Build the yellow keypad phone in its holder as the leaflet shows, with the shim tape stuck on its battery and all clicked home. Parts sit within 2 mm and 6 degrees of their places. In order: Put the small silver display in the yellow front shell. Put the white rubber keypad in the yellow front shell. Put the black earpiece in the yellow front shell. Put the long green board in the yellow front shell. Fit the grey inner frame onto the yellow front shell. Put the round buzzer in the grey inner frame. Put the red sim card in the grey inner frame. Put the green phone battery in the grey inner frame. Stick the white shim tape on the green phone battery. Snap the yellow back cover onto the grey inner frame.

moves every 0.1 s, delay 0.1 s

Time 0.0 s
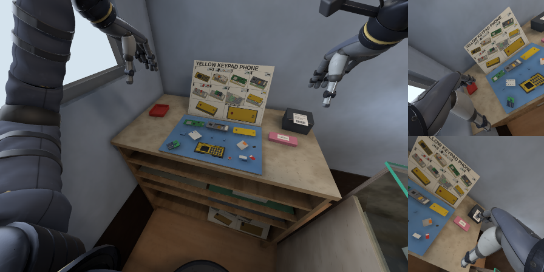C542 R576537338500600500530500595096t515488623i521606624m504606625r487607622l472604602e616536270 L455532359500600500470500405096t515512623i521394624m504394625r487393622l472396602e400545318

hold
R500498500 L500498500
R500494500e500494500 L500494500e500494500
R500488500e500488500 L500488500e499488500
R500483499e501483500 L500483499e499483500
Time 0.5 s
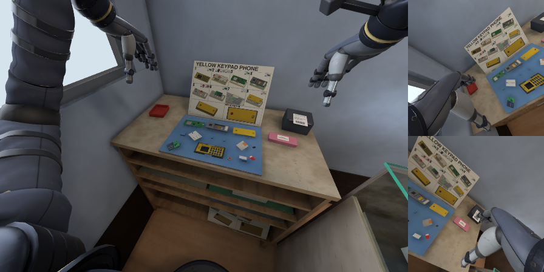C542 R576537338500600500530500595096t515488623i521606624m504606625r487607622l472604602e616537270 L455531359500600500470500405096t515512623i521394624m504394625r487393622l472396602e400546318

R500478499e500479500 L500478499e500479500
R500474500e499475500 L500474500e502476501
R500473500e498475500 L500473500e502475502
R500476500e499478500 L500476500e501478501
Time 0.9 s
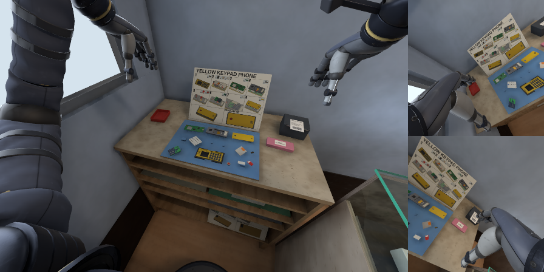C542 R576536338500600500530500595096t515488623i521606624m504606625r487607622l472604602e616537270 L455530359500600500470500405096t515512623i521394624m504394625r487393622l472396602e401546318

R500480500e500481500 L500480500e500481500
R500482500e501482500 L500483500e499482500
R500480500e500480500 L500480500e500480500
R500479499e500480500 L500479499e500479500
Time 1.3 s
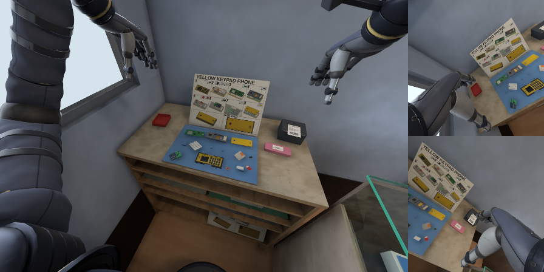C542 R576536338500600500530500595096t515488623i521606624m504606625r487607622l472604602e616537270 L455530359500600500470500405096t515512623i521394624m504394625r487393622l472396602e401545318

R500479499e500480500 L500479499e500479500
R500481500e501480500 L500481500e499480500
R500480500e501479500 L500479500e500479500
R500478500e500478500 L500478500e500478500
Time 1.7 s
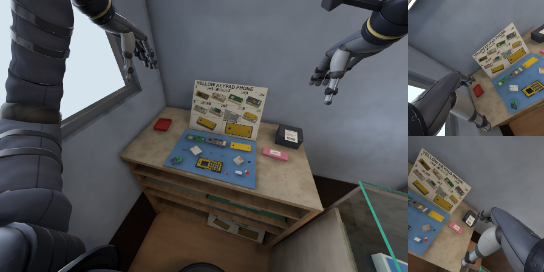C542 R576536338500600500530500595096t515488623i521606624m504606625r487607622l472604602e616537270 L455530359500600500470500405096t515512623i521394624m504394625r487393622l472396602e401545318

R500478500e500478500 L500478500e500478500
R500478500e500478500 L500478499e500478500
R500478499e500478500 L500478499e500478500
R500479499e500479499 L500479500e500479500
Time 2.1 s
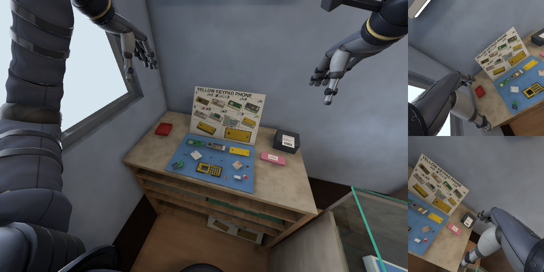C542 R576536338500600500530500595096t515488623i521606624m504606625r487607622l472604602e616537270 L455530359500600500470500405096t515512623i521394624m504394625r487393622l472396602e401545318

R500482500e500482499 L500482500e499482500
R500487500e501486500 L500487500e498485499
R500493500e502491500 L500493500e497491498
L500498500
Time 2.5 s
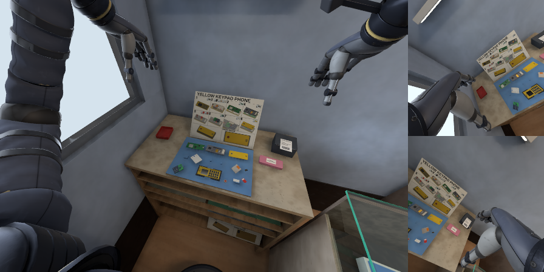C542 R576537338500600500530500595096t515488623i521606624m504606625r487607622l472604602e616536270 L455532359500600500470500405096t515512623i521394624m504394625r487393622l472396602e400545318

hold
hold
hold
hold
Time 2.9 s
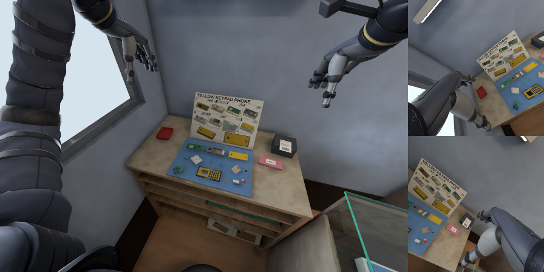C542 R576538338500600500530500595096t515488623i521606624m504606625r487607622l472604602e616537270 L455532359500600500470500405096t515512623i521394624m504394625r487393622l472396602e400545318

B505500503
B516500510
B531501518
R501503507 B543501526
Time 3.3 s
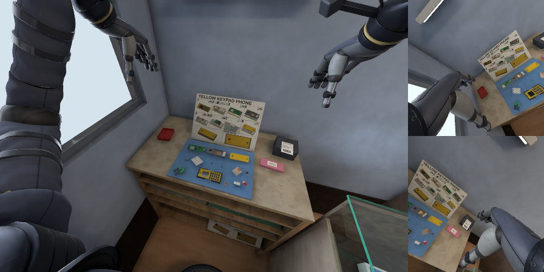C542 R576537338500600501530499595096t515488623i521606624m504606625r487607622l472604602e617537270 L455531359500600501470501405096t515512623i521394624m504394625r487393622l472396602e401545319

L500504509 B551501529
R500503507 B552501530
B548501529
B538501523
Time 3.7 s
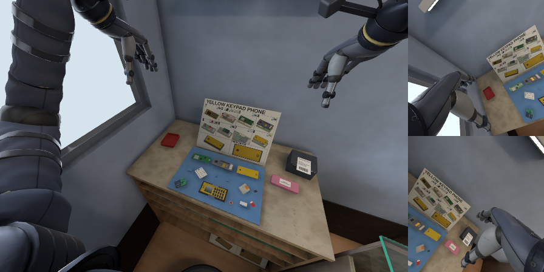C542 R576538338500600499530501595096t515488623i521606624m504606625r487607622l472604602e616537264 L455532358500600500470500405096t515512623i521394624m504394625r487393622l472396602e400545315

B524500514
R499497493 L500497494
R501497493 L501497494
hold
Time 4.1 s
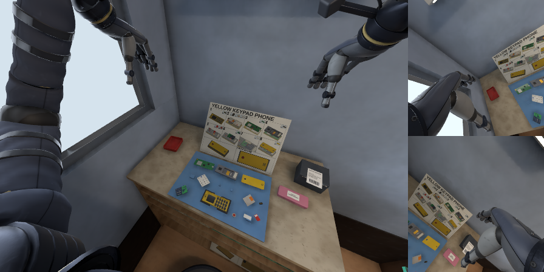C542 R576538338500600499530501595096t515488623i521606624m504606625r487607622l472604602e616537269 L455532359500600499470500405096t515512623i521394624m504394625r487393622l472396602e400545317

hold
hold
hold
hold
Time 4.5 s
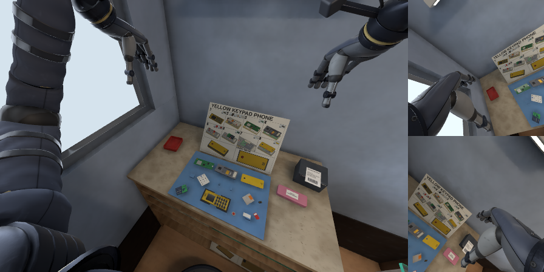C542 R576537338500600500530500595096t515488623i521606624m504606625r487607622l472604602e616537270 L455532359500600500470500405096t515512623i521394624m504394625r487393622l472396602e400545318

hold
hold
hold
hold
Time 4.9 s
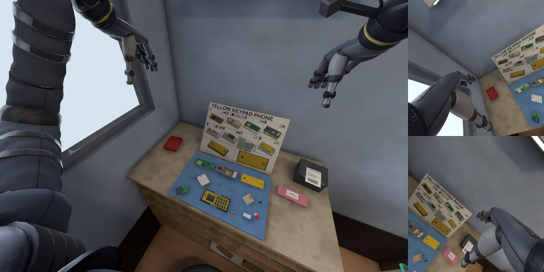C542 R576537338500600500530500595096t515488623i521606624m504606625r487607622l472604602e616537270 L455532359500600500470500405096t515512623i521394624m504394625r487393622l472396602e400545318

Li499500500m500510500r500504501
Li497500500m500534493r500524499l501512505
Li495500500m501555471r501558481l505543504
Li495500500m502550457r502560455l507563481
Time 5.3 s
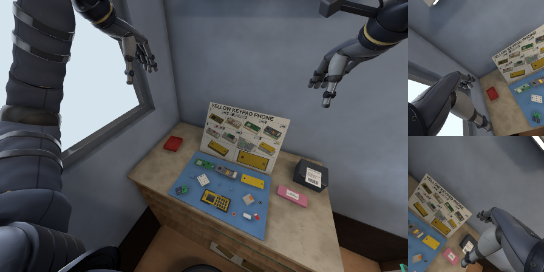C542 R576538338500600500530500595096t515488623i521606624m504606625r487607622l472604602e616537270 L455532359500600500470500405091t515512623i519394624m504417622r487409622l473403606e400545318

Lm502528461r502539451l505551456
Lr502512467l503523457
Lm501503492
Lm500500495l500499492
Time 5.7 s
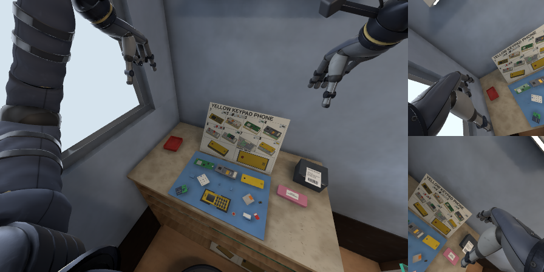C542 R576537338500600500530500595096t515488623i521606624m504606625r487607622l472604602e616537270 L455532359500600500470500405071t515512623i515395624m506457579r490460572l478462565e400545318

Lr500499495l500499496
L502502501m500499497
L508508504500502501500
L518518508499504503500
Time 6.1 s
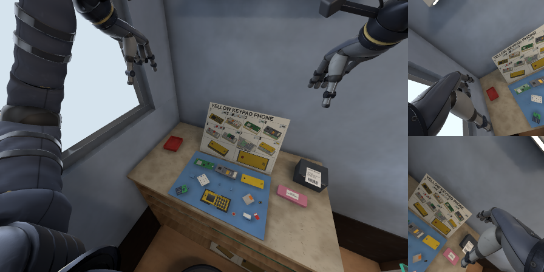C542 R576537338500600500530500595096t515488623i521606624m504606625r487607622l472604602e616537270 L456533359500600500469500405072t515512623i515395624m506456575r490460567l478461560e400545318

L529529513499506505500e518515513
L540540515499508506500e524522516
L549551514499511506500e529530516
L557561510499513506500e533535515
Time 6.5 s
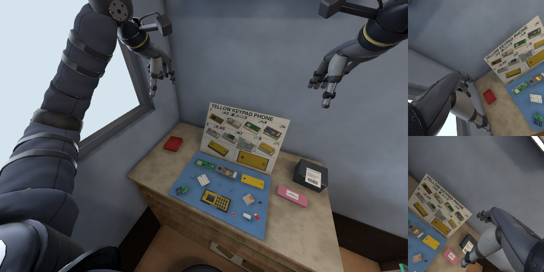C542 R576538338500600500530500595096t515488623i521606624m504606625r487607622l472604602e617537270 L470547365492600499460496409072t515512623i515395624m506456574r490460566l478461560e407551323

L563569503499515506500e538543512
L567575493499517505500e541550507
L569578482499518503500e542555500
L569578471499518500500e542558492
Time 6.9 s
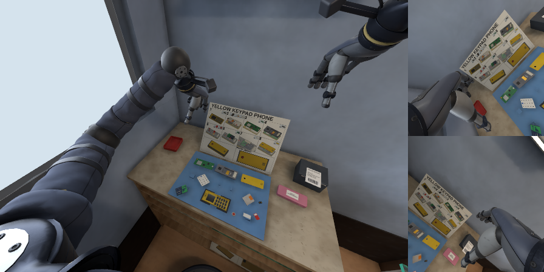C542 R576538338500600500530500595096t515488623i521606624m504606625r487607622l472604602e616537270 L497578364484599499440490421072t515512623i515395624m506456574r490460566l478461560e424569328

L568573461499518498500e541558485
L564566453498518497500e539556478
L559556448498517495500e536552472
L553546447499515493500e532546468
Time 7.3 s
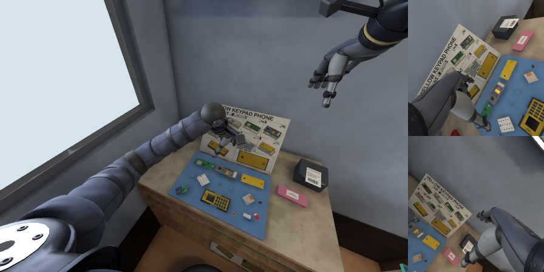C542 R576537338500600500530500595096t515488623i521606624m504606625r487607622l472604602e616537270 L526608347486599501421489440072t515512623i515395624m506456574r490460566l478461560e442594322

L545535449499512493500e527539468
L537525455499510493500e523532470
L529517463499507494500e518524474
L520510472499505495500e512516481
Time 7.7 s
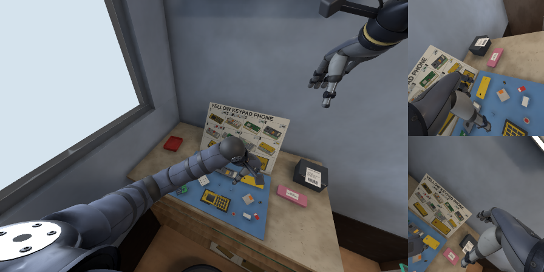C542 R576538338500600500530500595096t515488623i521606624m504606625r487607622l472604602e616537270 L545622326496600501411497455072t515512623i515395624m506456574r490460566l478461560e454611309

L511505483e507510488
L504503493500501499500
hold
hold
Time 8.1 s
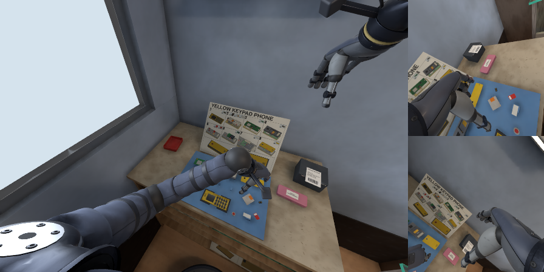C542 R576537338500600500530500595096t515488623i521606624m504606625r487607622l472604602e616537270 L549624320500600500409500458072t515512623i515395624m506456574r490460566l478461560e458616303

hold
hold
L500502500500500499500t500497501i500508502
L500504500t500489502i500517502
L499506500501500499500t500489501i500516501
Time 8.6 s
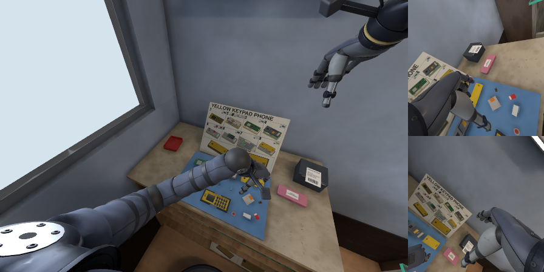C542 R576537338500600500530500595096t515488623i521606624m504606625r487607622l472604602e616537270 L549625320500600500409501458068t515511623i515399625m506456574r490460566l478461560e458616303

L499507500502500499500t500488500i500511500
L500508499502500499500t500490500i500510500
L500509499502500498500t500489500i500512500
L499511500502500498500t500487500i500511500
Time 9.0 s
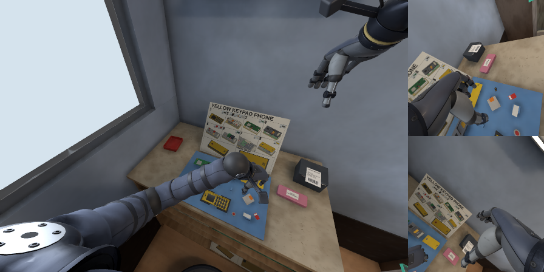C542 R576537338500600500530500595096t515488623i521606624m504606625r487607622l472604602e616537270 L549628320502600503409503458044t515496625i515416626m506456574r490460566l478461560e456617301

L499512500502500498500t500489500i500512500
L500513499502500498500t500490500i500505500
L500514499503500497500t500491500i500506500
L499514499503500497500t500499500i500502500
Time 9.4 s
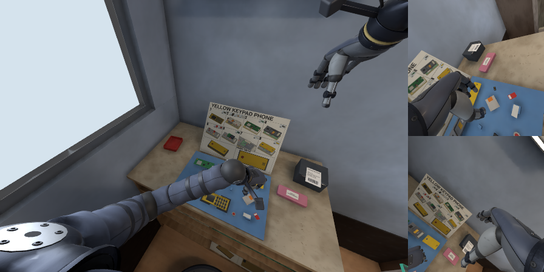C542 R576537338500600500530500595096t515488623i521606624m504606625r487607622l472604602e616537270 L549633320505600506409507458025t515483625i515428626m506456574r490460566l478461560e453620299

L499514500503500498500t500498499i500508499m500500499r500500498l500500499
L499514499503500498500t500497500i500501500m499500500r500500499l501500500
L500513499502500498500i500503499
L500512500502500498500t500492499i500505499m500500498r500500498l500500498
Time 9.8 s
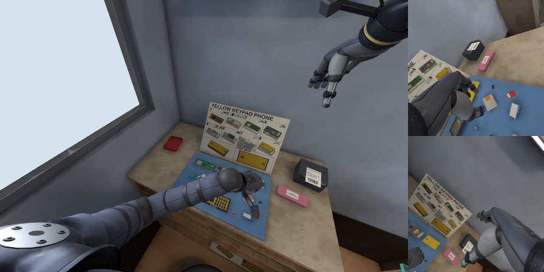C542 R576537338500600500530500595096t515488623i521606624m504606625r487607622l472604602e616537270 L549640320509599510410512459018t515478624i515433625m506456574r490460565l479461559e448623294

L499512500502500498500t500499500i500499500m500500501r500500501l500501500
L499511500502500498500t500499500
L500509499502500498500l500500501
L500508499502500498500
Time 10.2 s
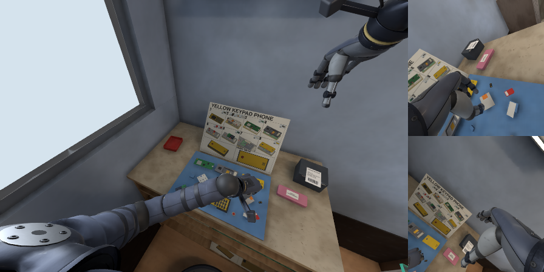C542 R576537338500600500530500595096t515488623i521606624m504606625r487607622l472604602e616537270 L549644320511599513410516459016t515475624i516432625m506456574r490460566l479462559e446624292

L500508500
L500507500501500499500
L500506500
L499506500
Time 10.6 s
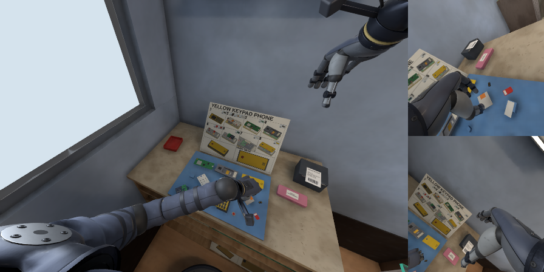C542 R576537338500600500530500595096t515488623i521606624m504606625r487607622l472604602e616537270 L549648320513598515410518460016t515475624i516432625m506456575r490460566l478461559e444625290

L499504500
L500502500
hold
hold
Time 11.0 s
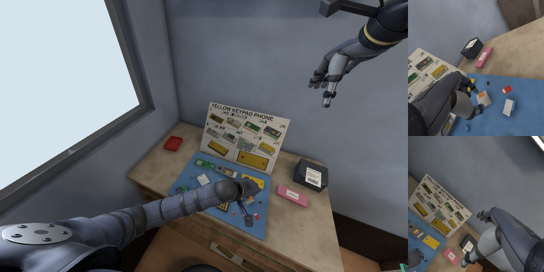C542 R576537338500600500530500595096t515488623i521606624m504606625r487607622l472604602e616537270 L549649320513598515410518460016t515475624i516432625m506456575r490460566l478461559e444625290

hold
L502503499500499500500
L503507498
L503509498
L501508499
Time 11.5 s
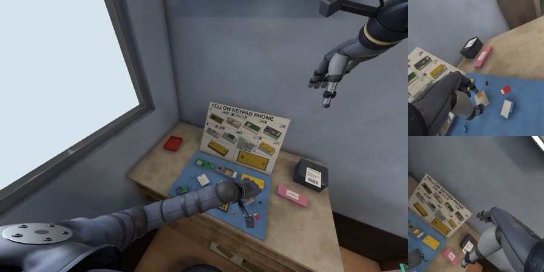C542 R576537338500600500530500595096t515488623i521606624m504606625r487607622l472604602e616537270 L550651319513598515411518459016t515475624i516432625m506456575r490460566l478461559e445626289

L500505500
hold
hold
hold
hold
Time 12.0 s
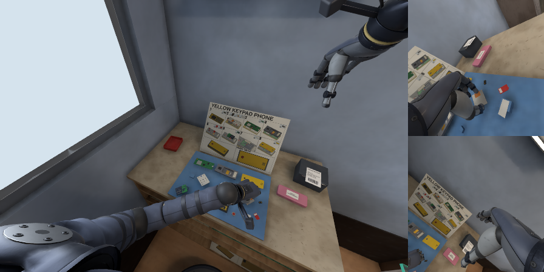C542 R576537338500600500530500595096t515488623i521606624m504606625r487607622l472604602e616537270 L550653319513598515411518459016t515475624i516432625m506456575r490460566l478461559e445626288

L500500500
L500501500
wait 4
L500501500
hold
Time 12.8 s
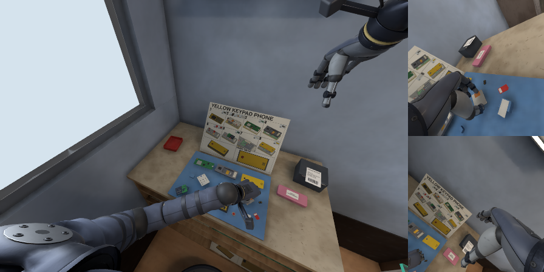C542 R576537338500600500530500595096t515488623i521606624m504606625r487607622l472604602e616537270 L550653319513598515411518459016t515475624i516432625m506456575r490460566l478461559e445626288

hold
hold
hold
L500501500
hold
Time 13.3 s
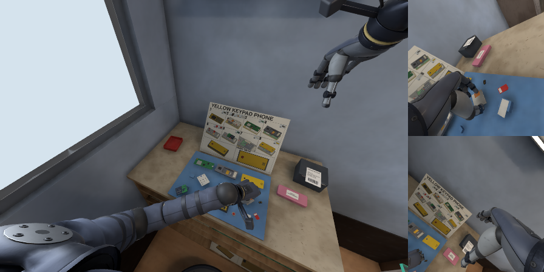C542 R576537338500600500530500595096t515488623i521606624m504606625r487607622l472604602e616537270 L550654319513598515411518459016t515475624i516432625m506456575r490460566l478461559e445626288

hold
hold
Lt500494500i500504500
hold
Lt500499500i500501500
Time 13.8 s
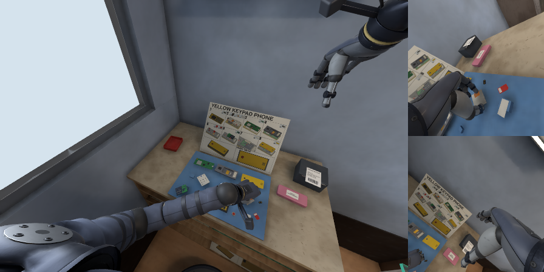C542 R576537338500600500530500595096t515488623i521606624m504606625r487607622l472604602e616537270 L550654319513598515411518459016t515475624i516432625m506456575r490460566l478461559e445626288

Lt500497499i500504499m500500498r500500499
Lt500495498i500506498m500500497r500500497l501500497
Lm500500497
Lm500500497r500500497
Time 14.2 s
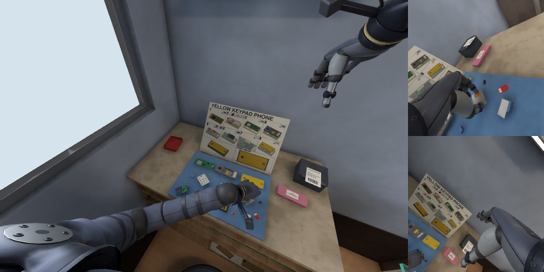C542 R576537338500600500530500595096t515488623i521606624m504606625r487607622l472604602e616537270 L550654319513598515411519459012t515471624i515432625m506456573r490460564l479461558e445626288

Lm500500497r500500497l500500498
Lm500500497r500500497l500500498
Lm500500497r500500497l500499498
hold
L500496500m500500497r500499498l500499498
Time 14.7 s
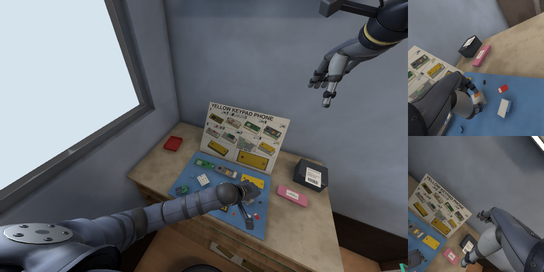C542 R576537338500600500530500595096t515488623i521606624m504606625r487607622l472604602e616537270 L550654319513598515411518459012t515471624i515432625m506456568r490460560l479460554e445626288

L500488500500501501500
L495479501499507501500
L486473501498514501500m500499498r499499499l500499499
L471478503497520502500
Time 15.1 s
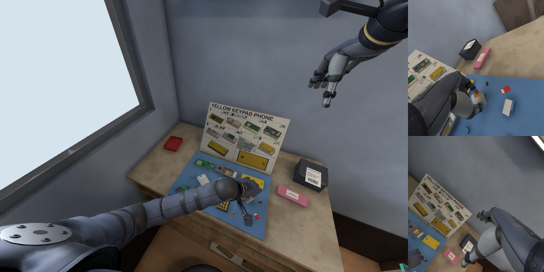C542 R576537338500600500530500595096t515488623i521606624m504606625r487607622l472604602e616537270 L548648320513598513408517465012t515471624i515432625m506456566r490459559l478460553e444625291

L457489504497524503500
L449497505496525503500
L447499504496525503500
L448499504496525503500
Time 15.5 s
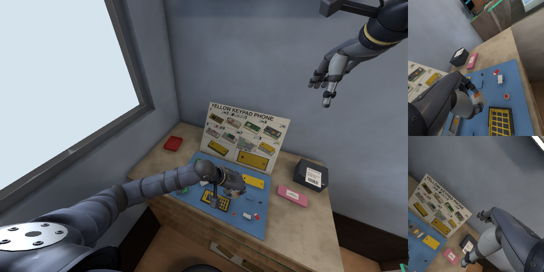C542 R576537338500600500530500595096t515488623i521606624m504606625r487607622l472604602e617537270 L530643321512599505401512498012t515471624i515433625m506455564r490458558l478459552e427614302

L449499504497525503500
L456504504497523503500
L467513503498519503500
L480518502498514503500
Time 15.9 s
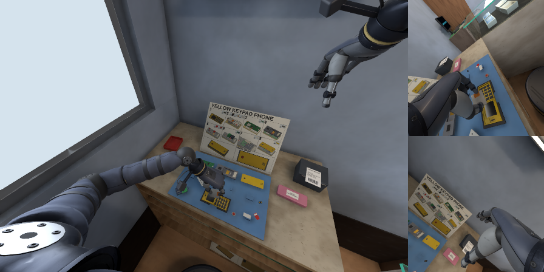C542 R576537338500600500530500595096t515488623i521606624m504606625r487607622l472604602e616537270 L510644322508600498405508531012t515471624i515433625m506455564r490458558l478459552e412603305

L492518501499509502500
L499513500
L500506499500501501500
hold
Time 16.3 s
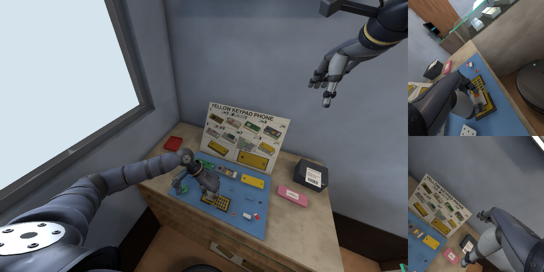C542 R576537338500600500530500595096t515488623i521606624m504606625r487607622l472604602e616537270 L507651322505600496409506542012t515471624i515433625m506455564r490458558l478459552e412603305

hold
L500500500
hold
L502502500500501500500
L502503500
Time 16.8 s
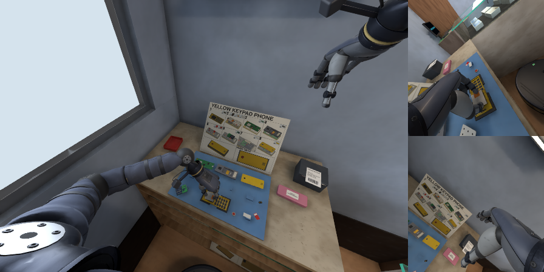C542 R576537338500600500530500595096t515488623i521606624m504606625r487607622l472604602e616537270 L507651322505600496409506542012t515471624i515433625m506455564r490458558l478459552e412603305

L502503501
L501503501500500499500
L500503500
L499503499
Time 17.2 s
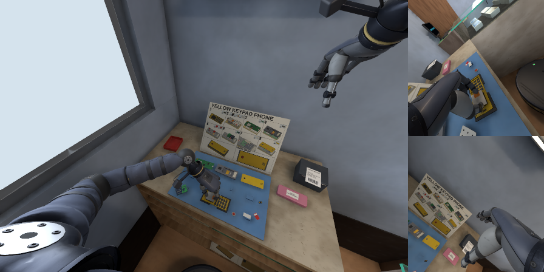C542 R576537338500600500530500595096t515488623i521606624m504606625r487607622l472604602e616537270 L508653323506600496410507543012t515471624i515433625m506455564r490458558l478459552e413604305

hold
L499500499
hold
L499500500
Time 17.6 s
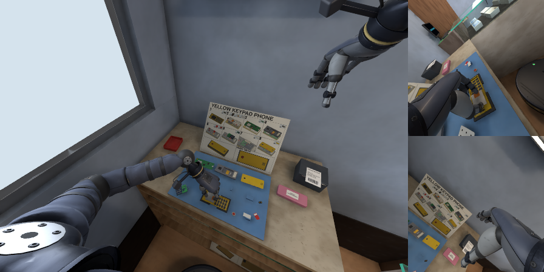C542 R576537338500600500530500595096t515488623i521606624m504606625r487607622l472604602e616537270 L507653322506600496410507543012t515471624i515433625m506455564r490458558l478459552e412604305

hold
L499501500
hold
hold
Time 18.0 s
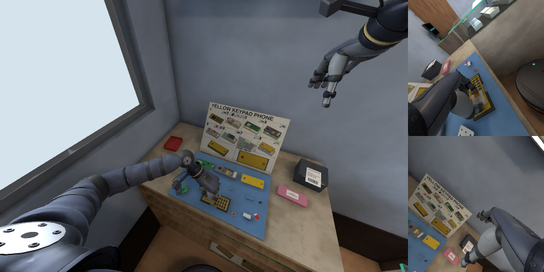C542 R576537338500600500530500595096t515488623i521606624m504606625r487607622l472604602e616537270 L507653322506600496410507543012t515471624i515433625m506455564r490458558l478459552e412604305

hold
Lt500496499i501505499m500500501
Lt501500500i500502500m500499503r500500502l501502502
Lt500505500i500498500m500501507r500501504l500501503
Lt500506500i500496500m500501509l501502506
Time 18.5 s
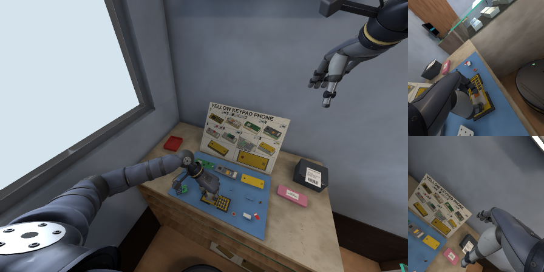C542 R576537338500600500530500595096t515488623i521606624m504606625r487607622l472604602e616537270 L507653322506600496410507543013t515472624i515433625m506455566r490459559l479460553e412604305

hold
Lm500501503r500500502l501501504
L500498500m500500501r500500502l500500502
L500497500m500500501
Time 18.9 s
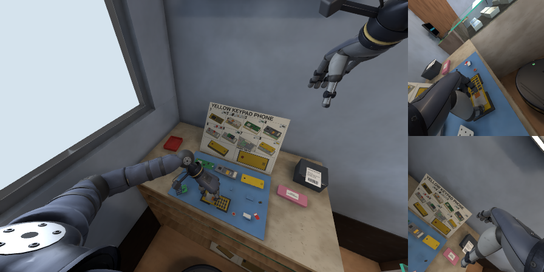C542 R576537338500600500530500595096t515488623i521606624m504606625r487607622l472604602e616537270 L507653322506600496410507543019t515477624i515428625m506457574r490459563l479461559e412604305

L500494500r500500502
L500489500
L500490500r500500502
L500495499
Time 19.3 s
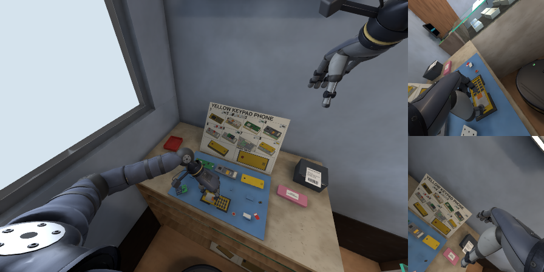C542 R576537338500600500530500595096t515488623i521606624m504606625r487607622l472604602e616537270 L507650323506600496410507543020t515477624i515428625m506457574r490459565l478461560e412603305

hold
hold
hold
L502505504498500505500i500501500
L504509508497500509500t501494499i501507499m500500499r500500499l500500499
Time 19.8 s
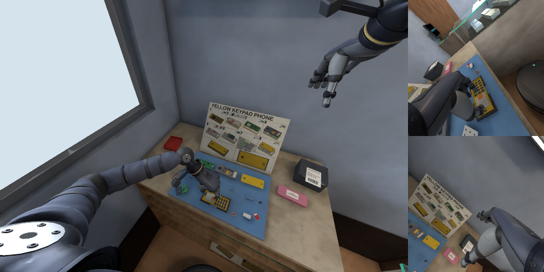C542 R576537338500600500530500595096t515488623i521606624m504606625r487607622l472604602e616537270 L507649322506600496410507543020t515477624i515428625m506457574r490459566l478461560e412603306

L504510507497500507500t500499500i500501500m500499500r500501500l501500500
L502509503t501494499i501507499m500500499r500500499l501500499
L501505500500500501500t499501501i499499501m500500501r500500501l500500501
L501502499t500498500i500504499m500501500r500500499l500500499
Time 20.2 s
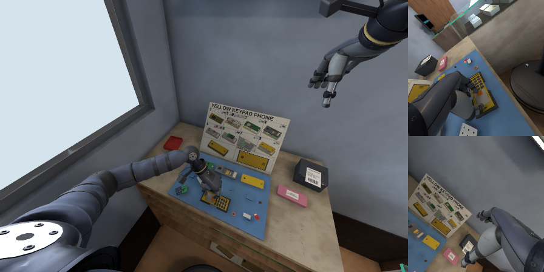C542 R576538338500600500530500595096t515488623i521606624m504606625r487607622l472604602e616537270 L508653324497600492410501543015t515474623i516432625m506456574r490460566l479461559e417603308

L501500499t499502501i499498500m500500501r500500501l500500501
L502500499
L502500499
L502500499
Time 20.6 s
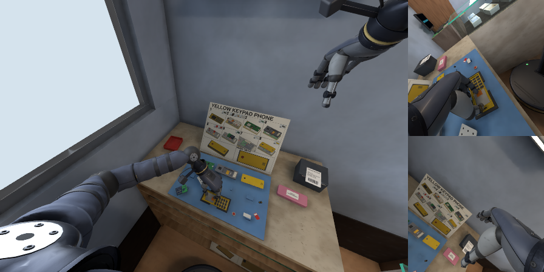C542 R576537338500600500530500595096t515488623i521606624m504606625r487607622l472604602e616537270 L508654324496600493409500543015t515475624i515433625m506457574r490460566l479461560e418604309

hold
hold
L500498500
L500495500
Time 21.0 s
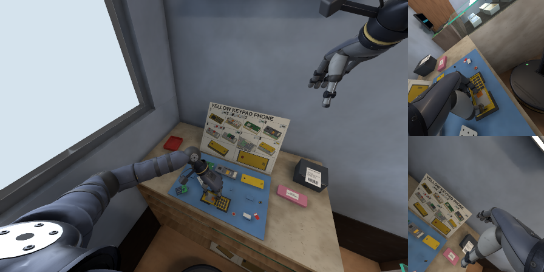C542 R576537338500600500530500595096t515488623i521606624m504606625r487607622l472604602e616537270 L509654324496600493409500543016t515475624i515432625m506457574r490460566l479461560e419604309

L500490500
L500488500
L500492500
L500497500
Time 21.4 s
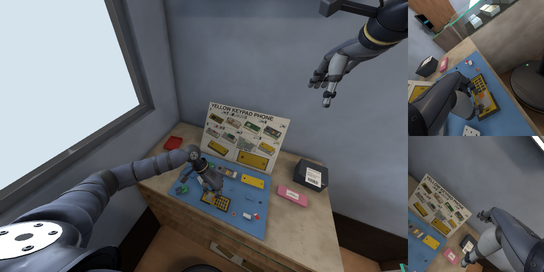C542 R576537338500600500530500595096t515488623i521606624m504606625r487607622l472604602e616537270 L509650324497600493410500543016t515475624i515432625m506457574r490460566l479461560e418603309

hold
hold
L498505501
L496509501
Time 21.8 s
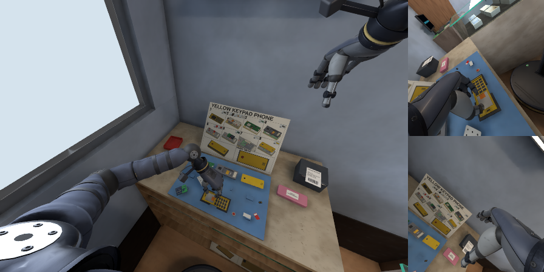C542 R576537338500600500530500595096t515488623i521606624m504606625r487607622l472604602e616537270 L509650324497600493410500543016t515475624i515432625m506457574r490460566l479461560e418603309

L496510501
L498508500
L501505499
hold
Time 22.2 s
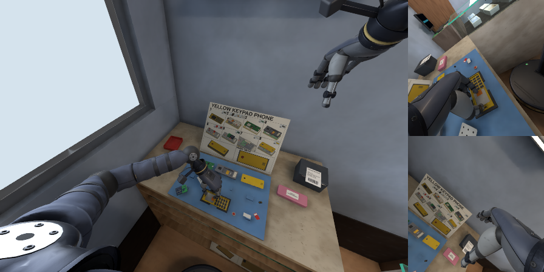C542 R576537338500600500530500595096t515488623i521606624m504606625r487607622l472604602e616537270 L508654324496600493410500543016t515475624i515432625m506457574r490460566l479461560e418603308

L502500499
L502499499
L502499499
L502500499
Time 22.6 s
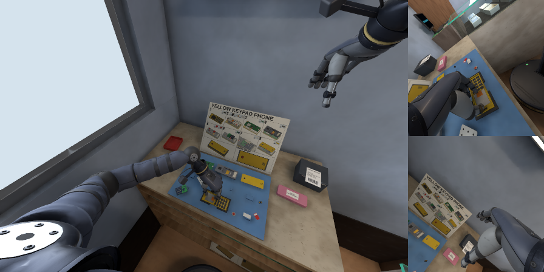C542 R576537338500600500530500595096t515488623i521606624m504606625r487607622l472604602e616537270 L509654324496600493409500542016t515475624i515432625m506457574r490460566l479461560e418604308

hold
hold
L500498500
L500495500
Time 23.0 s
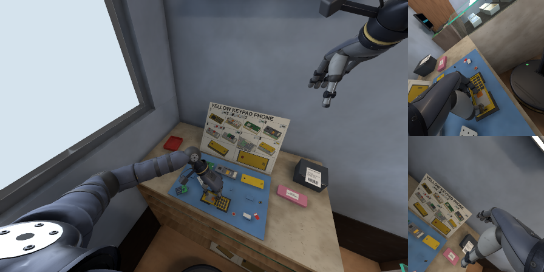C542 R576537338500600500530500595096t515488623i521606624m504606625r487607622l472604602e616537270 L509654324496600493409500543016t515475624i515432625m506457574r490460566l479461560e419604308

L500490500
L500488500
L500491500
hold
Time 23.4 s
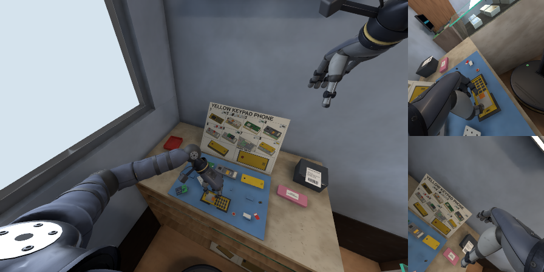C542 R576537338500600500530500595096t515488623i521606624m504606625r487607622l472604602e616537270 L509650324497600493409500543016t515475624i515432625m506457574r490460566l479461560e418603309

hold
hold
L497505501
L496510502501499500500
L496511501
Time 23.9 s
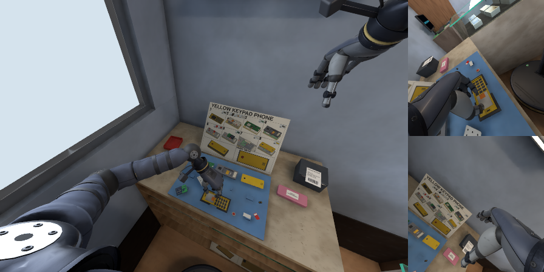C542 R576537338500600500530500595096t515488623i521606624m504606625r487607622l472604602e616537270 L509650324497600493410500543016t515475624i515432625m506457574r490460566l479461560e418603309

L498509500
L500505500
L502501499
L502500499
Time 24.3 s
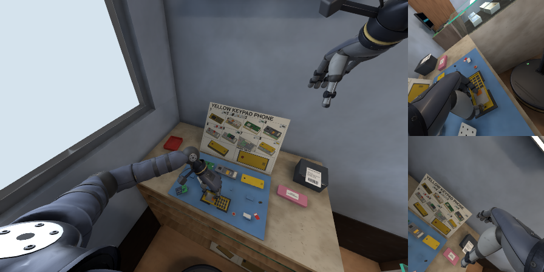C542 R576537338500600500530500595096t515488623i521606624m504606625r487607622l472604602e616537270 L508654325497600493409500542016t515475624i515432625m506457574r490460566l479461560e418604308

L502500499
L502500499
hold
hold
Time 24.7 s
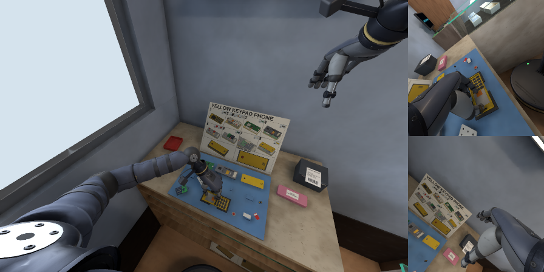C542 R576537338500600500530500595096t515488623i521606624m504606625r487607622l472604602e616537270 L509654324497600493409500542016t515475624i515432625m506457574r490460566l479461560e418604308

L501499500
L500497500
L500495500
L500491500
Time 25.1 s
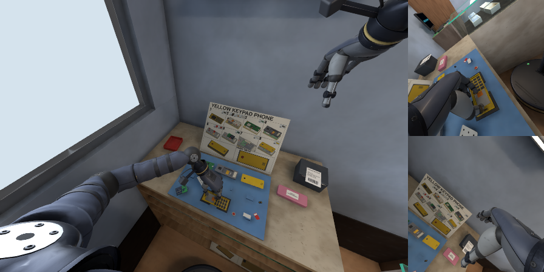C542 R576537338500600500530500595096t515488623i521606624m504606625r487607622l472604602e616537270 L509654324497600493409500542016t515475624i515432625m506457574r490460566l479461560e418604308

L500488500
L500492500
hold
hold
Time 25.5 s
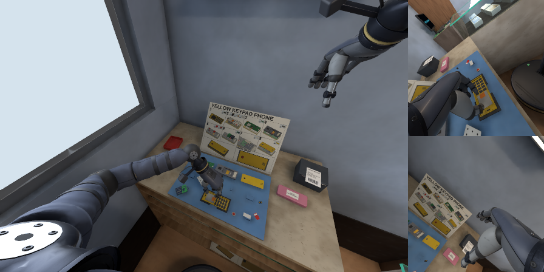C542 R576537338500600500530500595096t515488623i521606624m504606625r487607622l472604602e616537270 L509650324497600494409500542016t515475624i515432625m506457574r490460566l479461560e418603309

L498501496t500496500i500502500
L496503493t500495500i500509501
L494505491499500500500t500495500
L493506490t500496500i500505500
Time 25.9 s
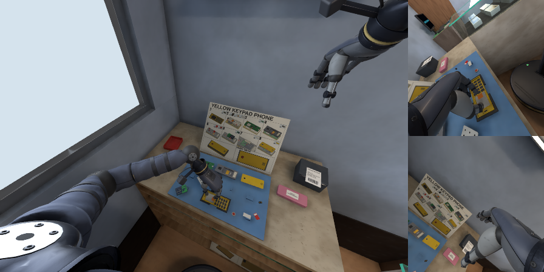C542 R576537338500600500530500595096t515488623i521606624m504606625r487607622l472604602e616537270 L507651322496600493409500542008t515471624i515438626m506457574r490460566l479461560e416603308

L495506491t500496500i500503499
L496507494500501500500t500496500i500501500
L498507497t500499499i500503499r500500499l500500499
L500505500500500500500t501494498i502508498m500500498r500500498l500500498
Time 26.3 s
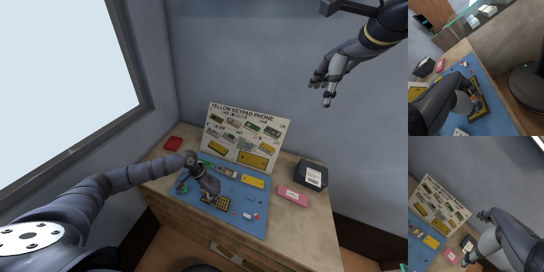C542 R576537338500600500530500595096t515488623i521606624m504606625r487607622l472604602e616537270 L506653319497600493409500542003t515467624i516441625m506457575r490460566l479461560e414604306

Lt500499500i500499500m500500499r500500499l501500500
L499503502t500498500i500502500
Lt500494498i500505498m500500498r500500499l500500499
L500503502t501488496i502512496m500500497r500500497l500500497
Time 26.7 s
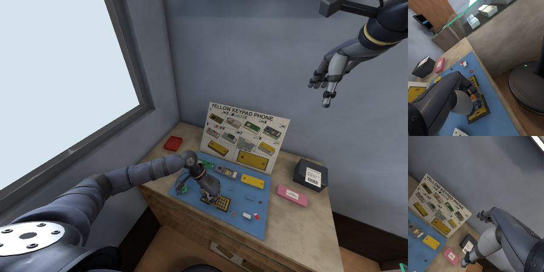C542 R576537338500600500530500595096t515488623i521606624m504606625r487607622l472604602e616537270 L506654319497600492409500542000t516464623i516445624m506456573r490460565l479461560e414604306

L501503503t501491497i502509497m500500497l501500497
Lt501495499i501504499m500500497r500500497l501499497
Lt499506502i498491502m500500504r500500502l500500502
Lm500500504r500499503
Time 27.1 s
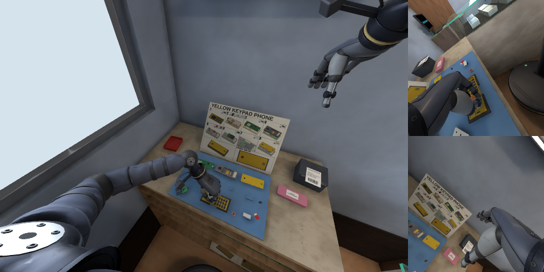C542 R576537338500600500530500595096t515488623i521606624m504606625r487607622l472604602e616537270 L506654320497600492409500542000t516460622i518449623m506456570r490460562l479460556e415604306

L500501501t499506502m500501503l500500504
Lt499505502i499494502m500500501r500500502
L500500500t499505502i499495502l500500501
Lt499505502i499495502
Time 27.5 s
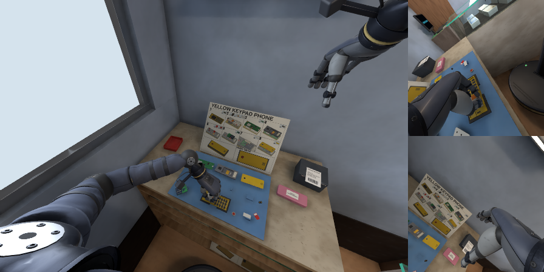C542 R576537338500600500530500595096t515488623i521606624m504606625r487607622l472604602e616537270 L506654320497600493409500542000t515463624i516442625m506457574r490459566l479461560e415604306

hold
Lt500503501
Lt500503500
Lt500502500
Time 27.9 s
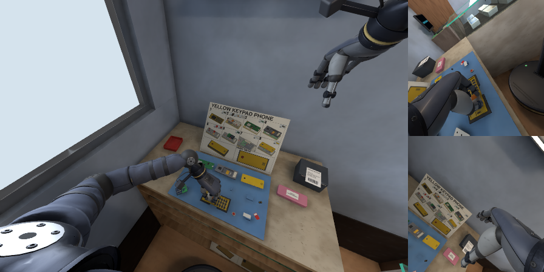C542 R576537338500600500530500595096t515488623i521606624m504606625r487607622l472604602e616537270 L506654320497600493409500542003t515467625i515440626m506457574r490460566l478461560e415604306

hold
hold
Lt500500499i500499500
L500501501500499500500t500504499i499495499
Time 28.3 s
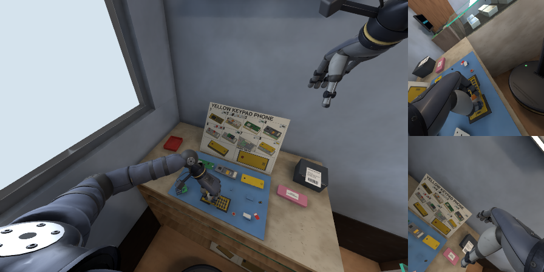C542 R576537338500600500530500595096t515488623i521606624m504606625r487607622l472604602e616537270 L506654320497600493409500542004t515468625i515440626m506457574r490460566l478461560e415604306

L500497501500496500500i499494499
L500495501500490500500t500502500
L500495501500483499500i500499500
L500497500500477499500i500502500
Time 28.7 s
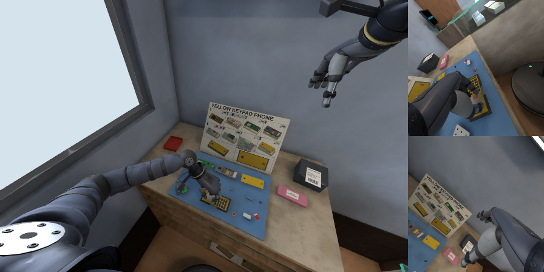C542 R576537338500600500530500595096t515488623i521606624m504606625r487607622l472604602e616537270 L506652320498600492405500532010t515471624i515434625m507457574r490460566l478461560e413604305

L499498501500472499500
L500499502500469499500
L500500502500468499500
L501500502500468499500
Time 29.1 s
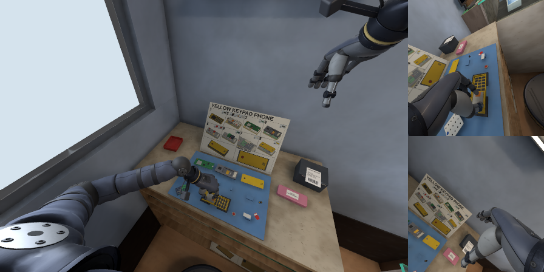C542 R576537338500600500530500595096t515488623i521606624m504606625r487607622l472604602e616537270 L507652321503600492401502484009t515470624i515436625m507457574r490460566l478461560e406606298

L501500502501467499500
L501500502501467499500
L501500501501467499500
L501500502501468500500
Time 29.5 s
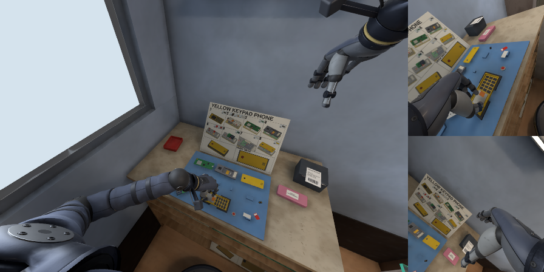C542 R576537338500600500530500595096t515488623i521606624m504606625r487607622l472604602e616537270 L507652322508600495417504445009t515470624i515437625m507457574r490460566l478461560e406611291

L501501502501469500500
L501501501501472500500
L501501500501477500500
L500501499501483500500
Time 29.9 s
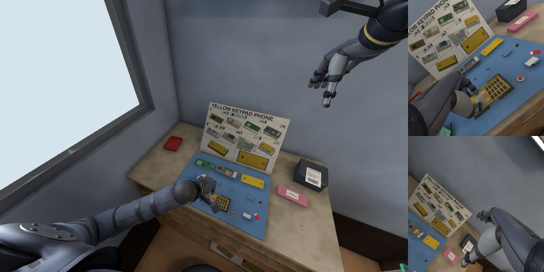C542 R576537338500600500530500595096t515488623i521606624m504606625r487607622l472604602e616537270 L507652323510599500448505415009t515470624i515437625m507457574r490460566l478461560e413621280

L500501499500491501500
L500501500
hold
hold
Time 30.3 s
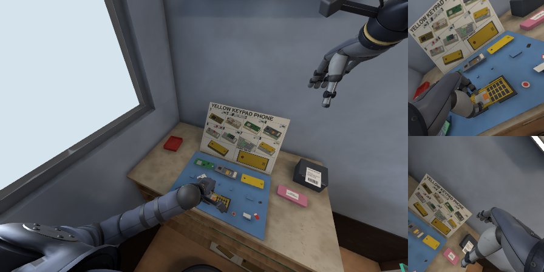C542 R576537338500600500530500595096t515488623i521606624m504606625r487607622l472604602e616537270 L507652323509600501458505409009t515470624i515437625m507457574r490460566l478461560e417625276

L500503500
L500505500500501500500
L500505500
L500505500
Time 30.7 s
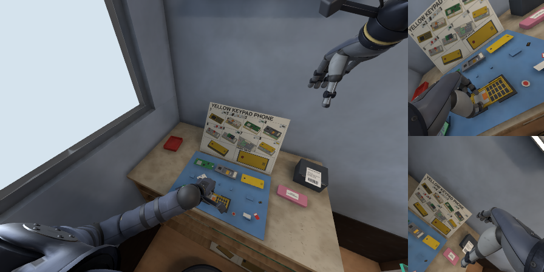C542 R576537338500600500530500595096t515488623i521606624m504606625r487607622l472604602e616537270 L507653323509600501458505410009t515470624i515437625m507457574r490460566l478461560e417625276

L500503500501500500500
L500502501
hold
L501501502
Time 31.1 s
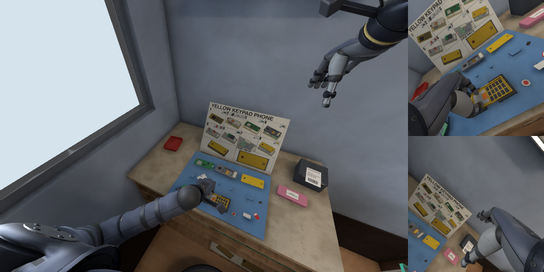C542 R576537338500600500530500595096t515488623i521606624m504606625r487607622l472604602e616537270 L507654324509600502458506410008t515470624i515437625m507457574r490460566l478461560e417625276

hold
L501502502t500499500
hold
L500501501
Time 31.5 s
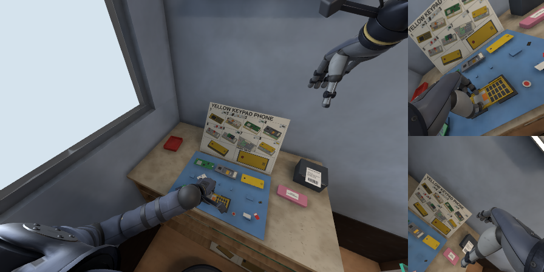C542 R576537338500600500530500595096t515488623i521606624m504606625r487607622l472604602e616537270 L508654324509600502457506410009t515471624i515437625m507457574r490460566l478461560e417625276

L500500501
L500497500
L500491500
L500487500
L499491499
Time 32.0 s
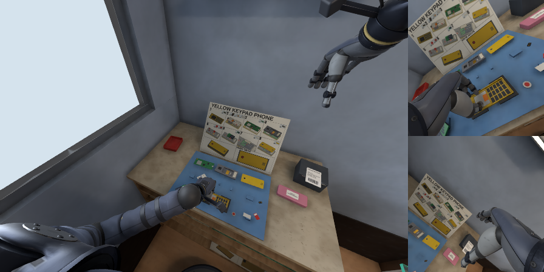C542 R576537338500600500530500595096t515488623i521606624m504606625r487607622l472604602e616537270 L508652324509600502458506410008t515470624i515437625m507457574r490460566l478461560e417625276

L500497499
hold
hold
L499492502499502500500t500505500i500495500
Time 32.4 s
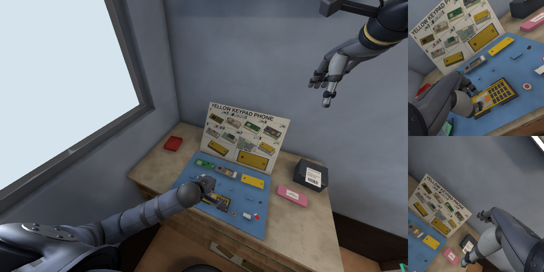C542 R576537338500600500530500595096t515488623i521606624m504606625r487607622l472604602e616537270 L508650324509600502458506410008t515470624i515437625m507457574r490460566l478461560e418625277

L497485506499506500500t500508500i500493500
L494488515499512501500
L490494524499519501500
L486498532498524501500
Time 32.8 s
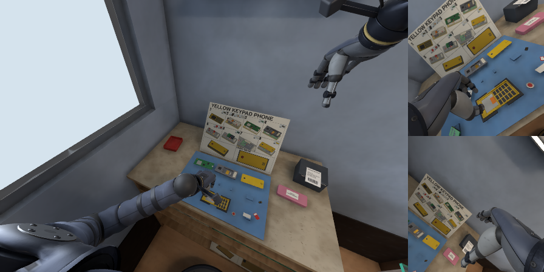C542 R576537338500600500530500595096t515488623i521606624m504606625r487607622l472604602e616537270 L505646330508600499442504418019t515477624i515430625m507457574r490460566l478461560e413619285

L484499536498527501500
L485501534498526501500
L488503529499522501500
L493508519500515501500
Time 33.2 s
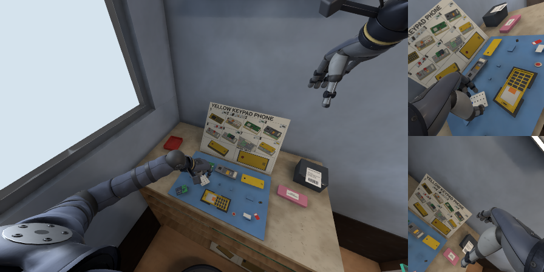C542 R576537338500600500530500595096t515488623i521606624m504606625r487607622l472604602e617537270 L500646342505600494419500442019t515477624i515430625m507457574r490460566l478461560e407609294

L496512508500509500500
L499509502
L499504500500501500500
hold
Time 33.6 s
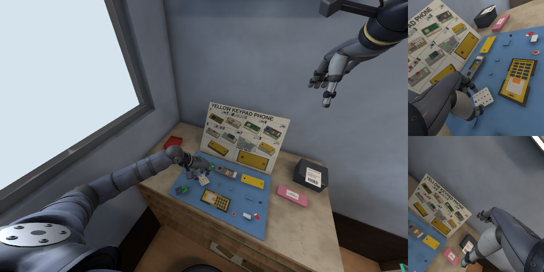C542 R576537338500600500530500595096t515488623i521606624m504606625r487607622l472604602e616537270 L498650346504600494412500452019t515477624i515430625m507457574r490460566l478461560e406606298

hold
L503504499
L505508499
L504509499
L502508500
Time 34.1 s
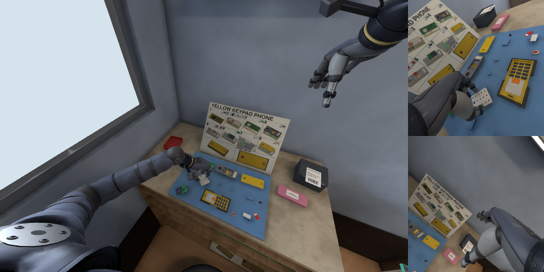C542 R576537338500600500530500595096t515488623i521606624m504606625r487607622l472604602e616537270 L499652345503600494412500452019t515477624i515430625m507457574r490460566l478461560e408608297

L501505500
hold
hold
hold
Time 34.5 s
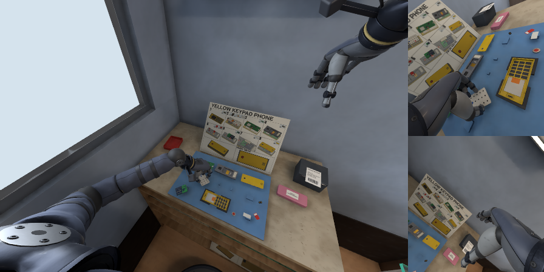C542 R576537338500600500530500595096t515488623i521606624m504606625r487607622l472604602e616537270 L500654346503600494412500452019t515478624i515430625m507457574r490460566l478461560e408608297

Lt500496500i499503500
Lt500495500i500504500
hold
Lt500495500i500505500
Lt500495500i500499500
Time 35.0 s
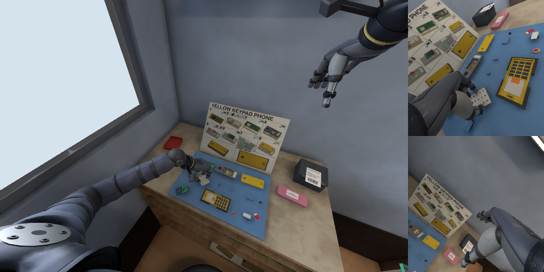C542 R576537338500600500530500595096t515488623i521606624m504606625r487607622l472604602e616537270 L500653346504600494412500452017t515476625i515431625m507457574r490460566l478461560e408608297

Lt500498500i500499500
Lt501495499i501505499m500500499r500500499l501500499
Lt501492498i501509498m500500497r500500497l501500497
hold
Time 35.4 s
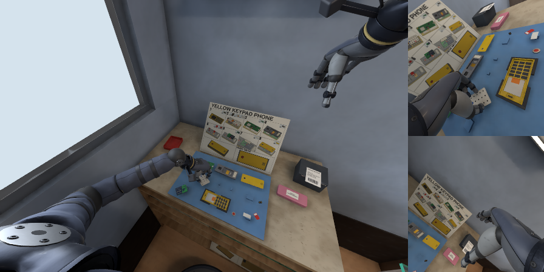C542 R576537338500600500530500595096t515488623i521606624m504606625r487607622l472604602e616537270 L500653346504600494412500452015t515474625i515431625m507457574r490460566l479461560e408608297

Lm500500497r500500497
Lm500500497r500500497l500500497
Lm500500497
Lm500500497r500500497
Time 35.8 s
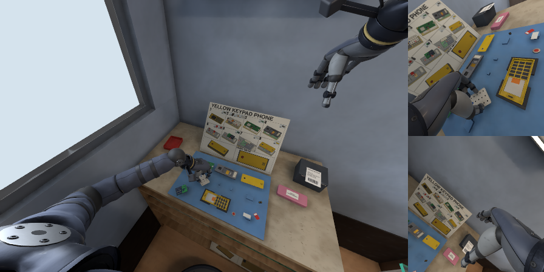C542 R576537338500600500530500595096t515488623i521606624m504606625r487607622l472604602e616537270 L500653346504600494412500452015t515474625i515432625m507456570r490460562l479461557e408608297

L500500500m500500497r500499497l501499498
L500494500500498500500
L501485498501496500500m500500497l500499498
L507480489502491500500
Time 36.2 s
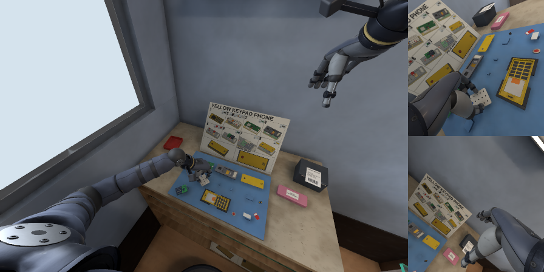C542 R576537338500600500530500595096t515488623i521606624m504606625r487607622l472604602e616537270 L500653345504600494413500451015t515474625i515432625m507456567r490459559l479460554e408608297

L515480478503485501500m500499498r500499499l500499499
L524488467503480501500
L529496461504478501500
L531499459504478501500
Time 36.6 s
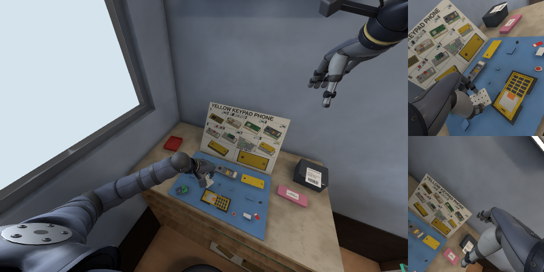C542 R576537338500600500530500595096t515488623i521606624m504606625r487607622l472604602e617537270 L506645337504600498425502434015t515474625i515432625m507456564r490458558l479459552e412613294

L530500460503478502500
L525506467503481502500
L518511475503485502500
L510515486502490501500
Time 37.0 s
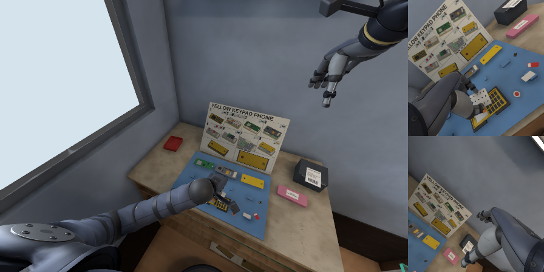C542 R576537338500600500530500595096t515488623i521606624m504606625r487607622l472604602e616537270 L518646321502600504449505414016t515474625i515432625m507455564r490458558l479459552e429626284

L503515495500495501500
L500510500500498501500
hold
hold
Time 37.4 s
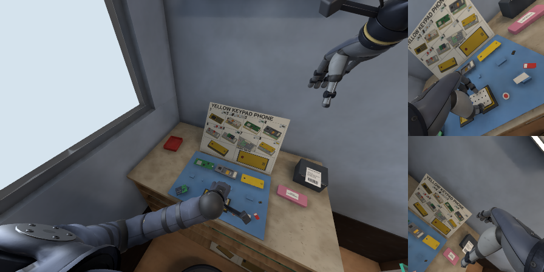C542 R576537338500600500530500595096t515488623i521606624m504606625r487607622l472604602e616537270 L520651318500600506458505410016t515474625i515432625m507455564r490458558l479459552e433629279

hold
L499502500498502496500
L498503501497502493500
L497503501498501495500
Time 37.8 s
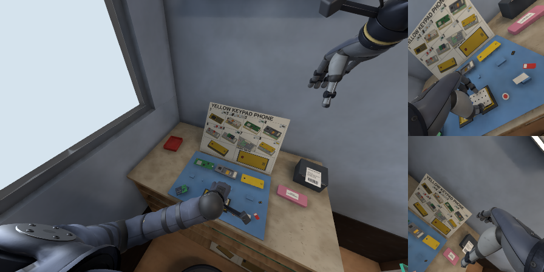C542 R576537338500600500530500595096t515488623i521606624m504606625r487607622l472604602e616537270 L520652318502600505457505410016t515474625i515432625m507455564r490458558l479459552e432628279

L499503500
hold
L501501499
L501500498
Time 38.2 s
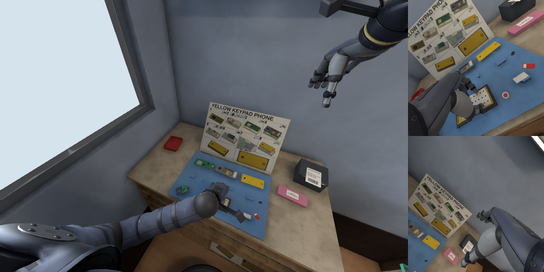C542 R576537338500600500530500595096t515488623i521606624m504606625r487607622l472604602e617537270 L520653318506600503456506410016t515474625i515432625m507455564r490458558l479459552e430628278

hold
L500500499
L500501499
hold
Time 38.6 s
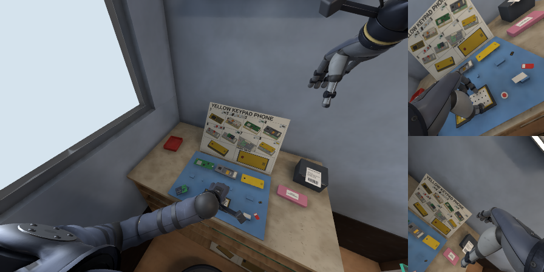C542 R576537338500600500530500595096t515488623i521606624m504606625r487607622l472604602e616537270 L520653317506600503456506410016t515474625i515432625m507455564r490458558l479459552e430628278

hold
Lt500493499i501507499m500500501
Lt500497499i500503499m500501505r500501502l500500501
Lt500502500i500499500m500500506r500501506l501502505
Lt500504500i500498500m500501505r500502507l500501504
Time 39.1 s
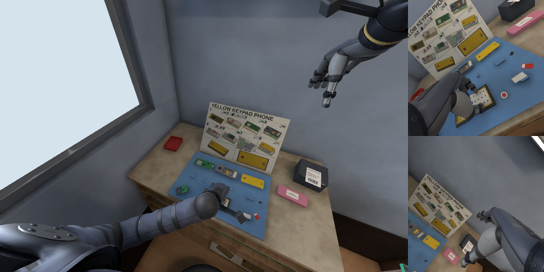C542 R576537338500600500530500595096t515488623i521606624m504606625r487607622l472604602e616537270 L520653317506600503456505410015t515474624i515431625m507456567r490459559l479459553e430628278

Li500498500r499500504
Lt500505500i500498500m499500502r500500502l500500502
Lt500503500m499500502r500500502l500500502
Lt500501500m500500502r500500502
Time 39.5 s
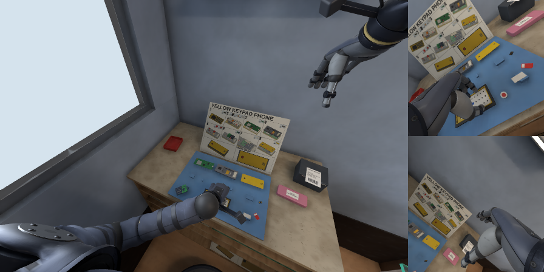C542 R576537338500600500530500595096t515488623i521606624m504606625r487607622l472604602e616537270 L520653317506600503456505410020t515478624i515429625m506457571r490460564l479460557e430628278

L500498501t500499500m500500502l500500501
L500497501m500500502
L500493500m500500502l500501501
L500489499e501498507
L500489500i500501500e501498507
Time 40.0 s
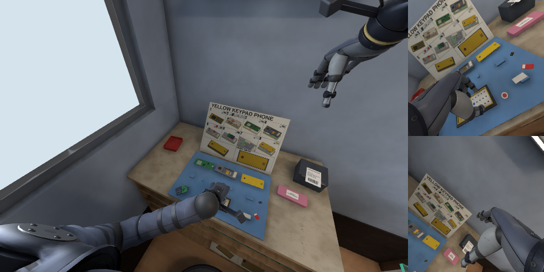C542 R576537338500600500530500595096t515488623i521606624m504606625r487607622l472604602e616537270 L520652317506600503456506410020t515478624i515428625m506457573r490460566l478460559e430628278

hold
hold
hold
Lt500501500i500498500
Lt500508502i500490502
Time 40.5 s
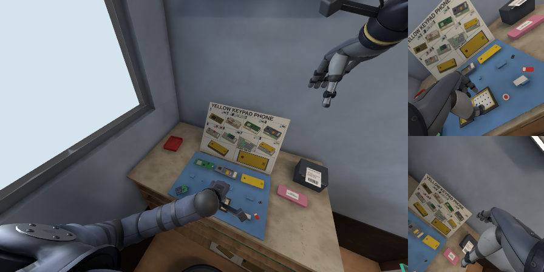C542 R576537338500600500530500595096t515488623i521606624m504606625r487607622l472604602e616537270 L520649317506600503456506410020t515478624i515429625m506457574r490460566l478461559e430628280

Lt500520501i500478501
Lt500529499i500474499
Lt500527497i500476496
hold
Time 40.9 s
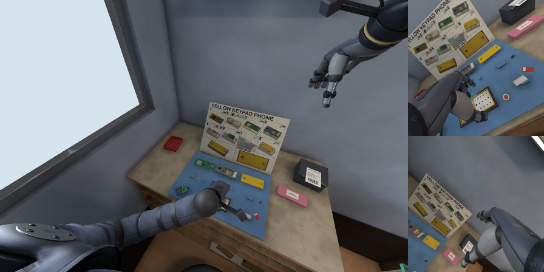C542 R576537338500600500530500595096t515488623i521606624m504606625r487607622l472604602e616537270 L520649317506600503456506410055t515500625i515404626m506457574r490460566l478461559e430628280

hold
hold
hold
L503499500500502500500t500496501i500510502
L507499500500504500500t500488501i500518498
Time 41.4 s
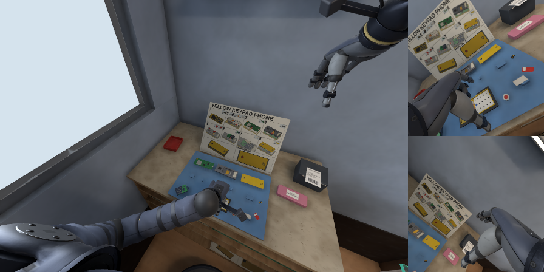C542 R576537338500600500530500595096t515488623i521606624m504606625r487607622l472604602e616537270 L521649317506600503455506411070t515512623i515396624m506457574r490460566l478461559e430628280

L510500500500505501500t500486501i500517496
L512500500499506501500t500488499i500514488
L515500501499508500500t500490493i501512485
L517500501500509500500t501488485i502511488
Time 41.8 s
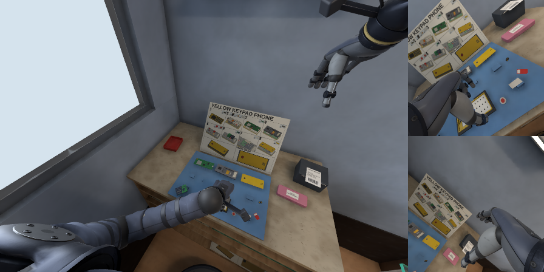C542 R576537338500600500530500595096t515488623i521606624m504606625r487607622l472604602e616537270 L525649318506600502448505414045t515497624i515417616m506457574r490460566l478461559e433627282

L518500501500510501500t501489484i502510494
L520499501500510501500t501488488i501509499
L522499501500511501500t501488495i500505500
L522500501500512501500t501490498i500505500
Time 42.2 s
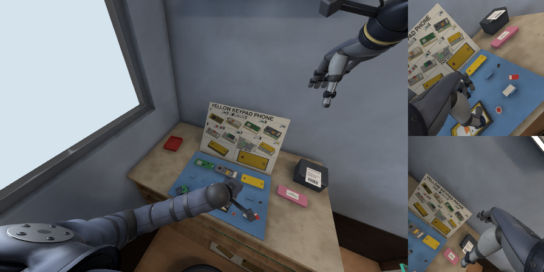C542 R576537338500600500530500595096t515488623i521606624m504606625r487607622l472604602e616537270 L533649318504600501436504423024t516482607i517430608m506457574r490460566l478461559e438626287

L522500501500512500500t500498500i500501500
L522500501499512500500t500501500i501503499m500500498r500500498l501500499
L523499501499512501500t500501500i500501500m500499500r500500501l501500500
L523499501500512501500t500497500m500500501r500500501
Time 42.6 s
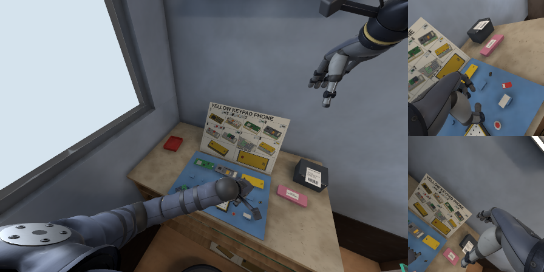C542 R576537338500600500530500595096t515488623i521606624m504606625r487607622l472604602e616537270 L543649318503600500423502436017t517477607i518433607m506457573r490460565l479461559e445624292

L523499501500512500500t501495500r500500501l500500501
L522500501500512500500t500499500i500501500
L521500501500511501500t500498499i500504499m500500498r500500497l500500498
L519500501500510501500t500500499i500501500m500499500r500500499l501500500
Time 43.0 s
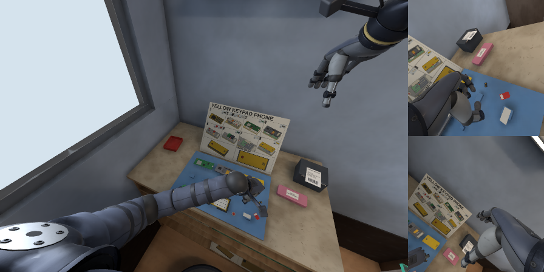C542 R576537338500600500530500595096t515488623i521606624m504606625r487607622l472604602e616537270 L553649319501600499413501451013t517474607i517434608m506457575r490460566l479461560e452621297

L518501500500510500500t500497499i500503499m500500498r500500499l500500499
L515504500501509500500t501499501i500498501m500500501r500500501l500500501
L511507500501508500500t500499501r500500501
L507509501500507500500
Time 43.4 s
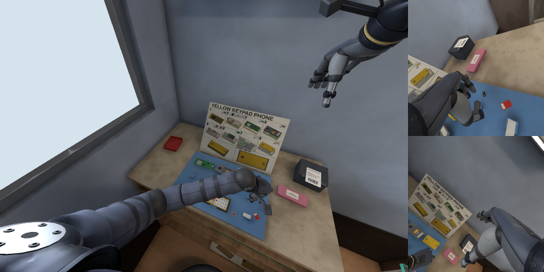C542 R576537338500600500530500595096t515488623i521606624m504606625r487607622l472604602e616537270 L560650319500600500407500464011t517472606i518435608m506457573r490460565l479461559e459618300

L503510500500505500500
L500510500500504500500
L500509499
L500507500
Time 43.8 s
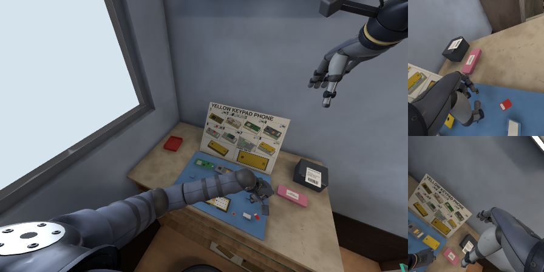C542 R576537338500600500530500595096t515488623i521606624m504606625r487607622l472604602e616537270 L561655319500600500404500471012t517472607i518434608m506457574r490460566l479461559e460617301

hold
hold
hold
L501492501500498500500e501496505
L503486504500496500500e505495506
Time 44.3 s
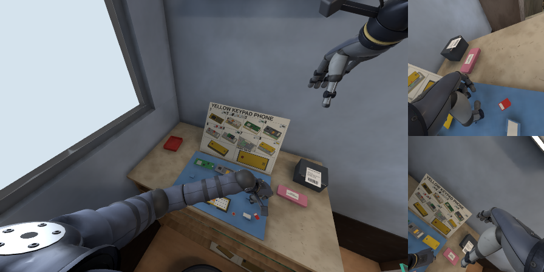C542 R576537338500600500530500595096t515488623i521606624m504606625r487607622l472604602e616537270 L561656319500600500404500471012t517472607i518434608m506457574r490460566l479461559e460618300

L509490510500492500500
L514499514500488500500
L511507511501489500500
L505512505501493500500
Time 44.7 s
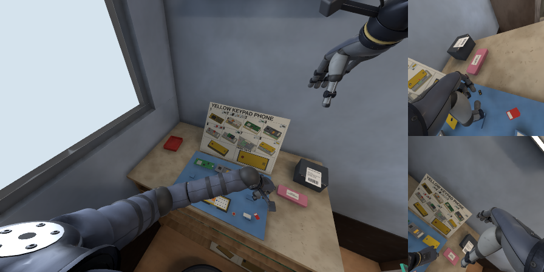C542 R576537338500600500530500595096t515488623i521606624m504606625r487607622l472604602e616536270 L565652323500600499408500460012t517472607i518434608m506457574r490460566l479461559e464616301

L501509501
L499503500500499500500
hold
hold
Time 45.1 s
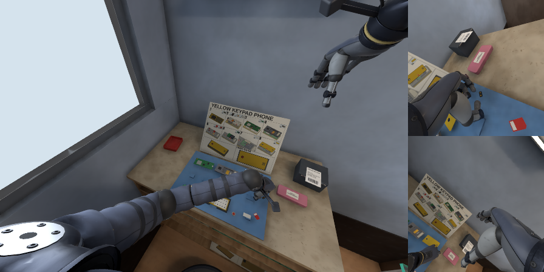C542 R576537338500600500530500595096t515488623i521606624m504606625r487607622l472604602e616536270 L566656324500600500411500454012t517472607i518434608m506457574r490460566l479461559e466617299

L504504500500498500500
L507508500501497500500
L507509500501497500500
L504508499500498500500
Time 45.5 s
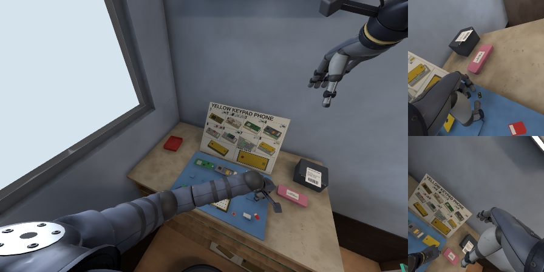C542 R576537338500600500530500595096t515488623i521606624m504606625r487607622l472604602e616536270 L568657324500600500412500452012t517472607i518434608m506457574r490460566l479461559e468617298

L501505500
L500502500
hold
hold
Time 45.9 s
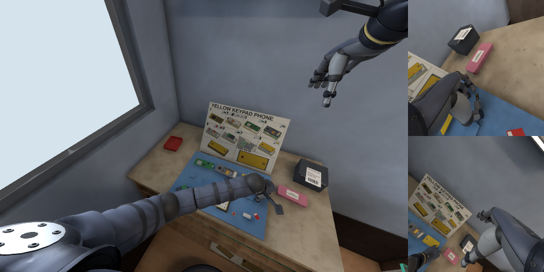C542 R576537338500600500530500595096t515488623i521606624m504606625r487607622l472604602e616536270 L569660324500600500413500451011t517472607i518434608m506457574r490460566l479461559e469618297

Li499500500
L500501500
hold
L500502500
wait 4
Lt500495500i500504501
hold
Li500505500
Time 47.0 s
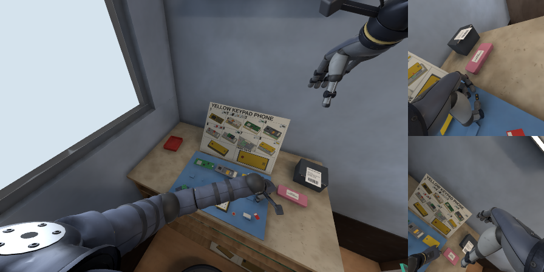C542 R576537338500600500530500595096t515488623i521606624m504606625r487607622l472604602e616537270 L569660324500600501413501451009t517470607i517435608m506457574r490460566l479461559e469618297

Li501505500
Lt500499500i500505500
Lt500499500i500505500
Lt500498500i500505500
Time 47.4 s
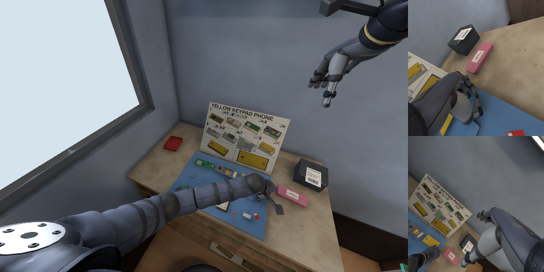C542 R576537338500600500530500595096t515488623i521606624m504606625r487607622l472604602e616537270 L569660324500600500413500451003t517467607i518440608m506457574r490460566l479461559e469618297

L499503500t500497500i500503500
Lt500500499i500502499
Lt501497498i501503498m500500497r500500497l500500498
Li501504498l501500497
Lt501496498m500500497r500500497
Lm500500497r500500497l501499497
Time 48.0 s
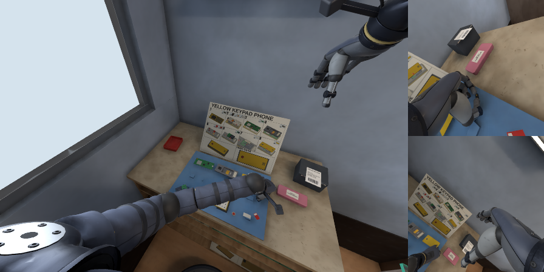C542 R576537338500600500530500595096t515488623i521606624m504606625r487607622l472604602e616537270 L569660325500600501413501451003t518467606i519441607m507457572r490460564l479461558e469618297

Lm500500497r500500497
Lm500500497r500500497l500500498
L500496500m500500497r500500497l500500498
L499488499500499501500
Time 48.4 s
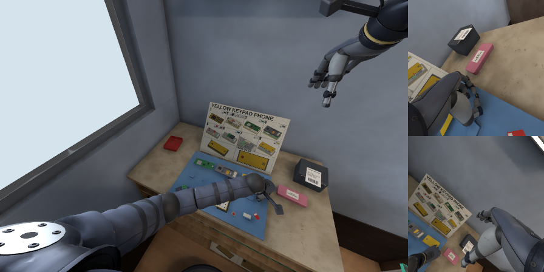C542 R576537338500600500530500595096t515488623i521606624m504606625r487607622l472604602e616537270 L569660325500600501413501451003t518467606i519441608m507457568r490460561l479460555e469618297

L494478500500496500500m500500497r500499498l500499499
L485470500500492500500
L472474500500489500500
L458486501500488500500m500499499r499499499l500499499
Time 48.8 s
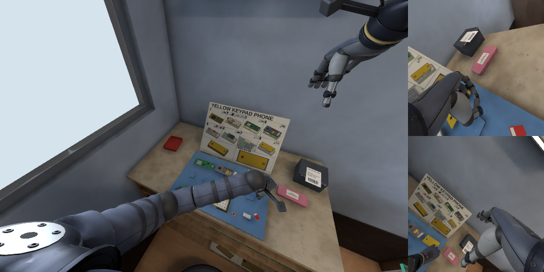C542 R576537338500600500530500595096t515488623i521606624m504606625r487607622l472604602e616536270 L566651324500600500416500445002t518466606i519441608m507457565r490459558l479460553e467617298

L448497502500487501500
L444500502499487501500
L444500501499487501500
L445500501500487501500e455504491
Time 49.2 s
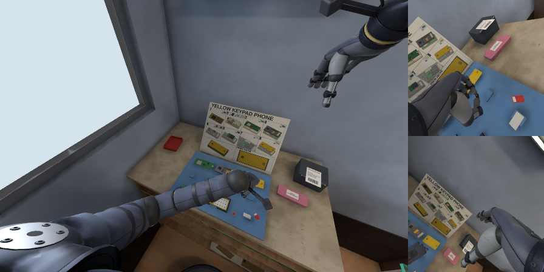C542 R576537338500600500530500595096t515488623i521606624m504606625r487607622l472604602e616536270 L543648325500600500430500429003t518466606i519441608m507456564r490459557l478459552e447623294

L445500501500487501500
L445500502500487500500
L446501502500487500500
L446501502500488501500
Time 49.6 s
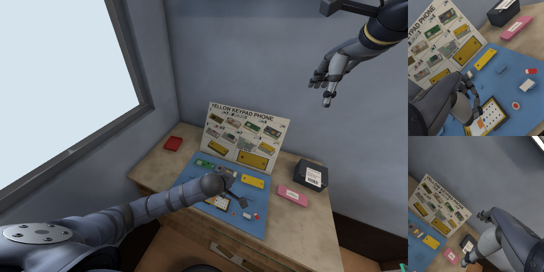C542 R576537338500600500530500595096t515488623i521606624m504606625r487607622l472604602e616537270 L522648326500600500443500418003t518466606i519441608m507456564r490459557l478459552e432624290

L454506501499489501500
L467515500499490501500
L481520500500493501500
L493519500500496501500
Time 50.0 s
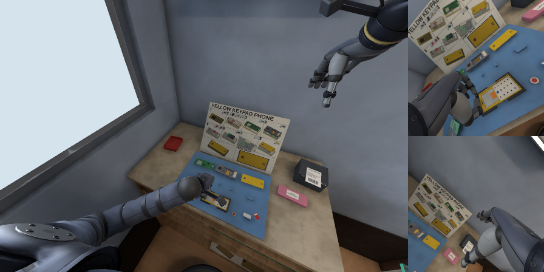C542 R576537338500600500530500595096t515488623i521606624m504606625r487607622l472604602e617537270 L502652326500600499459499409003t518466606i519441608m507456564r490459557l478459552e416622281

L499513500500498500500
L500506500500499500500
hold
hold
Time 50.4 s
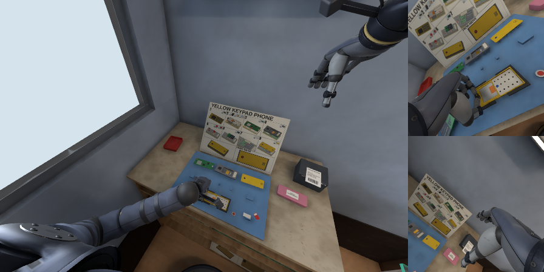C542 R576537338500600500530500595096t515488623i521606624m504606625r487607622l472604602e616537270 L501656326500600500461499408003t518466606i519441608m507456564r490459557l478459552e415623279

hold
L501501501501499500500
L501502501501498499500
L501503500500498499500
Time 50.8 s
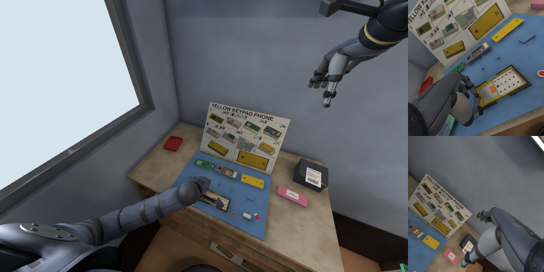C542 R576537338500600500530500595096t515488623i521606624m504606625r487607622l472604602e616537270 L501657327500600500462500407003t518466606i519441608m507456564r490459557l478459552e415623279

L501503501
L501504501t499497499i500505498r500499500
L500503500
hold
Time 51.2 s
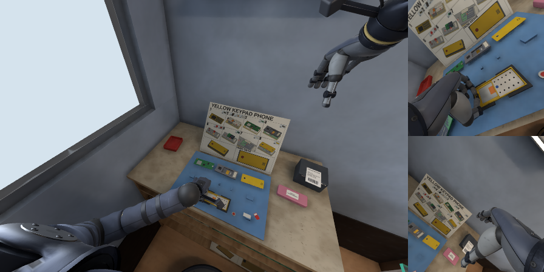C542 R576537338500600500530500595096t515488623i521606624m504606625r487607622l472604602e616537270 L501658327500600500464500407003t518467607i518442608m507456564r490458557l478459552e416623278

L500501500
hold
hold
L499501500
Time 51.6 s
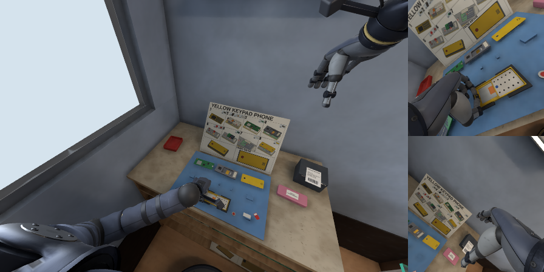C542 R576537338500600500530500595096t515488623i521606624m504606625r487607622l472604602e616537270 L501658327500600500464500407003t517467607i518442608m507456564r490458557l478459552e416623278

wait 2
Lt500498499i501502499
Lt499500500i500501500
Lt500502500i500498500
Lt500503500i500497500
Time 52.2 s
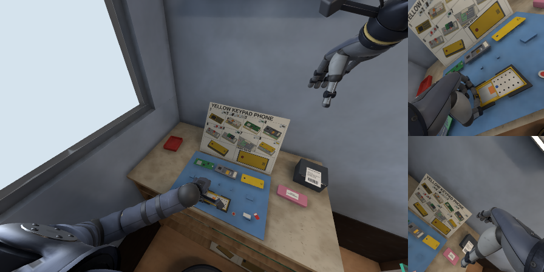C542 R576537338500600500530500595096t515488623i521606624m504606625r487607622l472604602e616537270 L501658327500600500464500407003t518467607i518442608m507456564r490458557l478459552e416623278

Lt500505501i499495500
Lt500505501i499492501m500501503r500500502l500500502
Lt499505501i498492501m500501506r500500503l500501504
Lt499504500i499493501m500500506r500501504
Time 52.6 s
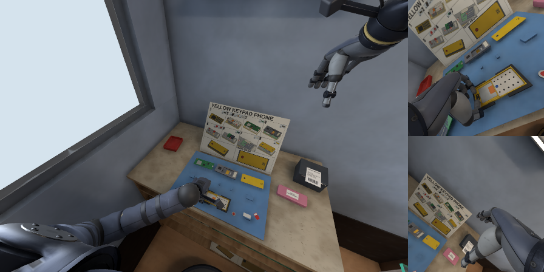C542 R576537338500600500530500595096t515488623i521606624m504606625r487607622l472604602e616537270 L501658327500600500464500407009t518471607i518438607m507456565r490458558l478459552e416623278

L500500500t499503499m500500506r500500504l501503504
L500498500m500500504r500500502l501501503
L500493501t499500500i500498501m500500504r500501504l501501503e500498505
L500487501t500498499i500503499m500500501e500497507
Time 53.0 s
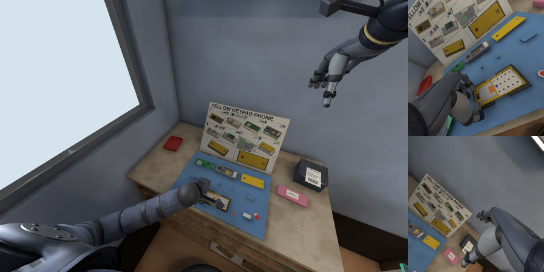C542 R576537338500600500530500595096t515488623i521606624m504606625r487607622l472604602e616537270 L501658327500600500463500407014t517474606i517433608m507457572r490458563l479461557e416623279

L500482500t501496499i501506498m500500497r500501499l500499498e502498507
L500480500t501498500i500502499m499500500r500500501l500500501e503498507
L500483500i500501500m500500501l500500501
Li500498501
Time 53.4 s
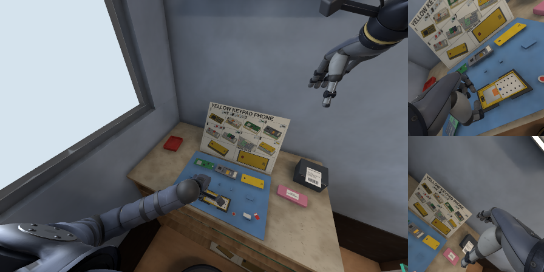C542 R576537338500600500530500595096t515488623i521606624m504606625r487607622l472604602e616536270 L501650327500600500464500407010t517471606i518436607m506457572r490460564l478461558e416622282

Lm500500501
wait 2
Lt500501501i499499502
Lt501507509i498491511
Lt501520517i497476517
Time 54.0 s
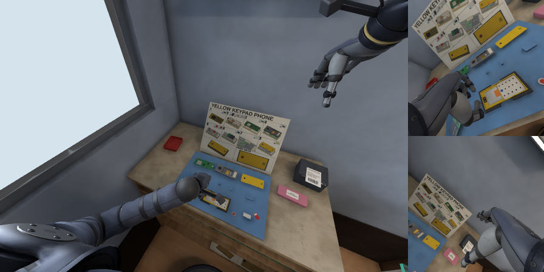C542 R576537338500600500530500595096t515488623i521606624m504606625r487607622l472604602e616537270 L501649327500600500463500407014t518473608i517432612m506457574r490459566l478461560e416622282

Lt498532516i498468513
Lt497532508i500474505
Lt498522501
Lt499510499
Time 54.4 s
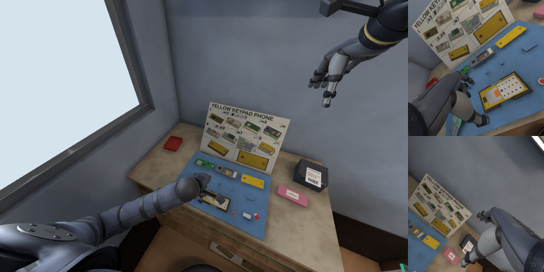C542 R576537338500600500530500595096t515488623i521606624m504606625r487607622l472604602e616537270 L501649327500600500463500407062t516505624i515399625m506457574r490459566l478461560e416622282

Lt499504499i500498500
Li500498500
L500499500t500496501i500508501
L500494500t500488501i500515501
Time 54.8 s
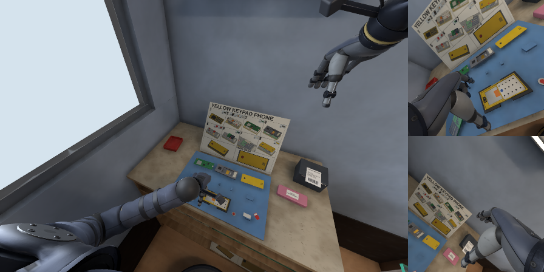C542 R576537338500600500530500595096t515488623i521606624m504606625r487607622l472604602e616537270 L501649327500600500463500407069t515511623i515398625m506457574r490459566l478461560e416622282

L500490501t500484501i500512500
L500489507t500487500
L500491515t500489500i500507499
L499495522500500499500t500487500i500513500
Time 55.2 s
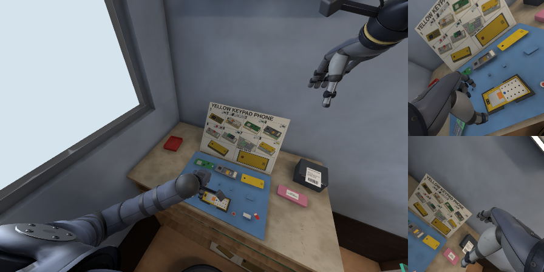C542 R576537338500600500530500595096t515488623i521606624m504606625r487607622l472604602e616537270 L501645329500600500463500407047t515495624i515410625m506457574r490459566l478461560e417622284

L499498527t500487500i500513500
L499499530499500499500t500489500i500512500
L499499531499500498500t500491500i500505500
L499500531t500499500i500504500
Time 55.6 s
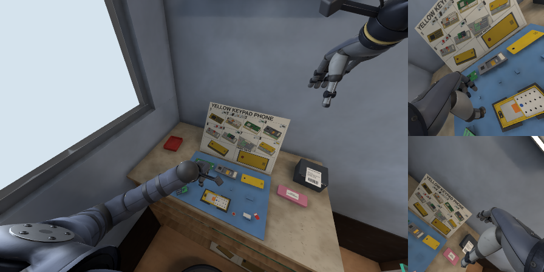C542 R576537338500600500530500595096t515488623i521606624m504606625r487607622l472604602e616537270 L501644341502600499463500407025t515482624i515426625m506457574r490459566l478461560e419620289

L498500531500500499500t500498500i500503500
L499499531500501499500
L499499531500501498500t500494499i500506499m500500498r500500498l501500498
L499500529500500498500t500498500i500501500m500499500r500501500l501500500
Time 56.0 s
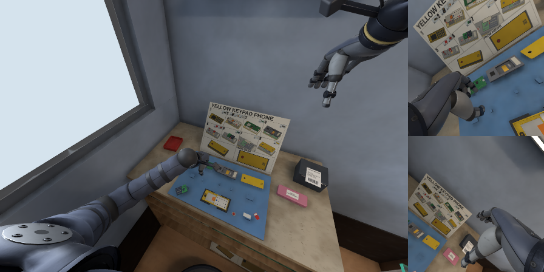C542 R576537338500600500530500595096t515488623i521606624m504606625r487607622l472604602e616537270 L500644354503600499463500407021t515479625i515429625m506457574r490459566l478461560e420617294

L498500528t500495499i500505499m500500499r500500499l500500499e504492513
L499501525500500499500t500501500i500498500m500500502r500500501l500500501
L499502522m500500501r500500501
L499506516500500499500
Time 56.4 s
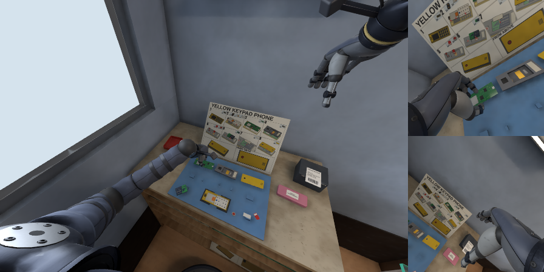C542 R576537338500600500530500595096t515488623i521606624m504606625r487607622l472604602e616537270 L500645366505600498462500407016t515475624i516431625m506457574r490460565l479461559e422614299

L499510510
L500510505
L500509501
hold
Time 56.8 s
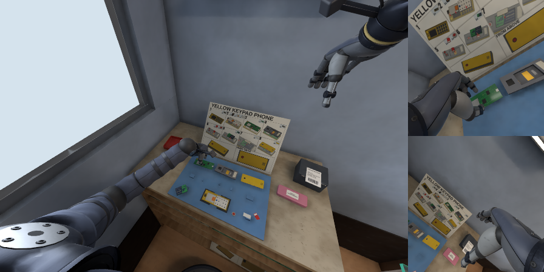C542 R576537338500600500530500595096t515488623i521606624m504606625r487607622l472604602e616537270 L500649370506600498463500407019t515477624i516429625m506456574r490460566l479461559e424614300

hold
L500500500
hold
L500501500
L502504500
L504508501499500499500
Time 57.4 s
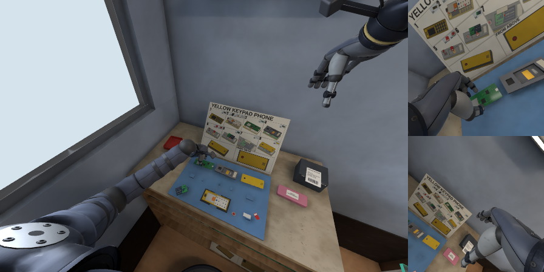C542 R576537338500600500530500595096t515488623i521606624m504606625r487607622l472604602e616537270 L500650370506600498463500407019t515477624i516429625m506456574r490460566l479461559e424614300

L504510501
L502509501
L500506500
L500502500
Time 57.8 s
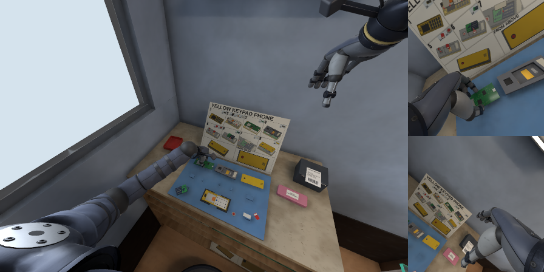C542 R576537338500600500530500595096t515488623i521606624m504606625r487607622l472604602e616537270 L501654371507600497463500407019t515477624i516430625m506456574r490460566l479461559e426615300

Lt500497500i500501500
Lt500493499i500505499m500500497r500500497l500500498
Ll501500497
Lt500494499i500505499m500500497r500500497
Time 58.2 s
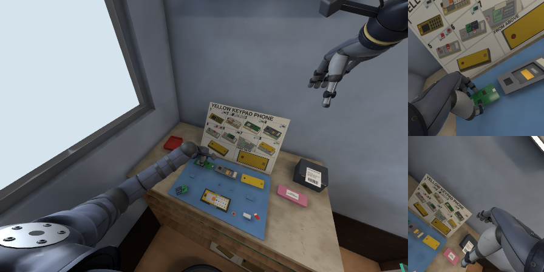C542 R576537338500600500530500595096t515488623i521606624m504606625r487607622l472604602e616537270 L501654371507600497463500407016t515474624i516431624m506456573r490460565l478461559e426615300

Lm500500497r500500497l501499497
Lm500500497r500500497
Lm500500497l500500498
Lm500500497r500499497l500500498
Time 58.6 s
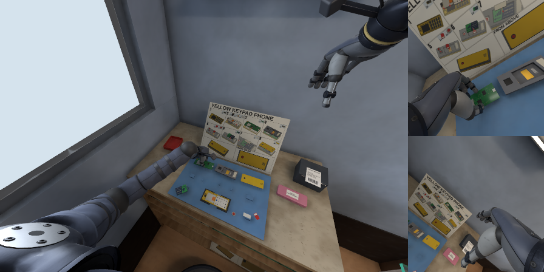C542 R576537338500600500530500595096t515488623i521606624m504606625r487607622l472604602e616537270 L501654371507600497463500407015t515474624i515431624m506456568r490460561l479460555e426615300

hold
L499500500m500500497l500499498
L499494500
L500485499m500499498r500499499l500499499
L502478491501501500500
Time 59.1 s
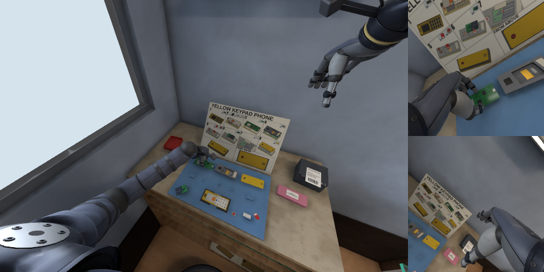C542 R576537338500600500530500595096t515488623i521606624m504606625r487607622l472604602e616537270 L501653370507600497463500407015t515474624i515431624m506456565r490459558l479460553e426615300

L505476480
L508485466501501500500
L511495456501501500500
L512500452501502500500
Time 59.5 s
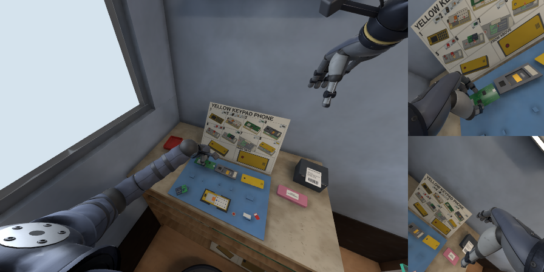C542 R576537338500600500530500595096t515488623i521606624m504606625r487607622l472604602e616537270 L503644362507600498462501408016t515474624i515431624m506455564r490458558l478459552e424616298

L513500451
L513500451501501500500
L512500452501502500500e501510484
L511500454e502509485
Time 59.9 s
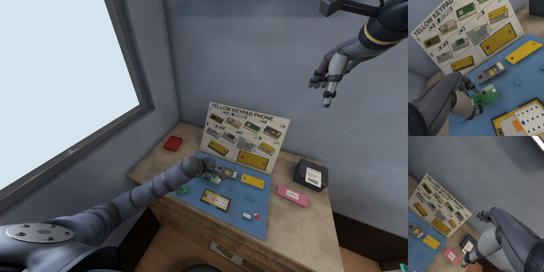C542 R576537338500600500530500595096t515488623i521606624m504606625r487607622l472604602e616537270 L509644341507600500460503408016t515474624i515431624m506455564r490458558l478459552e423621290

L511502457500501501500e505510484
L509508465500501500500e504509484
L506514476501501500500
L503516488
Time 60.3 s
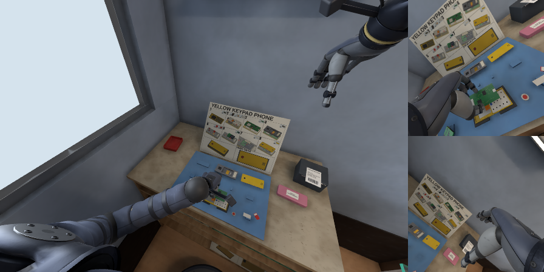C542 R576537338500600500530500595096t515488623i521606624m504606625r487607622l472604602e616536270 L513645323507600501458504409016t515474624i515431624m506455564r490458558l478459552e424625283

L501515497
L500509500
L500503500
hold
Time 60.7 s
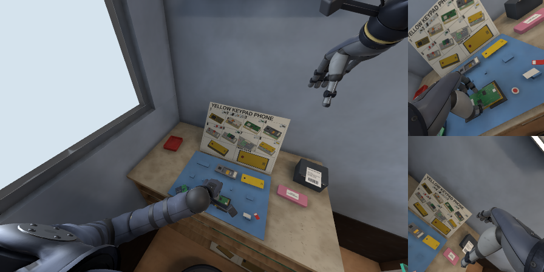C542 R576537338500600500530500595096t515488623i521606624m504606625r487607622l472604602e616536270 L514651320507600502458505410016t515474624i515431624m506455564r490458558l478459552e424626279

hold
L500501501499501499500
L501502502
L501503502
L501503501
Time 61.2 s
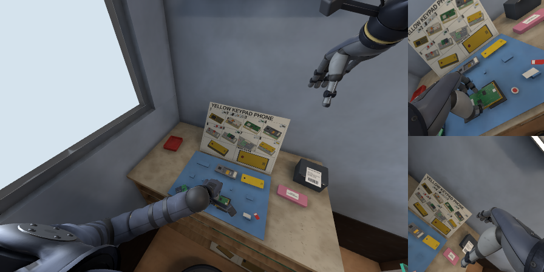C542 R576537338500600500530500595096t515488623i521606624m504606625r487607622l472604602e616536270 L514652320508600501457504410016t515474624i515431624m506455564r490458558l478459552e423626280

L500502499
L500501498
L500500498
L501500498
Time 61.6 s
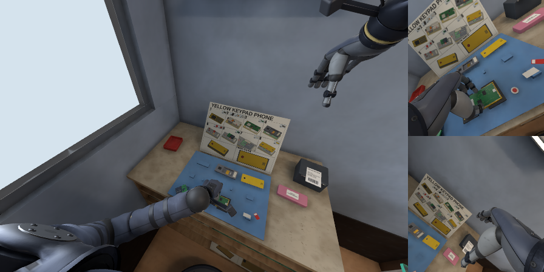C542 R576537338500600500530500595096t515488623i521606624m504606625r487607622l472604602e616536270 L514653320508600501457504410016t515474624i515431624m506455564r490458558l478459552e423626279

hold
hold
L500500500
hold
hold
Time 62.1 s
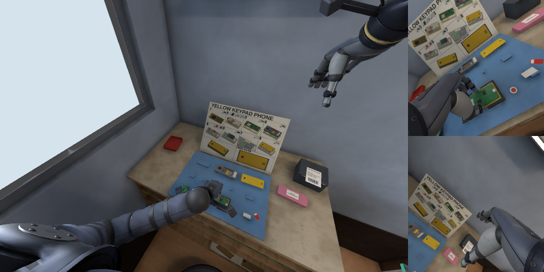C542 R576537338500600500530500595096t515488623i521606624m504606625r487607622l472604602e616536270 L514653320508600501457504410016t515474624i515431624m506455564r490458558l478459552e423626279

Lt501496499i501504500m500500501
Lt500501500i500500501m500501505r500500502l501501502
Lt500505501i500497501m500500506r500501506l501502506
L500500500t500507500i500495500m500500506r500502507l500501504
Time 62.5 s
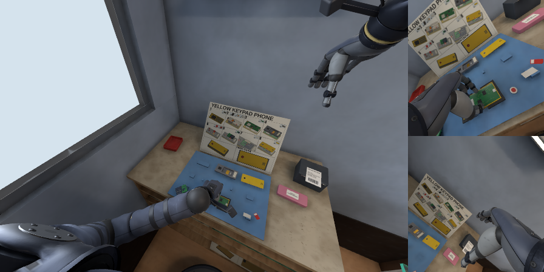C542 R576537338500600500530500595096t515488623i521606624m504606625r487607622l472604602e616536270 L514653320508600501457504410016t515474624i515431625m506456565r490458558l478459553e423626279

Lt500506500m500500502r500500504
Lt500503500m500500502r500500502l500500502
Lm500501504r500500502
hold
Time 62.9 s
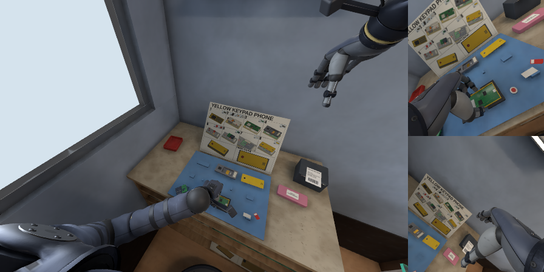C542 R576537338500600500530500595096t515488623i521606624m504606625r487607622l472604602e616536270 L514653320508600501457504410024t515480624i515426625m506456571r490459564l478460557e423626279

L500499500l500500501
L500497500l500500501
L500493500
L500489500
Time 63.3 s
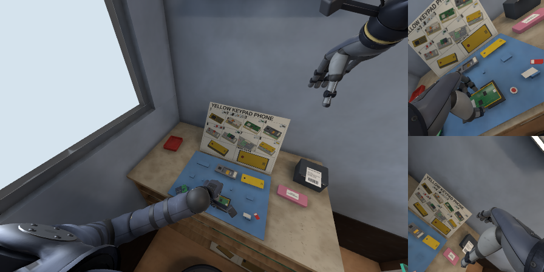C542 R576537338500600500530500595096t515488623i521606624m504606625r487607622l472604602e616536270 L514652320508600501457504410024t515481624i515426625m506457575r490460566l479461559e423626279

L500490500
hold
hold
hold
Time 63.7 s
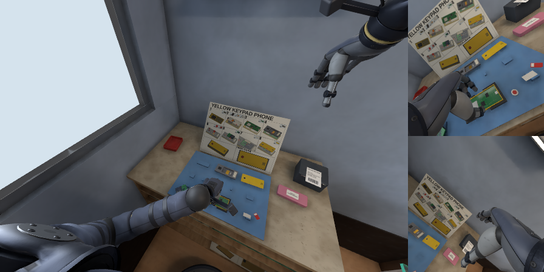C542 R576537338500600500530500595096t515488623i521606624m504606625r487607622l472604602e616536270 L514649320508600501457504410024t515481624i515426625m506457575r490460566l479461559e424626280

L501492503t500497500i500502500
L503486508500501500500t500493499i500506499m500500498r500500498l500500498
L509489521499501500500t500498500i500501500m500499500r499500500l501500500
L514495533t500502500
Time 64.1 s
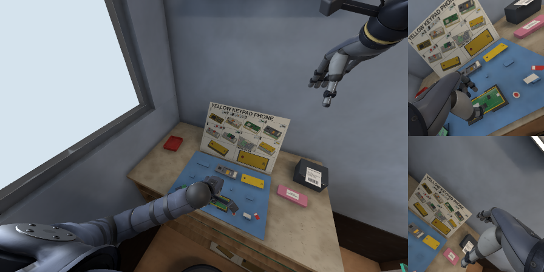C542 R576537338500600500530500595096t515488623i521606624m504606625r487607622l472604602e616536270 L515646322508600501456504410021t515478624i515428625m506457574r490460566l478461559e426626282

L517498540499501500500m500500501r500500501l500500501e519491526
L517500543499502501500t500502500
L517500543
L517499541499501500500
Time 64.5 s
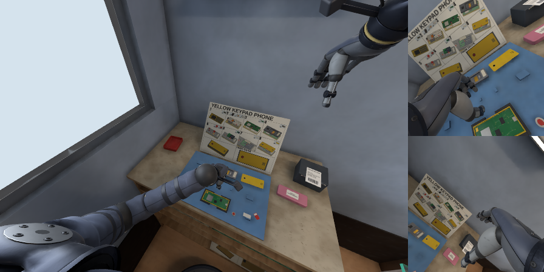C542 R576537338500600500530500595096t515488623i521606624m504606625r487607622l472604602e616536270 L522645338507600499455502411023t515480624i515427625m506457574r490460566l479461559e434622292

L515500537
L512502531499501500500
L508507520
L504509510
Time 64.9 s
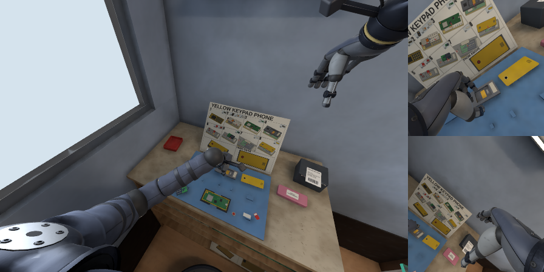C542 R576537338500600500530500595096t515488623i521606624m504606625r487607622l472604602e616536270 L528645354506600496453500412022t515479624i515427625m506457574r490460566l478461559e443618301

L501507503
hold
hold
hold
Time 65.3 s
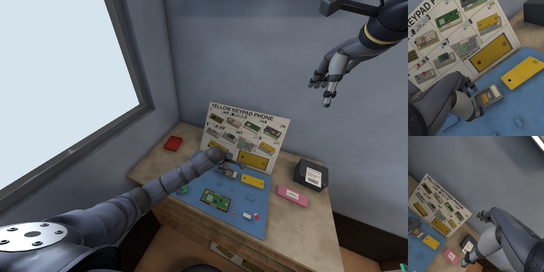C542 R576537338500600500530500595096t515488623i521606624m504606625r487607622l472604602e616536270 L530648357506600496453500412022t515479624i515427625m506457574r490460566l478461559e444618301

L502505501
L503509501
L502510501
L501509500
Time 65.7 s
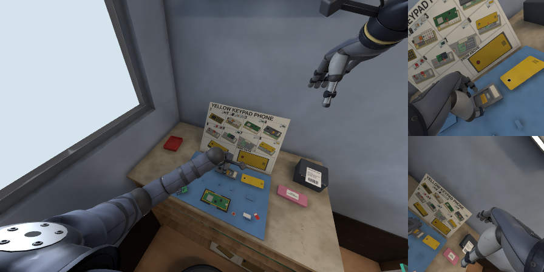C542 R576537338500600500530500595096t515488623i521606624m504606625r487607622l472604602e616536270 L530650357507600497453500412022t515479624i515427625m506457574r490460566l478461559e445618301

hold
hold
L500502500
hold
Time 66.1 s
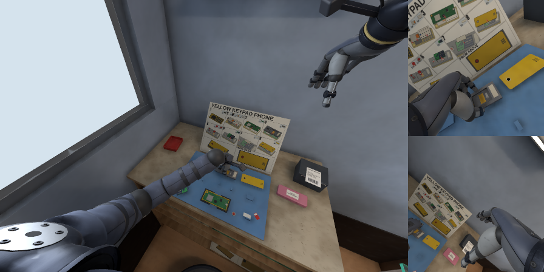C542 R576537338500600500530500595096t515488623i521606624m504606625r487607622l472604602e616536270 L531652357507600497453500412023t515480624i515427625m506457574r490460566l478461559e445619300

L500502500500500501500t500496500i499503500
Lt500495500
Li500503500
Lt500495500i500504500
Li500504500
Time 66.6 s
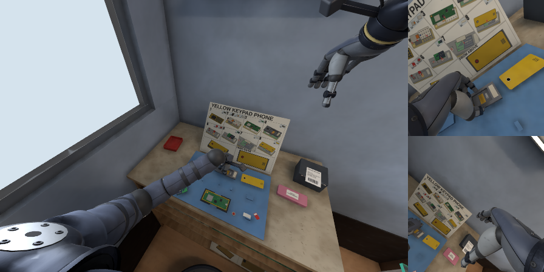C542 R576537338500600500530500595096t515488623i521606624m504606625r487607622l472604602e616537270 L531652357506600497453500412019t515476624i515429625m506457574r490460566l478461559e445619300

Lt500496500i500504500
Lt500495500i501500500
Lt500498500i500502500
Lt501494499i501507499m500500499r500500499l501500499
Lt501490498i501510498m500500497r500500497l501500497
Li501511498
Lm500500497r500500497
Lm500500497r500500497l501500498
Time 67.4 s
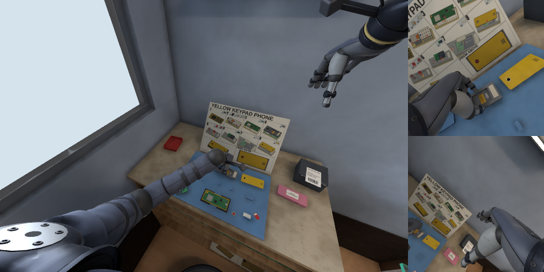C542 R576537338500600500530500595096t515488623i521606624m504606625r487607622l472604602e616537270 L531652357506600497453500412018t515476625i515429626m506457572r490460564l479461557e445619300

Lm500500497r500500497l501499498
hold
L500501499m500500497r500500497l500500498
L499494499
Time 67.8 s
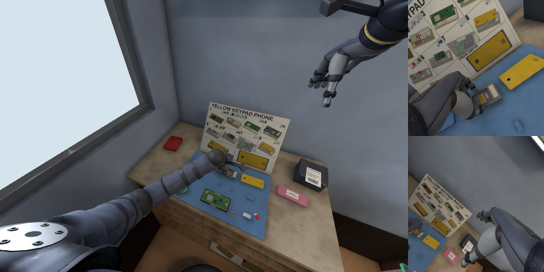C542 R576537338500600500530500595096t515488623i521606624m504606625r487607622l472604602e616537270 L531652357506600497453500412018t515476625i515429626m507457568r491460561l480460555e445619301

L498486497m500500497r500499497l500500498
L493482485500499499500
L486486469499498498500m500500497l500499498
L480493458m500499498r499499499e474509482
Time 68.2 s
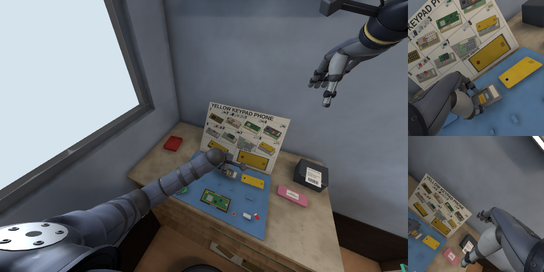C542 R576537338500600500530500595096t515488623i521606624m504606625r487607622l472604602e616536270 L528646352507600497454500411018t515476625i515429626m507457565r491459558l479460552e444619300

L478497453499498499500e471510478
L477499452499498499500e472510475
L479501453499498499500m500499499r500499499l500499500e474509474
L482503459499499499500
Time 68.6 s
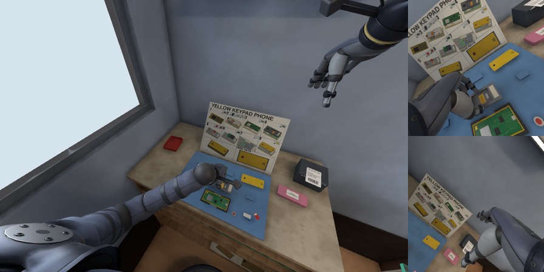C542 R576537338500600500530500595096t515488623i521606624m504606625r487607622l472604602e616537270 L519645332509599496457501410018t515476625i515429626m507456563r490459557l479459551e432623291

L485506467499499499500
L490510480
L496513492499500500500
L500509498
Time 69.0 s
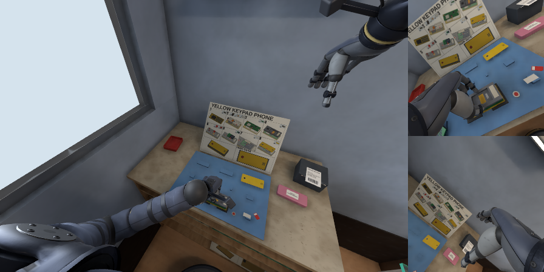C542 R576537338500600500530500595096t515488623i521606624m504606625r487607622l472604602e616537270 L514648321511599496458501409019t515476625i515429626m507455562r490458556l478459551e424625281

L500504500
hold
hold
L500501500
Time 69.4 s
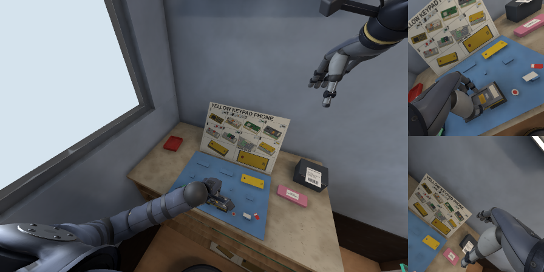C542 R576537338500600500530500595096t515488623i521606624m504606625r487607622l472604602e616536270 L514650320511599495458500409019t515476625i515429626m507455562r490458556l478459551e423625280

L500503501
L501504501500501499500
L500503501
L500503500
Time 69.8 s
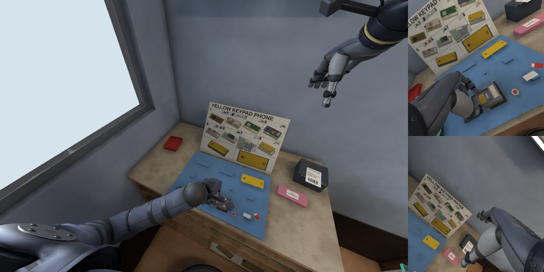C542 R576537338500600500530500595096t515488623i521606624m504606625r487607622l472604602e616536270 L514651321512599495457500410019t515476625i515429626m507455562r490458556l478459551e423625280

L500503500
hold
hold
L500502500
hold
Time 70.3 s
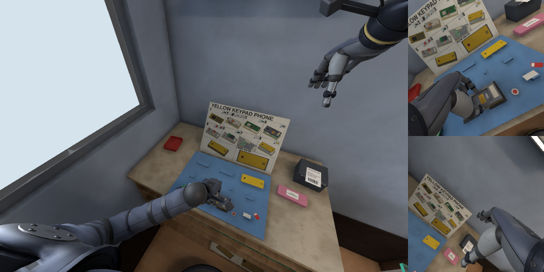C542 R576537338500600500530500595096t515488623i521606624m504606625r487607622l472604602e616537270 L514652321512599495457500410019t515476625i515429626m507455562r490458556l478459551e422625280

hold
L500500500
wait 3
Li501509498m500500501r500499500
Lt500494499i501506499m500501504r500501502l500500501
Lt500500499i500500499m500501506r500502506l500501503
Lt500503500i500498500m500502508r500502508l501502507
Lm500501508r500501507l500501504
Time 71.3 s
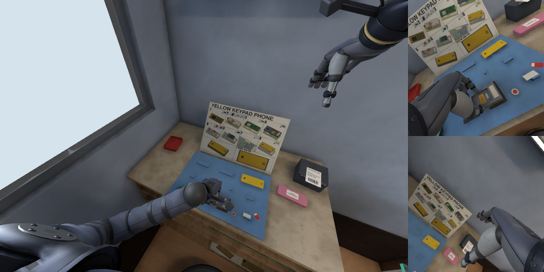C542 R576537338500600500530500595096t515488623i521606624m504606625r487607622l472604602e616536270 L514652321512599495457500410019t515476625i515429626m507456566r490459558l478459552e422626280

Lt500504500i500498500
Lm500500502r500500502l500500502
Lt500503499m500499501
Lt500501500
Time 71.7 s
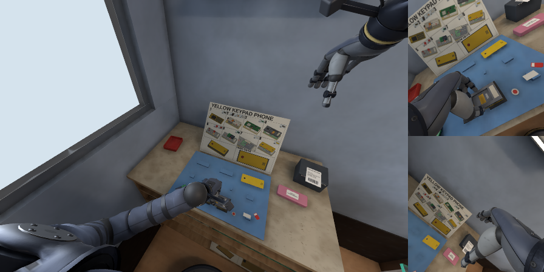C542 R576537338500600500530500595096t515488623i521606624m504606625r487607622l472604602e616536270 L514652321512599495457500410022t515480625i515427625m507457573r490460565l478460557e422626280

L500499500t500499500
L500496500l500501501
L500491500
L500489500
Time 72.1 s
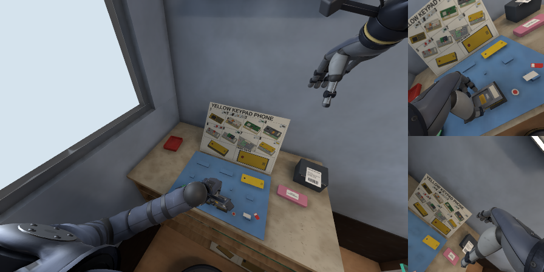C542 R576537338500600500530500595096t515488623i521606624m504606625r487607622l472604602e616536270 L514650321512599495457500410023t515480624i515427625m507456574r490460566l478461559e422625280

hold
hold
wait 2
Lt500506501i500493501l501500500
Lt500517502i500481502
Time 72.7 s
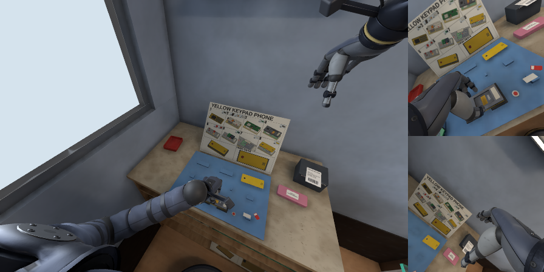C542 R576537338500600500530500595096t515488623i521606624m504606625r487607622l472604602e616536270 L514648321512599495457500410023t515480624i515427625m507456574r490460566l478461560e423625281

Lt500527500i500473500
Lt500526497i500476497
Lt500517497
hold
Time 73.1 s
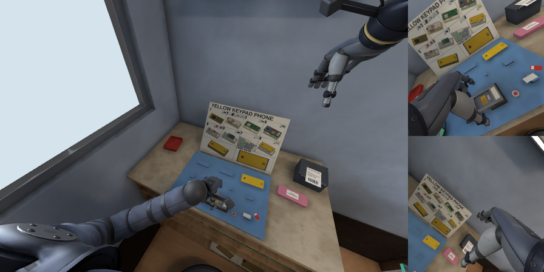C542 R576537338500600500530500595096t515488623i521606624m504606625r487607622l472604602e616536270 L514648321512599495457500410065t515507624i515398625m507456574r490460566l479461560e423625281

hold
hold
L501500498t500494501i500506501
L502500497t500486501i500512501
L504500496t500485499i500512501
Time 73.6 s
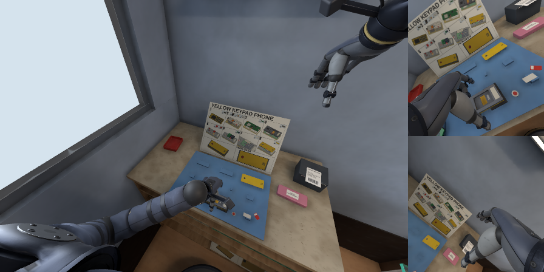C542 R576537338500600500530500595096t515488623i521606624m504606625r487607622l472604602e616536270 L514648320512599495457500410066t515509624i515399625m507456574r490460566l479461560e423625281

L505500495500500501500t500487495i500513493
L505501495t500489488i500513486
L505501495t501489484i501512483
L506501494t501490487i502510489
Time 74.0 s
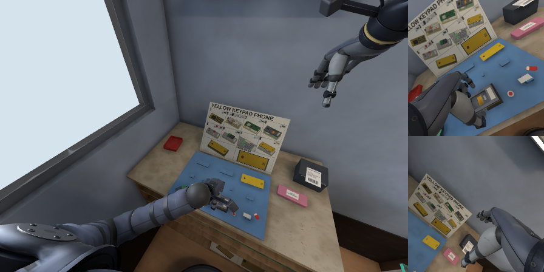C542 R576537338500600500530500595096t515488623i521606624m504606625r487607622l472604602e616536270 L516649318511599495457500410038t515490616i515418615m507456574r490460566l479461560e425626280

L507501493t502487493i502510496
L508501492t501489497i501510499
L508501492500500501500t500495499i500505499
L509501492i501503500
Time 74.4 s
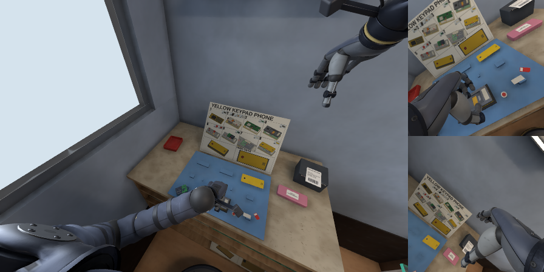C542 R576537338500600500530500595096t515488623i521606624m504606625r487607622l472604602e616536270 L519649315511599495457500410018t517476606i517430608m507456574r490460566l479461560e428628279

L509501491501499501500i500501500
L509502490
L510501490i500501499
L509501491t501498500i501504499m500500498r500500498l500499498
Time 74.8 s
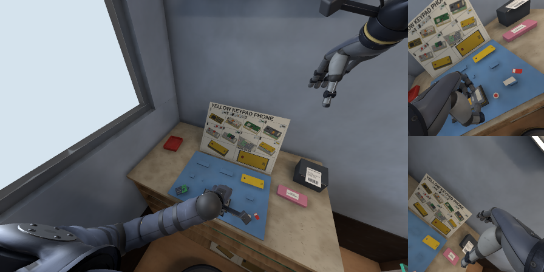C542 R576537338500600500530500595096t515488623i521606624m504606625r487607622l472604602e616536270 L523650311509599496458500409018t516477606i517432608m507456574r490460566l479461560e433629277

L508501492500500501500t501500500i500501500m499500500r499500500l500499500
L508502492t500497500i500502500m500500499r500500499l500500499
L508502493t500498500i499498500m500500501r500500501l500500501
L507503493i500499500m500500501
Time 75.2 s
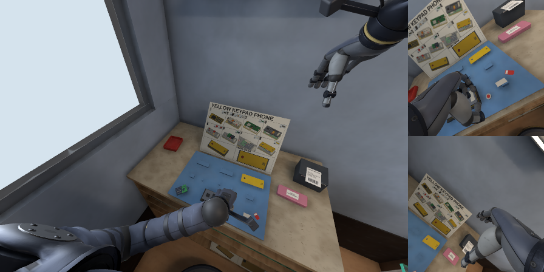C542 R576537338500600500530500595096t515488623i521606624m504606625r487607622l472604602e616536270 L527650308509600496458500409015t517475606i517434607m506456573r490460565l479461559e437630276

L506503494l500500501
L505504495
L503505496
L502506498500500501500
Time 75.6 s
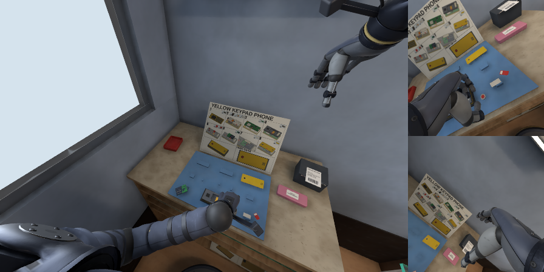C542 R576537338500600500530500595096t515488623i521606624m504606625r487607622l472604602e616536270 L529652305508600496458500409014t517474606i517433607m506456574r490460566l478461559e439631274

L501506499
L500505500e498499502
L500505500e497499502
L500505500
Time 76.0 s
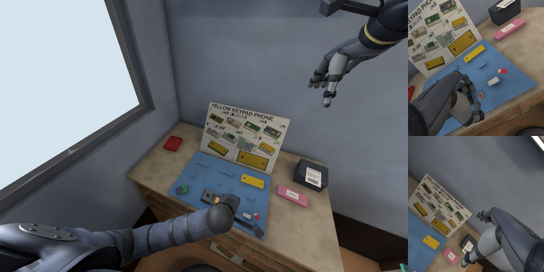C542 R576537338500600500530500595096t515488623i521606624m504606625r487607622l472604602e616537270 L530654305507600496458499409014t517474606i517433607m506456574r490460566l478461560e439631274

L500504500
hold
hold
hold
L502504501501500500500
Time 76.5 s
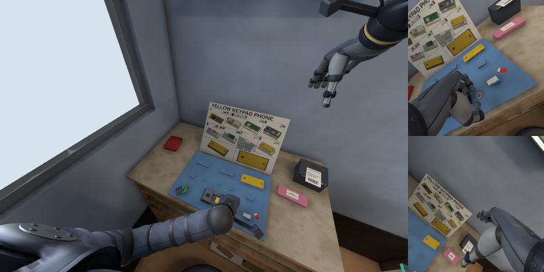C542 R576537338500600500530500595096t515488623i521606624m504606625r487607622l472604602e616537270 L530656305507600496458499409014t517474606i517433607m506456574r490460566l478461560e439631274

L504508503
L504509503
L502508502500500499500
hold
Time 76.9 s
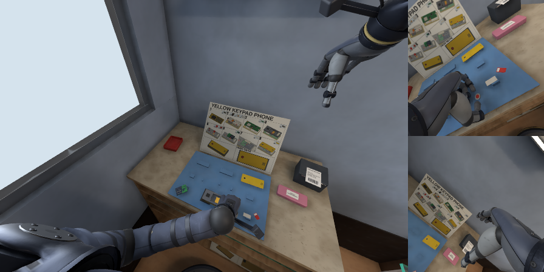C542 R576537338500600500530500595096t515488623i521606624m504606625r487607622l472604602e616537270 L531658306507600497458500409014t517474606i517433607m506456574r490460566l478461560e439631274

L499502500
hold
hold
hold
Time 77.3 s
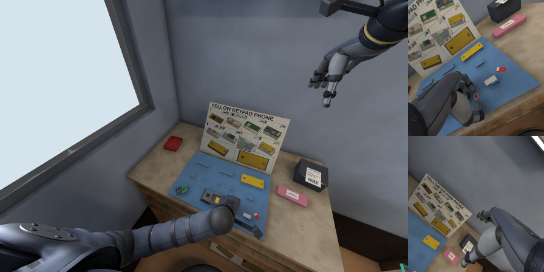C542 R576537338500600500530500595096t515488623i521606624m504606625r487607622l472604602e616537270 L531660306508600497458500409014t517474606i517433607m506456574r490460566l478461560e439631273

hold
L500501500
L500502500
hold
hold
Lt500500501
hold
Li499499501
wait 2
L500502500t501495500i501505500
hold
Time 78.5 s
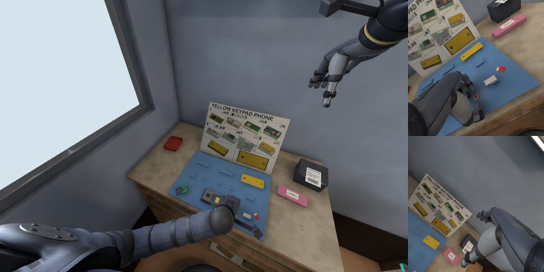C542 R576537338500600500530500595096t515488623i521606624m504606625r487607622l472604602e616537270 L531660306508600497458500409014t517473606i517433608m506456574r490460566l478461560e439631273

hold
Li500505500
Li500505500
Lt500498500i500505500
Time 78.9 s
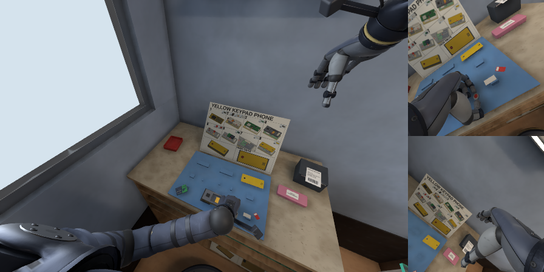C542 R576537338500600500530500595096t515488623i521606624m504606625r487607622l472604602e616537270 L531660306508600497458500409008t517470606i518438608m506456574r490460566l478461560e439631273

Lt500497500i501505500
Lt500496500i501505500
Lt500500499i500501500
Lt500498498i500502498m500500498r500500499l501500499
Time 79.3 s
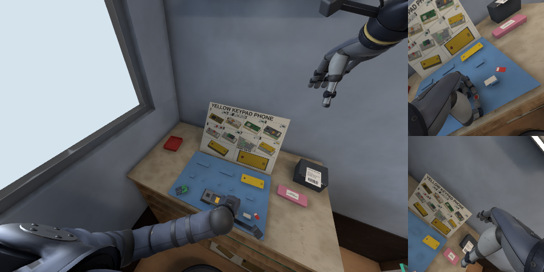C542 R576537338500600500530500595096t515488623i521606624m504606625r487607622l472604602e616537270 L531660306508600497458501409004t518468607i519442608m506456574r490460566l478461560e439631273

Lm500500497r500500497l501500497
Lt500497499i500503499m500500497
Lm500500497r500500497
Lm500500497r500500497l500500498
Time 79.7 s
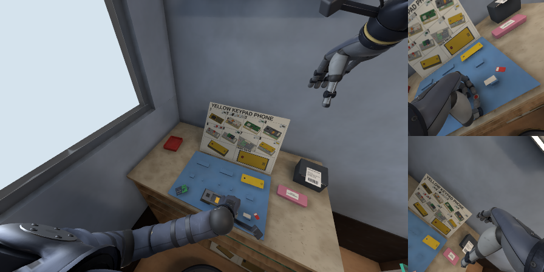C542 R576537338500600500530500595096t515488623i521606624m504606625r487607622l472604602e616537270 L531660306508600497458501409004t518468606i518441607m506456572r490460564l479461557e439631273

Lm500500497l500500498
L500496500
L500490500m500500498r500499498l500499498
L497482503
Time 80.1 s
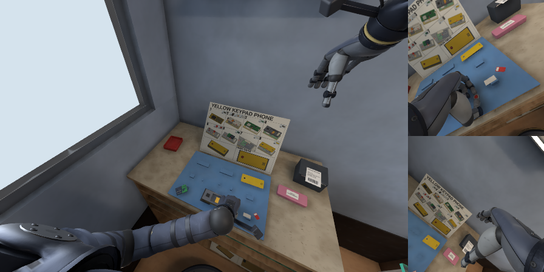C542 R576537338500600500530500595096t515488623i521606624m504606625r487607622l472604602e616537270 L531659306508600497458500409003t518467606i518441608m506456568r490460561l479461555e439631273

L489476508t500499499
L478479515r500499500
L468489523m500500501l500500501
L462497528500500501500
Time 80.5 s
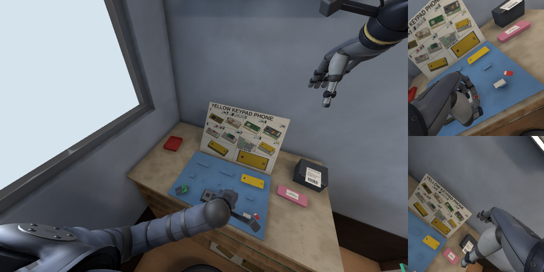C542 R576537338500600500530500595096t515488623i521606624m504606625r487607622l472604602e616537270 L526651310508600497458501409003t518467606i518441608m506456567r490459559l479460554e436630276

L461499528e462486511
L465501525
L470503522
L479506514
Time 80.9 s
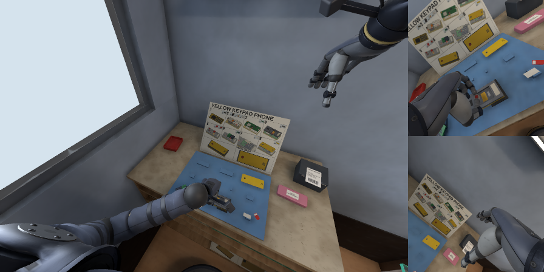C542 R576537338500600500530500595096t515488623i521606624m504606625r487607622l472604602e617537270 L511650321508600497458500409003t518467606i518441608m506456568r490459560l478460554e421625280

L490510507
L497510502
L499506500
hold
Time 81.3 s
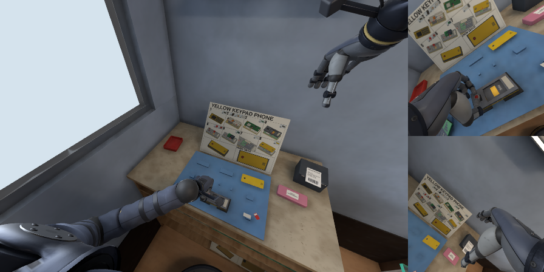C542 R576537338500600500530500595096t515488623i521606624m504606625r487607622l472604602e616537270 L505654325508600497458500409003t518467606i518441608m506456568r490459560l478460554e415623279

L500500500
hold
L500500500
L500502500
L500503500
L500503500
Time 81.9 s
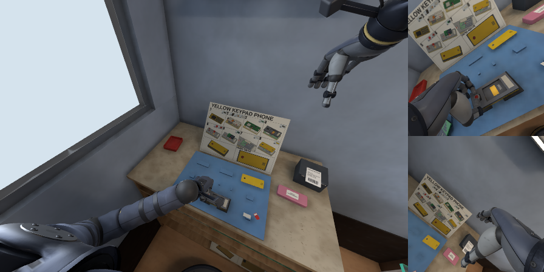C542 R576537338500600500530500595096t515488623i521606624m504606625r487607622l472604602e616537270 L505655325508600497458500409003t518467606i518441608m506456568r490459560l478460554e415623279

L500503500
L500503500
L500502500
hold
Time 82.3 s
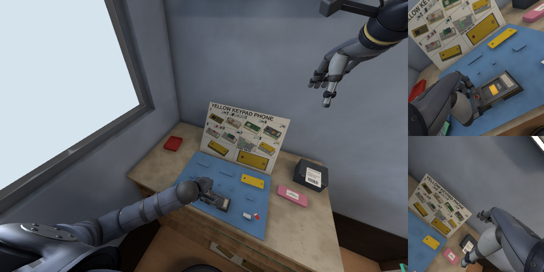C542 R576537338500600500530500595096t515488623i521606624m504606625r487607622l472604602e616537270 L505656325507600497458500409003t518467606i518441608m506456568r490459560l478460554e415623279

hold
Li501502499
Lt500499500i500501500
Lt500501500i500499500
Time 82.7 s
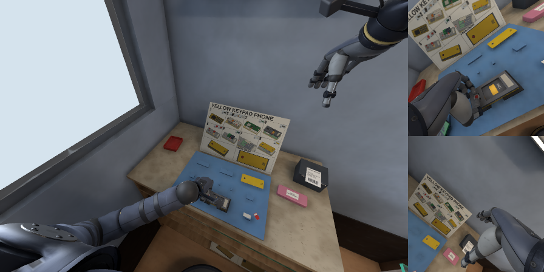C542 R576537338500600500530500595096t515488623i521606624m504606625r487607622l472604602e616537270 L505656325508600497458500409003t518467606i518441608m506456568r490459560l478460554e415623279

Lt500503501i499497500
Lt500504500i499496500
Lt500505501i499494500
Lt499507500i499492500m500500502r500500502l500500502
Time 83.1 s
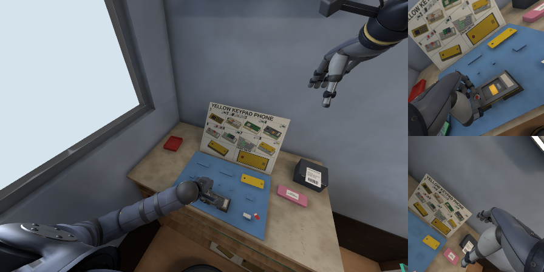C542 R576537338500600500530500595096t515488623i521606624m504606625r487607622l472604602e616537270 L505656325508600497458500409007t518469607i518439608m506456568r490459560l478460554e415623279

Li499493500m500500505
Li500497500m500500505
Lm500500504r500500502l500500502
Lt500499499i500502499r500501504l501501503
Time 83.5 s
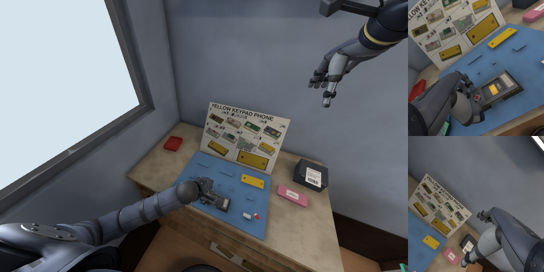C542 R576537338500600500530500595096t515488623i521606624m504606625r487607622l472604602e616537270 L505656325507600497458500409017t517476607i517432608m506456572r490459562l478460556e415623279

Lt500496499i500504499m500500499r500501502l501501501
Lm500500497r500500498l501500498
L500498500
L500495500t501500501i500498501m500500502r500500502l500500502
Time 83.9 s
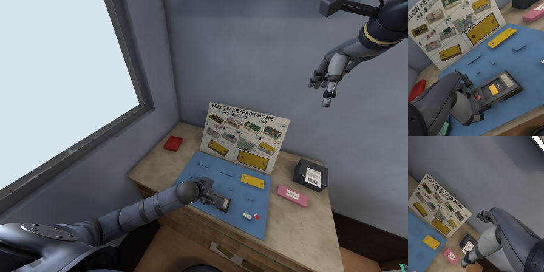C542 R576537338500600500530500595096t515488623i521606624m504606625r487607622l472604602e616537270 L505656325507600497458500409012t517473606i518435607m506456572r490459564l479460558e415623279

L500491500t500501501m500500502r500501503l500501503
L499489500m500500503
L499492500r500500502
hold
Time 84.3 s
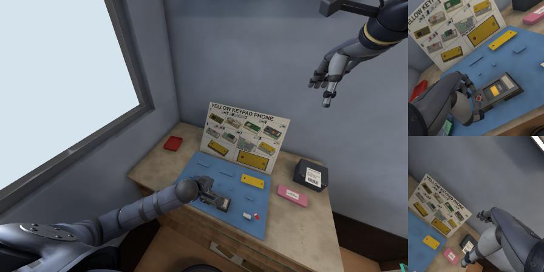C542 R576537338500600500530500595096t515488623i521606624m504606625r487607622l472604602e616537270 L505653325508600497458500409013t517473607i518433608m506457573r491460565l479461559e415623280

L500500500499500500500
hold
hold
L501492499500502500500t500504500i499496500
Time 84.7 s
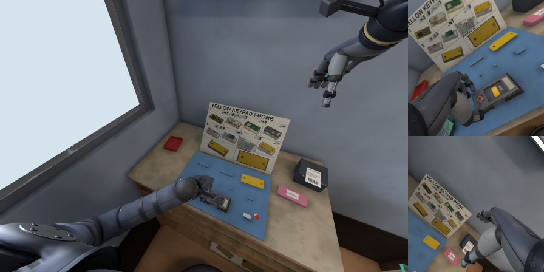C542 R576537338500600500530500595096t515488623i521606624m504606625r487607622l472604602e616537270 L505652325508600496458500409014t517473607i518433608m506457574r491460566l479461559e415623280

L502485499500506500500
L508486497500513499500
L515491495500519499500
L521496493500525500500
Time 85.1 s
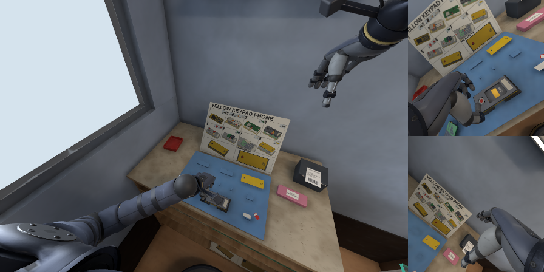C542 R576537338500600500530500595096t515488623i521606624m504606625r487607622l472604602e616537270 L506648325508600495449500414019t517477607i517429608m506457574r491460566l479461559e415621283

L524498491500530500500
L526499490500532499500
L527500490499532499500
L528500490499533499500
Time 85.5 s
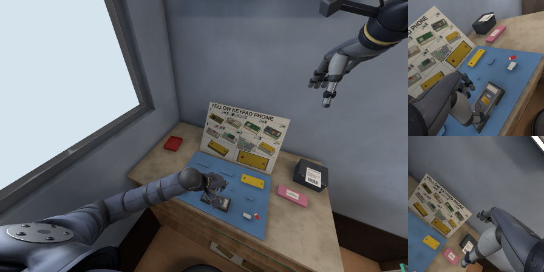C542 R576537338500600500530500595096t515488623i521606624m504606625r487607622l472604602e616537270 L516647321505600493418500442019t517477607i517429608m506457574r491460566l479461559e417617292

L528499489499533499500
L528499489500533500500
L528500489500533500500
L528500490499532499500
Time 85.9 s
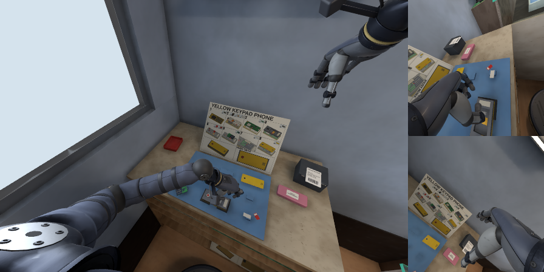C542 R576537338500600500530500595096t515488623i521606624m504606625r487607622l472604602e616537270 L528647316501600491401500488019t517477607i517429608m506457574r491460566l479461559e427613303

L528499490499532499500
L528499490499532500500
L527500489500532500500
L527500489500533500500
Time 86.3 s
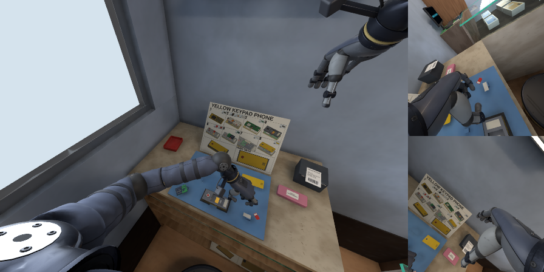C542 R576537338500600500530500595096t515488623i521606624m504606625r487607622l472604602e616537270 L540647312496599490407500536019t517477607i517429608m506457574r491460566l479461559e444609311

L527500489500533500500
L526503490500532500500
L523507490500531500500
L516512493500527500500e542482499
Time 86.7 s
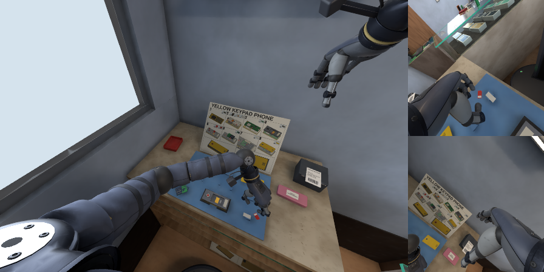C542 R576537338500600500530500595096t515488623i521606624m504606625r487607622l472604602e616537270 L551647307492599493435500576019t517477607i517429608m506457574r491460566l479461559e466603313

L508516497500523500500e531480502
L502517500500516500500e520485501
L500514500500509500500e511491500
L499508500e504495500
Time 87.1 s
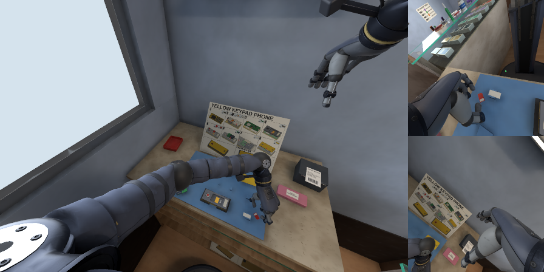C542 R576537338500600500530500595096t515488623i521606624m504606625r487607622l472604602e616536270 L556653305489599496464500593019t517477607i517429608m506457574r491460566l479461559e480596313

hold
L500501500
hold
L500500500
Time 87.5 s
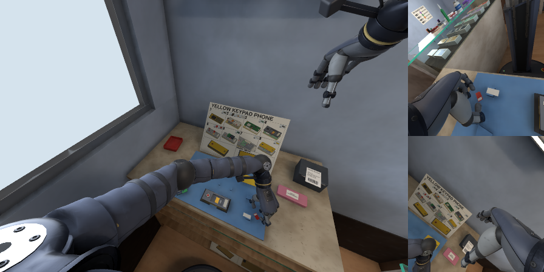C542 R576537338500600500530500595096t515488623i521606624m504606625r487607622l472604602e616537270 L556656306489599496467500594019t517477607i517429608m506457574r491460566l479461559e482595313

hold
L500503497
L500507495e500500500
L500509495e501499501
L500508498e501498501
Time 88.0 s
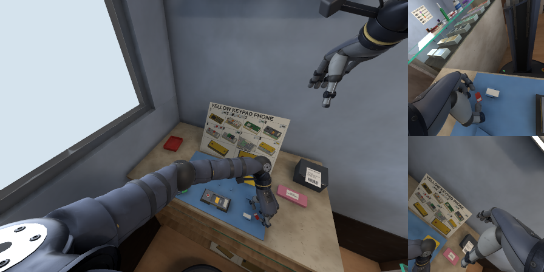C542 R576537338500600500530500595096t515488623i521606624m504606625r487607622l472604602e616537270 L556657304489599496467500594019t517477607i517429608m506457574r491460566l479461559e482595313

L501505498
hold
L500500500
hold
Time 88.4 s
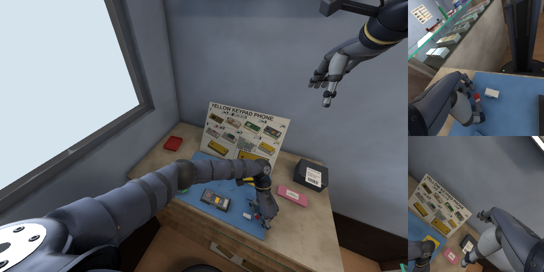C542 R576537338500600500530500595096t515488623i521606624m504606625r487607622l472604602e616536270 L556660304489599496467500594019t517477607i517429608m506457574r491460566l479461559e482595313

hold
L499501500
L499502500
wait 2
L500502500
hold
Lt499500500
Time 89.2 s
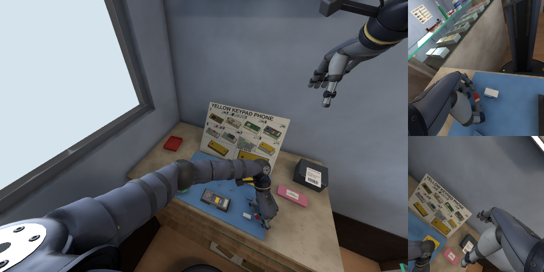C542 R576537338500600500530500595096t515488623i521606624m504606625r487607622l472604602e616537270 L556660304489599496467500594019t517477606i517429608m506457574r491460566l479461559e482595313

hold
hold
Lt500495500i501505500
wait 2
Li500505500
L500502499i500505500
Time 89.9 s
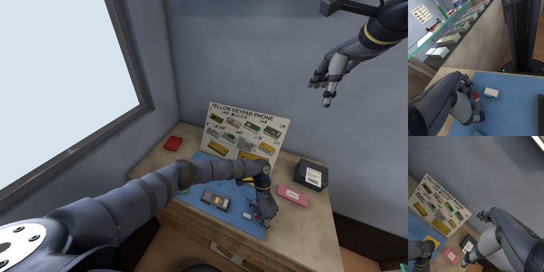C542 R576537338500600500530500595096t515488623i521606624m504606625r487607622l472604602e616537270 L556660304489599496467500594015t517475606i518433608m506457574r491460566l479461559e482595313

Lt500497500i500505500
Lt500496500i500505500
Lt500498500i500502500
Lt500498499i500502499m500500499r499500499
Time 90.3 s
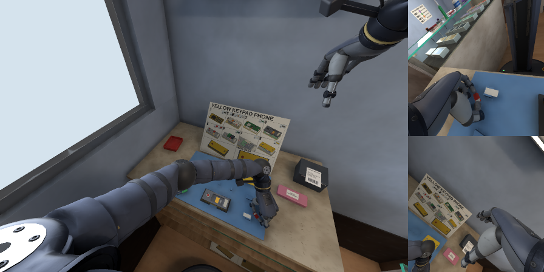C542 R576537338500600500530500595096t515488623i521606624m504606625r487607622l472604602e616537270 L556660304489599496467500594011t517473607i518438608m506457574r491460566l479461559e482595313

Lm500500497r499500497l500499498
hold
Lm500500497r500500497l500500498
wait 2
L500494499500499500500m500500499r500499499l501500499
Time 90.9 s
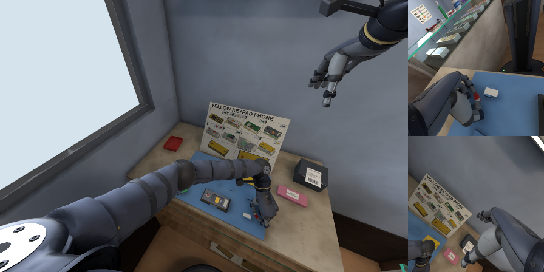C542 R576537338500600500530500595096t515488623i521606624m504606625r487607622l472604602e616537270 L556660304489599496467500594011t517473606i518437608m506456570r490460563l478461557e482595313

L500488499500496500500
L500484500500489500500e483494511
L498482500500481500500r500500499e475495515
L494480502500475500500
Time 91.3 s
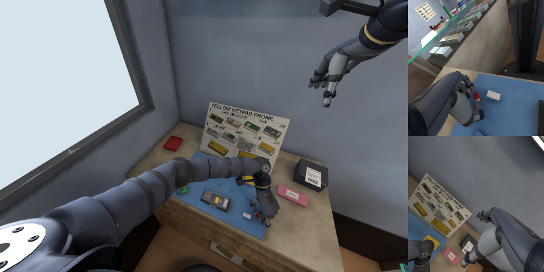C542 R576537338500600500530500595096t515488623i521606624m504606625r487607622l472604602e616537270 L556656304490599496459500591011t517473606i518437608m506456570r490459562l479461556e479594315

L490480504500471500500
L484485507500468499500
L478493509500467499500
L475498510499467500500
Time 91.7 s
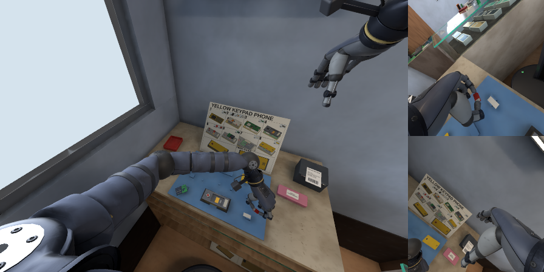C542 R576537338500600500530500595096t515488623i521606624m504606625r487607622l472604602e616536270 L552648305493599493426499567011t517473606i518437608m506456570r490459562l479461556e461593321

L475499510499467500500
L475500510500467500500e455499498
L475501510500467500500
L475500510499466500500
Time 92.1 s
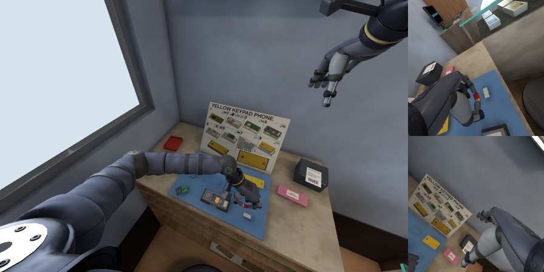C542 R576537338500600500530500595096t515488623i521606624m504606625r487607622l472604602e616536270 L541647310498599490403500523011t517473606i518437608m506456570r490459562l479461556e440594322

L475500509499466500500
L475500510500467500500
L475501510500467500500
L475501510500467500500
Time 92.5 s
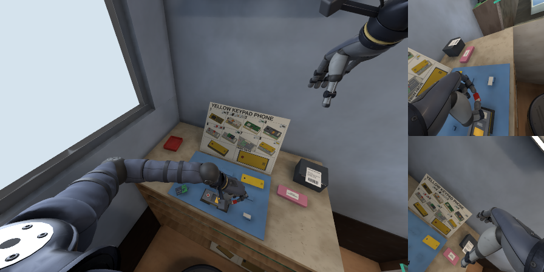C542 R576537338500600500530500595096t515488623i521606624m504606625r487607622l472604602e616537270 L529647315504599489405501468011t517473606i518437608m506456570r490459562l479461556e422599314

L476501510500467501500
L477502510500467501500
L478504509500468501500
L484509506500472500500
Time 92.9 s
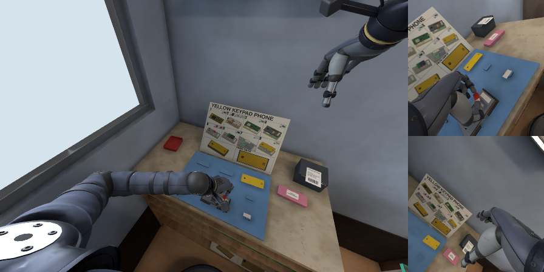C542 R576537338500600500530500595096t515488623i521606624m504606625r487607622l472604602e616537270 L519648319509599492432500427011t517473606i518437608m506456570r490459562l479461556e416605306

L491514503500477500500e505515488
L496515501500485501500
L499513500501492501500
L501508500
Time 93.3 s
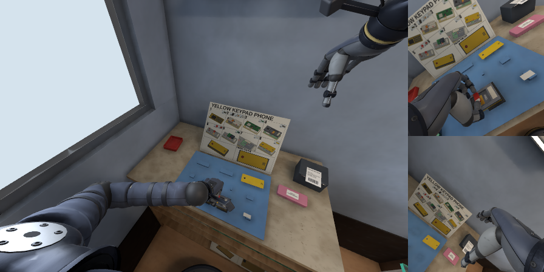C542 R576537338500600500530500595096t515488623i521606624m504606625r487607622l472604602e616536270 L515652321511599495455500411011t517473606i518437608m506456570r490459562l479461556e417610302

hold
hold
hold
L499501499499500501500
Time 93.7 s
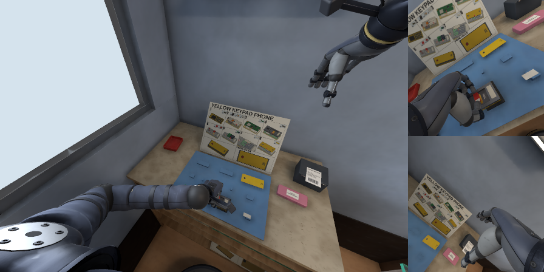C542 R576537338500600500530500595096t515488623i521606624m504606625r487607622l472604602e616536270 L515654321511599496457501410011t517473606i518437608m506456570r490459562l479461556e418611301

L499502499499501501500
L499503500
L499503500
L499503499
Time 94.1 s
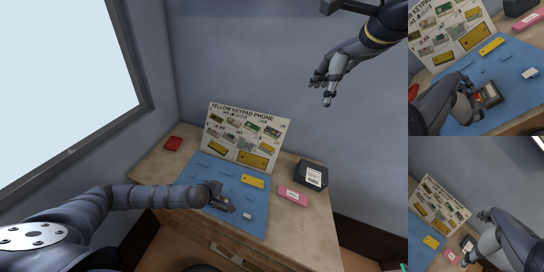C542 R576537338500600500530500595096t515488623i521606624m504606625r487607622l472604602e616536270 L515655320510599495457500410011t517473606i518437608m506456570r490459562l479461556e418611301

L500503500
L500502500
hold
hold
L501501500
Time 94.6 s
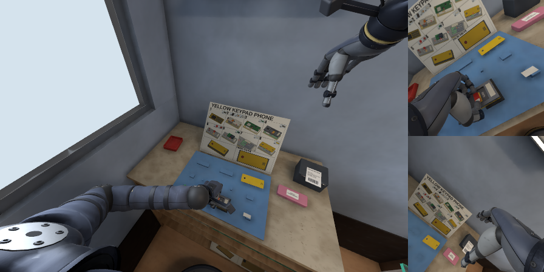C542 R576537338500600500530500595096t515488623i521606624m504606625r487607622l472604602e616536270 L515656320510599495457500410011t517473606i518437608m506456570r490459562l479461556e418611301

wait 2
Lt499500500
Lt499500500i500501500
Lt500501500i500499500
Lt500502500i500497500
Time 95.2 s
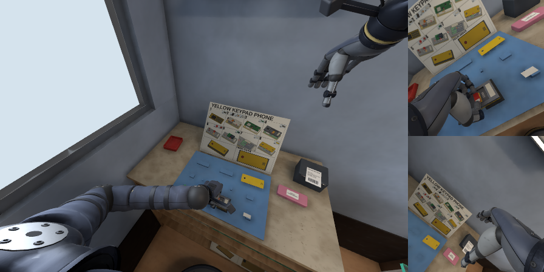C542 R576537338500600500530500595096t515488623i521606624m504606625r487607622l472604602e616536270 L515656320510599495456500410011t517473606i518437608m506456570r490459562l479461556e418611301

Lt500504500i499496500
Lt500505500i499495500
Lt500506501i499493500m500500502r500500502l500500502
L500500501i499493500m500500503
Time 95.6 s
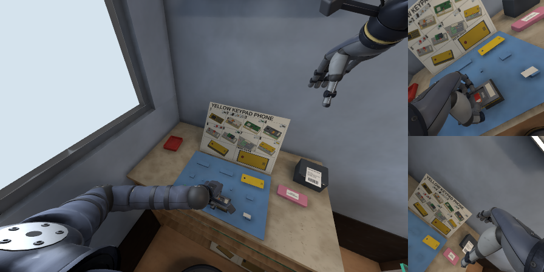C542 R576537338500600500530500595096t515488623i521606624m504606625r487607622l472604602e616536270 L515656320510599495456500410017t517477606i517433607m506456570r490459562l479461556e418611301

Li499494500m500500504r500501503
L500499500i500497500r500500502l500500502
L500496500t499500500i500501500r500500502
L500491500t499498500i500503500m500500499r500499500l501500500
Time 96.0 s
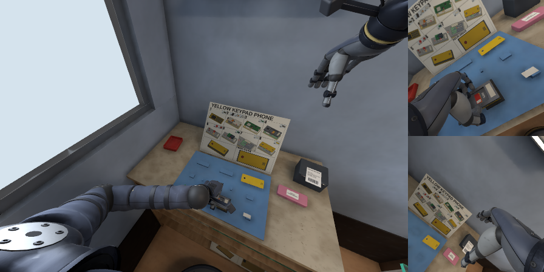C542 R576537338500600500530500595096t515488623i521606624m504606625r487607622l472604602e616536270 L515656320510599495456499410023t517480607i517427607m506457574r490460565l479461558e418611301

L500487500t500497499m500500497r500500498l500500498
L500485500m500500501r500500501l500500501
L500486500i500501500m500500501r500500501l500500501
L500491500i500500501m500500502r500500502
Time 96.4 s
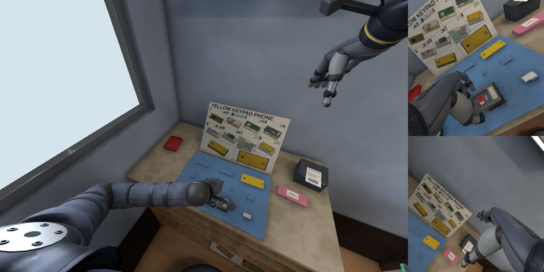C542 R576537338500600500530500595096t515488623i521606624m504606625r487607622l472604602e616536270 L515650321510599495457500410019t517477606i517430607m506457573r490460565l478461559e418610302

hold
Li500499500
hold
Lt500500501
Lt513493503i500493503m499500506r500501501
Lt536476501i500472510m498490531r499500517l501502505
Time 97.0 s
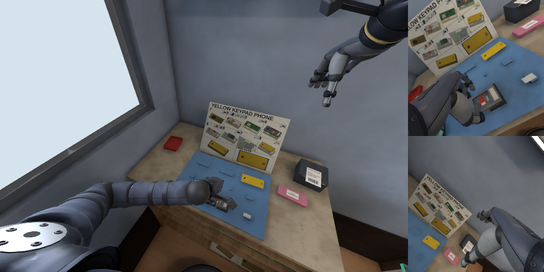C542 R576537338500600500530500595096t515488623i521606624m504606625r487607622l472604602e616536270 L515649321510599495456500410019t517477606i517429608m506457574r490460566l479461559e418610303

Lt548456490i504445502m497447551r496474548l497494529
Lt538443475i507442490m498403530r492422547l487460544
Lt508441466i509457481m500401496r493402517l478424525
Lt491458472i507481486r496424488l480426499
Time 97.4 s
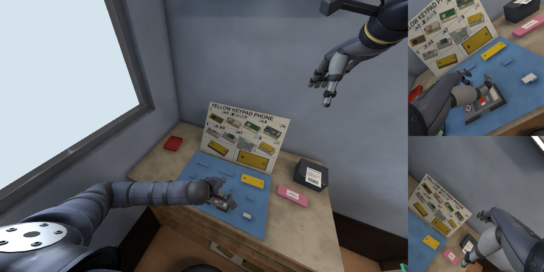C542 R576537338500600500530500595096t515488623i521606624m504606625r487607622l472604602e616536270 L515649321510599495456500410035t570428594i521370609m503386626r485414622l469444599e419610303

Lt488479486i503496496m501488492l493460489
Lt493498502i498512511m500508506r500490491l499488491
Lt496515511i491540525m499545520r501518511l501505504
Lt488530514i491571526m500587500r504570513l507536513
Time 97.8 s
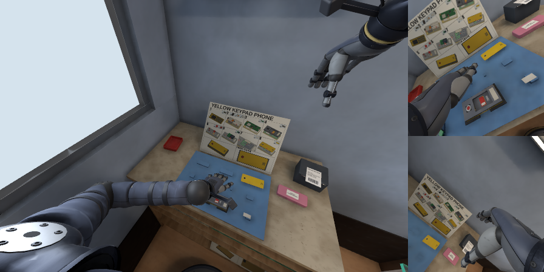C542 R576537338500600500530500595096t515488623i521606624m504606625r487607622l472604602e616536270 L515649321510599495456500410022t559399577i524365606m504358612r483360602l458384592e419610303

Lt477541508i495577513m502591464r507596481l517570496
Lt468544495i499554501m503559454r506576454l518568466
Lt476531493i501523497r504532452l507540458
Lt487515494i501509498m500503490l504510474
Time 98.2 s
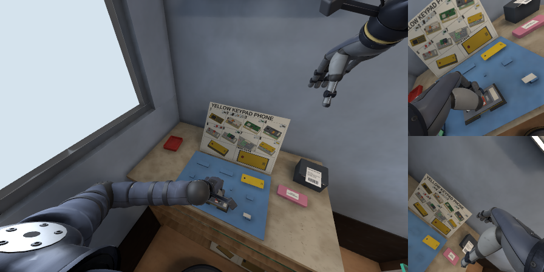C542 R576537338500600500530500595096t515488623i521606624m504606625r487607622l472604602e616536270 L515649321510599495456500410000t531444585i517446626m506455584r490459581l472459578e419610303

Lt496505499m500501494r500500492l504500491
Lt497503499i500504499m500500495l502500496
Lt498502499
L500501499l500500498
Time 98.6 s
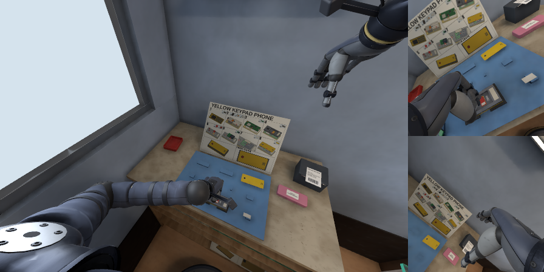C542 R576537338500600500530500595096t515488623i521606624m504606625r487607622l472604602e616536270 L515649321510599495456500410000t522455581i517451625m506457575r490460567l478461561e418610303

L498505498501500501500
L496508497501500502500
L497509497501500502500
L499508498
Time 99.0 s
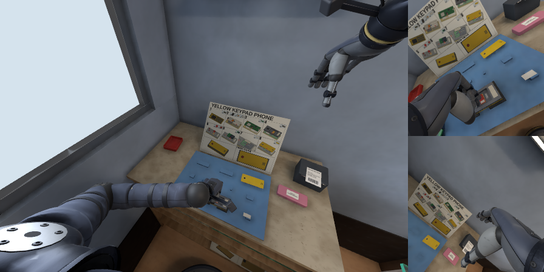C542 R576537338500600500530500595096t515488623i521606624m504606625r487607622l472604602e616536270 L514651320508600496457500410000t521455580i517452625m506457575r490460567l478462560e418610302

L500506499
L500503500
L500501500
L500501500
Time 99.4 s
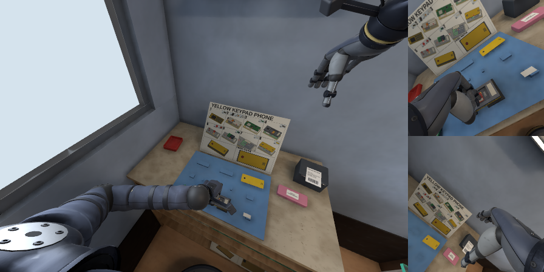C542 R576537338500600500530500595096t515488623i521606624m504606625r487607622l472604602e616536270 L514653320508600496456500410000t521455580i517452625m506457575r490460567l477462560e418611301

hold
hold
L500498500
L500495500
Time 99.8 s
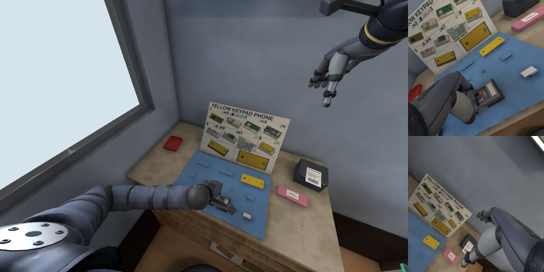C542 R576537338500600500530500595096t515488623i521606624m504606625r487607622l472604602e616536270 L514653320507600496456500410000t521455580i517452625m506457575r490460567l477462560e418611301

L500491500
L500490500e501495505
L500494500
L498498500
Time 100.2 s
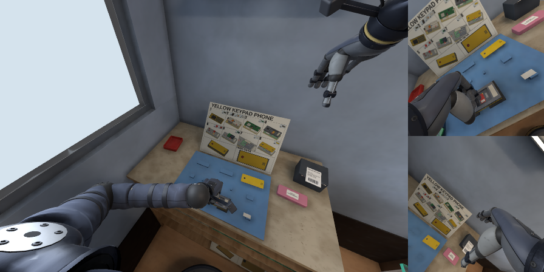C542 R576537338500600500530500595096t515488623i521606624m504606625r487607622l472604602e616537270 L514650320508600496456500410000t521455580i517452625m506457575r490460567l477462560e418610302

L491499504
L484499508
L480500509
L479500509
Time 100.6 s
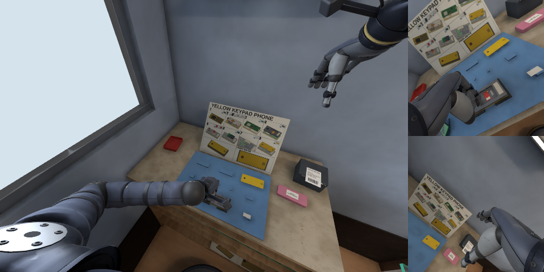C542 R576537338500600500530500595096t515488623i521606624m504606625r487607622l472604602e616537270 L509650322507600496456500410000t521455580i517452625m506457575r490460567l478462560e414608302

L484503507
L492506503
L497506501
L499504501
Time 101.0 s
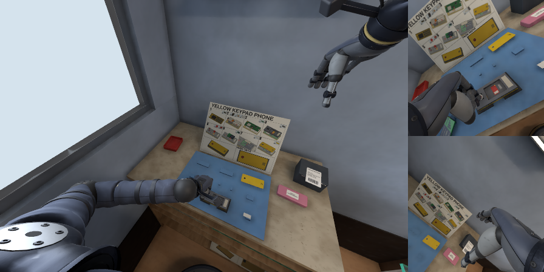C542 R576537338500600500530500595096t515488623i521606624m504606625r487607622l472604602e616537270 L504651324508600496456500410000t521455580i517452625m506457575r490460567l478462560e408605301

L500502500
L500502500
hold
L500501499
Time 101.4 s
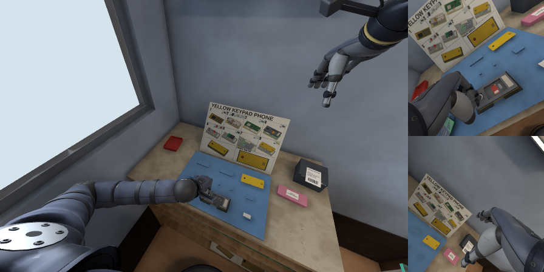C542 R576537338500600500530500595096t515488623i521606624m504606625r487607622l472604602e616537270 L504652325508600497456500410000t521455580i517453624m506457575r490460567l478462560e408605300

L500498499i500499500
L500495500i500499500
L500490500
L500488500
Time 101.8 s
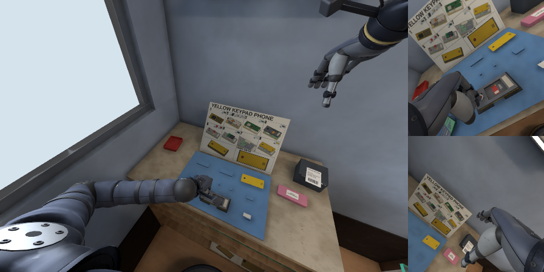C542 R576537338500600500530500595096t515488623i521606624m504606625r487607622l472604602e616537270 L504651324508600496456500410000t521456580i518454624m506457575r490460567l478462560e408605300

L500492500
Li500498501
L500499500
hold
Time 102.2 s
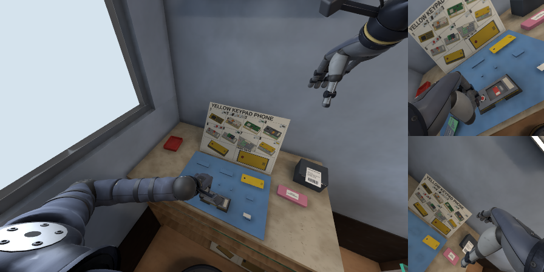C542 R576537338500600500530500595096t515488623i521606624m504606625r487607622l472604602e616537270 L504648324508600496456500410000t521456580i518454624m506457575r490460567l478462560e408604301

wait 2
Lt500500502i499497501
Lt499501515i498486503
Lt497518537i497465504
Lt494546541i498455501l501500500
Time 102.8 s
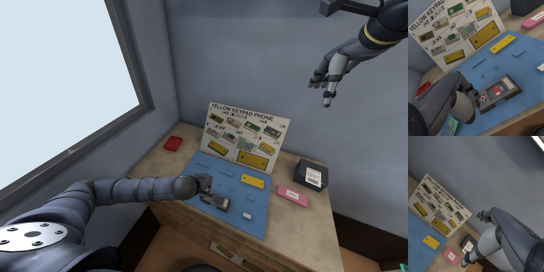C542 R576537338500600500530500595096t515488623i521606624m504606625r487607622l472604602e616537270 L504648324508600496456500410000t521456589i516446626m506457575r490460567l478462560e408604301

Lt495552528i499457497
Li500476496
Lt499518498i500489497
Lt500508498i501494498
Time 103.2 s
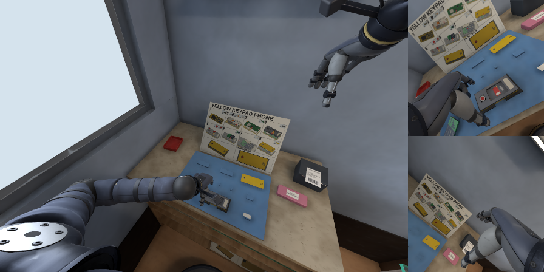C542 R576537338500600500530500595096t515488623i521606624m504606625r487607622l472604602e616537270 L504648324508600496456500410064t515507624i515399625m506457575r490460567l478462560e408604301

Lt500504499l501499500
Li500497499
Le502511490
Le505523478
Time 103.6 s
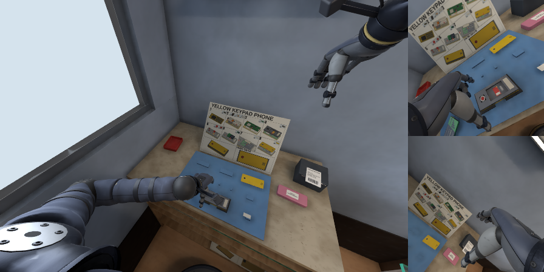C542 R576537338500600500530500595096t515488623i521606624m504606625r487607622l472604602e616537270 L504648325507600496456500410072t515512623i515394624m506457575r490460567l479461560e408604301

Le508529470
Le511529468
L500500500e514528466
Le517527465
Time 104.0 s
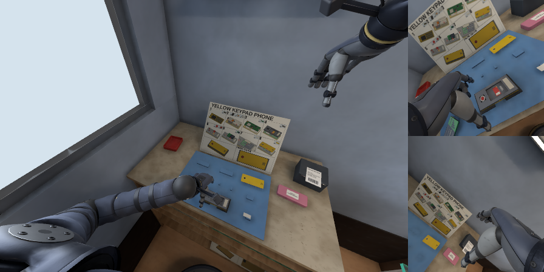C542 R576537338500600500530500595096t515488623i521606624m504606625r487607622l472604602e616536270 L504647324508600496456500410072t515512623i515394623m506457575r490460567l479461560e411615290

Le521526463
Le524524462
Le527522462
Le531519462
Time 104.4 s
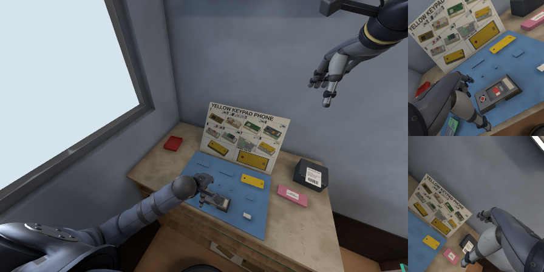C542 R576537338500600500530500595096t515488623i521606624m504606625r487607622l472604602e616536270 L504648325508600496456500410072t515512623i515394624m506457575r490460567l479461560e419626274

Le535516462
Le538513462
Le540510464
Le537506470
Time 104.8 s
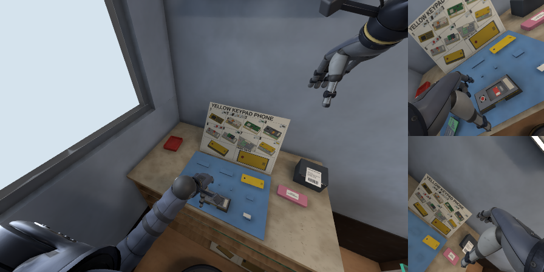C542 R576537338500600500530500595096t515488623i521606624m504606625r487607622l472604602e616536270 L504648325508600496456500410072t515512623i515394624m506457575r490460567l479461560e434633258

hold
L500500500
hold
hold
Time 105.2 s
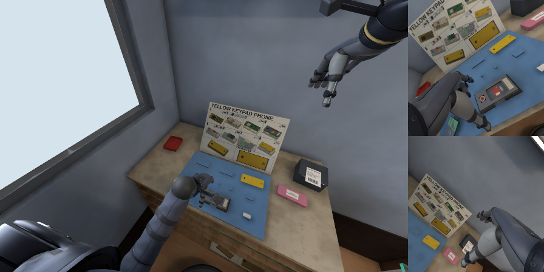C542 R576537338500600500530500595096t515488623i521606624m504606625r487607622l472604602e616536270 L504647325508600496456500410072t515512623i515394624m506457575r490460567l479461560e443635250

hold
L500494499500501501500t500492501i500508502e496499507
L499488500500503501500t500489501i500512502e488498517
L497489502500508501500t500487501i500514501e477497525
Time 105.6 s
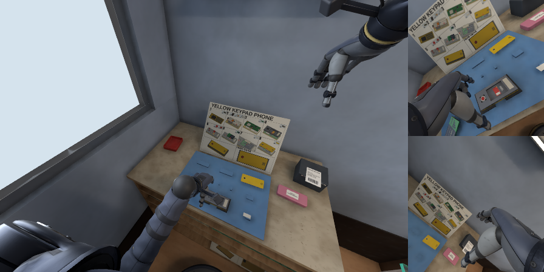C542 R576537338500600500530500595096t515488623i521606624m504606625r487607622l472604602e616537270 L503646324507600496455500410065t515508624i515398625m506457575r490460567l479461560e442635251

L495494502500513501500t500487500i500512500e470494528
L492496503500517501500t500487500i500511500e470493526
L490497503500520501500t500487500i500512500e474492522
L489498502500523502500t500487500i500512500e475490520
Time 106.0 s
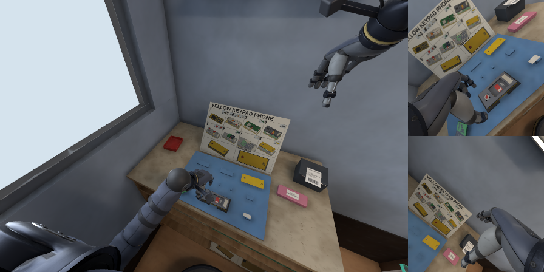C542 R576537338500600500530500595096t515488623i521606624m504606625r487607622l472604602e617536270 L501643325504600496438499422041t515492624i515415625m506457575r490460567l479461560e431632262

L488499503500525502500t500489500i500512500e475488521
L487500503500526502500t500491500i500512500e476487521
L487500504501526502500t500492500i500511500
L488500503501526502500t500492500i500506500
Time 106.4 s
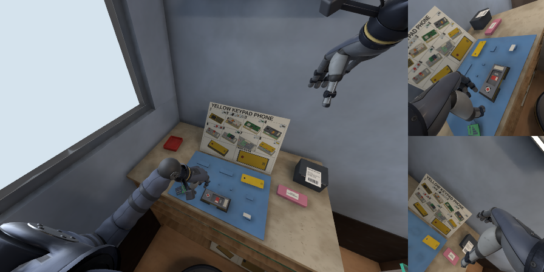C542 R576537338500600500530500595096t515488623i521606624m504606625r487607622l472604602e616536270 L495643327498600496413497450021t515479624i515429626m506457575r490460567l479461560e420628271

L488499502501525502500t500500499r500500499
L487499502501525502500t500495499i501507499m500500498r500500498l500500498
L487500503502526502500t500501500i500501500m500500499r500500499l500501500
L487500503502526501500t500495500i500505499m500500499r500500499l500500499
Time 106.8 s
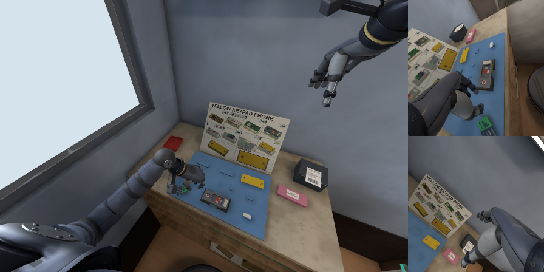C542 R576537338500600500530500595096t515488623i521606624m504606625r487607622l472604602e616536270 L490643328494600500401494486012t515474624i516436625m506457574r490460565l479461559e413621279

L487500503502526501500t499499500i499498500m500500501r500500501l500500501e494490514
L487500503502525501500t500498500i500502500
L488500502502525501500i500497500
L488500502502526501500i500498500
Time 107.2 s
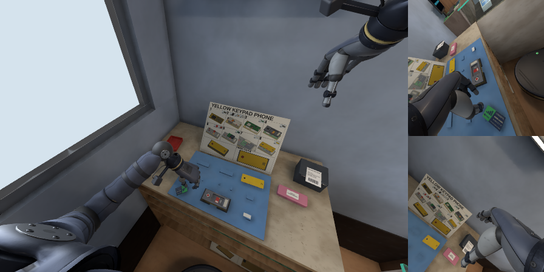C542 R576537338500600500530500595096t515488623i521606624m504606625r487607622l472604602e616536270 L484643329494600506403492525010t515472624i515437625m506457574r490460566l478461559e409616286

L487500503502526501500
L486500503502526500500
L486500503502525500500
L487501502502525500500
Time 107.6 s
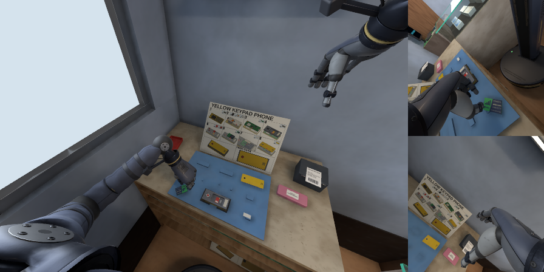C542 R576537338500600500530500595096t515488623i521606624m504606625r487607622l472604602e616536270 L479643331496599511420490559011t515472624i515435625m506457574r490460566l478461559e407612291

L487502502503525499500
L489504502502524499500e495487511
L491506502502522499500e496487512
L494507502502519500500e499492509
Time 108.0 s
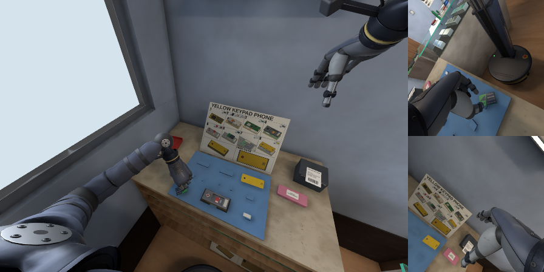C542 R576537338500600500530500595096t515488623i521606624m504606625r487607622l472604602e616537270 L474644332503599515447489584011t515472624i515435625m506457574r490460566l478461559e406607296

L497508500501516500500e501494507
L499509500501510499500e500494506
L500509500500505500500e498495503
L500506500500502500500e499497502
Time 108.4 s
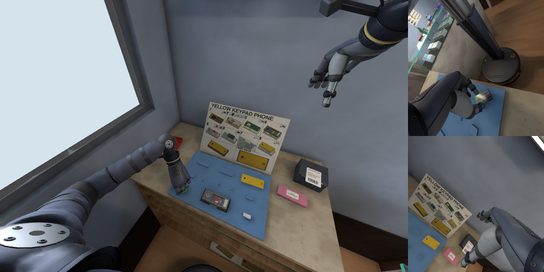C542 R576537338500600500530500595096t515488623i521606624m504606625r487607622l472604602e616536270 L473648332506599516464487593011t515472624i515435625m506457574r490460566l478461559e405604299

hold
hold
hold
L502499500
L503499500499499501500
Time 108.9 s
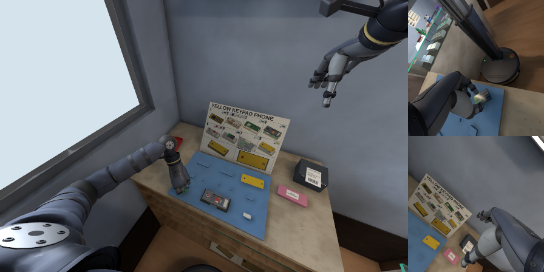C542 R576537338500600500530500595096t515488623i521606624m504606625r487607622l472604602e616537270 L473649332507599516465487593011t515472624i515435625m506457574r490460566l478461559e405603300

hold
L501500500
hold
hold
L499501501498499502500
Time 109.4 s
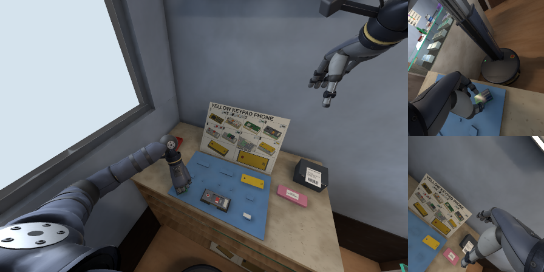C542 R576537338500600500530500595096t515488623i521606624m504606625r487607622l472604602e616537270 L473649332506599515465488593011t515472624i515435625m506457574r490460566l478461559e406604300

L497501502496498505500
L498501502497499504500
hold
hold
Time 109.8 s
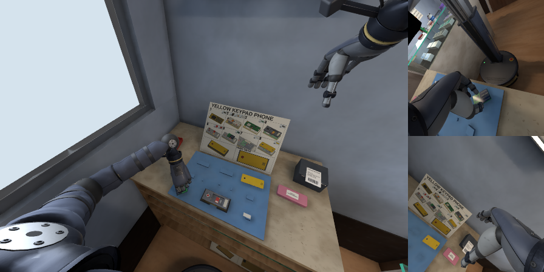C542 R576537338500600500530500595096t515488623i521606624m504606625r487607622l472604602e616537270 L473649333501599511464490593011t515472624i515435625m506457574r490460566l478461559e408604302

hold
L500503496503501499500
L500507493505501499500
L500509494504501499500
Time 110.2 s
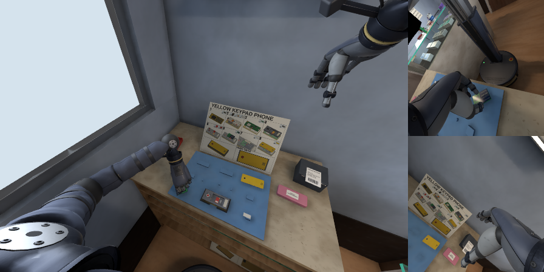C542 R576537338500600500530500595096t515488623i521606624m504606625r487607622l472604602e616537270 L473650332501599513464488593011t515472624i515435625m506457574r490460566l478461559e407604301

L500508497502501499500
hold
L500502500501500500500
hold
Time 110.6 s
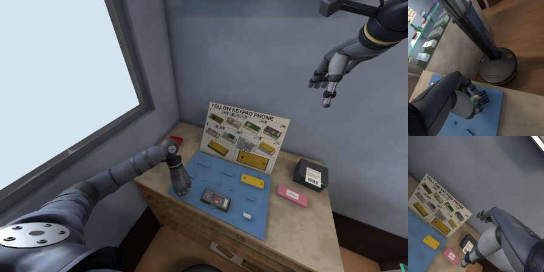C542 R576537338500600500530500595096t515488623i521606624m504606625r487607622l472604602e616537270 L473653331503599517465485593011t515472624i515435625m506457574r490460566l478461559e406605299

L500500500
Lt500497500i500503500
Lt500496500
Li500504500
Lt500496500i500505500
Lt499501500
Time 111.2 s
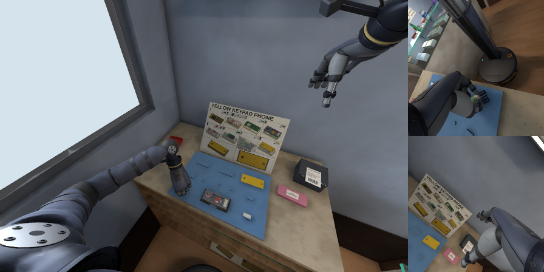C542 R576537338500600500530500595096t515488623i521606624m504606625r487607622l472604602e616537270 L473653331503598517465485592008t515470624i515437625m506457574r490460566l478461559e406605299

Lt500501500i501505500
Lt500496499i501504499
Lt500491498i501507497m500500497r500500497l501500498
L499501501
Lm500500497r500500497l501499497
Lt501492498m500500497r500500497l501500497
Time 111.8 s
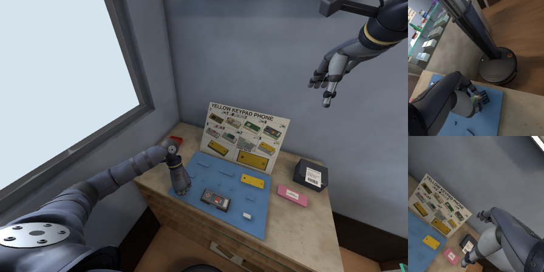C542 R576537338500600500530500595096t515488623i521606624m504606625r487607622l472604602e616537270 L473653331503598517465485592007t515470625i515438625m506457572r490460564l479461558e405604299

Li501508498m500500497r500500497
Lm500500497r500500497l500500498
L500500500
L500494500499498500500m500500497r500499498l500499498
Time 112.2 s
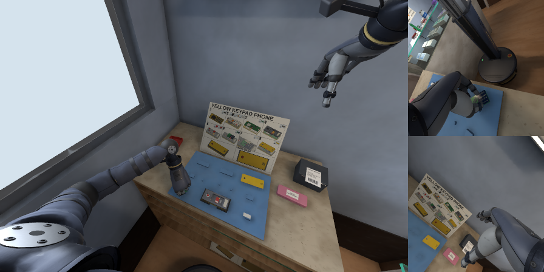C542 R576537338500600500530500595096t515488623i521606624m504606625r487607622l472604602e616537270 L473653331503598518465484592007t515469624i515438625m507456569r490460561l479461555e405604299

L500487500499496500500
L501483500499489500500
L503482500498481501500m500499498r500499498l500499499
L509483498497475501500
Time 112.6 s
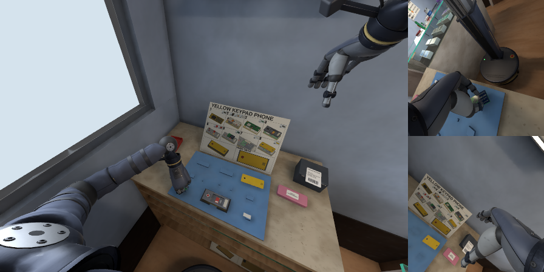C542 R576537338500600500530500595096t515488623i521606624m504606625r487607622l472604602e616537270 L473648331501599517458485589007t515470625i515438626m507456566r490459559l479460553e404603299

L516486497497471501500
L521491496497468501500
L525496495497467500500
L526499494497467499500
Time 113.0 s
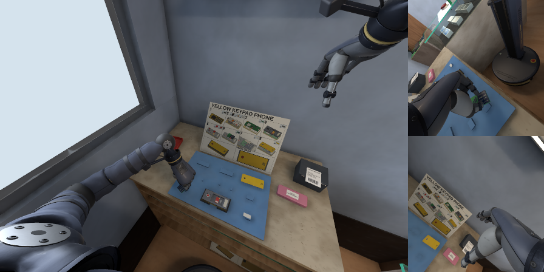C542 R576537338500600500530500595096t515488623i521606624m504606625r487607622l472604602e616537270 L478642330493599511425488565008t515470625i515438626m507455565r490459558l478459552e404605297

L526500494496467499500
L525500494496467499500
L525500494497467498500e510517486
L525499494498467498500e512519484
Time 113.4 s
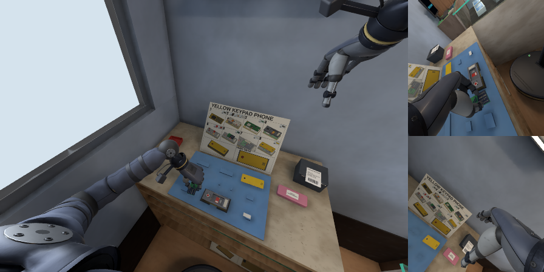C542 R576537338500600500530500595096t515488623i521606624m504606625r487607622l472604602e616537270 L490642327491600501403491522008t515470625i515438626m507455565r490459558l478459552e407610293

L525499494498467498500
L525500494498467497500
L525500494498467497500
L525500494498467497500
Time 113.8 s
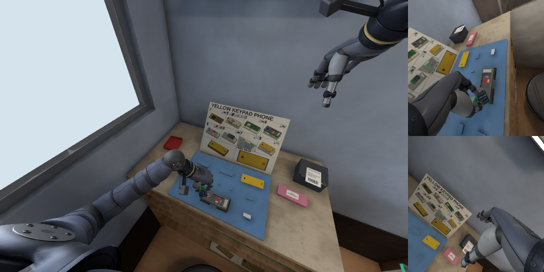C542 R576537338500600500530500595096t515488623i521606624m504606625r487607622l472604602e616537270 L501642324496600494404494473008t515470625i515438626m507455565r490459558l478459552e413618287

L524500493499467497500
L523502493500468497500
L522504494500469497500
L516509495500472497500
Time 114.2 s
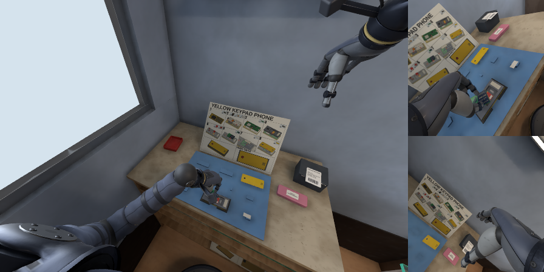C542 R576537338500600500530500595096t515488623i521606624m504606625r487607622l472604602e616536270 L511642321504600492428497431008t515470625i515438625m507455565r490459558l478459552e425627278

L509513497501477498500
L503515499501485499500
L500513499500492499500
L499508499500497500500
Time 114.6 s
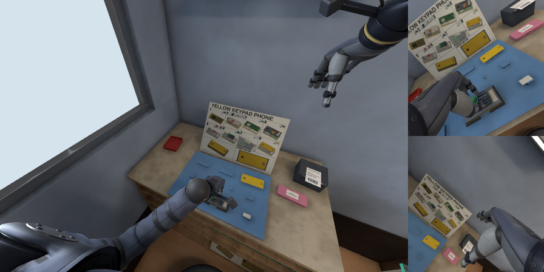C542 R576537338500600500530500595096t515488623i521606624m504606625r487607622l472604602e616537270 L516647320511599495455500411008t515470625i515438625m507455565r490459558l478459552e434632268

hold
hold
hold
L500501500501500501500
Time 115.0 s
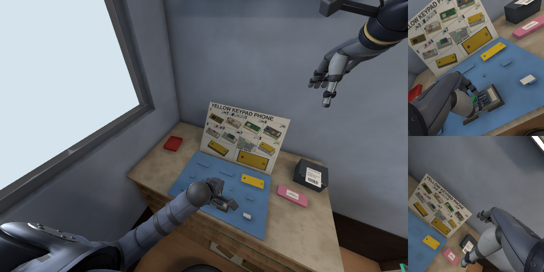C542 R576537338500600500530500595096t515488623i521606624m504606625r487607622l472604602e616537270 L516649320511599495458500409008t515470625i515438625m507455565r490459558l478459552e434632266

L499503501
L499504500501500501500
L500503500
L500503500
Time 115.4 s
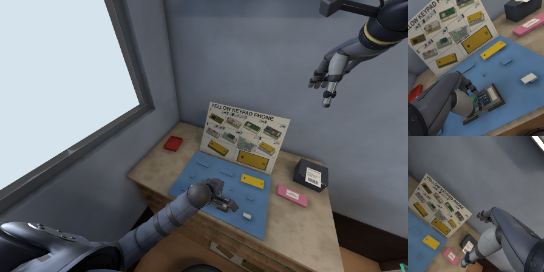C542 R576537338500600500530500595096t515488623i521606624m504606625r487607622l472604602e616537270 L516651320509599496458500409008t515470625i515438625m507455565r490459558l478459552e434632266

L500503500
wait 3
Lr500499500
Lt501494498i501505498m500500502r500500501l501501501
Lt500499499i500500499r500500504l501502503
Lt500502500i500497500m500500506r500502508l501502506
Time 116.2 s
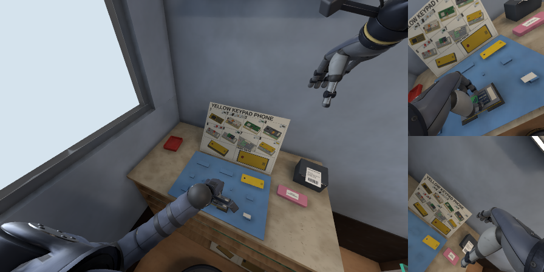C542 R576537338500600500530500595096t515488623i521606624m504606625r487607622l472604602e616537270 L516651320509599496458501409008t515470625i515438625m507455565r490458558l478459552e434633265

Li500497500m500501504
Lt500502500m500500503l500500504
Lm499500502l500500502
L500498500m499500502
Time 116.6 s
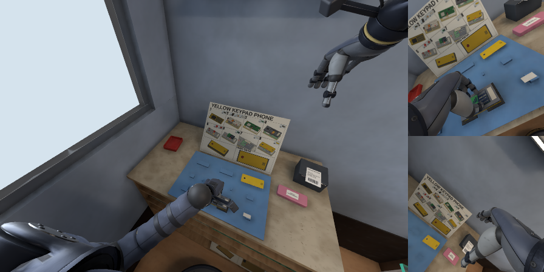C542 R576537338500600500530500595096t515488623i521606624m504606625r487607622l472604602e616537270 L516651320509599496458501409010t515471624i516435625m507456570r490460565l479461558e434633265

L500496500m500500502
L500496500m500500502
Lm500500502
hold
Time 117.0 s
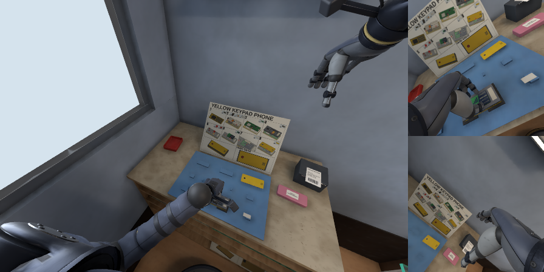C542 R576537338500600500530500595096t515488623i521606624m504606625r487607622l472604602e616537270 L516650320509600496458500409011t515472624i516434625m506456572r490460566l479461559e434633266

Lm500500502
Lt500497500i500503500m500500501
Lt500496500i500504500
hold
hold
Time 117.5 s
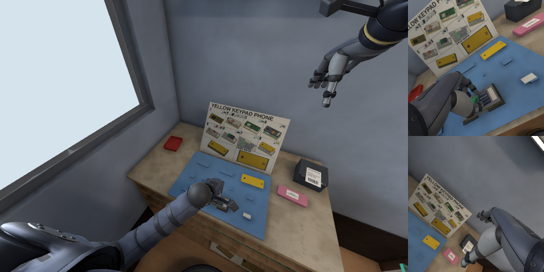C542 R576537338500600500530500595096t515488623i521606624m504606625r487607622l472604602e616537270 L516650320509599496458501409007t515469624i516437625m506456574r490460566l479461559e434633266

Lt501493498i501507498m500500498r500499499l500500499
Lt500499500i500502500m500501500r500499500l500500501
Lt501494498i501507498m500500499r500499499l500500499
Lt499503501i499497501m500500501r500500501l500500501
Lt500497499i500503499r499500500l500500499
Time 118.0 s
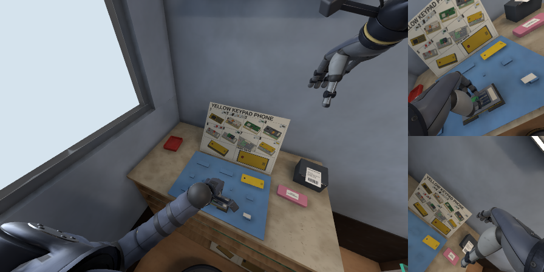C542 R576537338500600500530500595096t515488623i521606624m504606625r487607622l472604602e616537270 L516650320509599496458501409000t516464623i516443624m506457573r490459565l479461559e434633266

L498500500500500501500t499505501i499495501r500500501l500500501
L496500501500500502500t500502501i500497501
L496502501
L498504500500500501500t500501501
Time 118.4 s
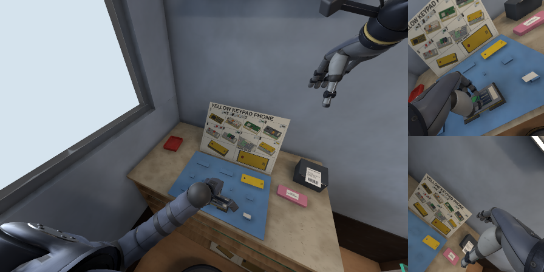C542 R576537338500600500530500595096t515488623i521606624m504606625r487607622l472604602e616537270 L515650321508600496458500409004t515467624i516440625m506456574r490459566l479461560e434632266

L500504499
L500503500
L500502500i499500500
L500502500
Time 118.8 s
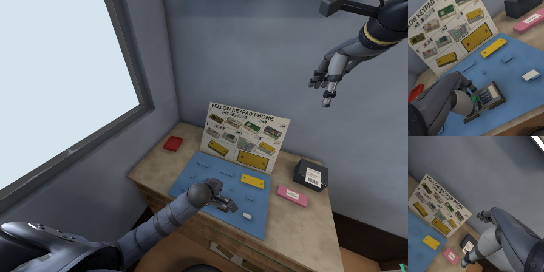C542 R576537338500600500530500595096t515488623i521606624m504606625r487607622l472604602e616537270 L515652321507600496458500409004t515467625i516439625m506456574r490459566l479461560e434632266

hold
hold
L500499500
L500495500
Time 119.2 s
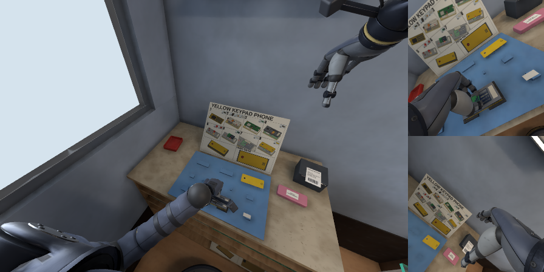C542 R576537338500600500530500595096t515488623i521606624m504606625r487607622l472604602e616537270 L515652321507600496458500409004t515467625i515440625m506456574r490459566l479461560e434632266

L500490500
L500487500
L500491500
hold
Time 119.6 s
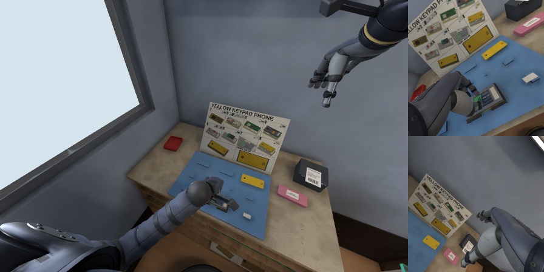C542 R576537338500600500530500595096t515488623i521606624m504606625r487607622l472604602e616537270 L515648320507600496458500409004t515467625i515439625m506456574r490459566l479461560e435632267

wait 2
Lt500505501i499493502
Lt500518502i499481502
Lt500531501i498470501
Lt500535499i499465498
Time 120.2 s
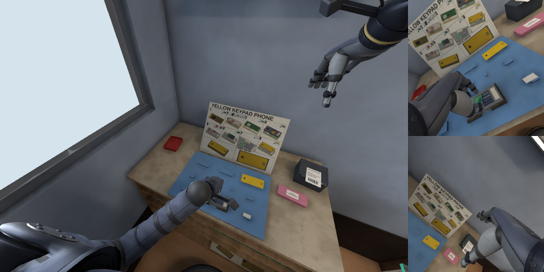C542 R576537338500600500530500595096t515488623i521606624m504606625r487607622l472604602e616537270 L515647321507600496458500409020t515477626i515427628m506456574r490459566l479461560e435632267

Lt501526498i501475497
Lt500517497i501485497
hold
hold
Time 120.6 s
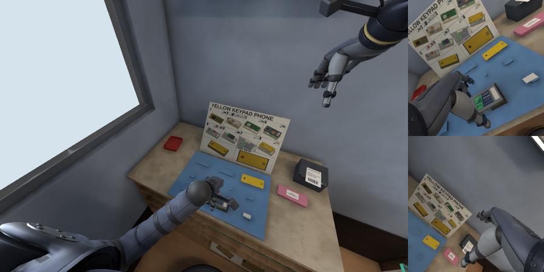C542 R576537338500600500530500595096t515488623i521606624m504606625r487607622l472604602e616537270 L515647321507600496458500409069t515510624i515396624m506456574r490459566l479461560e435632267

L502500499t500496501i500504501
L504500497t500486501i500512501
L506500496t500485500i500512501
L506501495t500488497i500508499
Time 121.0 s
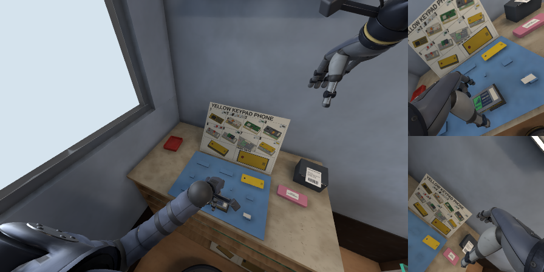C542 R576537338500600500530500595096t515488623i521606624m504606625r487607622l472604602e616537270 L516647320507600496458500409057t515503625i515405626m506456574r490459566l479461560e436633267

L507501495t500491492i500508490
L509501494t501489484i501510484e503500504
L510500494t500490485i501511483e502499508
L510501494t501489489i502510490e502499506
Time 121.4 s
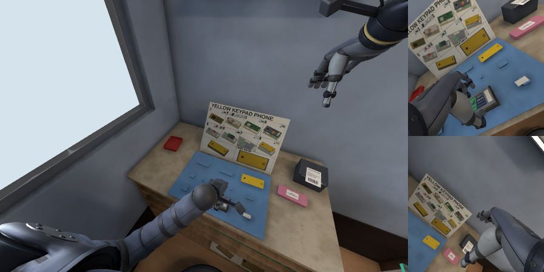C542 R576537338500600500530500595096t515488623i521606624m504606625r487607622l472604602e616537270 L519648317507600496458500409035t516487613i515419614m506456574r490459566l479461560e438633267

L511501493t501489496i502511497e505500503
L513501492t501489499i501511500e505500506
L514501491t500499500i500501500r500500499l500500499e503498511
L514501491t500499499i500500499m500500497r500500497l501500497e503497515
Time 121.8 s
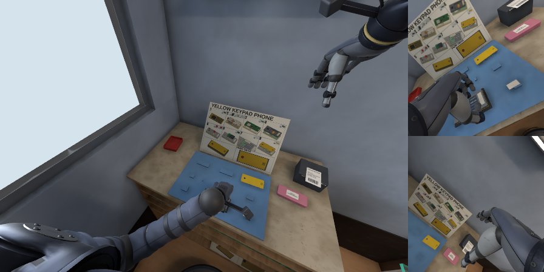C542 R576537338500600500530500595096t515488623i521606624m504606625r487607622l472604602e616537270 L524648314507600496458500409016t517475606i517432608m506456574r490459566l479461560e440632270

L513502491t501500500i500502500m500500501r500501500l501500500e504497514
L513502491500500499500t500498500m500500501l500500501e507499507
L514501491t500496500
L514501491t500498499i501502499m500500499l500499500
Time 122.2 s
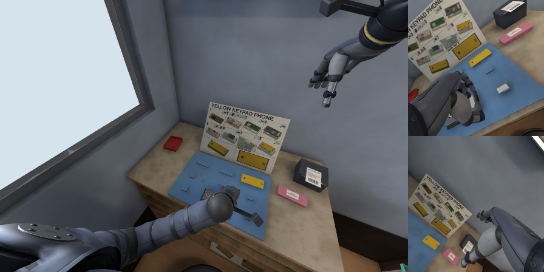C542 R576537338500600500530500595096t515488623i521606624m504606625r487607622l472604602e616536270 L530649310508600497458500409015t517475606i517433608m506456574r490460566l479461560e442631274

L513500491t500498500i500501500m499500500l501500500
L511501492t500501500i500502499m500500499r500499500l500500499
L510501493t500499500i500503499m500500497r500499498l500500498
L510501493t501500500i500501500m500500501r500499500l499500500
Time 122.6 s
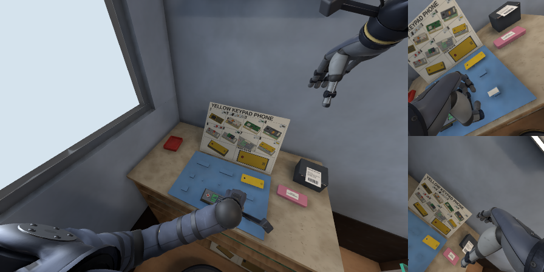C542 R576537338500600500530500595096t515488623i521606624m504606625r487607622l472604602e616536270 L536649307508600497458500409012t517473606i517435607m506457573r490460566l479461559e447632273

L510501494t500499500i500499500l500500501
L508502495i500498501m500500502
L507502495
L507503495
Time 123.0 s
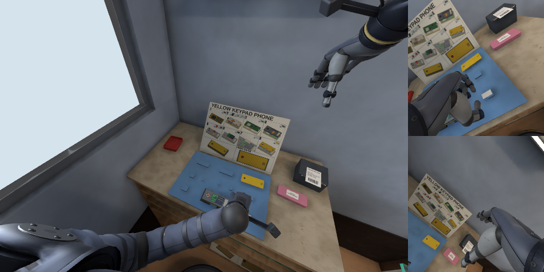C542 R576537338500600500530500595096t515488623i521606624m504606625r487607622l472604602e616536270 L540650304508600497458500409011t517472606i518434608m506457574r490459566l478461560e451632272

L505504497
L502504498
L501504499r500501500
L500504500
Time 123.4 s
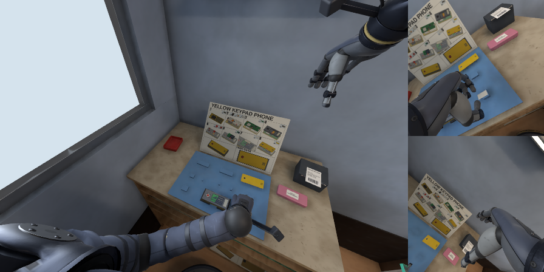C542 R576537338500600500530500595096t515488623i521606624m504606625r487607622l472604602e616536270 L541652303508600496458500409011t517472606i518434608m506457574r490459566l479461560e452632271

hold
hold
L500501500
hold
hold
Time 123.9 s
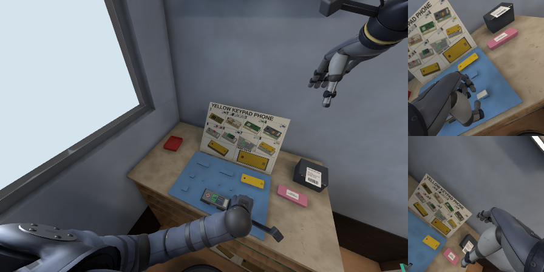C542 R576537338500600500530500595096t515488623i521606624m504606625r487607622l472604602e616536270 L542653303508600496458500409011t517472606i518434608m506457574r490460566l479461560e452633270

L501504503
L502508505500501500500
L502510504
L501509502
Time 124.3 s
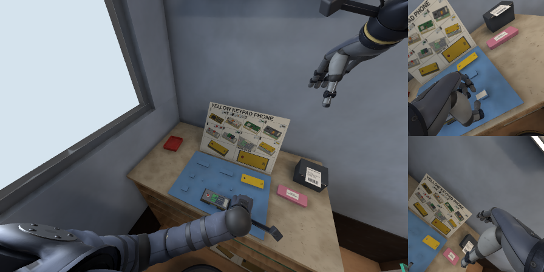C542 R576537338500600500530500595096t515488623i521606624m504606625r487607622l472604602e616536270 L542655304508600496457500410011t517472606i518434608m506457574r490460566l479461560e452633271

L500506501
L500502500
hold
hold
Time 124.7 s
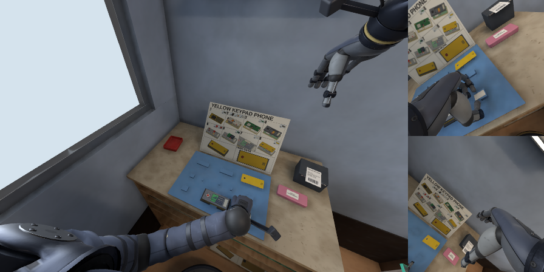C542 R576537338500600500530500595096t515488623i521606624m504606625r487607622l472604602e616536270 L542657305508600496457500410011t517472606i518434608m506457574r490460566l479461560e451633270

Lt500495500i500505500
hold
Li500505500
Li501505500
Li501505500
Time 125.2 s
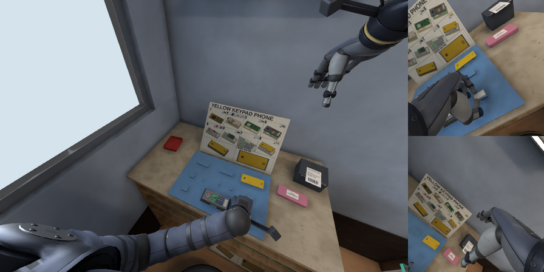C542 R576537338500600500530500595096t515488623i521606624m504606625r487607622l472604602e616536270 L542657305508600496457500410004t517467606i518439608m506457574r490460566l479461560e451633270

Lt500499501i501505500
Lt500497500i500501499
Lt500498500i500500499
Lt500499499i500503498l500500499
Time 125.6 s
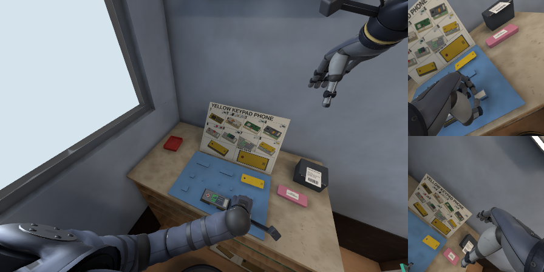C542 R576537338500600500530500595096t515488623i521606624m504606625r487607622l472604602e616536270 L542657305508600496457500410002t517466607i519442609m506457574r490460566l479461560e451633270

Lt501499498i501504498m500500497r500500497l501500497
Li501505498
Lt500498499m500500497r500500497
Lt500497499i500503499m500500497r500500497l500500498
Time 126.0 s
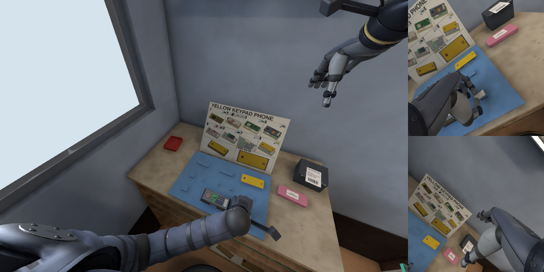C542 R576537338500600500530500595096t515488623i521606624m504606625r487607622l472604602e616536270 L542657305508600496457500410001t518466606i519443607m506457572r491460564l479461557e451633270

Li500504499m500500497l500500498
Lm500500497
L500496500m500500497r499499498l500499498
L500489500e502498506
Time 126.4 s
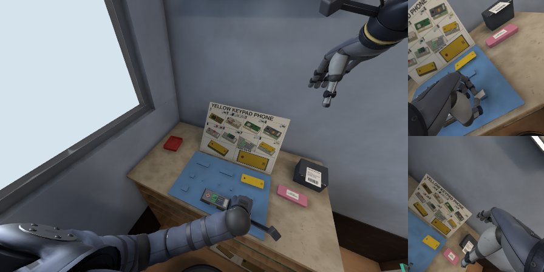C542 R576537338500600500530500595096t515488623i521606624m504606625r487607622l472604602e616536270 L542657305508600496457500410001t518466606i518444608m506457568r491460561l479461555e451633270

L494483504500500501500
L484482509501500502500
L473487515501500503500m500499500r500499499
L464494521502500504500
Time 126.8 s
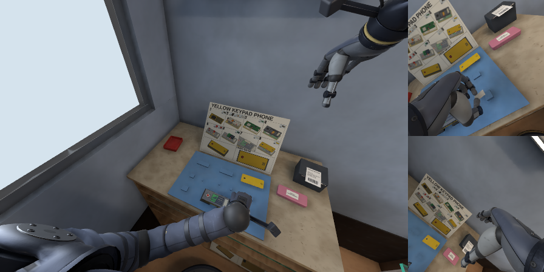C542 R576537338500600500530500595096t515488623i521606624m504606625r487607622l472604602e616537270 L539651307507600497457500410001t518466606i518444608m506457566r490460560l478460554e450632273

L460498523502500504500
L460500523502499504500
L464501521501499504500
L470502517501500504500e474493509
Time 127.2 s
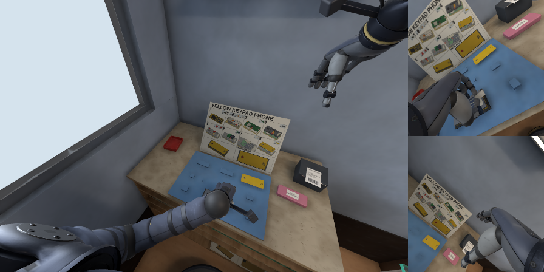C542 R576537338500600500530500595096t515488623i521606624m504606625r487607622l472604602e616537270 L523650316501600500458500409001t518466606i518444608m506456566r490459559l478460554e438630277

L479505512
L489509507501500501500
L495509502
L498505500500500501500
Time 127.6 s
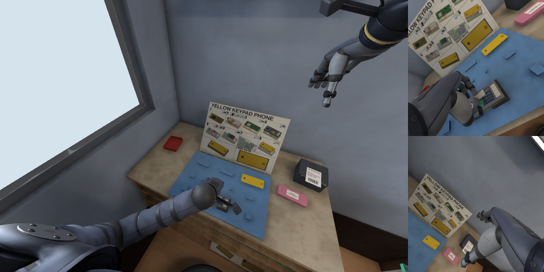C542 R576537338500600500530500595096t515488623i521606624m504606625r487607622l472604602e616536270 L513652322497600501458500409001t518466606i518444608m506456566r490459559l478460554e429628279

hold
hold
hold
L501500499503500506500
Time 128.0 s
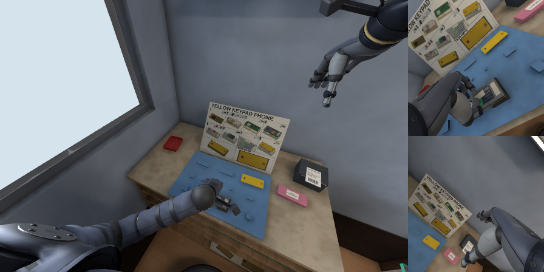C542 R576537338500600500530500595096t515488623i521606624m504606625r487607622l472604602e616536270 L513653322497600501458500409001t518466606i518444608m506456566r490459559l478460554e429628278

L502500499506500511500
L503501499507500514500
L502501499507501515500
L501501499507501515500
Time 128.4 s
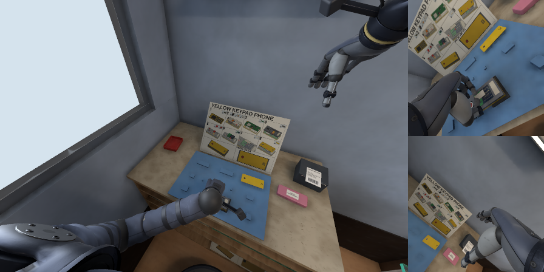C542 R576537338500600500530500595096t515488623i521606624m504606625r487607622l472604602e616536270 L513653322483598508457500409001t518466606i518444608m506456566r490459559l478460554e434628280

L501500500507500513500
L501500500504500508500
hold
hold
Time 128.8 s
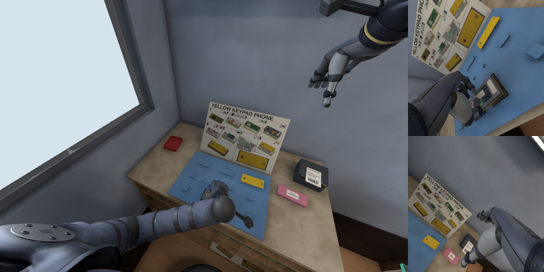C542 R576537338500600500530500595096t515488623i521606624m504606625r487607622l472604602e616536270 L513653322466593517457501410001t518466606i518444608m506456566r490459559l479460554e440628283

L499502500497502494500
L498503500494503488500
L497504500493504486500
L498503501493504487500
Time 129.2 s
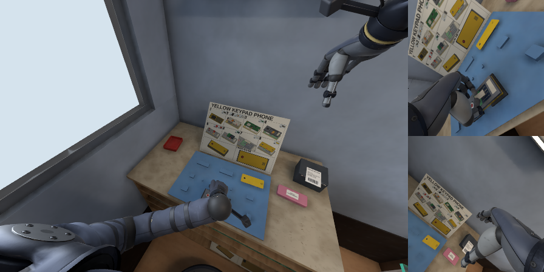C542 R576537338500600500530500595096t515488623i521606624m504606625r487607622l472604602e616536270 L512654322474596513455500411001t518466606i518444608m506456566r490459559l478460554e436628281

L499502501496503492500e485497500
L500500500499501497500
hold
hold
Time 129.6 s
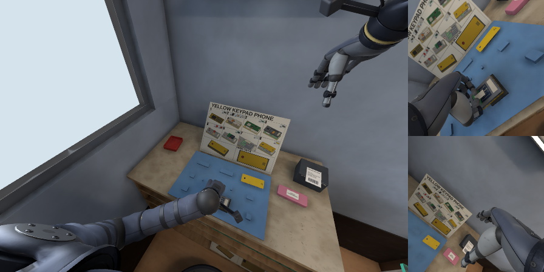C542 R576537338500600500530500595096t515488623i521606624m504606625r487607622l472604602e616536270 L513655322486599508451501413001t518466606i518444608m506456566r490459559l478460554e430627281

L500501500
L500502500499500500500
L500502500
L500502501
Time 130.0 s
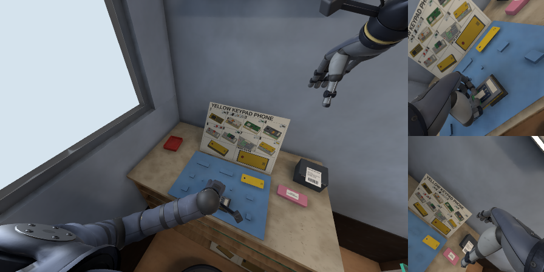C542 R576537338500600500530500595096t515488623i521606624m504606625r487607622l472604602e616536270 L513655322486599508451500413001t518466606i518444608m506456566r490459559l479460554e430627281

hold
L499502500
hold
hold
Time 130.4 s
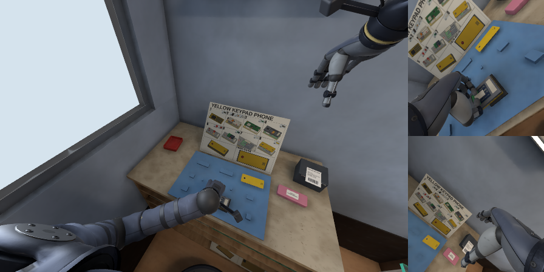C542 R576537338500600500530500595096t515488623i521606624m504606625r487607622l472604602e616536270 L513656322487599508451500413001t518466607i519444608m506456566r490459559l479460554e430627281

hold
Lt500499499i500500499m500500502r500500502l500500501
Lt500502500i500495499r500501504l500500503
Lt499505500i499492500m500502505l500501504
L500501500i499491500m500502505l500500503
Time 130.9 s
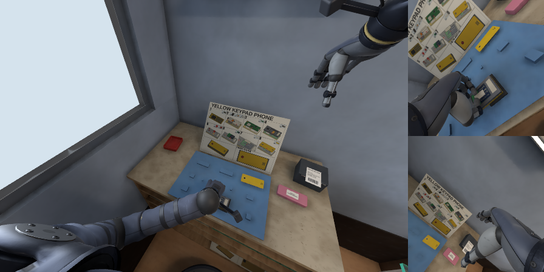C542 R576537338500600500530500595096t515488623i521606624m504606625r487607622l472604602e616536270 L513656322487599507451500413001t518466606i519443607m506456568r490459561l478460555e430627281

Lt499507502i498491502m500501504r500500502l500500502
Lt500504501i498491502m500500502r500500502l500500502
Li498491503m500499502r500500502
Lt500505502i498490503r500500502
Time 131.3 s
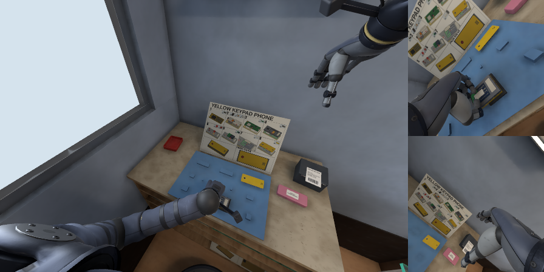C542 R576537338500600500530500595096t515488623i521606624m504606625r487607622l472604602e616536270 L513656322486599507451500413005t517469605i518440606m506458572r490460564l478460558e430628280

L501497501t500506502i498489503l501501501
L501495502i498489504
L501495502t501508503i498488504
Lt501508503i498488504
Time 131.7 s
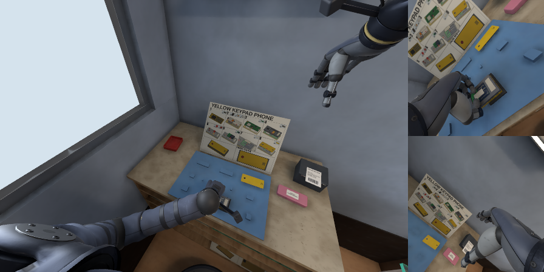C542 R576537338500600500530500595096t515488623i521606624m504606625r487607622l472604602e616536270 L513656322486599507451499413005t517468605i518438606m506457574r490460566l479461560e430627281

Lt500504501i499496501
L500500500t500498500i501505499
Lt499496499i501507498
Lt500495499i501507498
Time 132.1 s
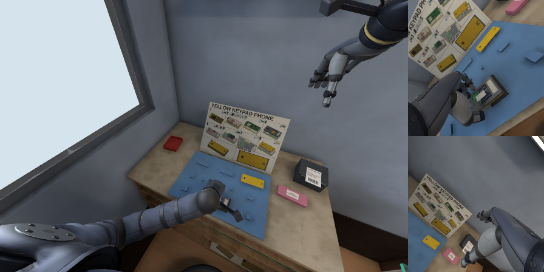C542 R576537338500600500530500595096t515488623i521606624m504606625r487607622l472604602e616536270 L513655322486599507451500413016t518475607i517429609m506457574r490460566l479461560e430627281

Lt500497499i501506499
Lt500499500i500505500
Li500505500
Lt500499500i501505500
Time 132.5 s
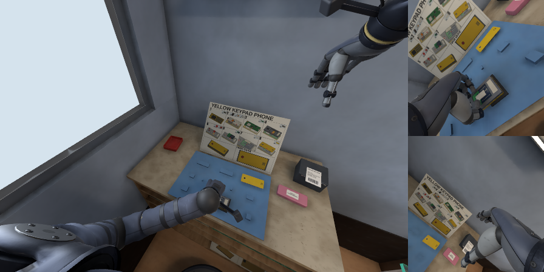C542 R576537338500600500530500595096t515488623i521606624m504606625r487607622l472604602e616536270 L513655322486599507451500413008t517470606i518438608m506457574r490460566l479461560e430627281

Lt500497500i501505500
Lt500496500i500505500
Lt500496500i500505500
Lt500496500i500505500
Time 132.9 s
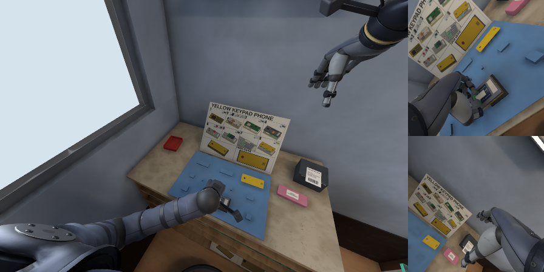C542 R576537338500600500530500595096t515488623i521606624m504606625r487607622l472604602e616536270 L513655322486599507451500413003t517468607i519443608m506457574r490460566l479461560e430627281

Lt500497500i501505500
Lt500497500
Lt500497500
L500499500499500499500t500496500
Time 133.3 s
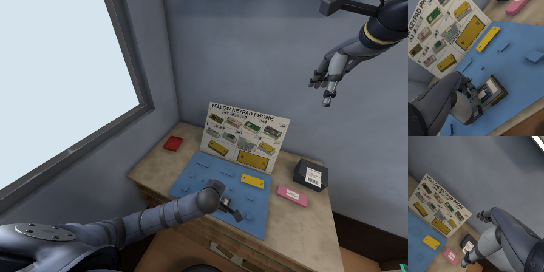C542 R576537338500600500530500595096t515488623i521606624m504606625r487607622l472604602e616536270 L513655322486599507451500413000t517464607i519448608m506457574r490460566l479461560e430627281

L500498500498500496500t500495500
L500498499497500494500t500495499
L501499498496500492500t500498498i500502498l500500499
L502499498496500492500t500498498i500503498m500500498r500500498l500500498
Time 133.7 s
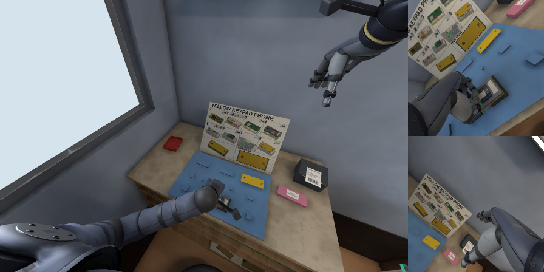C542 R576537338500600500530500595096t515488623i521606624m504606625r487607622l472604602e616536270 L513655322491600505451500413000t517460607i519448609m506457574r490460566l479461560e429627280

L502500498496501492500t501498498m500500497r500500497l501500497
L502501498496500493500m500500497r500500497
L502502498497500494500m500500497r500500497l500499498
L501503499498500495500m500500497r500499498l500499498
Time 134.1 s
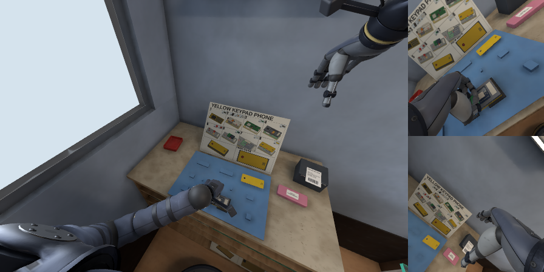C542 R576537338500600500530500595096t515488623i521606624m504606625r487607622l472604602e616536270 L514655321503600498451500413000t517460606i519449608m507457571r490460563l479461557e426627278

L500504500
L500504500r500499499
L500504500t500499499
hold
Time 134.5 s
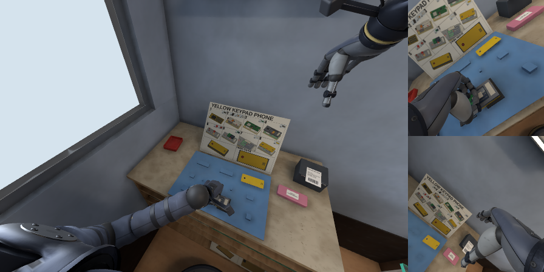C542 R576537338500600500530500595096t515488623i521606624m504606625r487607622l472604602e616536270 L515656321507600497451501413000t518460606i519449608m507457569r490459561l479460555e424627277

L500503500t501495497i501505497
Lt501491495i502508495m500499498r500499498l500499498
L499503499i502508495m500500497r500500497
L499501499m500500497l500499498
L499498499m500500497r499499497l500499498
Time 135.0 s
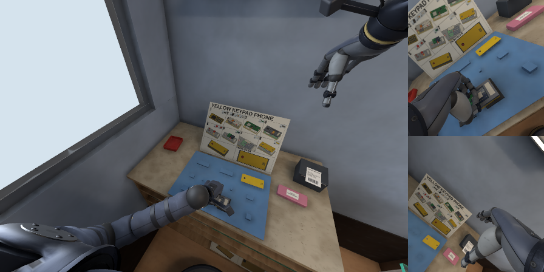C542 R576537338500600500530500595096t515488623i521606624m504606625r487607622l472604602e616536270 L515656321508600497451501413000t517460605i519450607m507456567r490458559l479459554e424627277

L500489500l500499498
L500477500m500499498
L500477500r500499499l500500499e503497511
L500488500e501497507
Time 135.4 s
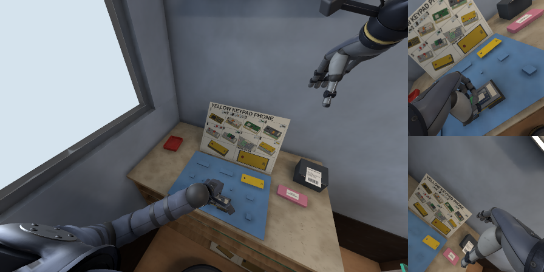C542 R576537338500600500530500595096t515488623i521606624m504606625r487607622l472604602e616536270 L515652320507600497451501413000t517460606i519450607m507456564r490458557l478458552e425627278

hold
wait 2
Lt501492497i501506498
Lt501500505i498494510m500500501
Lt497522518i495470520m500500502r500501502l500501501
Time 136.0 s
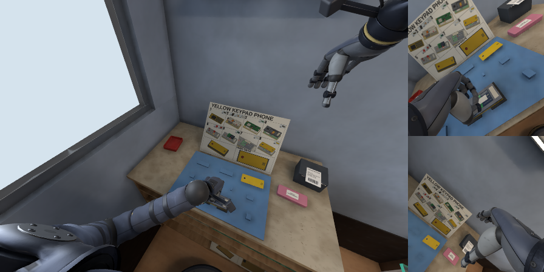C542 R576537338500600500530500595096t515488623i521606624m504606625r487607622l472604602e616537270 L515649321507600497451501413000t517460606i519450607m507455563r490457556l478458551e425626280

Lt497543518i495453517m500501507r500500504l500500503
Lt496548510i498454505m499501509r500501505l501501503
Lt500532500i501474497m499501508r500502508l501502506
Lt501516497i502489497r500502506l501502505
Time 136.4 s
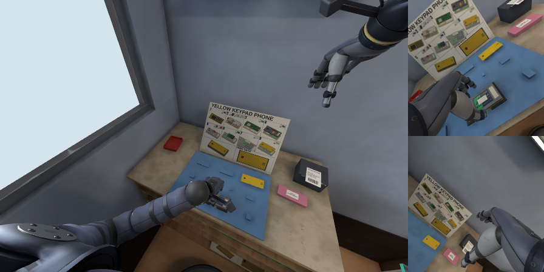C542 R576537338500600500530500595096t515488623i521606624m504606625r487607622l472604602e616537270 L515649320507600497451501413051t514497626i514405627m507456569r490458560l478459554e425626280

Lt501506499i500493498m500500502
Ll500500502
L500499500t500490502i500506501
L500494500t500483501i500512501
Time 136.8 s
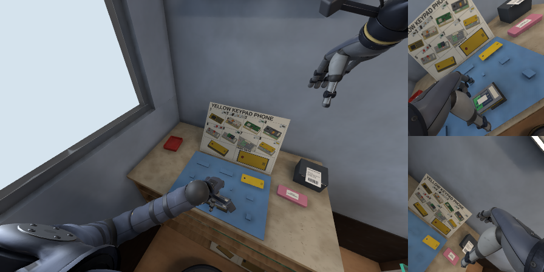C542 R576537338500600500530500595096t515488623i521606624m504606625r487607622l472604602e616537270 L515649320507600497451501413071t515512623i515395624m506457574r490460566l479461559e425626280

L502489501i500512501
L510488505500499500500t500489500i500512500
L519491509t500488500i500512500
L525496512500498501500t500486500i500512500
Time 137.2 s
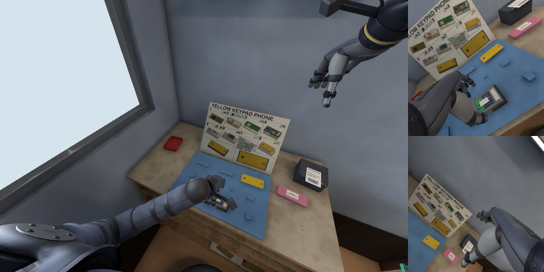C542 R576537338500600500530500595096t515488623i521606624m504606625r487607622l472604602e617537270 L517645321507600497451501413048t515495624i515409625m506457574r490460566l478461559e428626282

L529499514t500487500i500512500
L531499515500498500500t500500499i500502500
L531499515500498500500t500497500i500506500m500500498r500500499l501500499
L531500515500498500500t500499500m500500501r500500501l501500500
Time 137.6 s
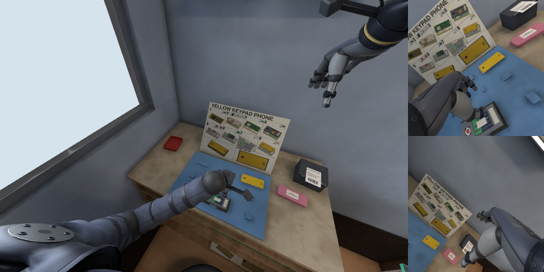C542 R576537338500600500530500595096t515488623i521606624m504606625r487607622l472604602e616537270 L528644327506600497453500411027t515482624i515423625m506457574r490460566l478461559e442627286

L531500515500498500500i500505500m500500501
L531500515500498500500t500496500i500503500m500500501r500500501l500500501
L531499516501498499500i500505499m500500499r500500499
L531499516501498499500i500501500m500499500r500500499
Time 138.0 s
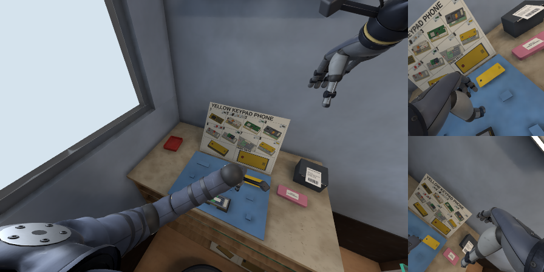C542 R576537338500600500530500595096t515488623i521606624m504606625r487607622l472604602e616537270 L542644334506600496456499410024t515481624i515427625m506457574r490460566l479461559e456624291

L529500514500498500500t500497499i500504499m500500499e527488511
L527501512500498500500t499500500i500499500m500500501e522485515
L523502511501498500500t500501500r500500501e516484516
L517506509e510486515
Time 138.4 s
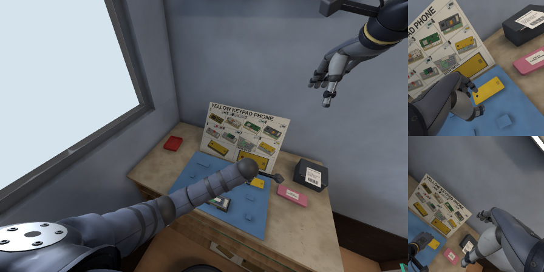C542 R576537338500600500530500595096t515488623i521606624m504606625r487607622l472604602e616537270 L555644340506600496459499409019t515477624i515430625m506457574r490460566l479461560e468619296

L511510506500499499500e505490511
L505512503500499499500e501496505
L501510501
L499506500
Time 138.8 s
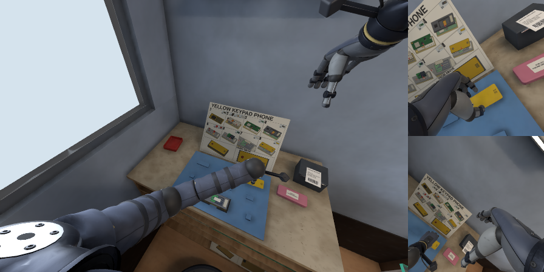C542 R576537338500600500530500595096t515488623i521606624m504606625r487607622l472604602e616537270 L561648343506600497460500408021t515479624i515428625m506457574r490460566l479461560e470615300

L499502499500500500500
hold
hold
L503504501
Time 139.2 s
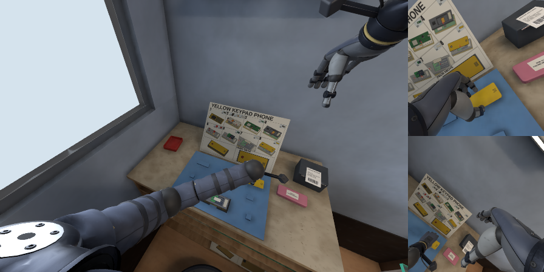C542 R576537338500600500530500595096t515488623i521606624m504606625r487607622l472604602e616537270 L560650343506600497460500408021t515479624i515428625m506457574r490460566l479461560e470615300

L505507502e502496504
L504508501e500495506
L501508501501499500500e498497505
L500505500
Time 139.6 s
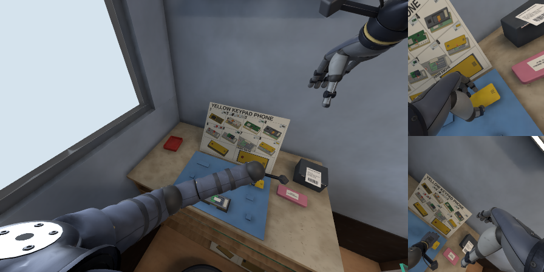C542 R576537338500600500530500595096t515488623i521606624m504606625r487607622l472604602e616537270 L562653343506600497461500408021t515479624i515428625m506457574r490460566l479461560e471614301

hold
Lt500497500i500502500m500500499r500500499
Lt500493499i500506499m500500497r500500497l500500498
Lt500493499l501500497
Lt500493499i500505499m500500497r500500497
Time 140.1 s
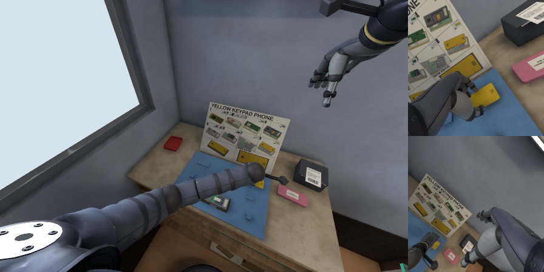C542 R576537338500600500530500595096t515488623i521606624m504606625r487607622l472604602e616536270 L562653344506600498461501408019t515477624i516430625m506457573r490460565l479461559e471613302

Lm500500497r500500497l501499497
Lm500500497r500500497
Lm500500497r500500497l500500498
Lm500500497r500500497l500500498
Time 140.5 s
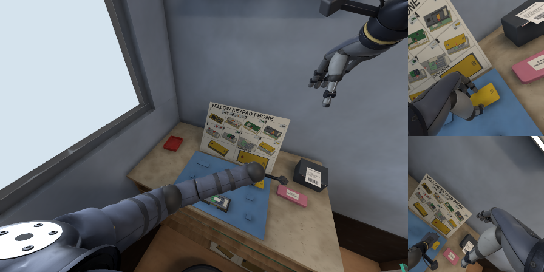C542 R576537338500600500530500595096t515488623i521606624m504606625r487607622l472604602e616536270 L562653344506600498461500408017t515476624i515430625m506457569r490460561l479460555e471613302

hold
L500500500m500500497r500499498l500499498
L500493500
L498485500
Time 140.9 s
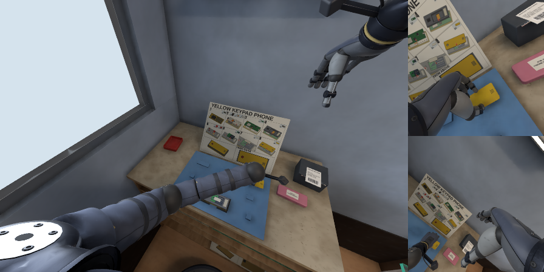C542 R576537338500600500530500595096t515488623i521606624m504606625r487607622l472604602e616536270 L562653343506600498461500408017t515476624i515430625m506457566r490459559l479460553e471613302

L491478496500501499500m500499499r500499499l500499499
L482477492499501499500
L470485486
L460494481499501499500
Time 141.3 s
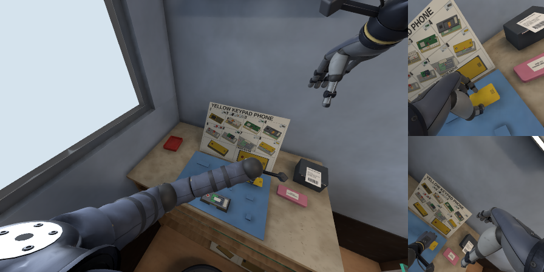C542 R576537338500600500530500595096t515488623i521606624m504606625r487607622l472604602e616536270 L556644341507600497460500408018t515476624i515430625m506456564r490458557l478459552e467614303

L455500479499501499500e454512494
L455500479499501499500e453509493
L455501478499501499500e454507490
L456501478
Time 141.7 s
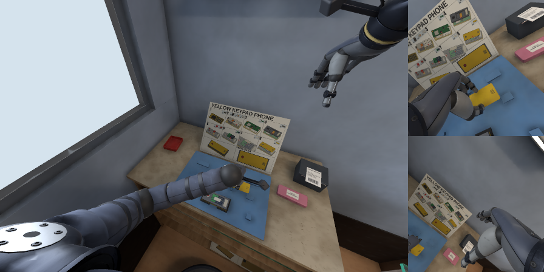C542 R576537338500600500530500595096t515488623i521606624m504606625r487607622l472604602e616536270 L538643332509600497459501409018t515476624i515430625m506456564r490458557l478458552e449618300

L457501479499501500500
L459501481499501499500
L465503483499501499500
L473507487
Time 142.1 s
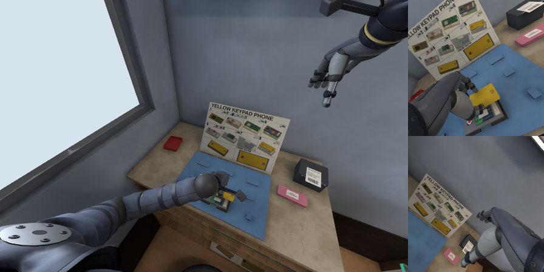C542 R576537338500600500530500595096t515488623i521606624m504606625r487607622l472604602e616536270 L520644324511599496458501409018t515476624i515430625m506456564r490458557l478458552e429620295

L485511493
L495512497499500500500
L500508499
L501503500
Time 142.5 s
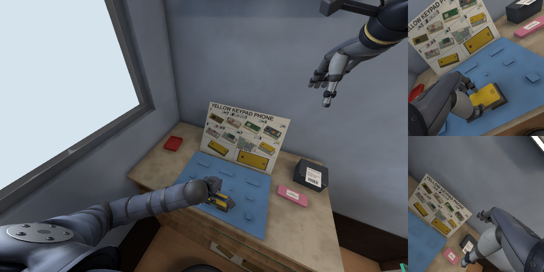C542 R576537338500600500530500595096t515488623i521606624m504606625r487607622l472604602e616536270 L514648321511599495458500409018t515476624i515430625m506456564r490458557l478458552e420619290

hold
hold
L500501500500501500500
L500503500
L500504500
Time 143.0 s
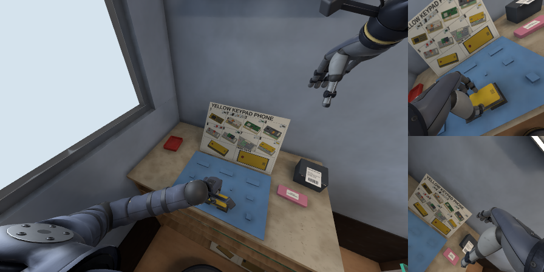C542 R576537338500600500530500595096t515488623i521606624m504606625r487607622l472604602e616536270 L514649321511599494457500410018t515476624i515430625m506456564r490458557l478458552e420620290

L500505500
L500505500
L500504499
hold
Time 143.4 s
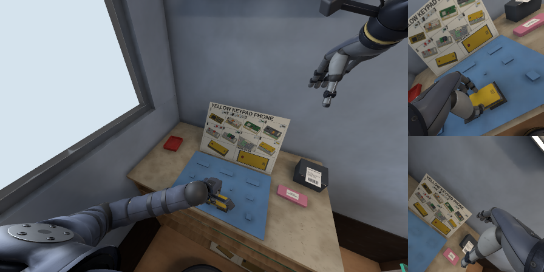C542 R576537338500600500530500595096t515488623i521606624m504606625r487607622l472604602e616536270 L514651321511599494457500410018t515476624i515430625m506456564r490458557l478458552e419620289

hold
hold
L500501500t501497499i501504499m500500501l500500501
Lt500503500i500498500m500501505r500501502l500500502
Lt500509500i500492500m500502508r500501506l501502505
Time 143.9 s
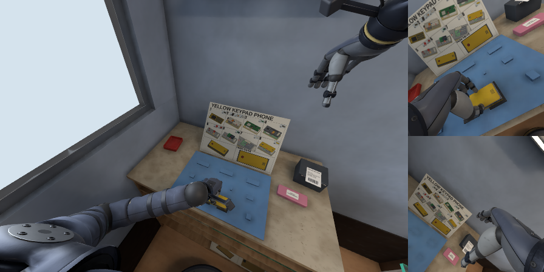C542 R576537338500600500530500595096t515488623i521606624m504606625r487607622l472604602e616536270 L514651321511599495457500410018t515476624i515430625m506456564r490458557l478458552e419620289

Lt500511501i500490501m500501508r500501505l501502506
Lt500511501i500489501m500500506
Lt500506500i500495500m500499503r500500502l500501503
L500500500501500499500t500502500i500499500r500500502
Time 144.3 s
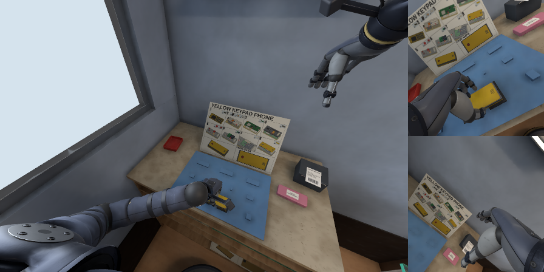C542 R576537338500600500530500595096t515488623i521606624m504606625r487607622l472604602e616536270 L514651321511599494457500410032t515486625i515420625m506457573r490460563l479460558e419620289

hold
L500499500r500500502
L500496500t500499500
L500496500
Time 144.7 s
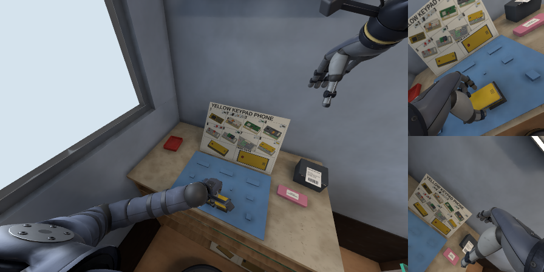C542 R576537338500600500530500595096t515488623i521606624m504606625r487607622l472604602e616536270 L514651321512599495457501410035t515488625i515419625m506457574r490460565l479461559e419620289

hold
L500493500
L499481500e502495510
L494471504
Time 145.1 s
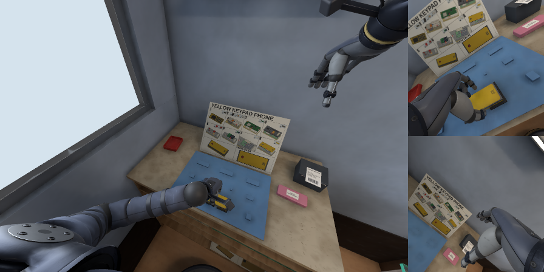C542 R576537338500600500530500595096t515488623i521606624m504606625r487607622l472604602e616536270 L514649321512599495457501410034t515487625i515419625m506457574r490460566l479461559e419620289

L484465510
L476465515
L472470518
L475477516
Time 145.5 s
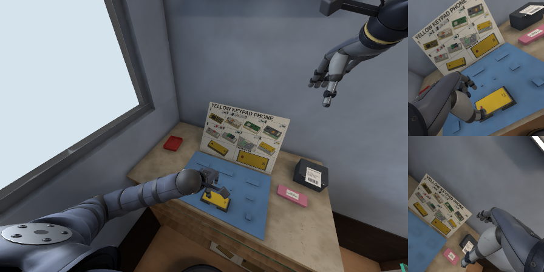C542 R576537338500600500530500595096t515488623i521606624m504606625r487607622l472604602e616536270 L508635324512599495457501410034t515487625i515419625m506457574r490460566l479461559e415614295

L480483512
L488490508
L495496504
hold
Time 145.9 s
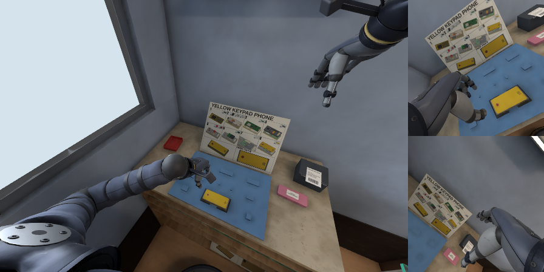C542 R576537338500600500530500595096t515488623i521606624m504606625r487607622l472604602e616536270 L500628330512599495457501410034t515487625i515419625m506457574r490460566l479461559e408608297

hold
hold
hold
hold
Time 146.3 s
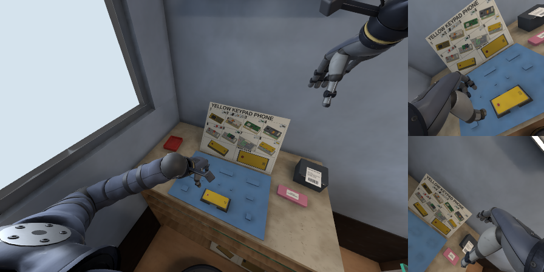C542 R576537338500600500530500595096t515488623i521606624m504606625r487607622l472604602e616536270 L499628330512599495457501410034t515487625i515419625m506457574r490460566l479461559e408608297

hold
hold
hold
hold
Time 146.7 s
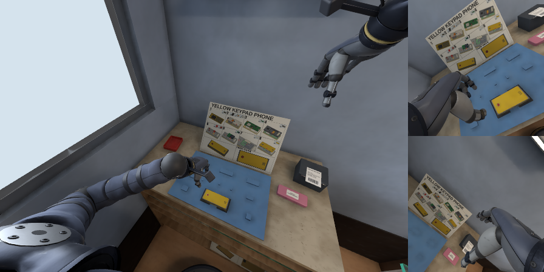C542 R576537338500600500530500595096t515488623i521606624m504606625r487607622l472604602e616536270 L499628330512599495457501410034t515487625i515419625m506457574r490460566l479461559e408608297

done
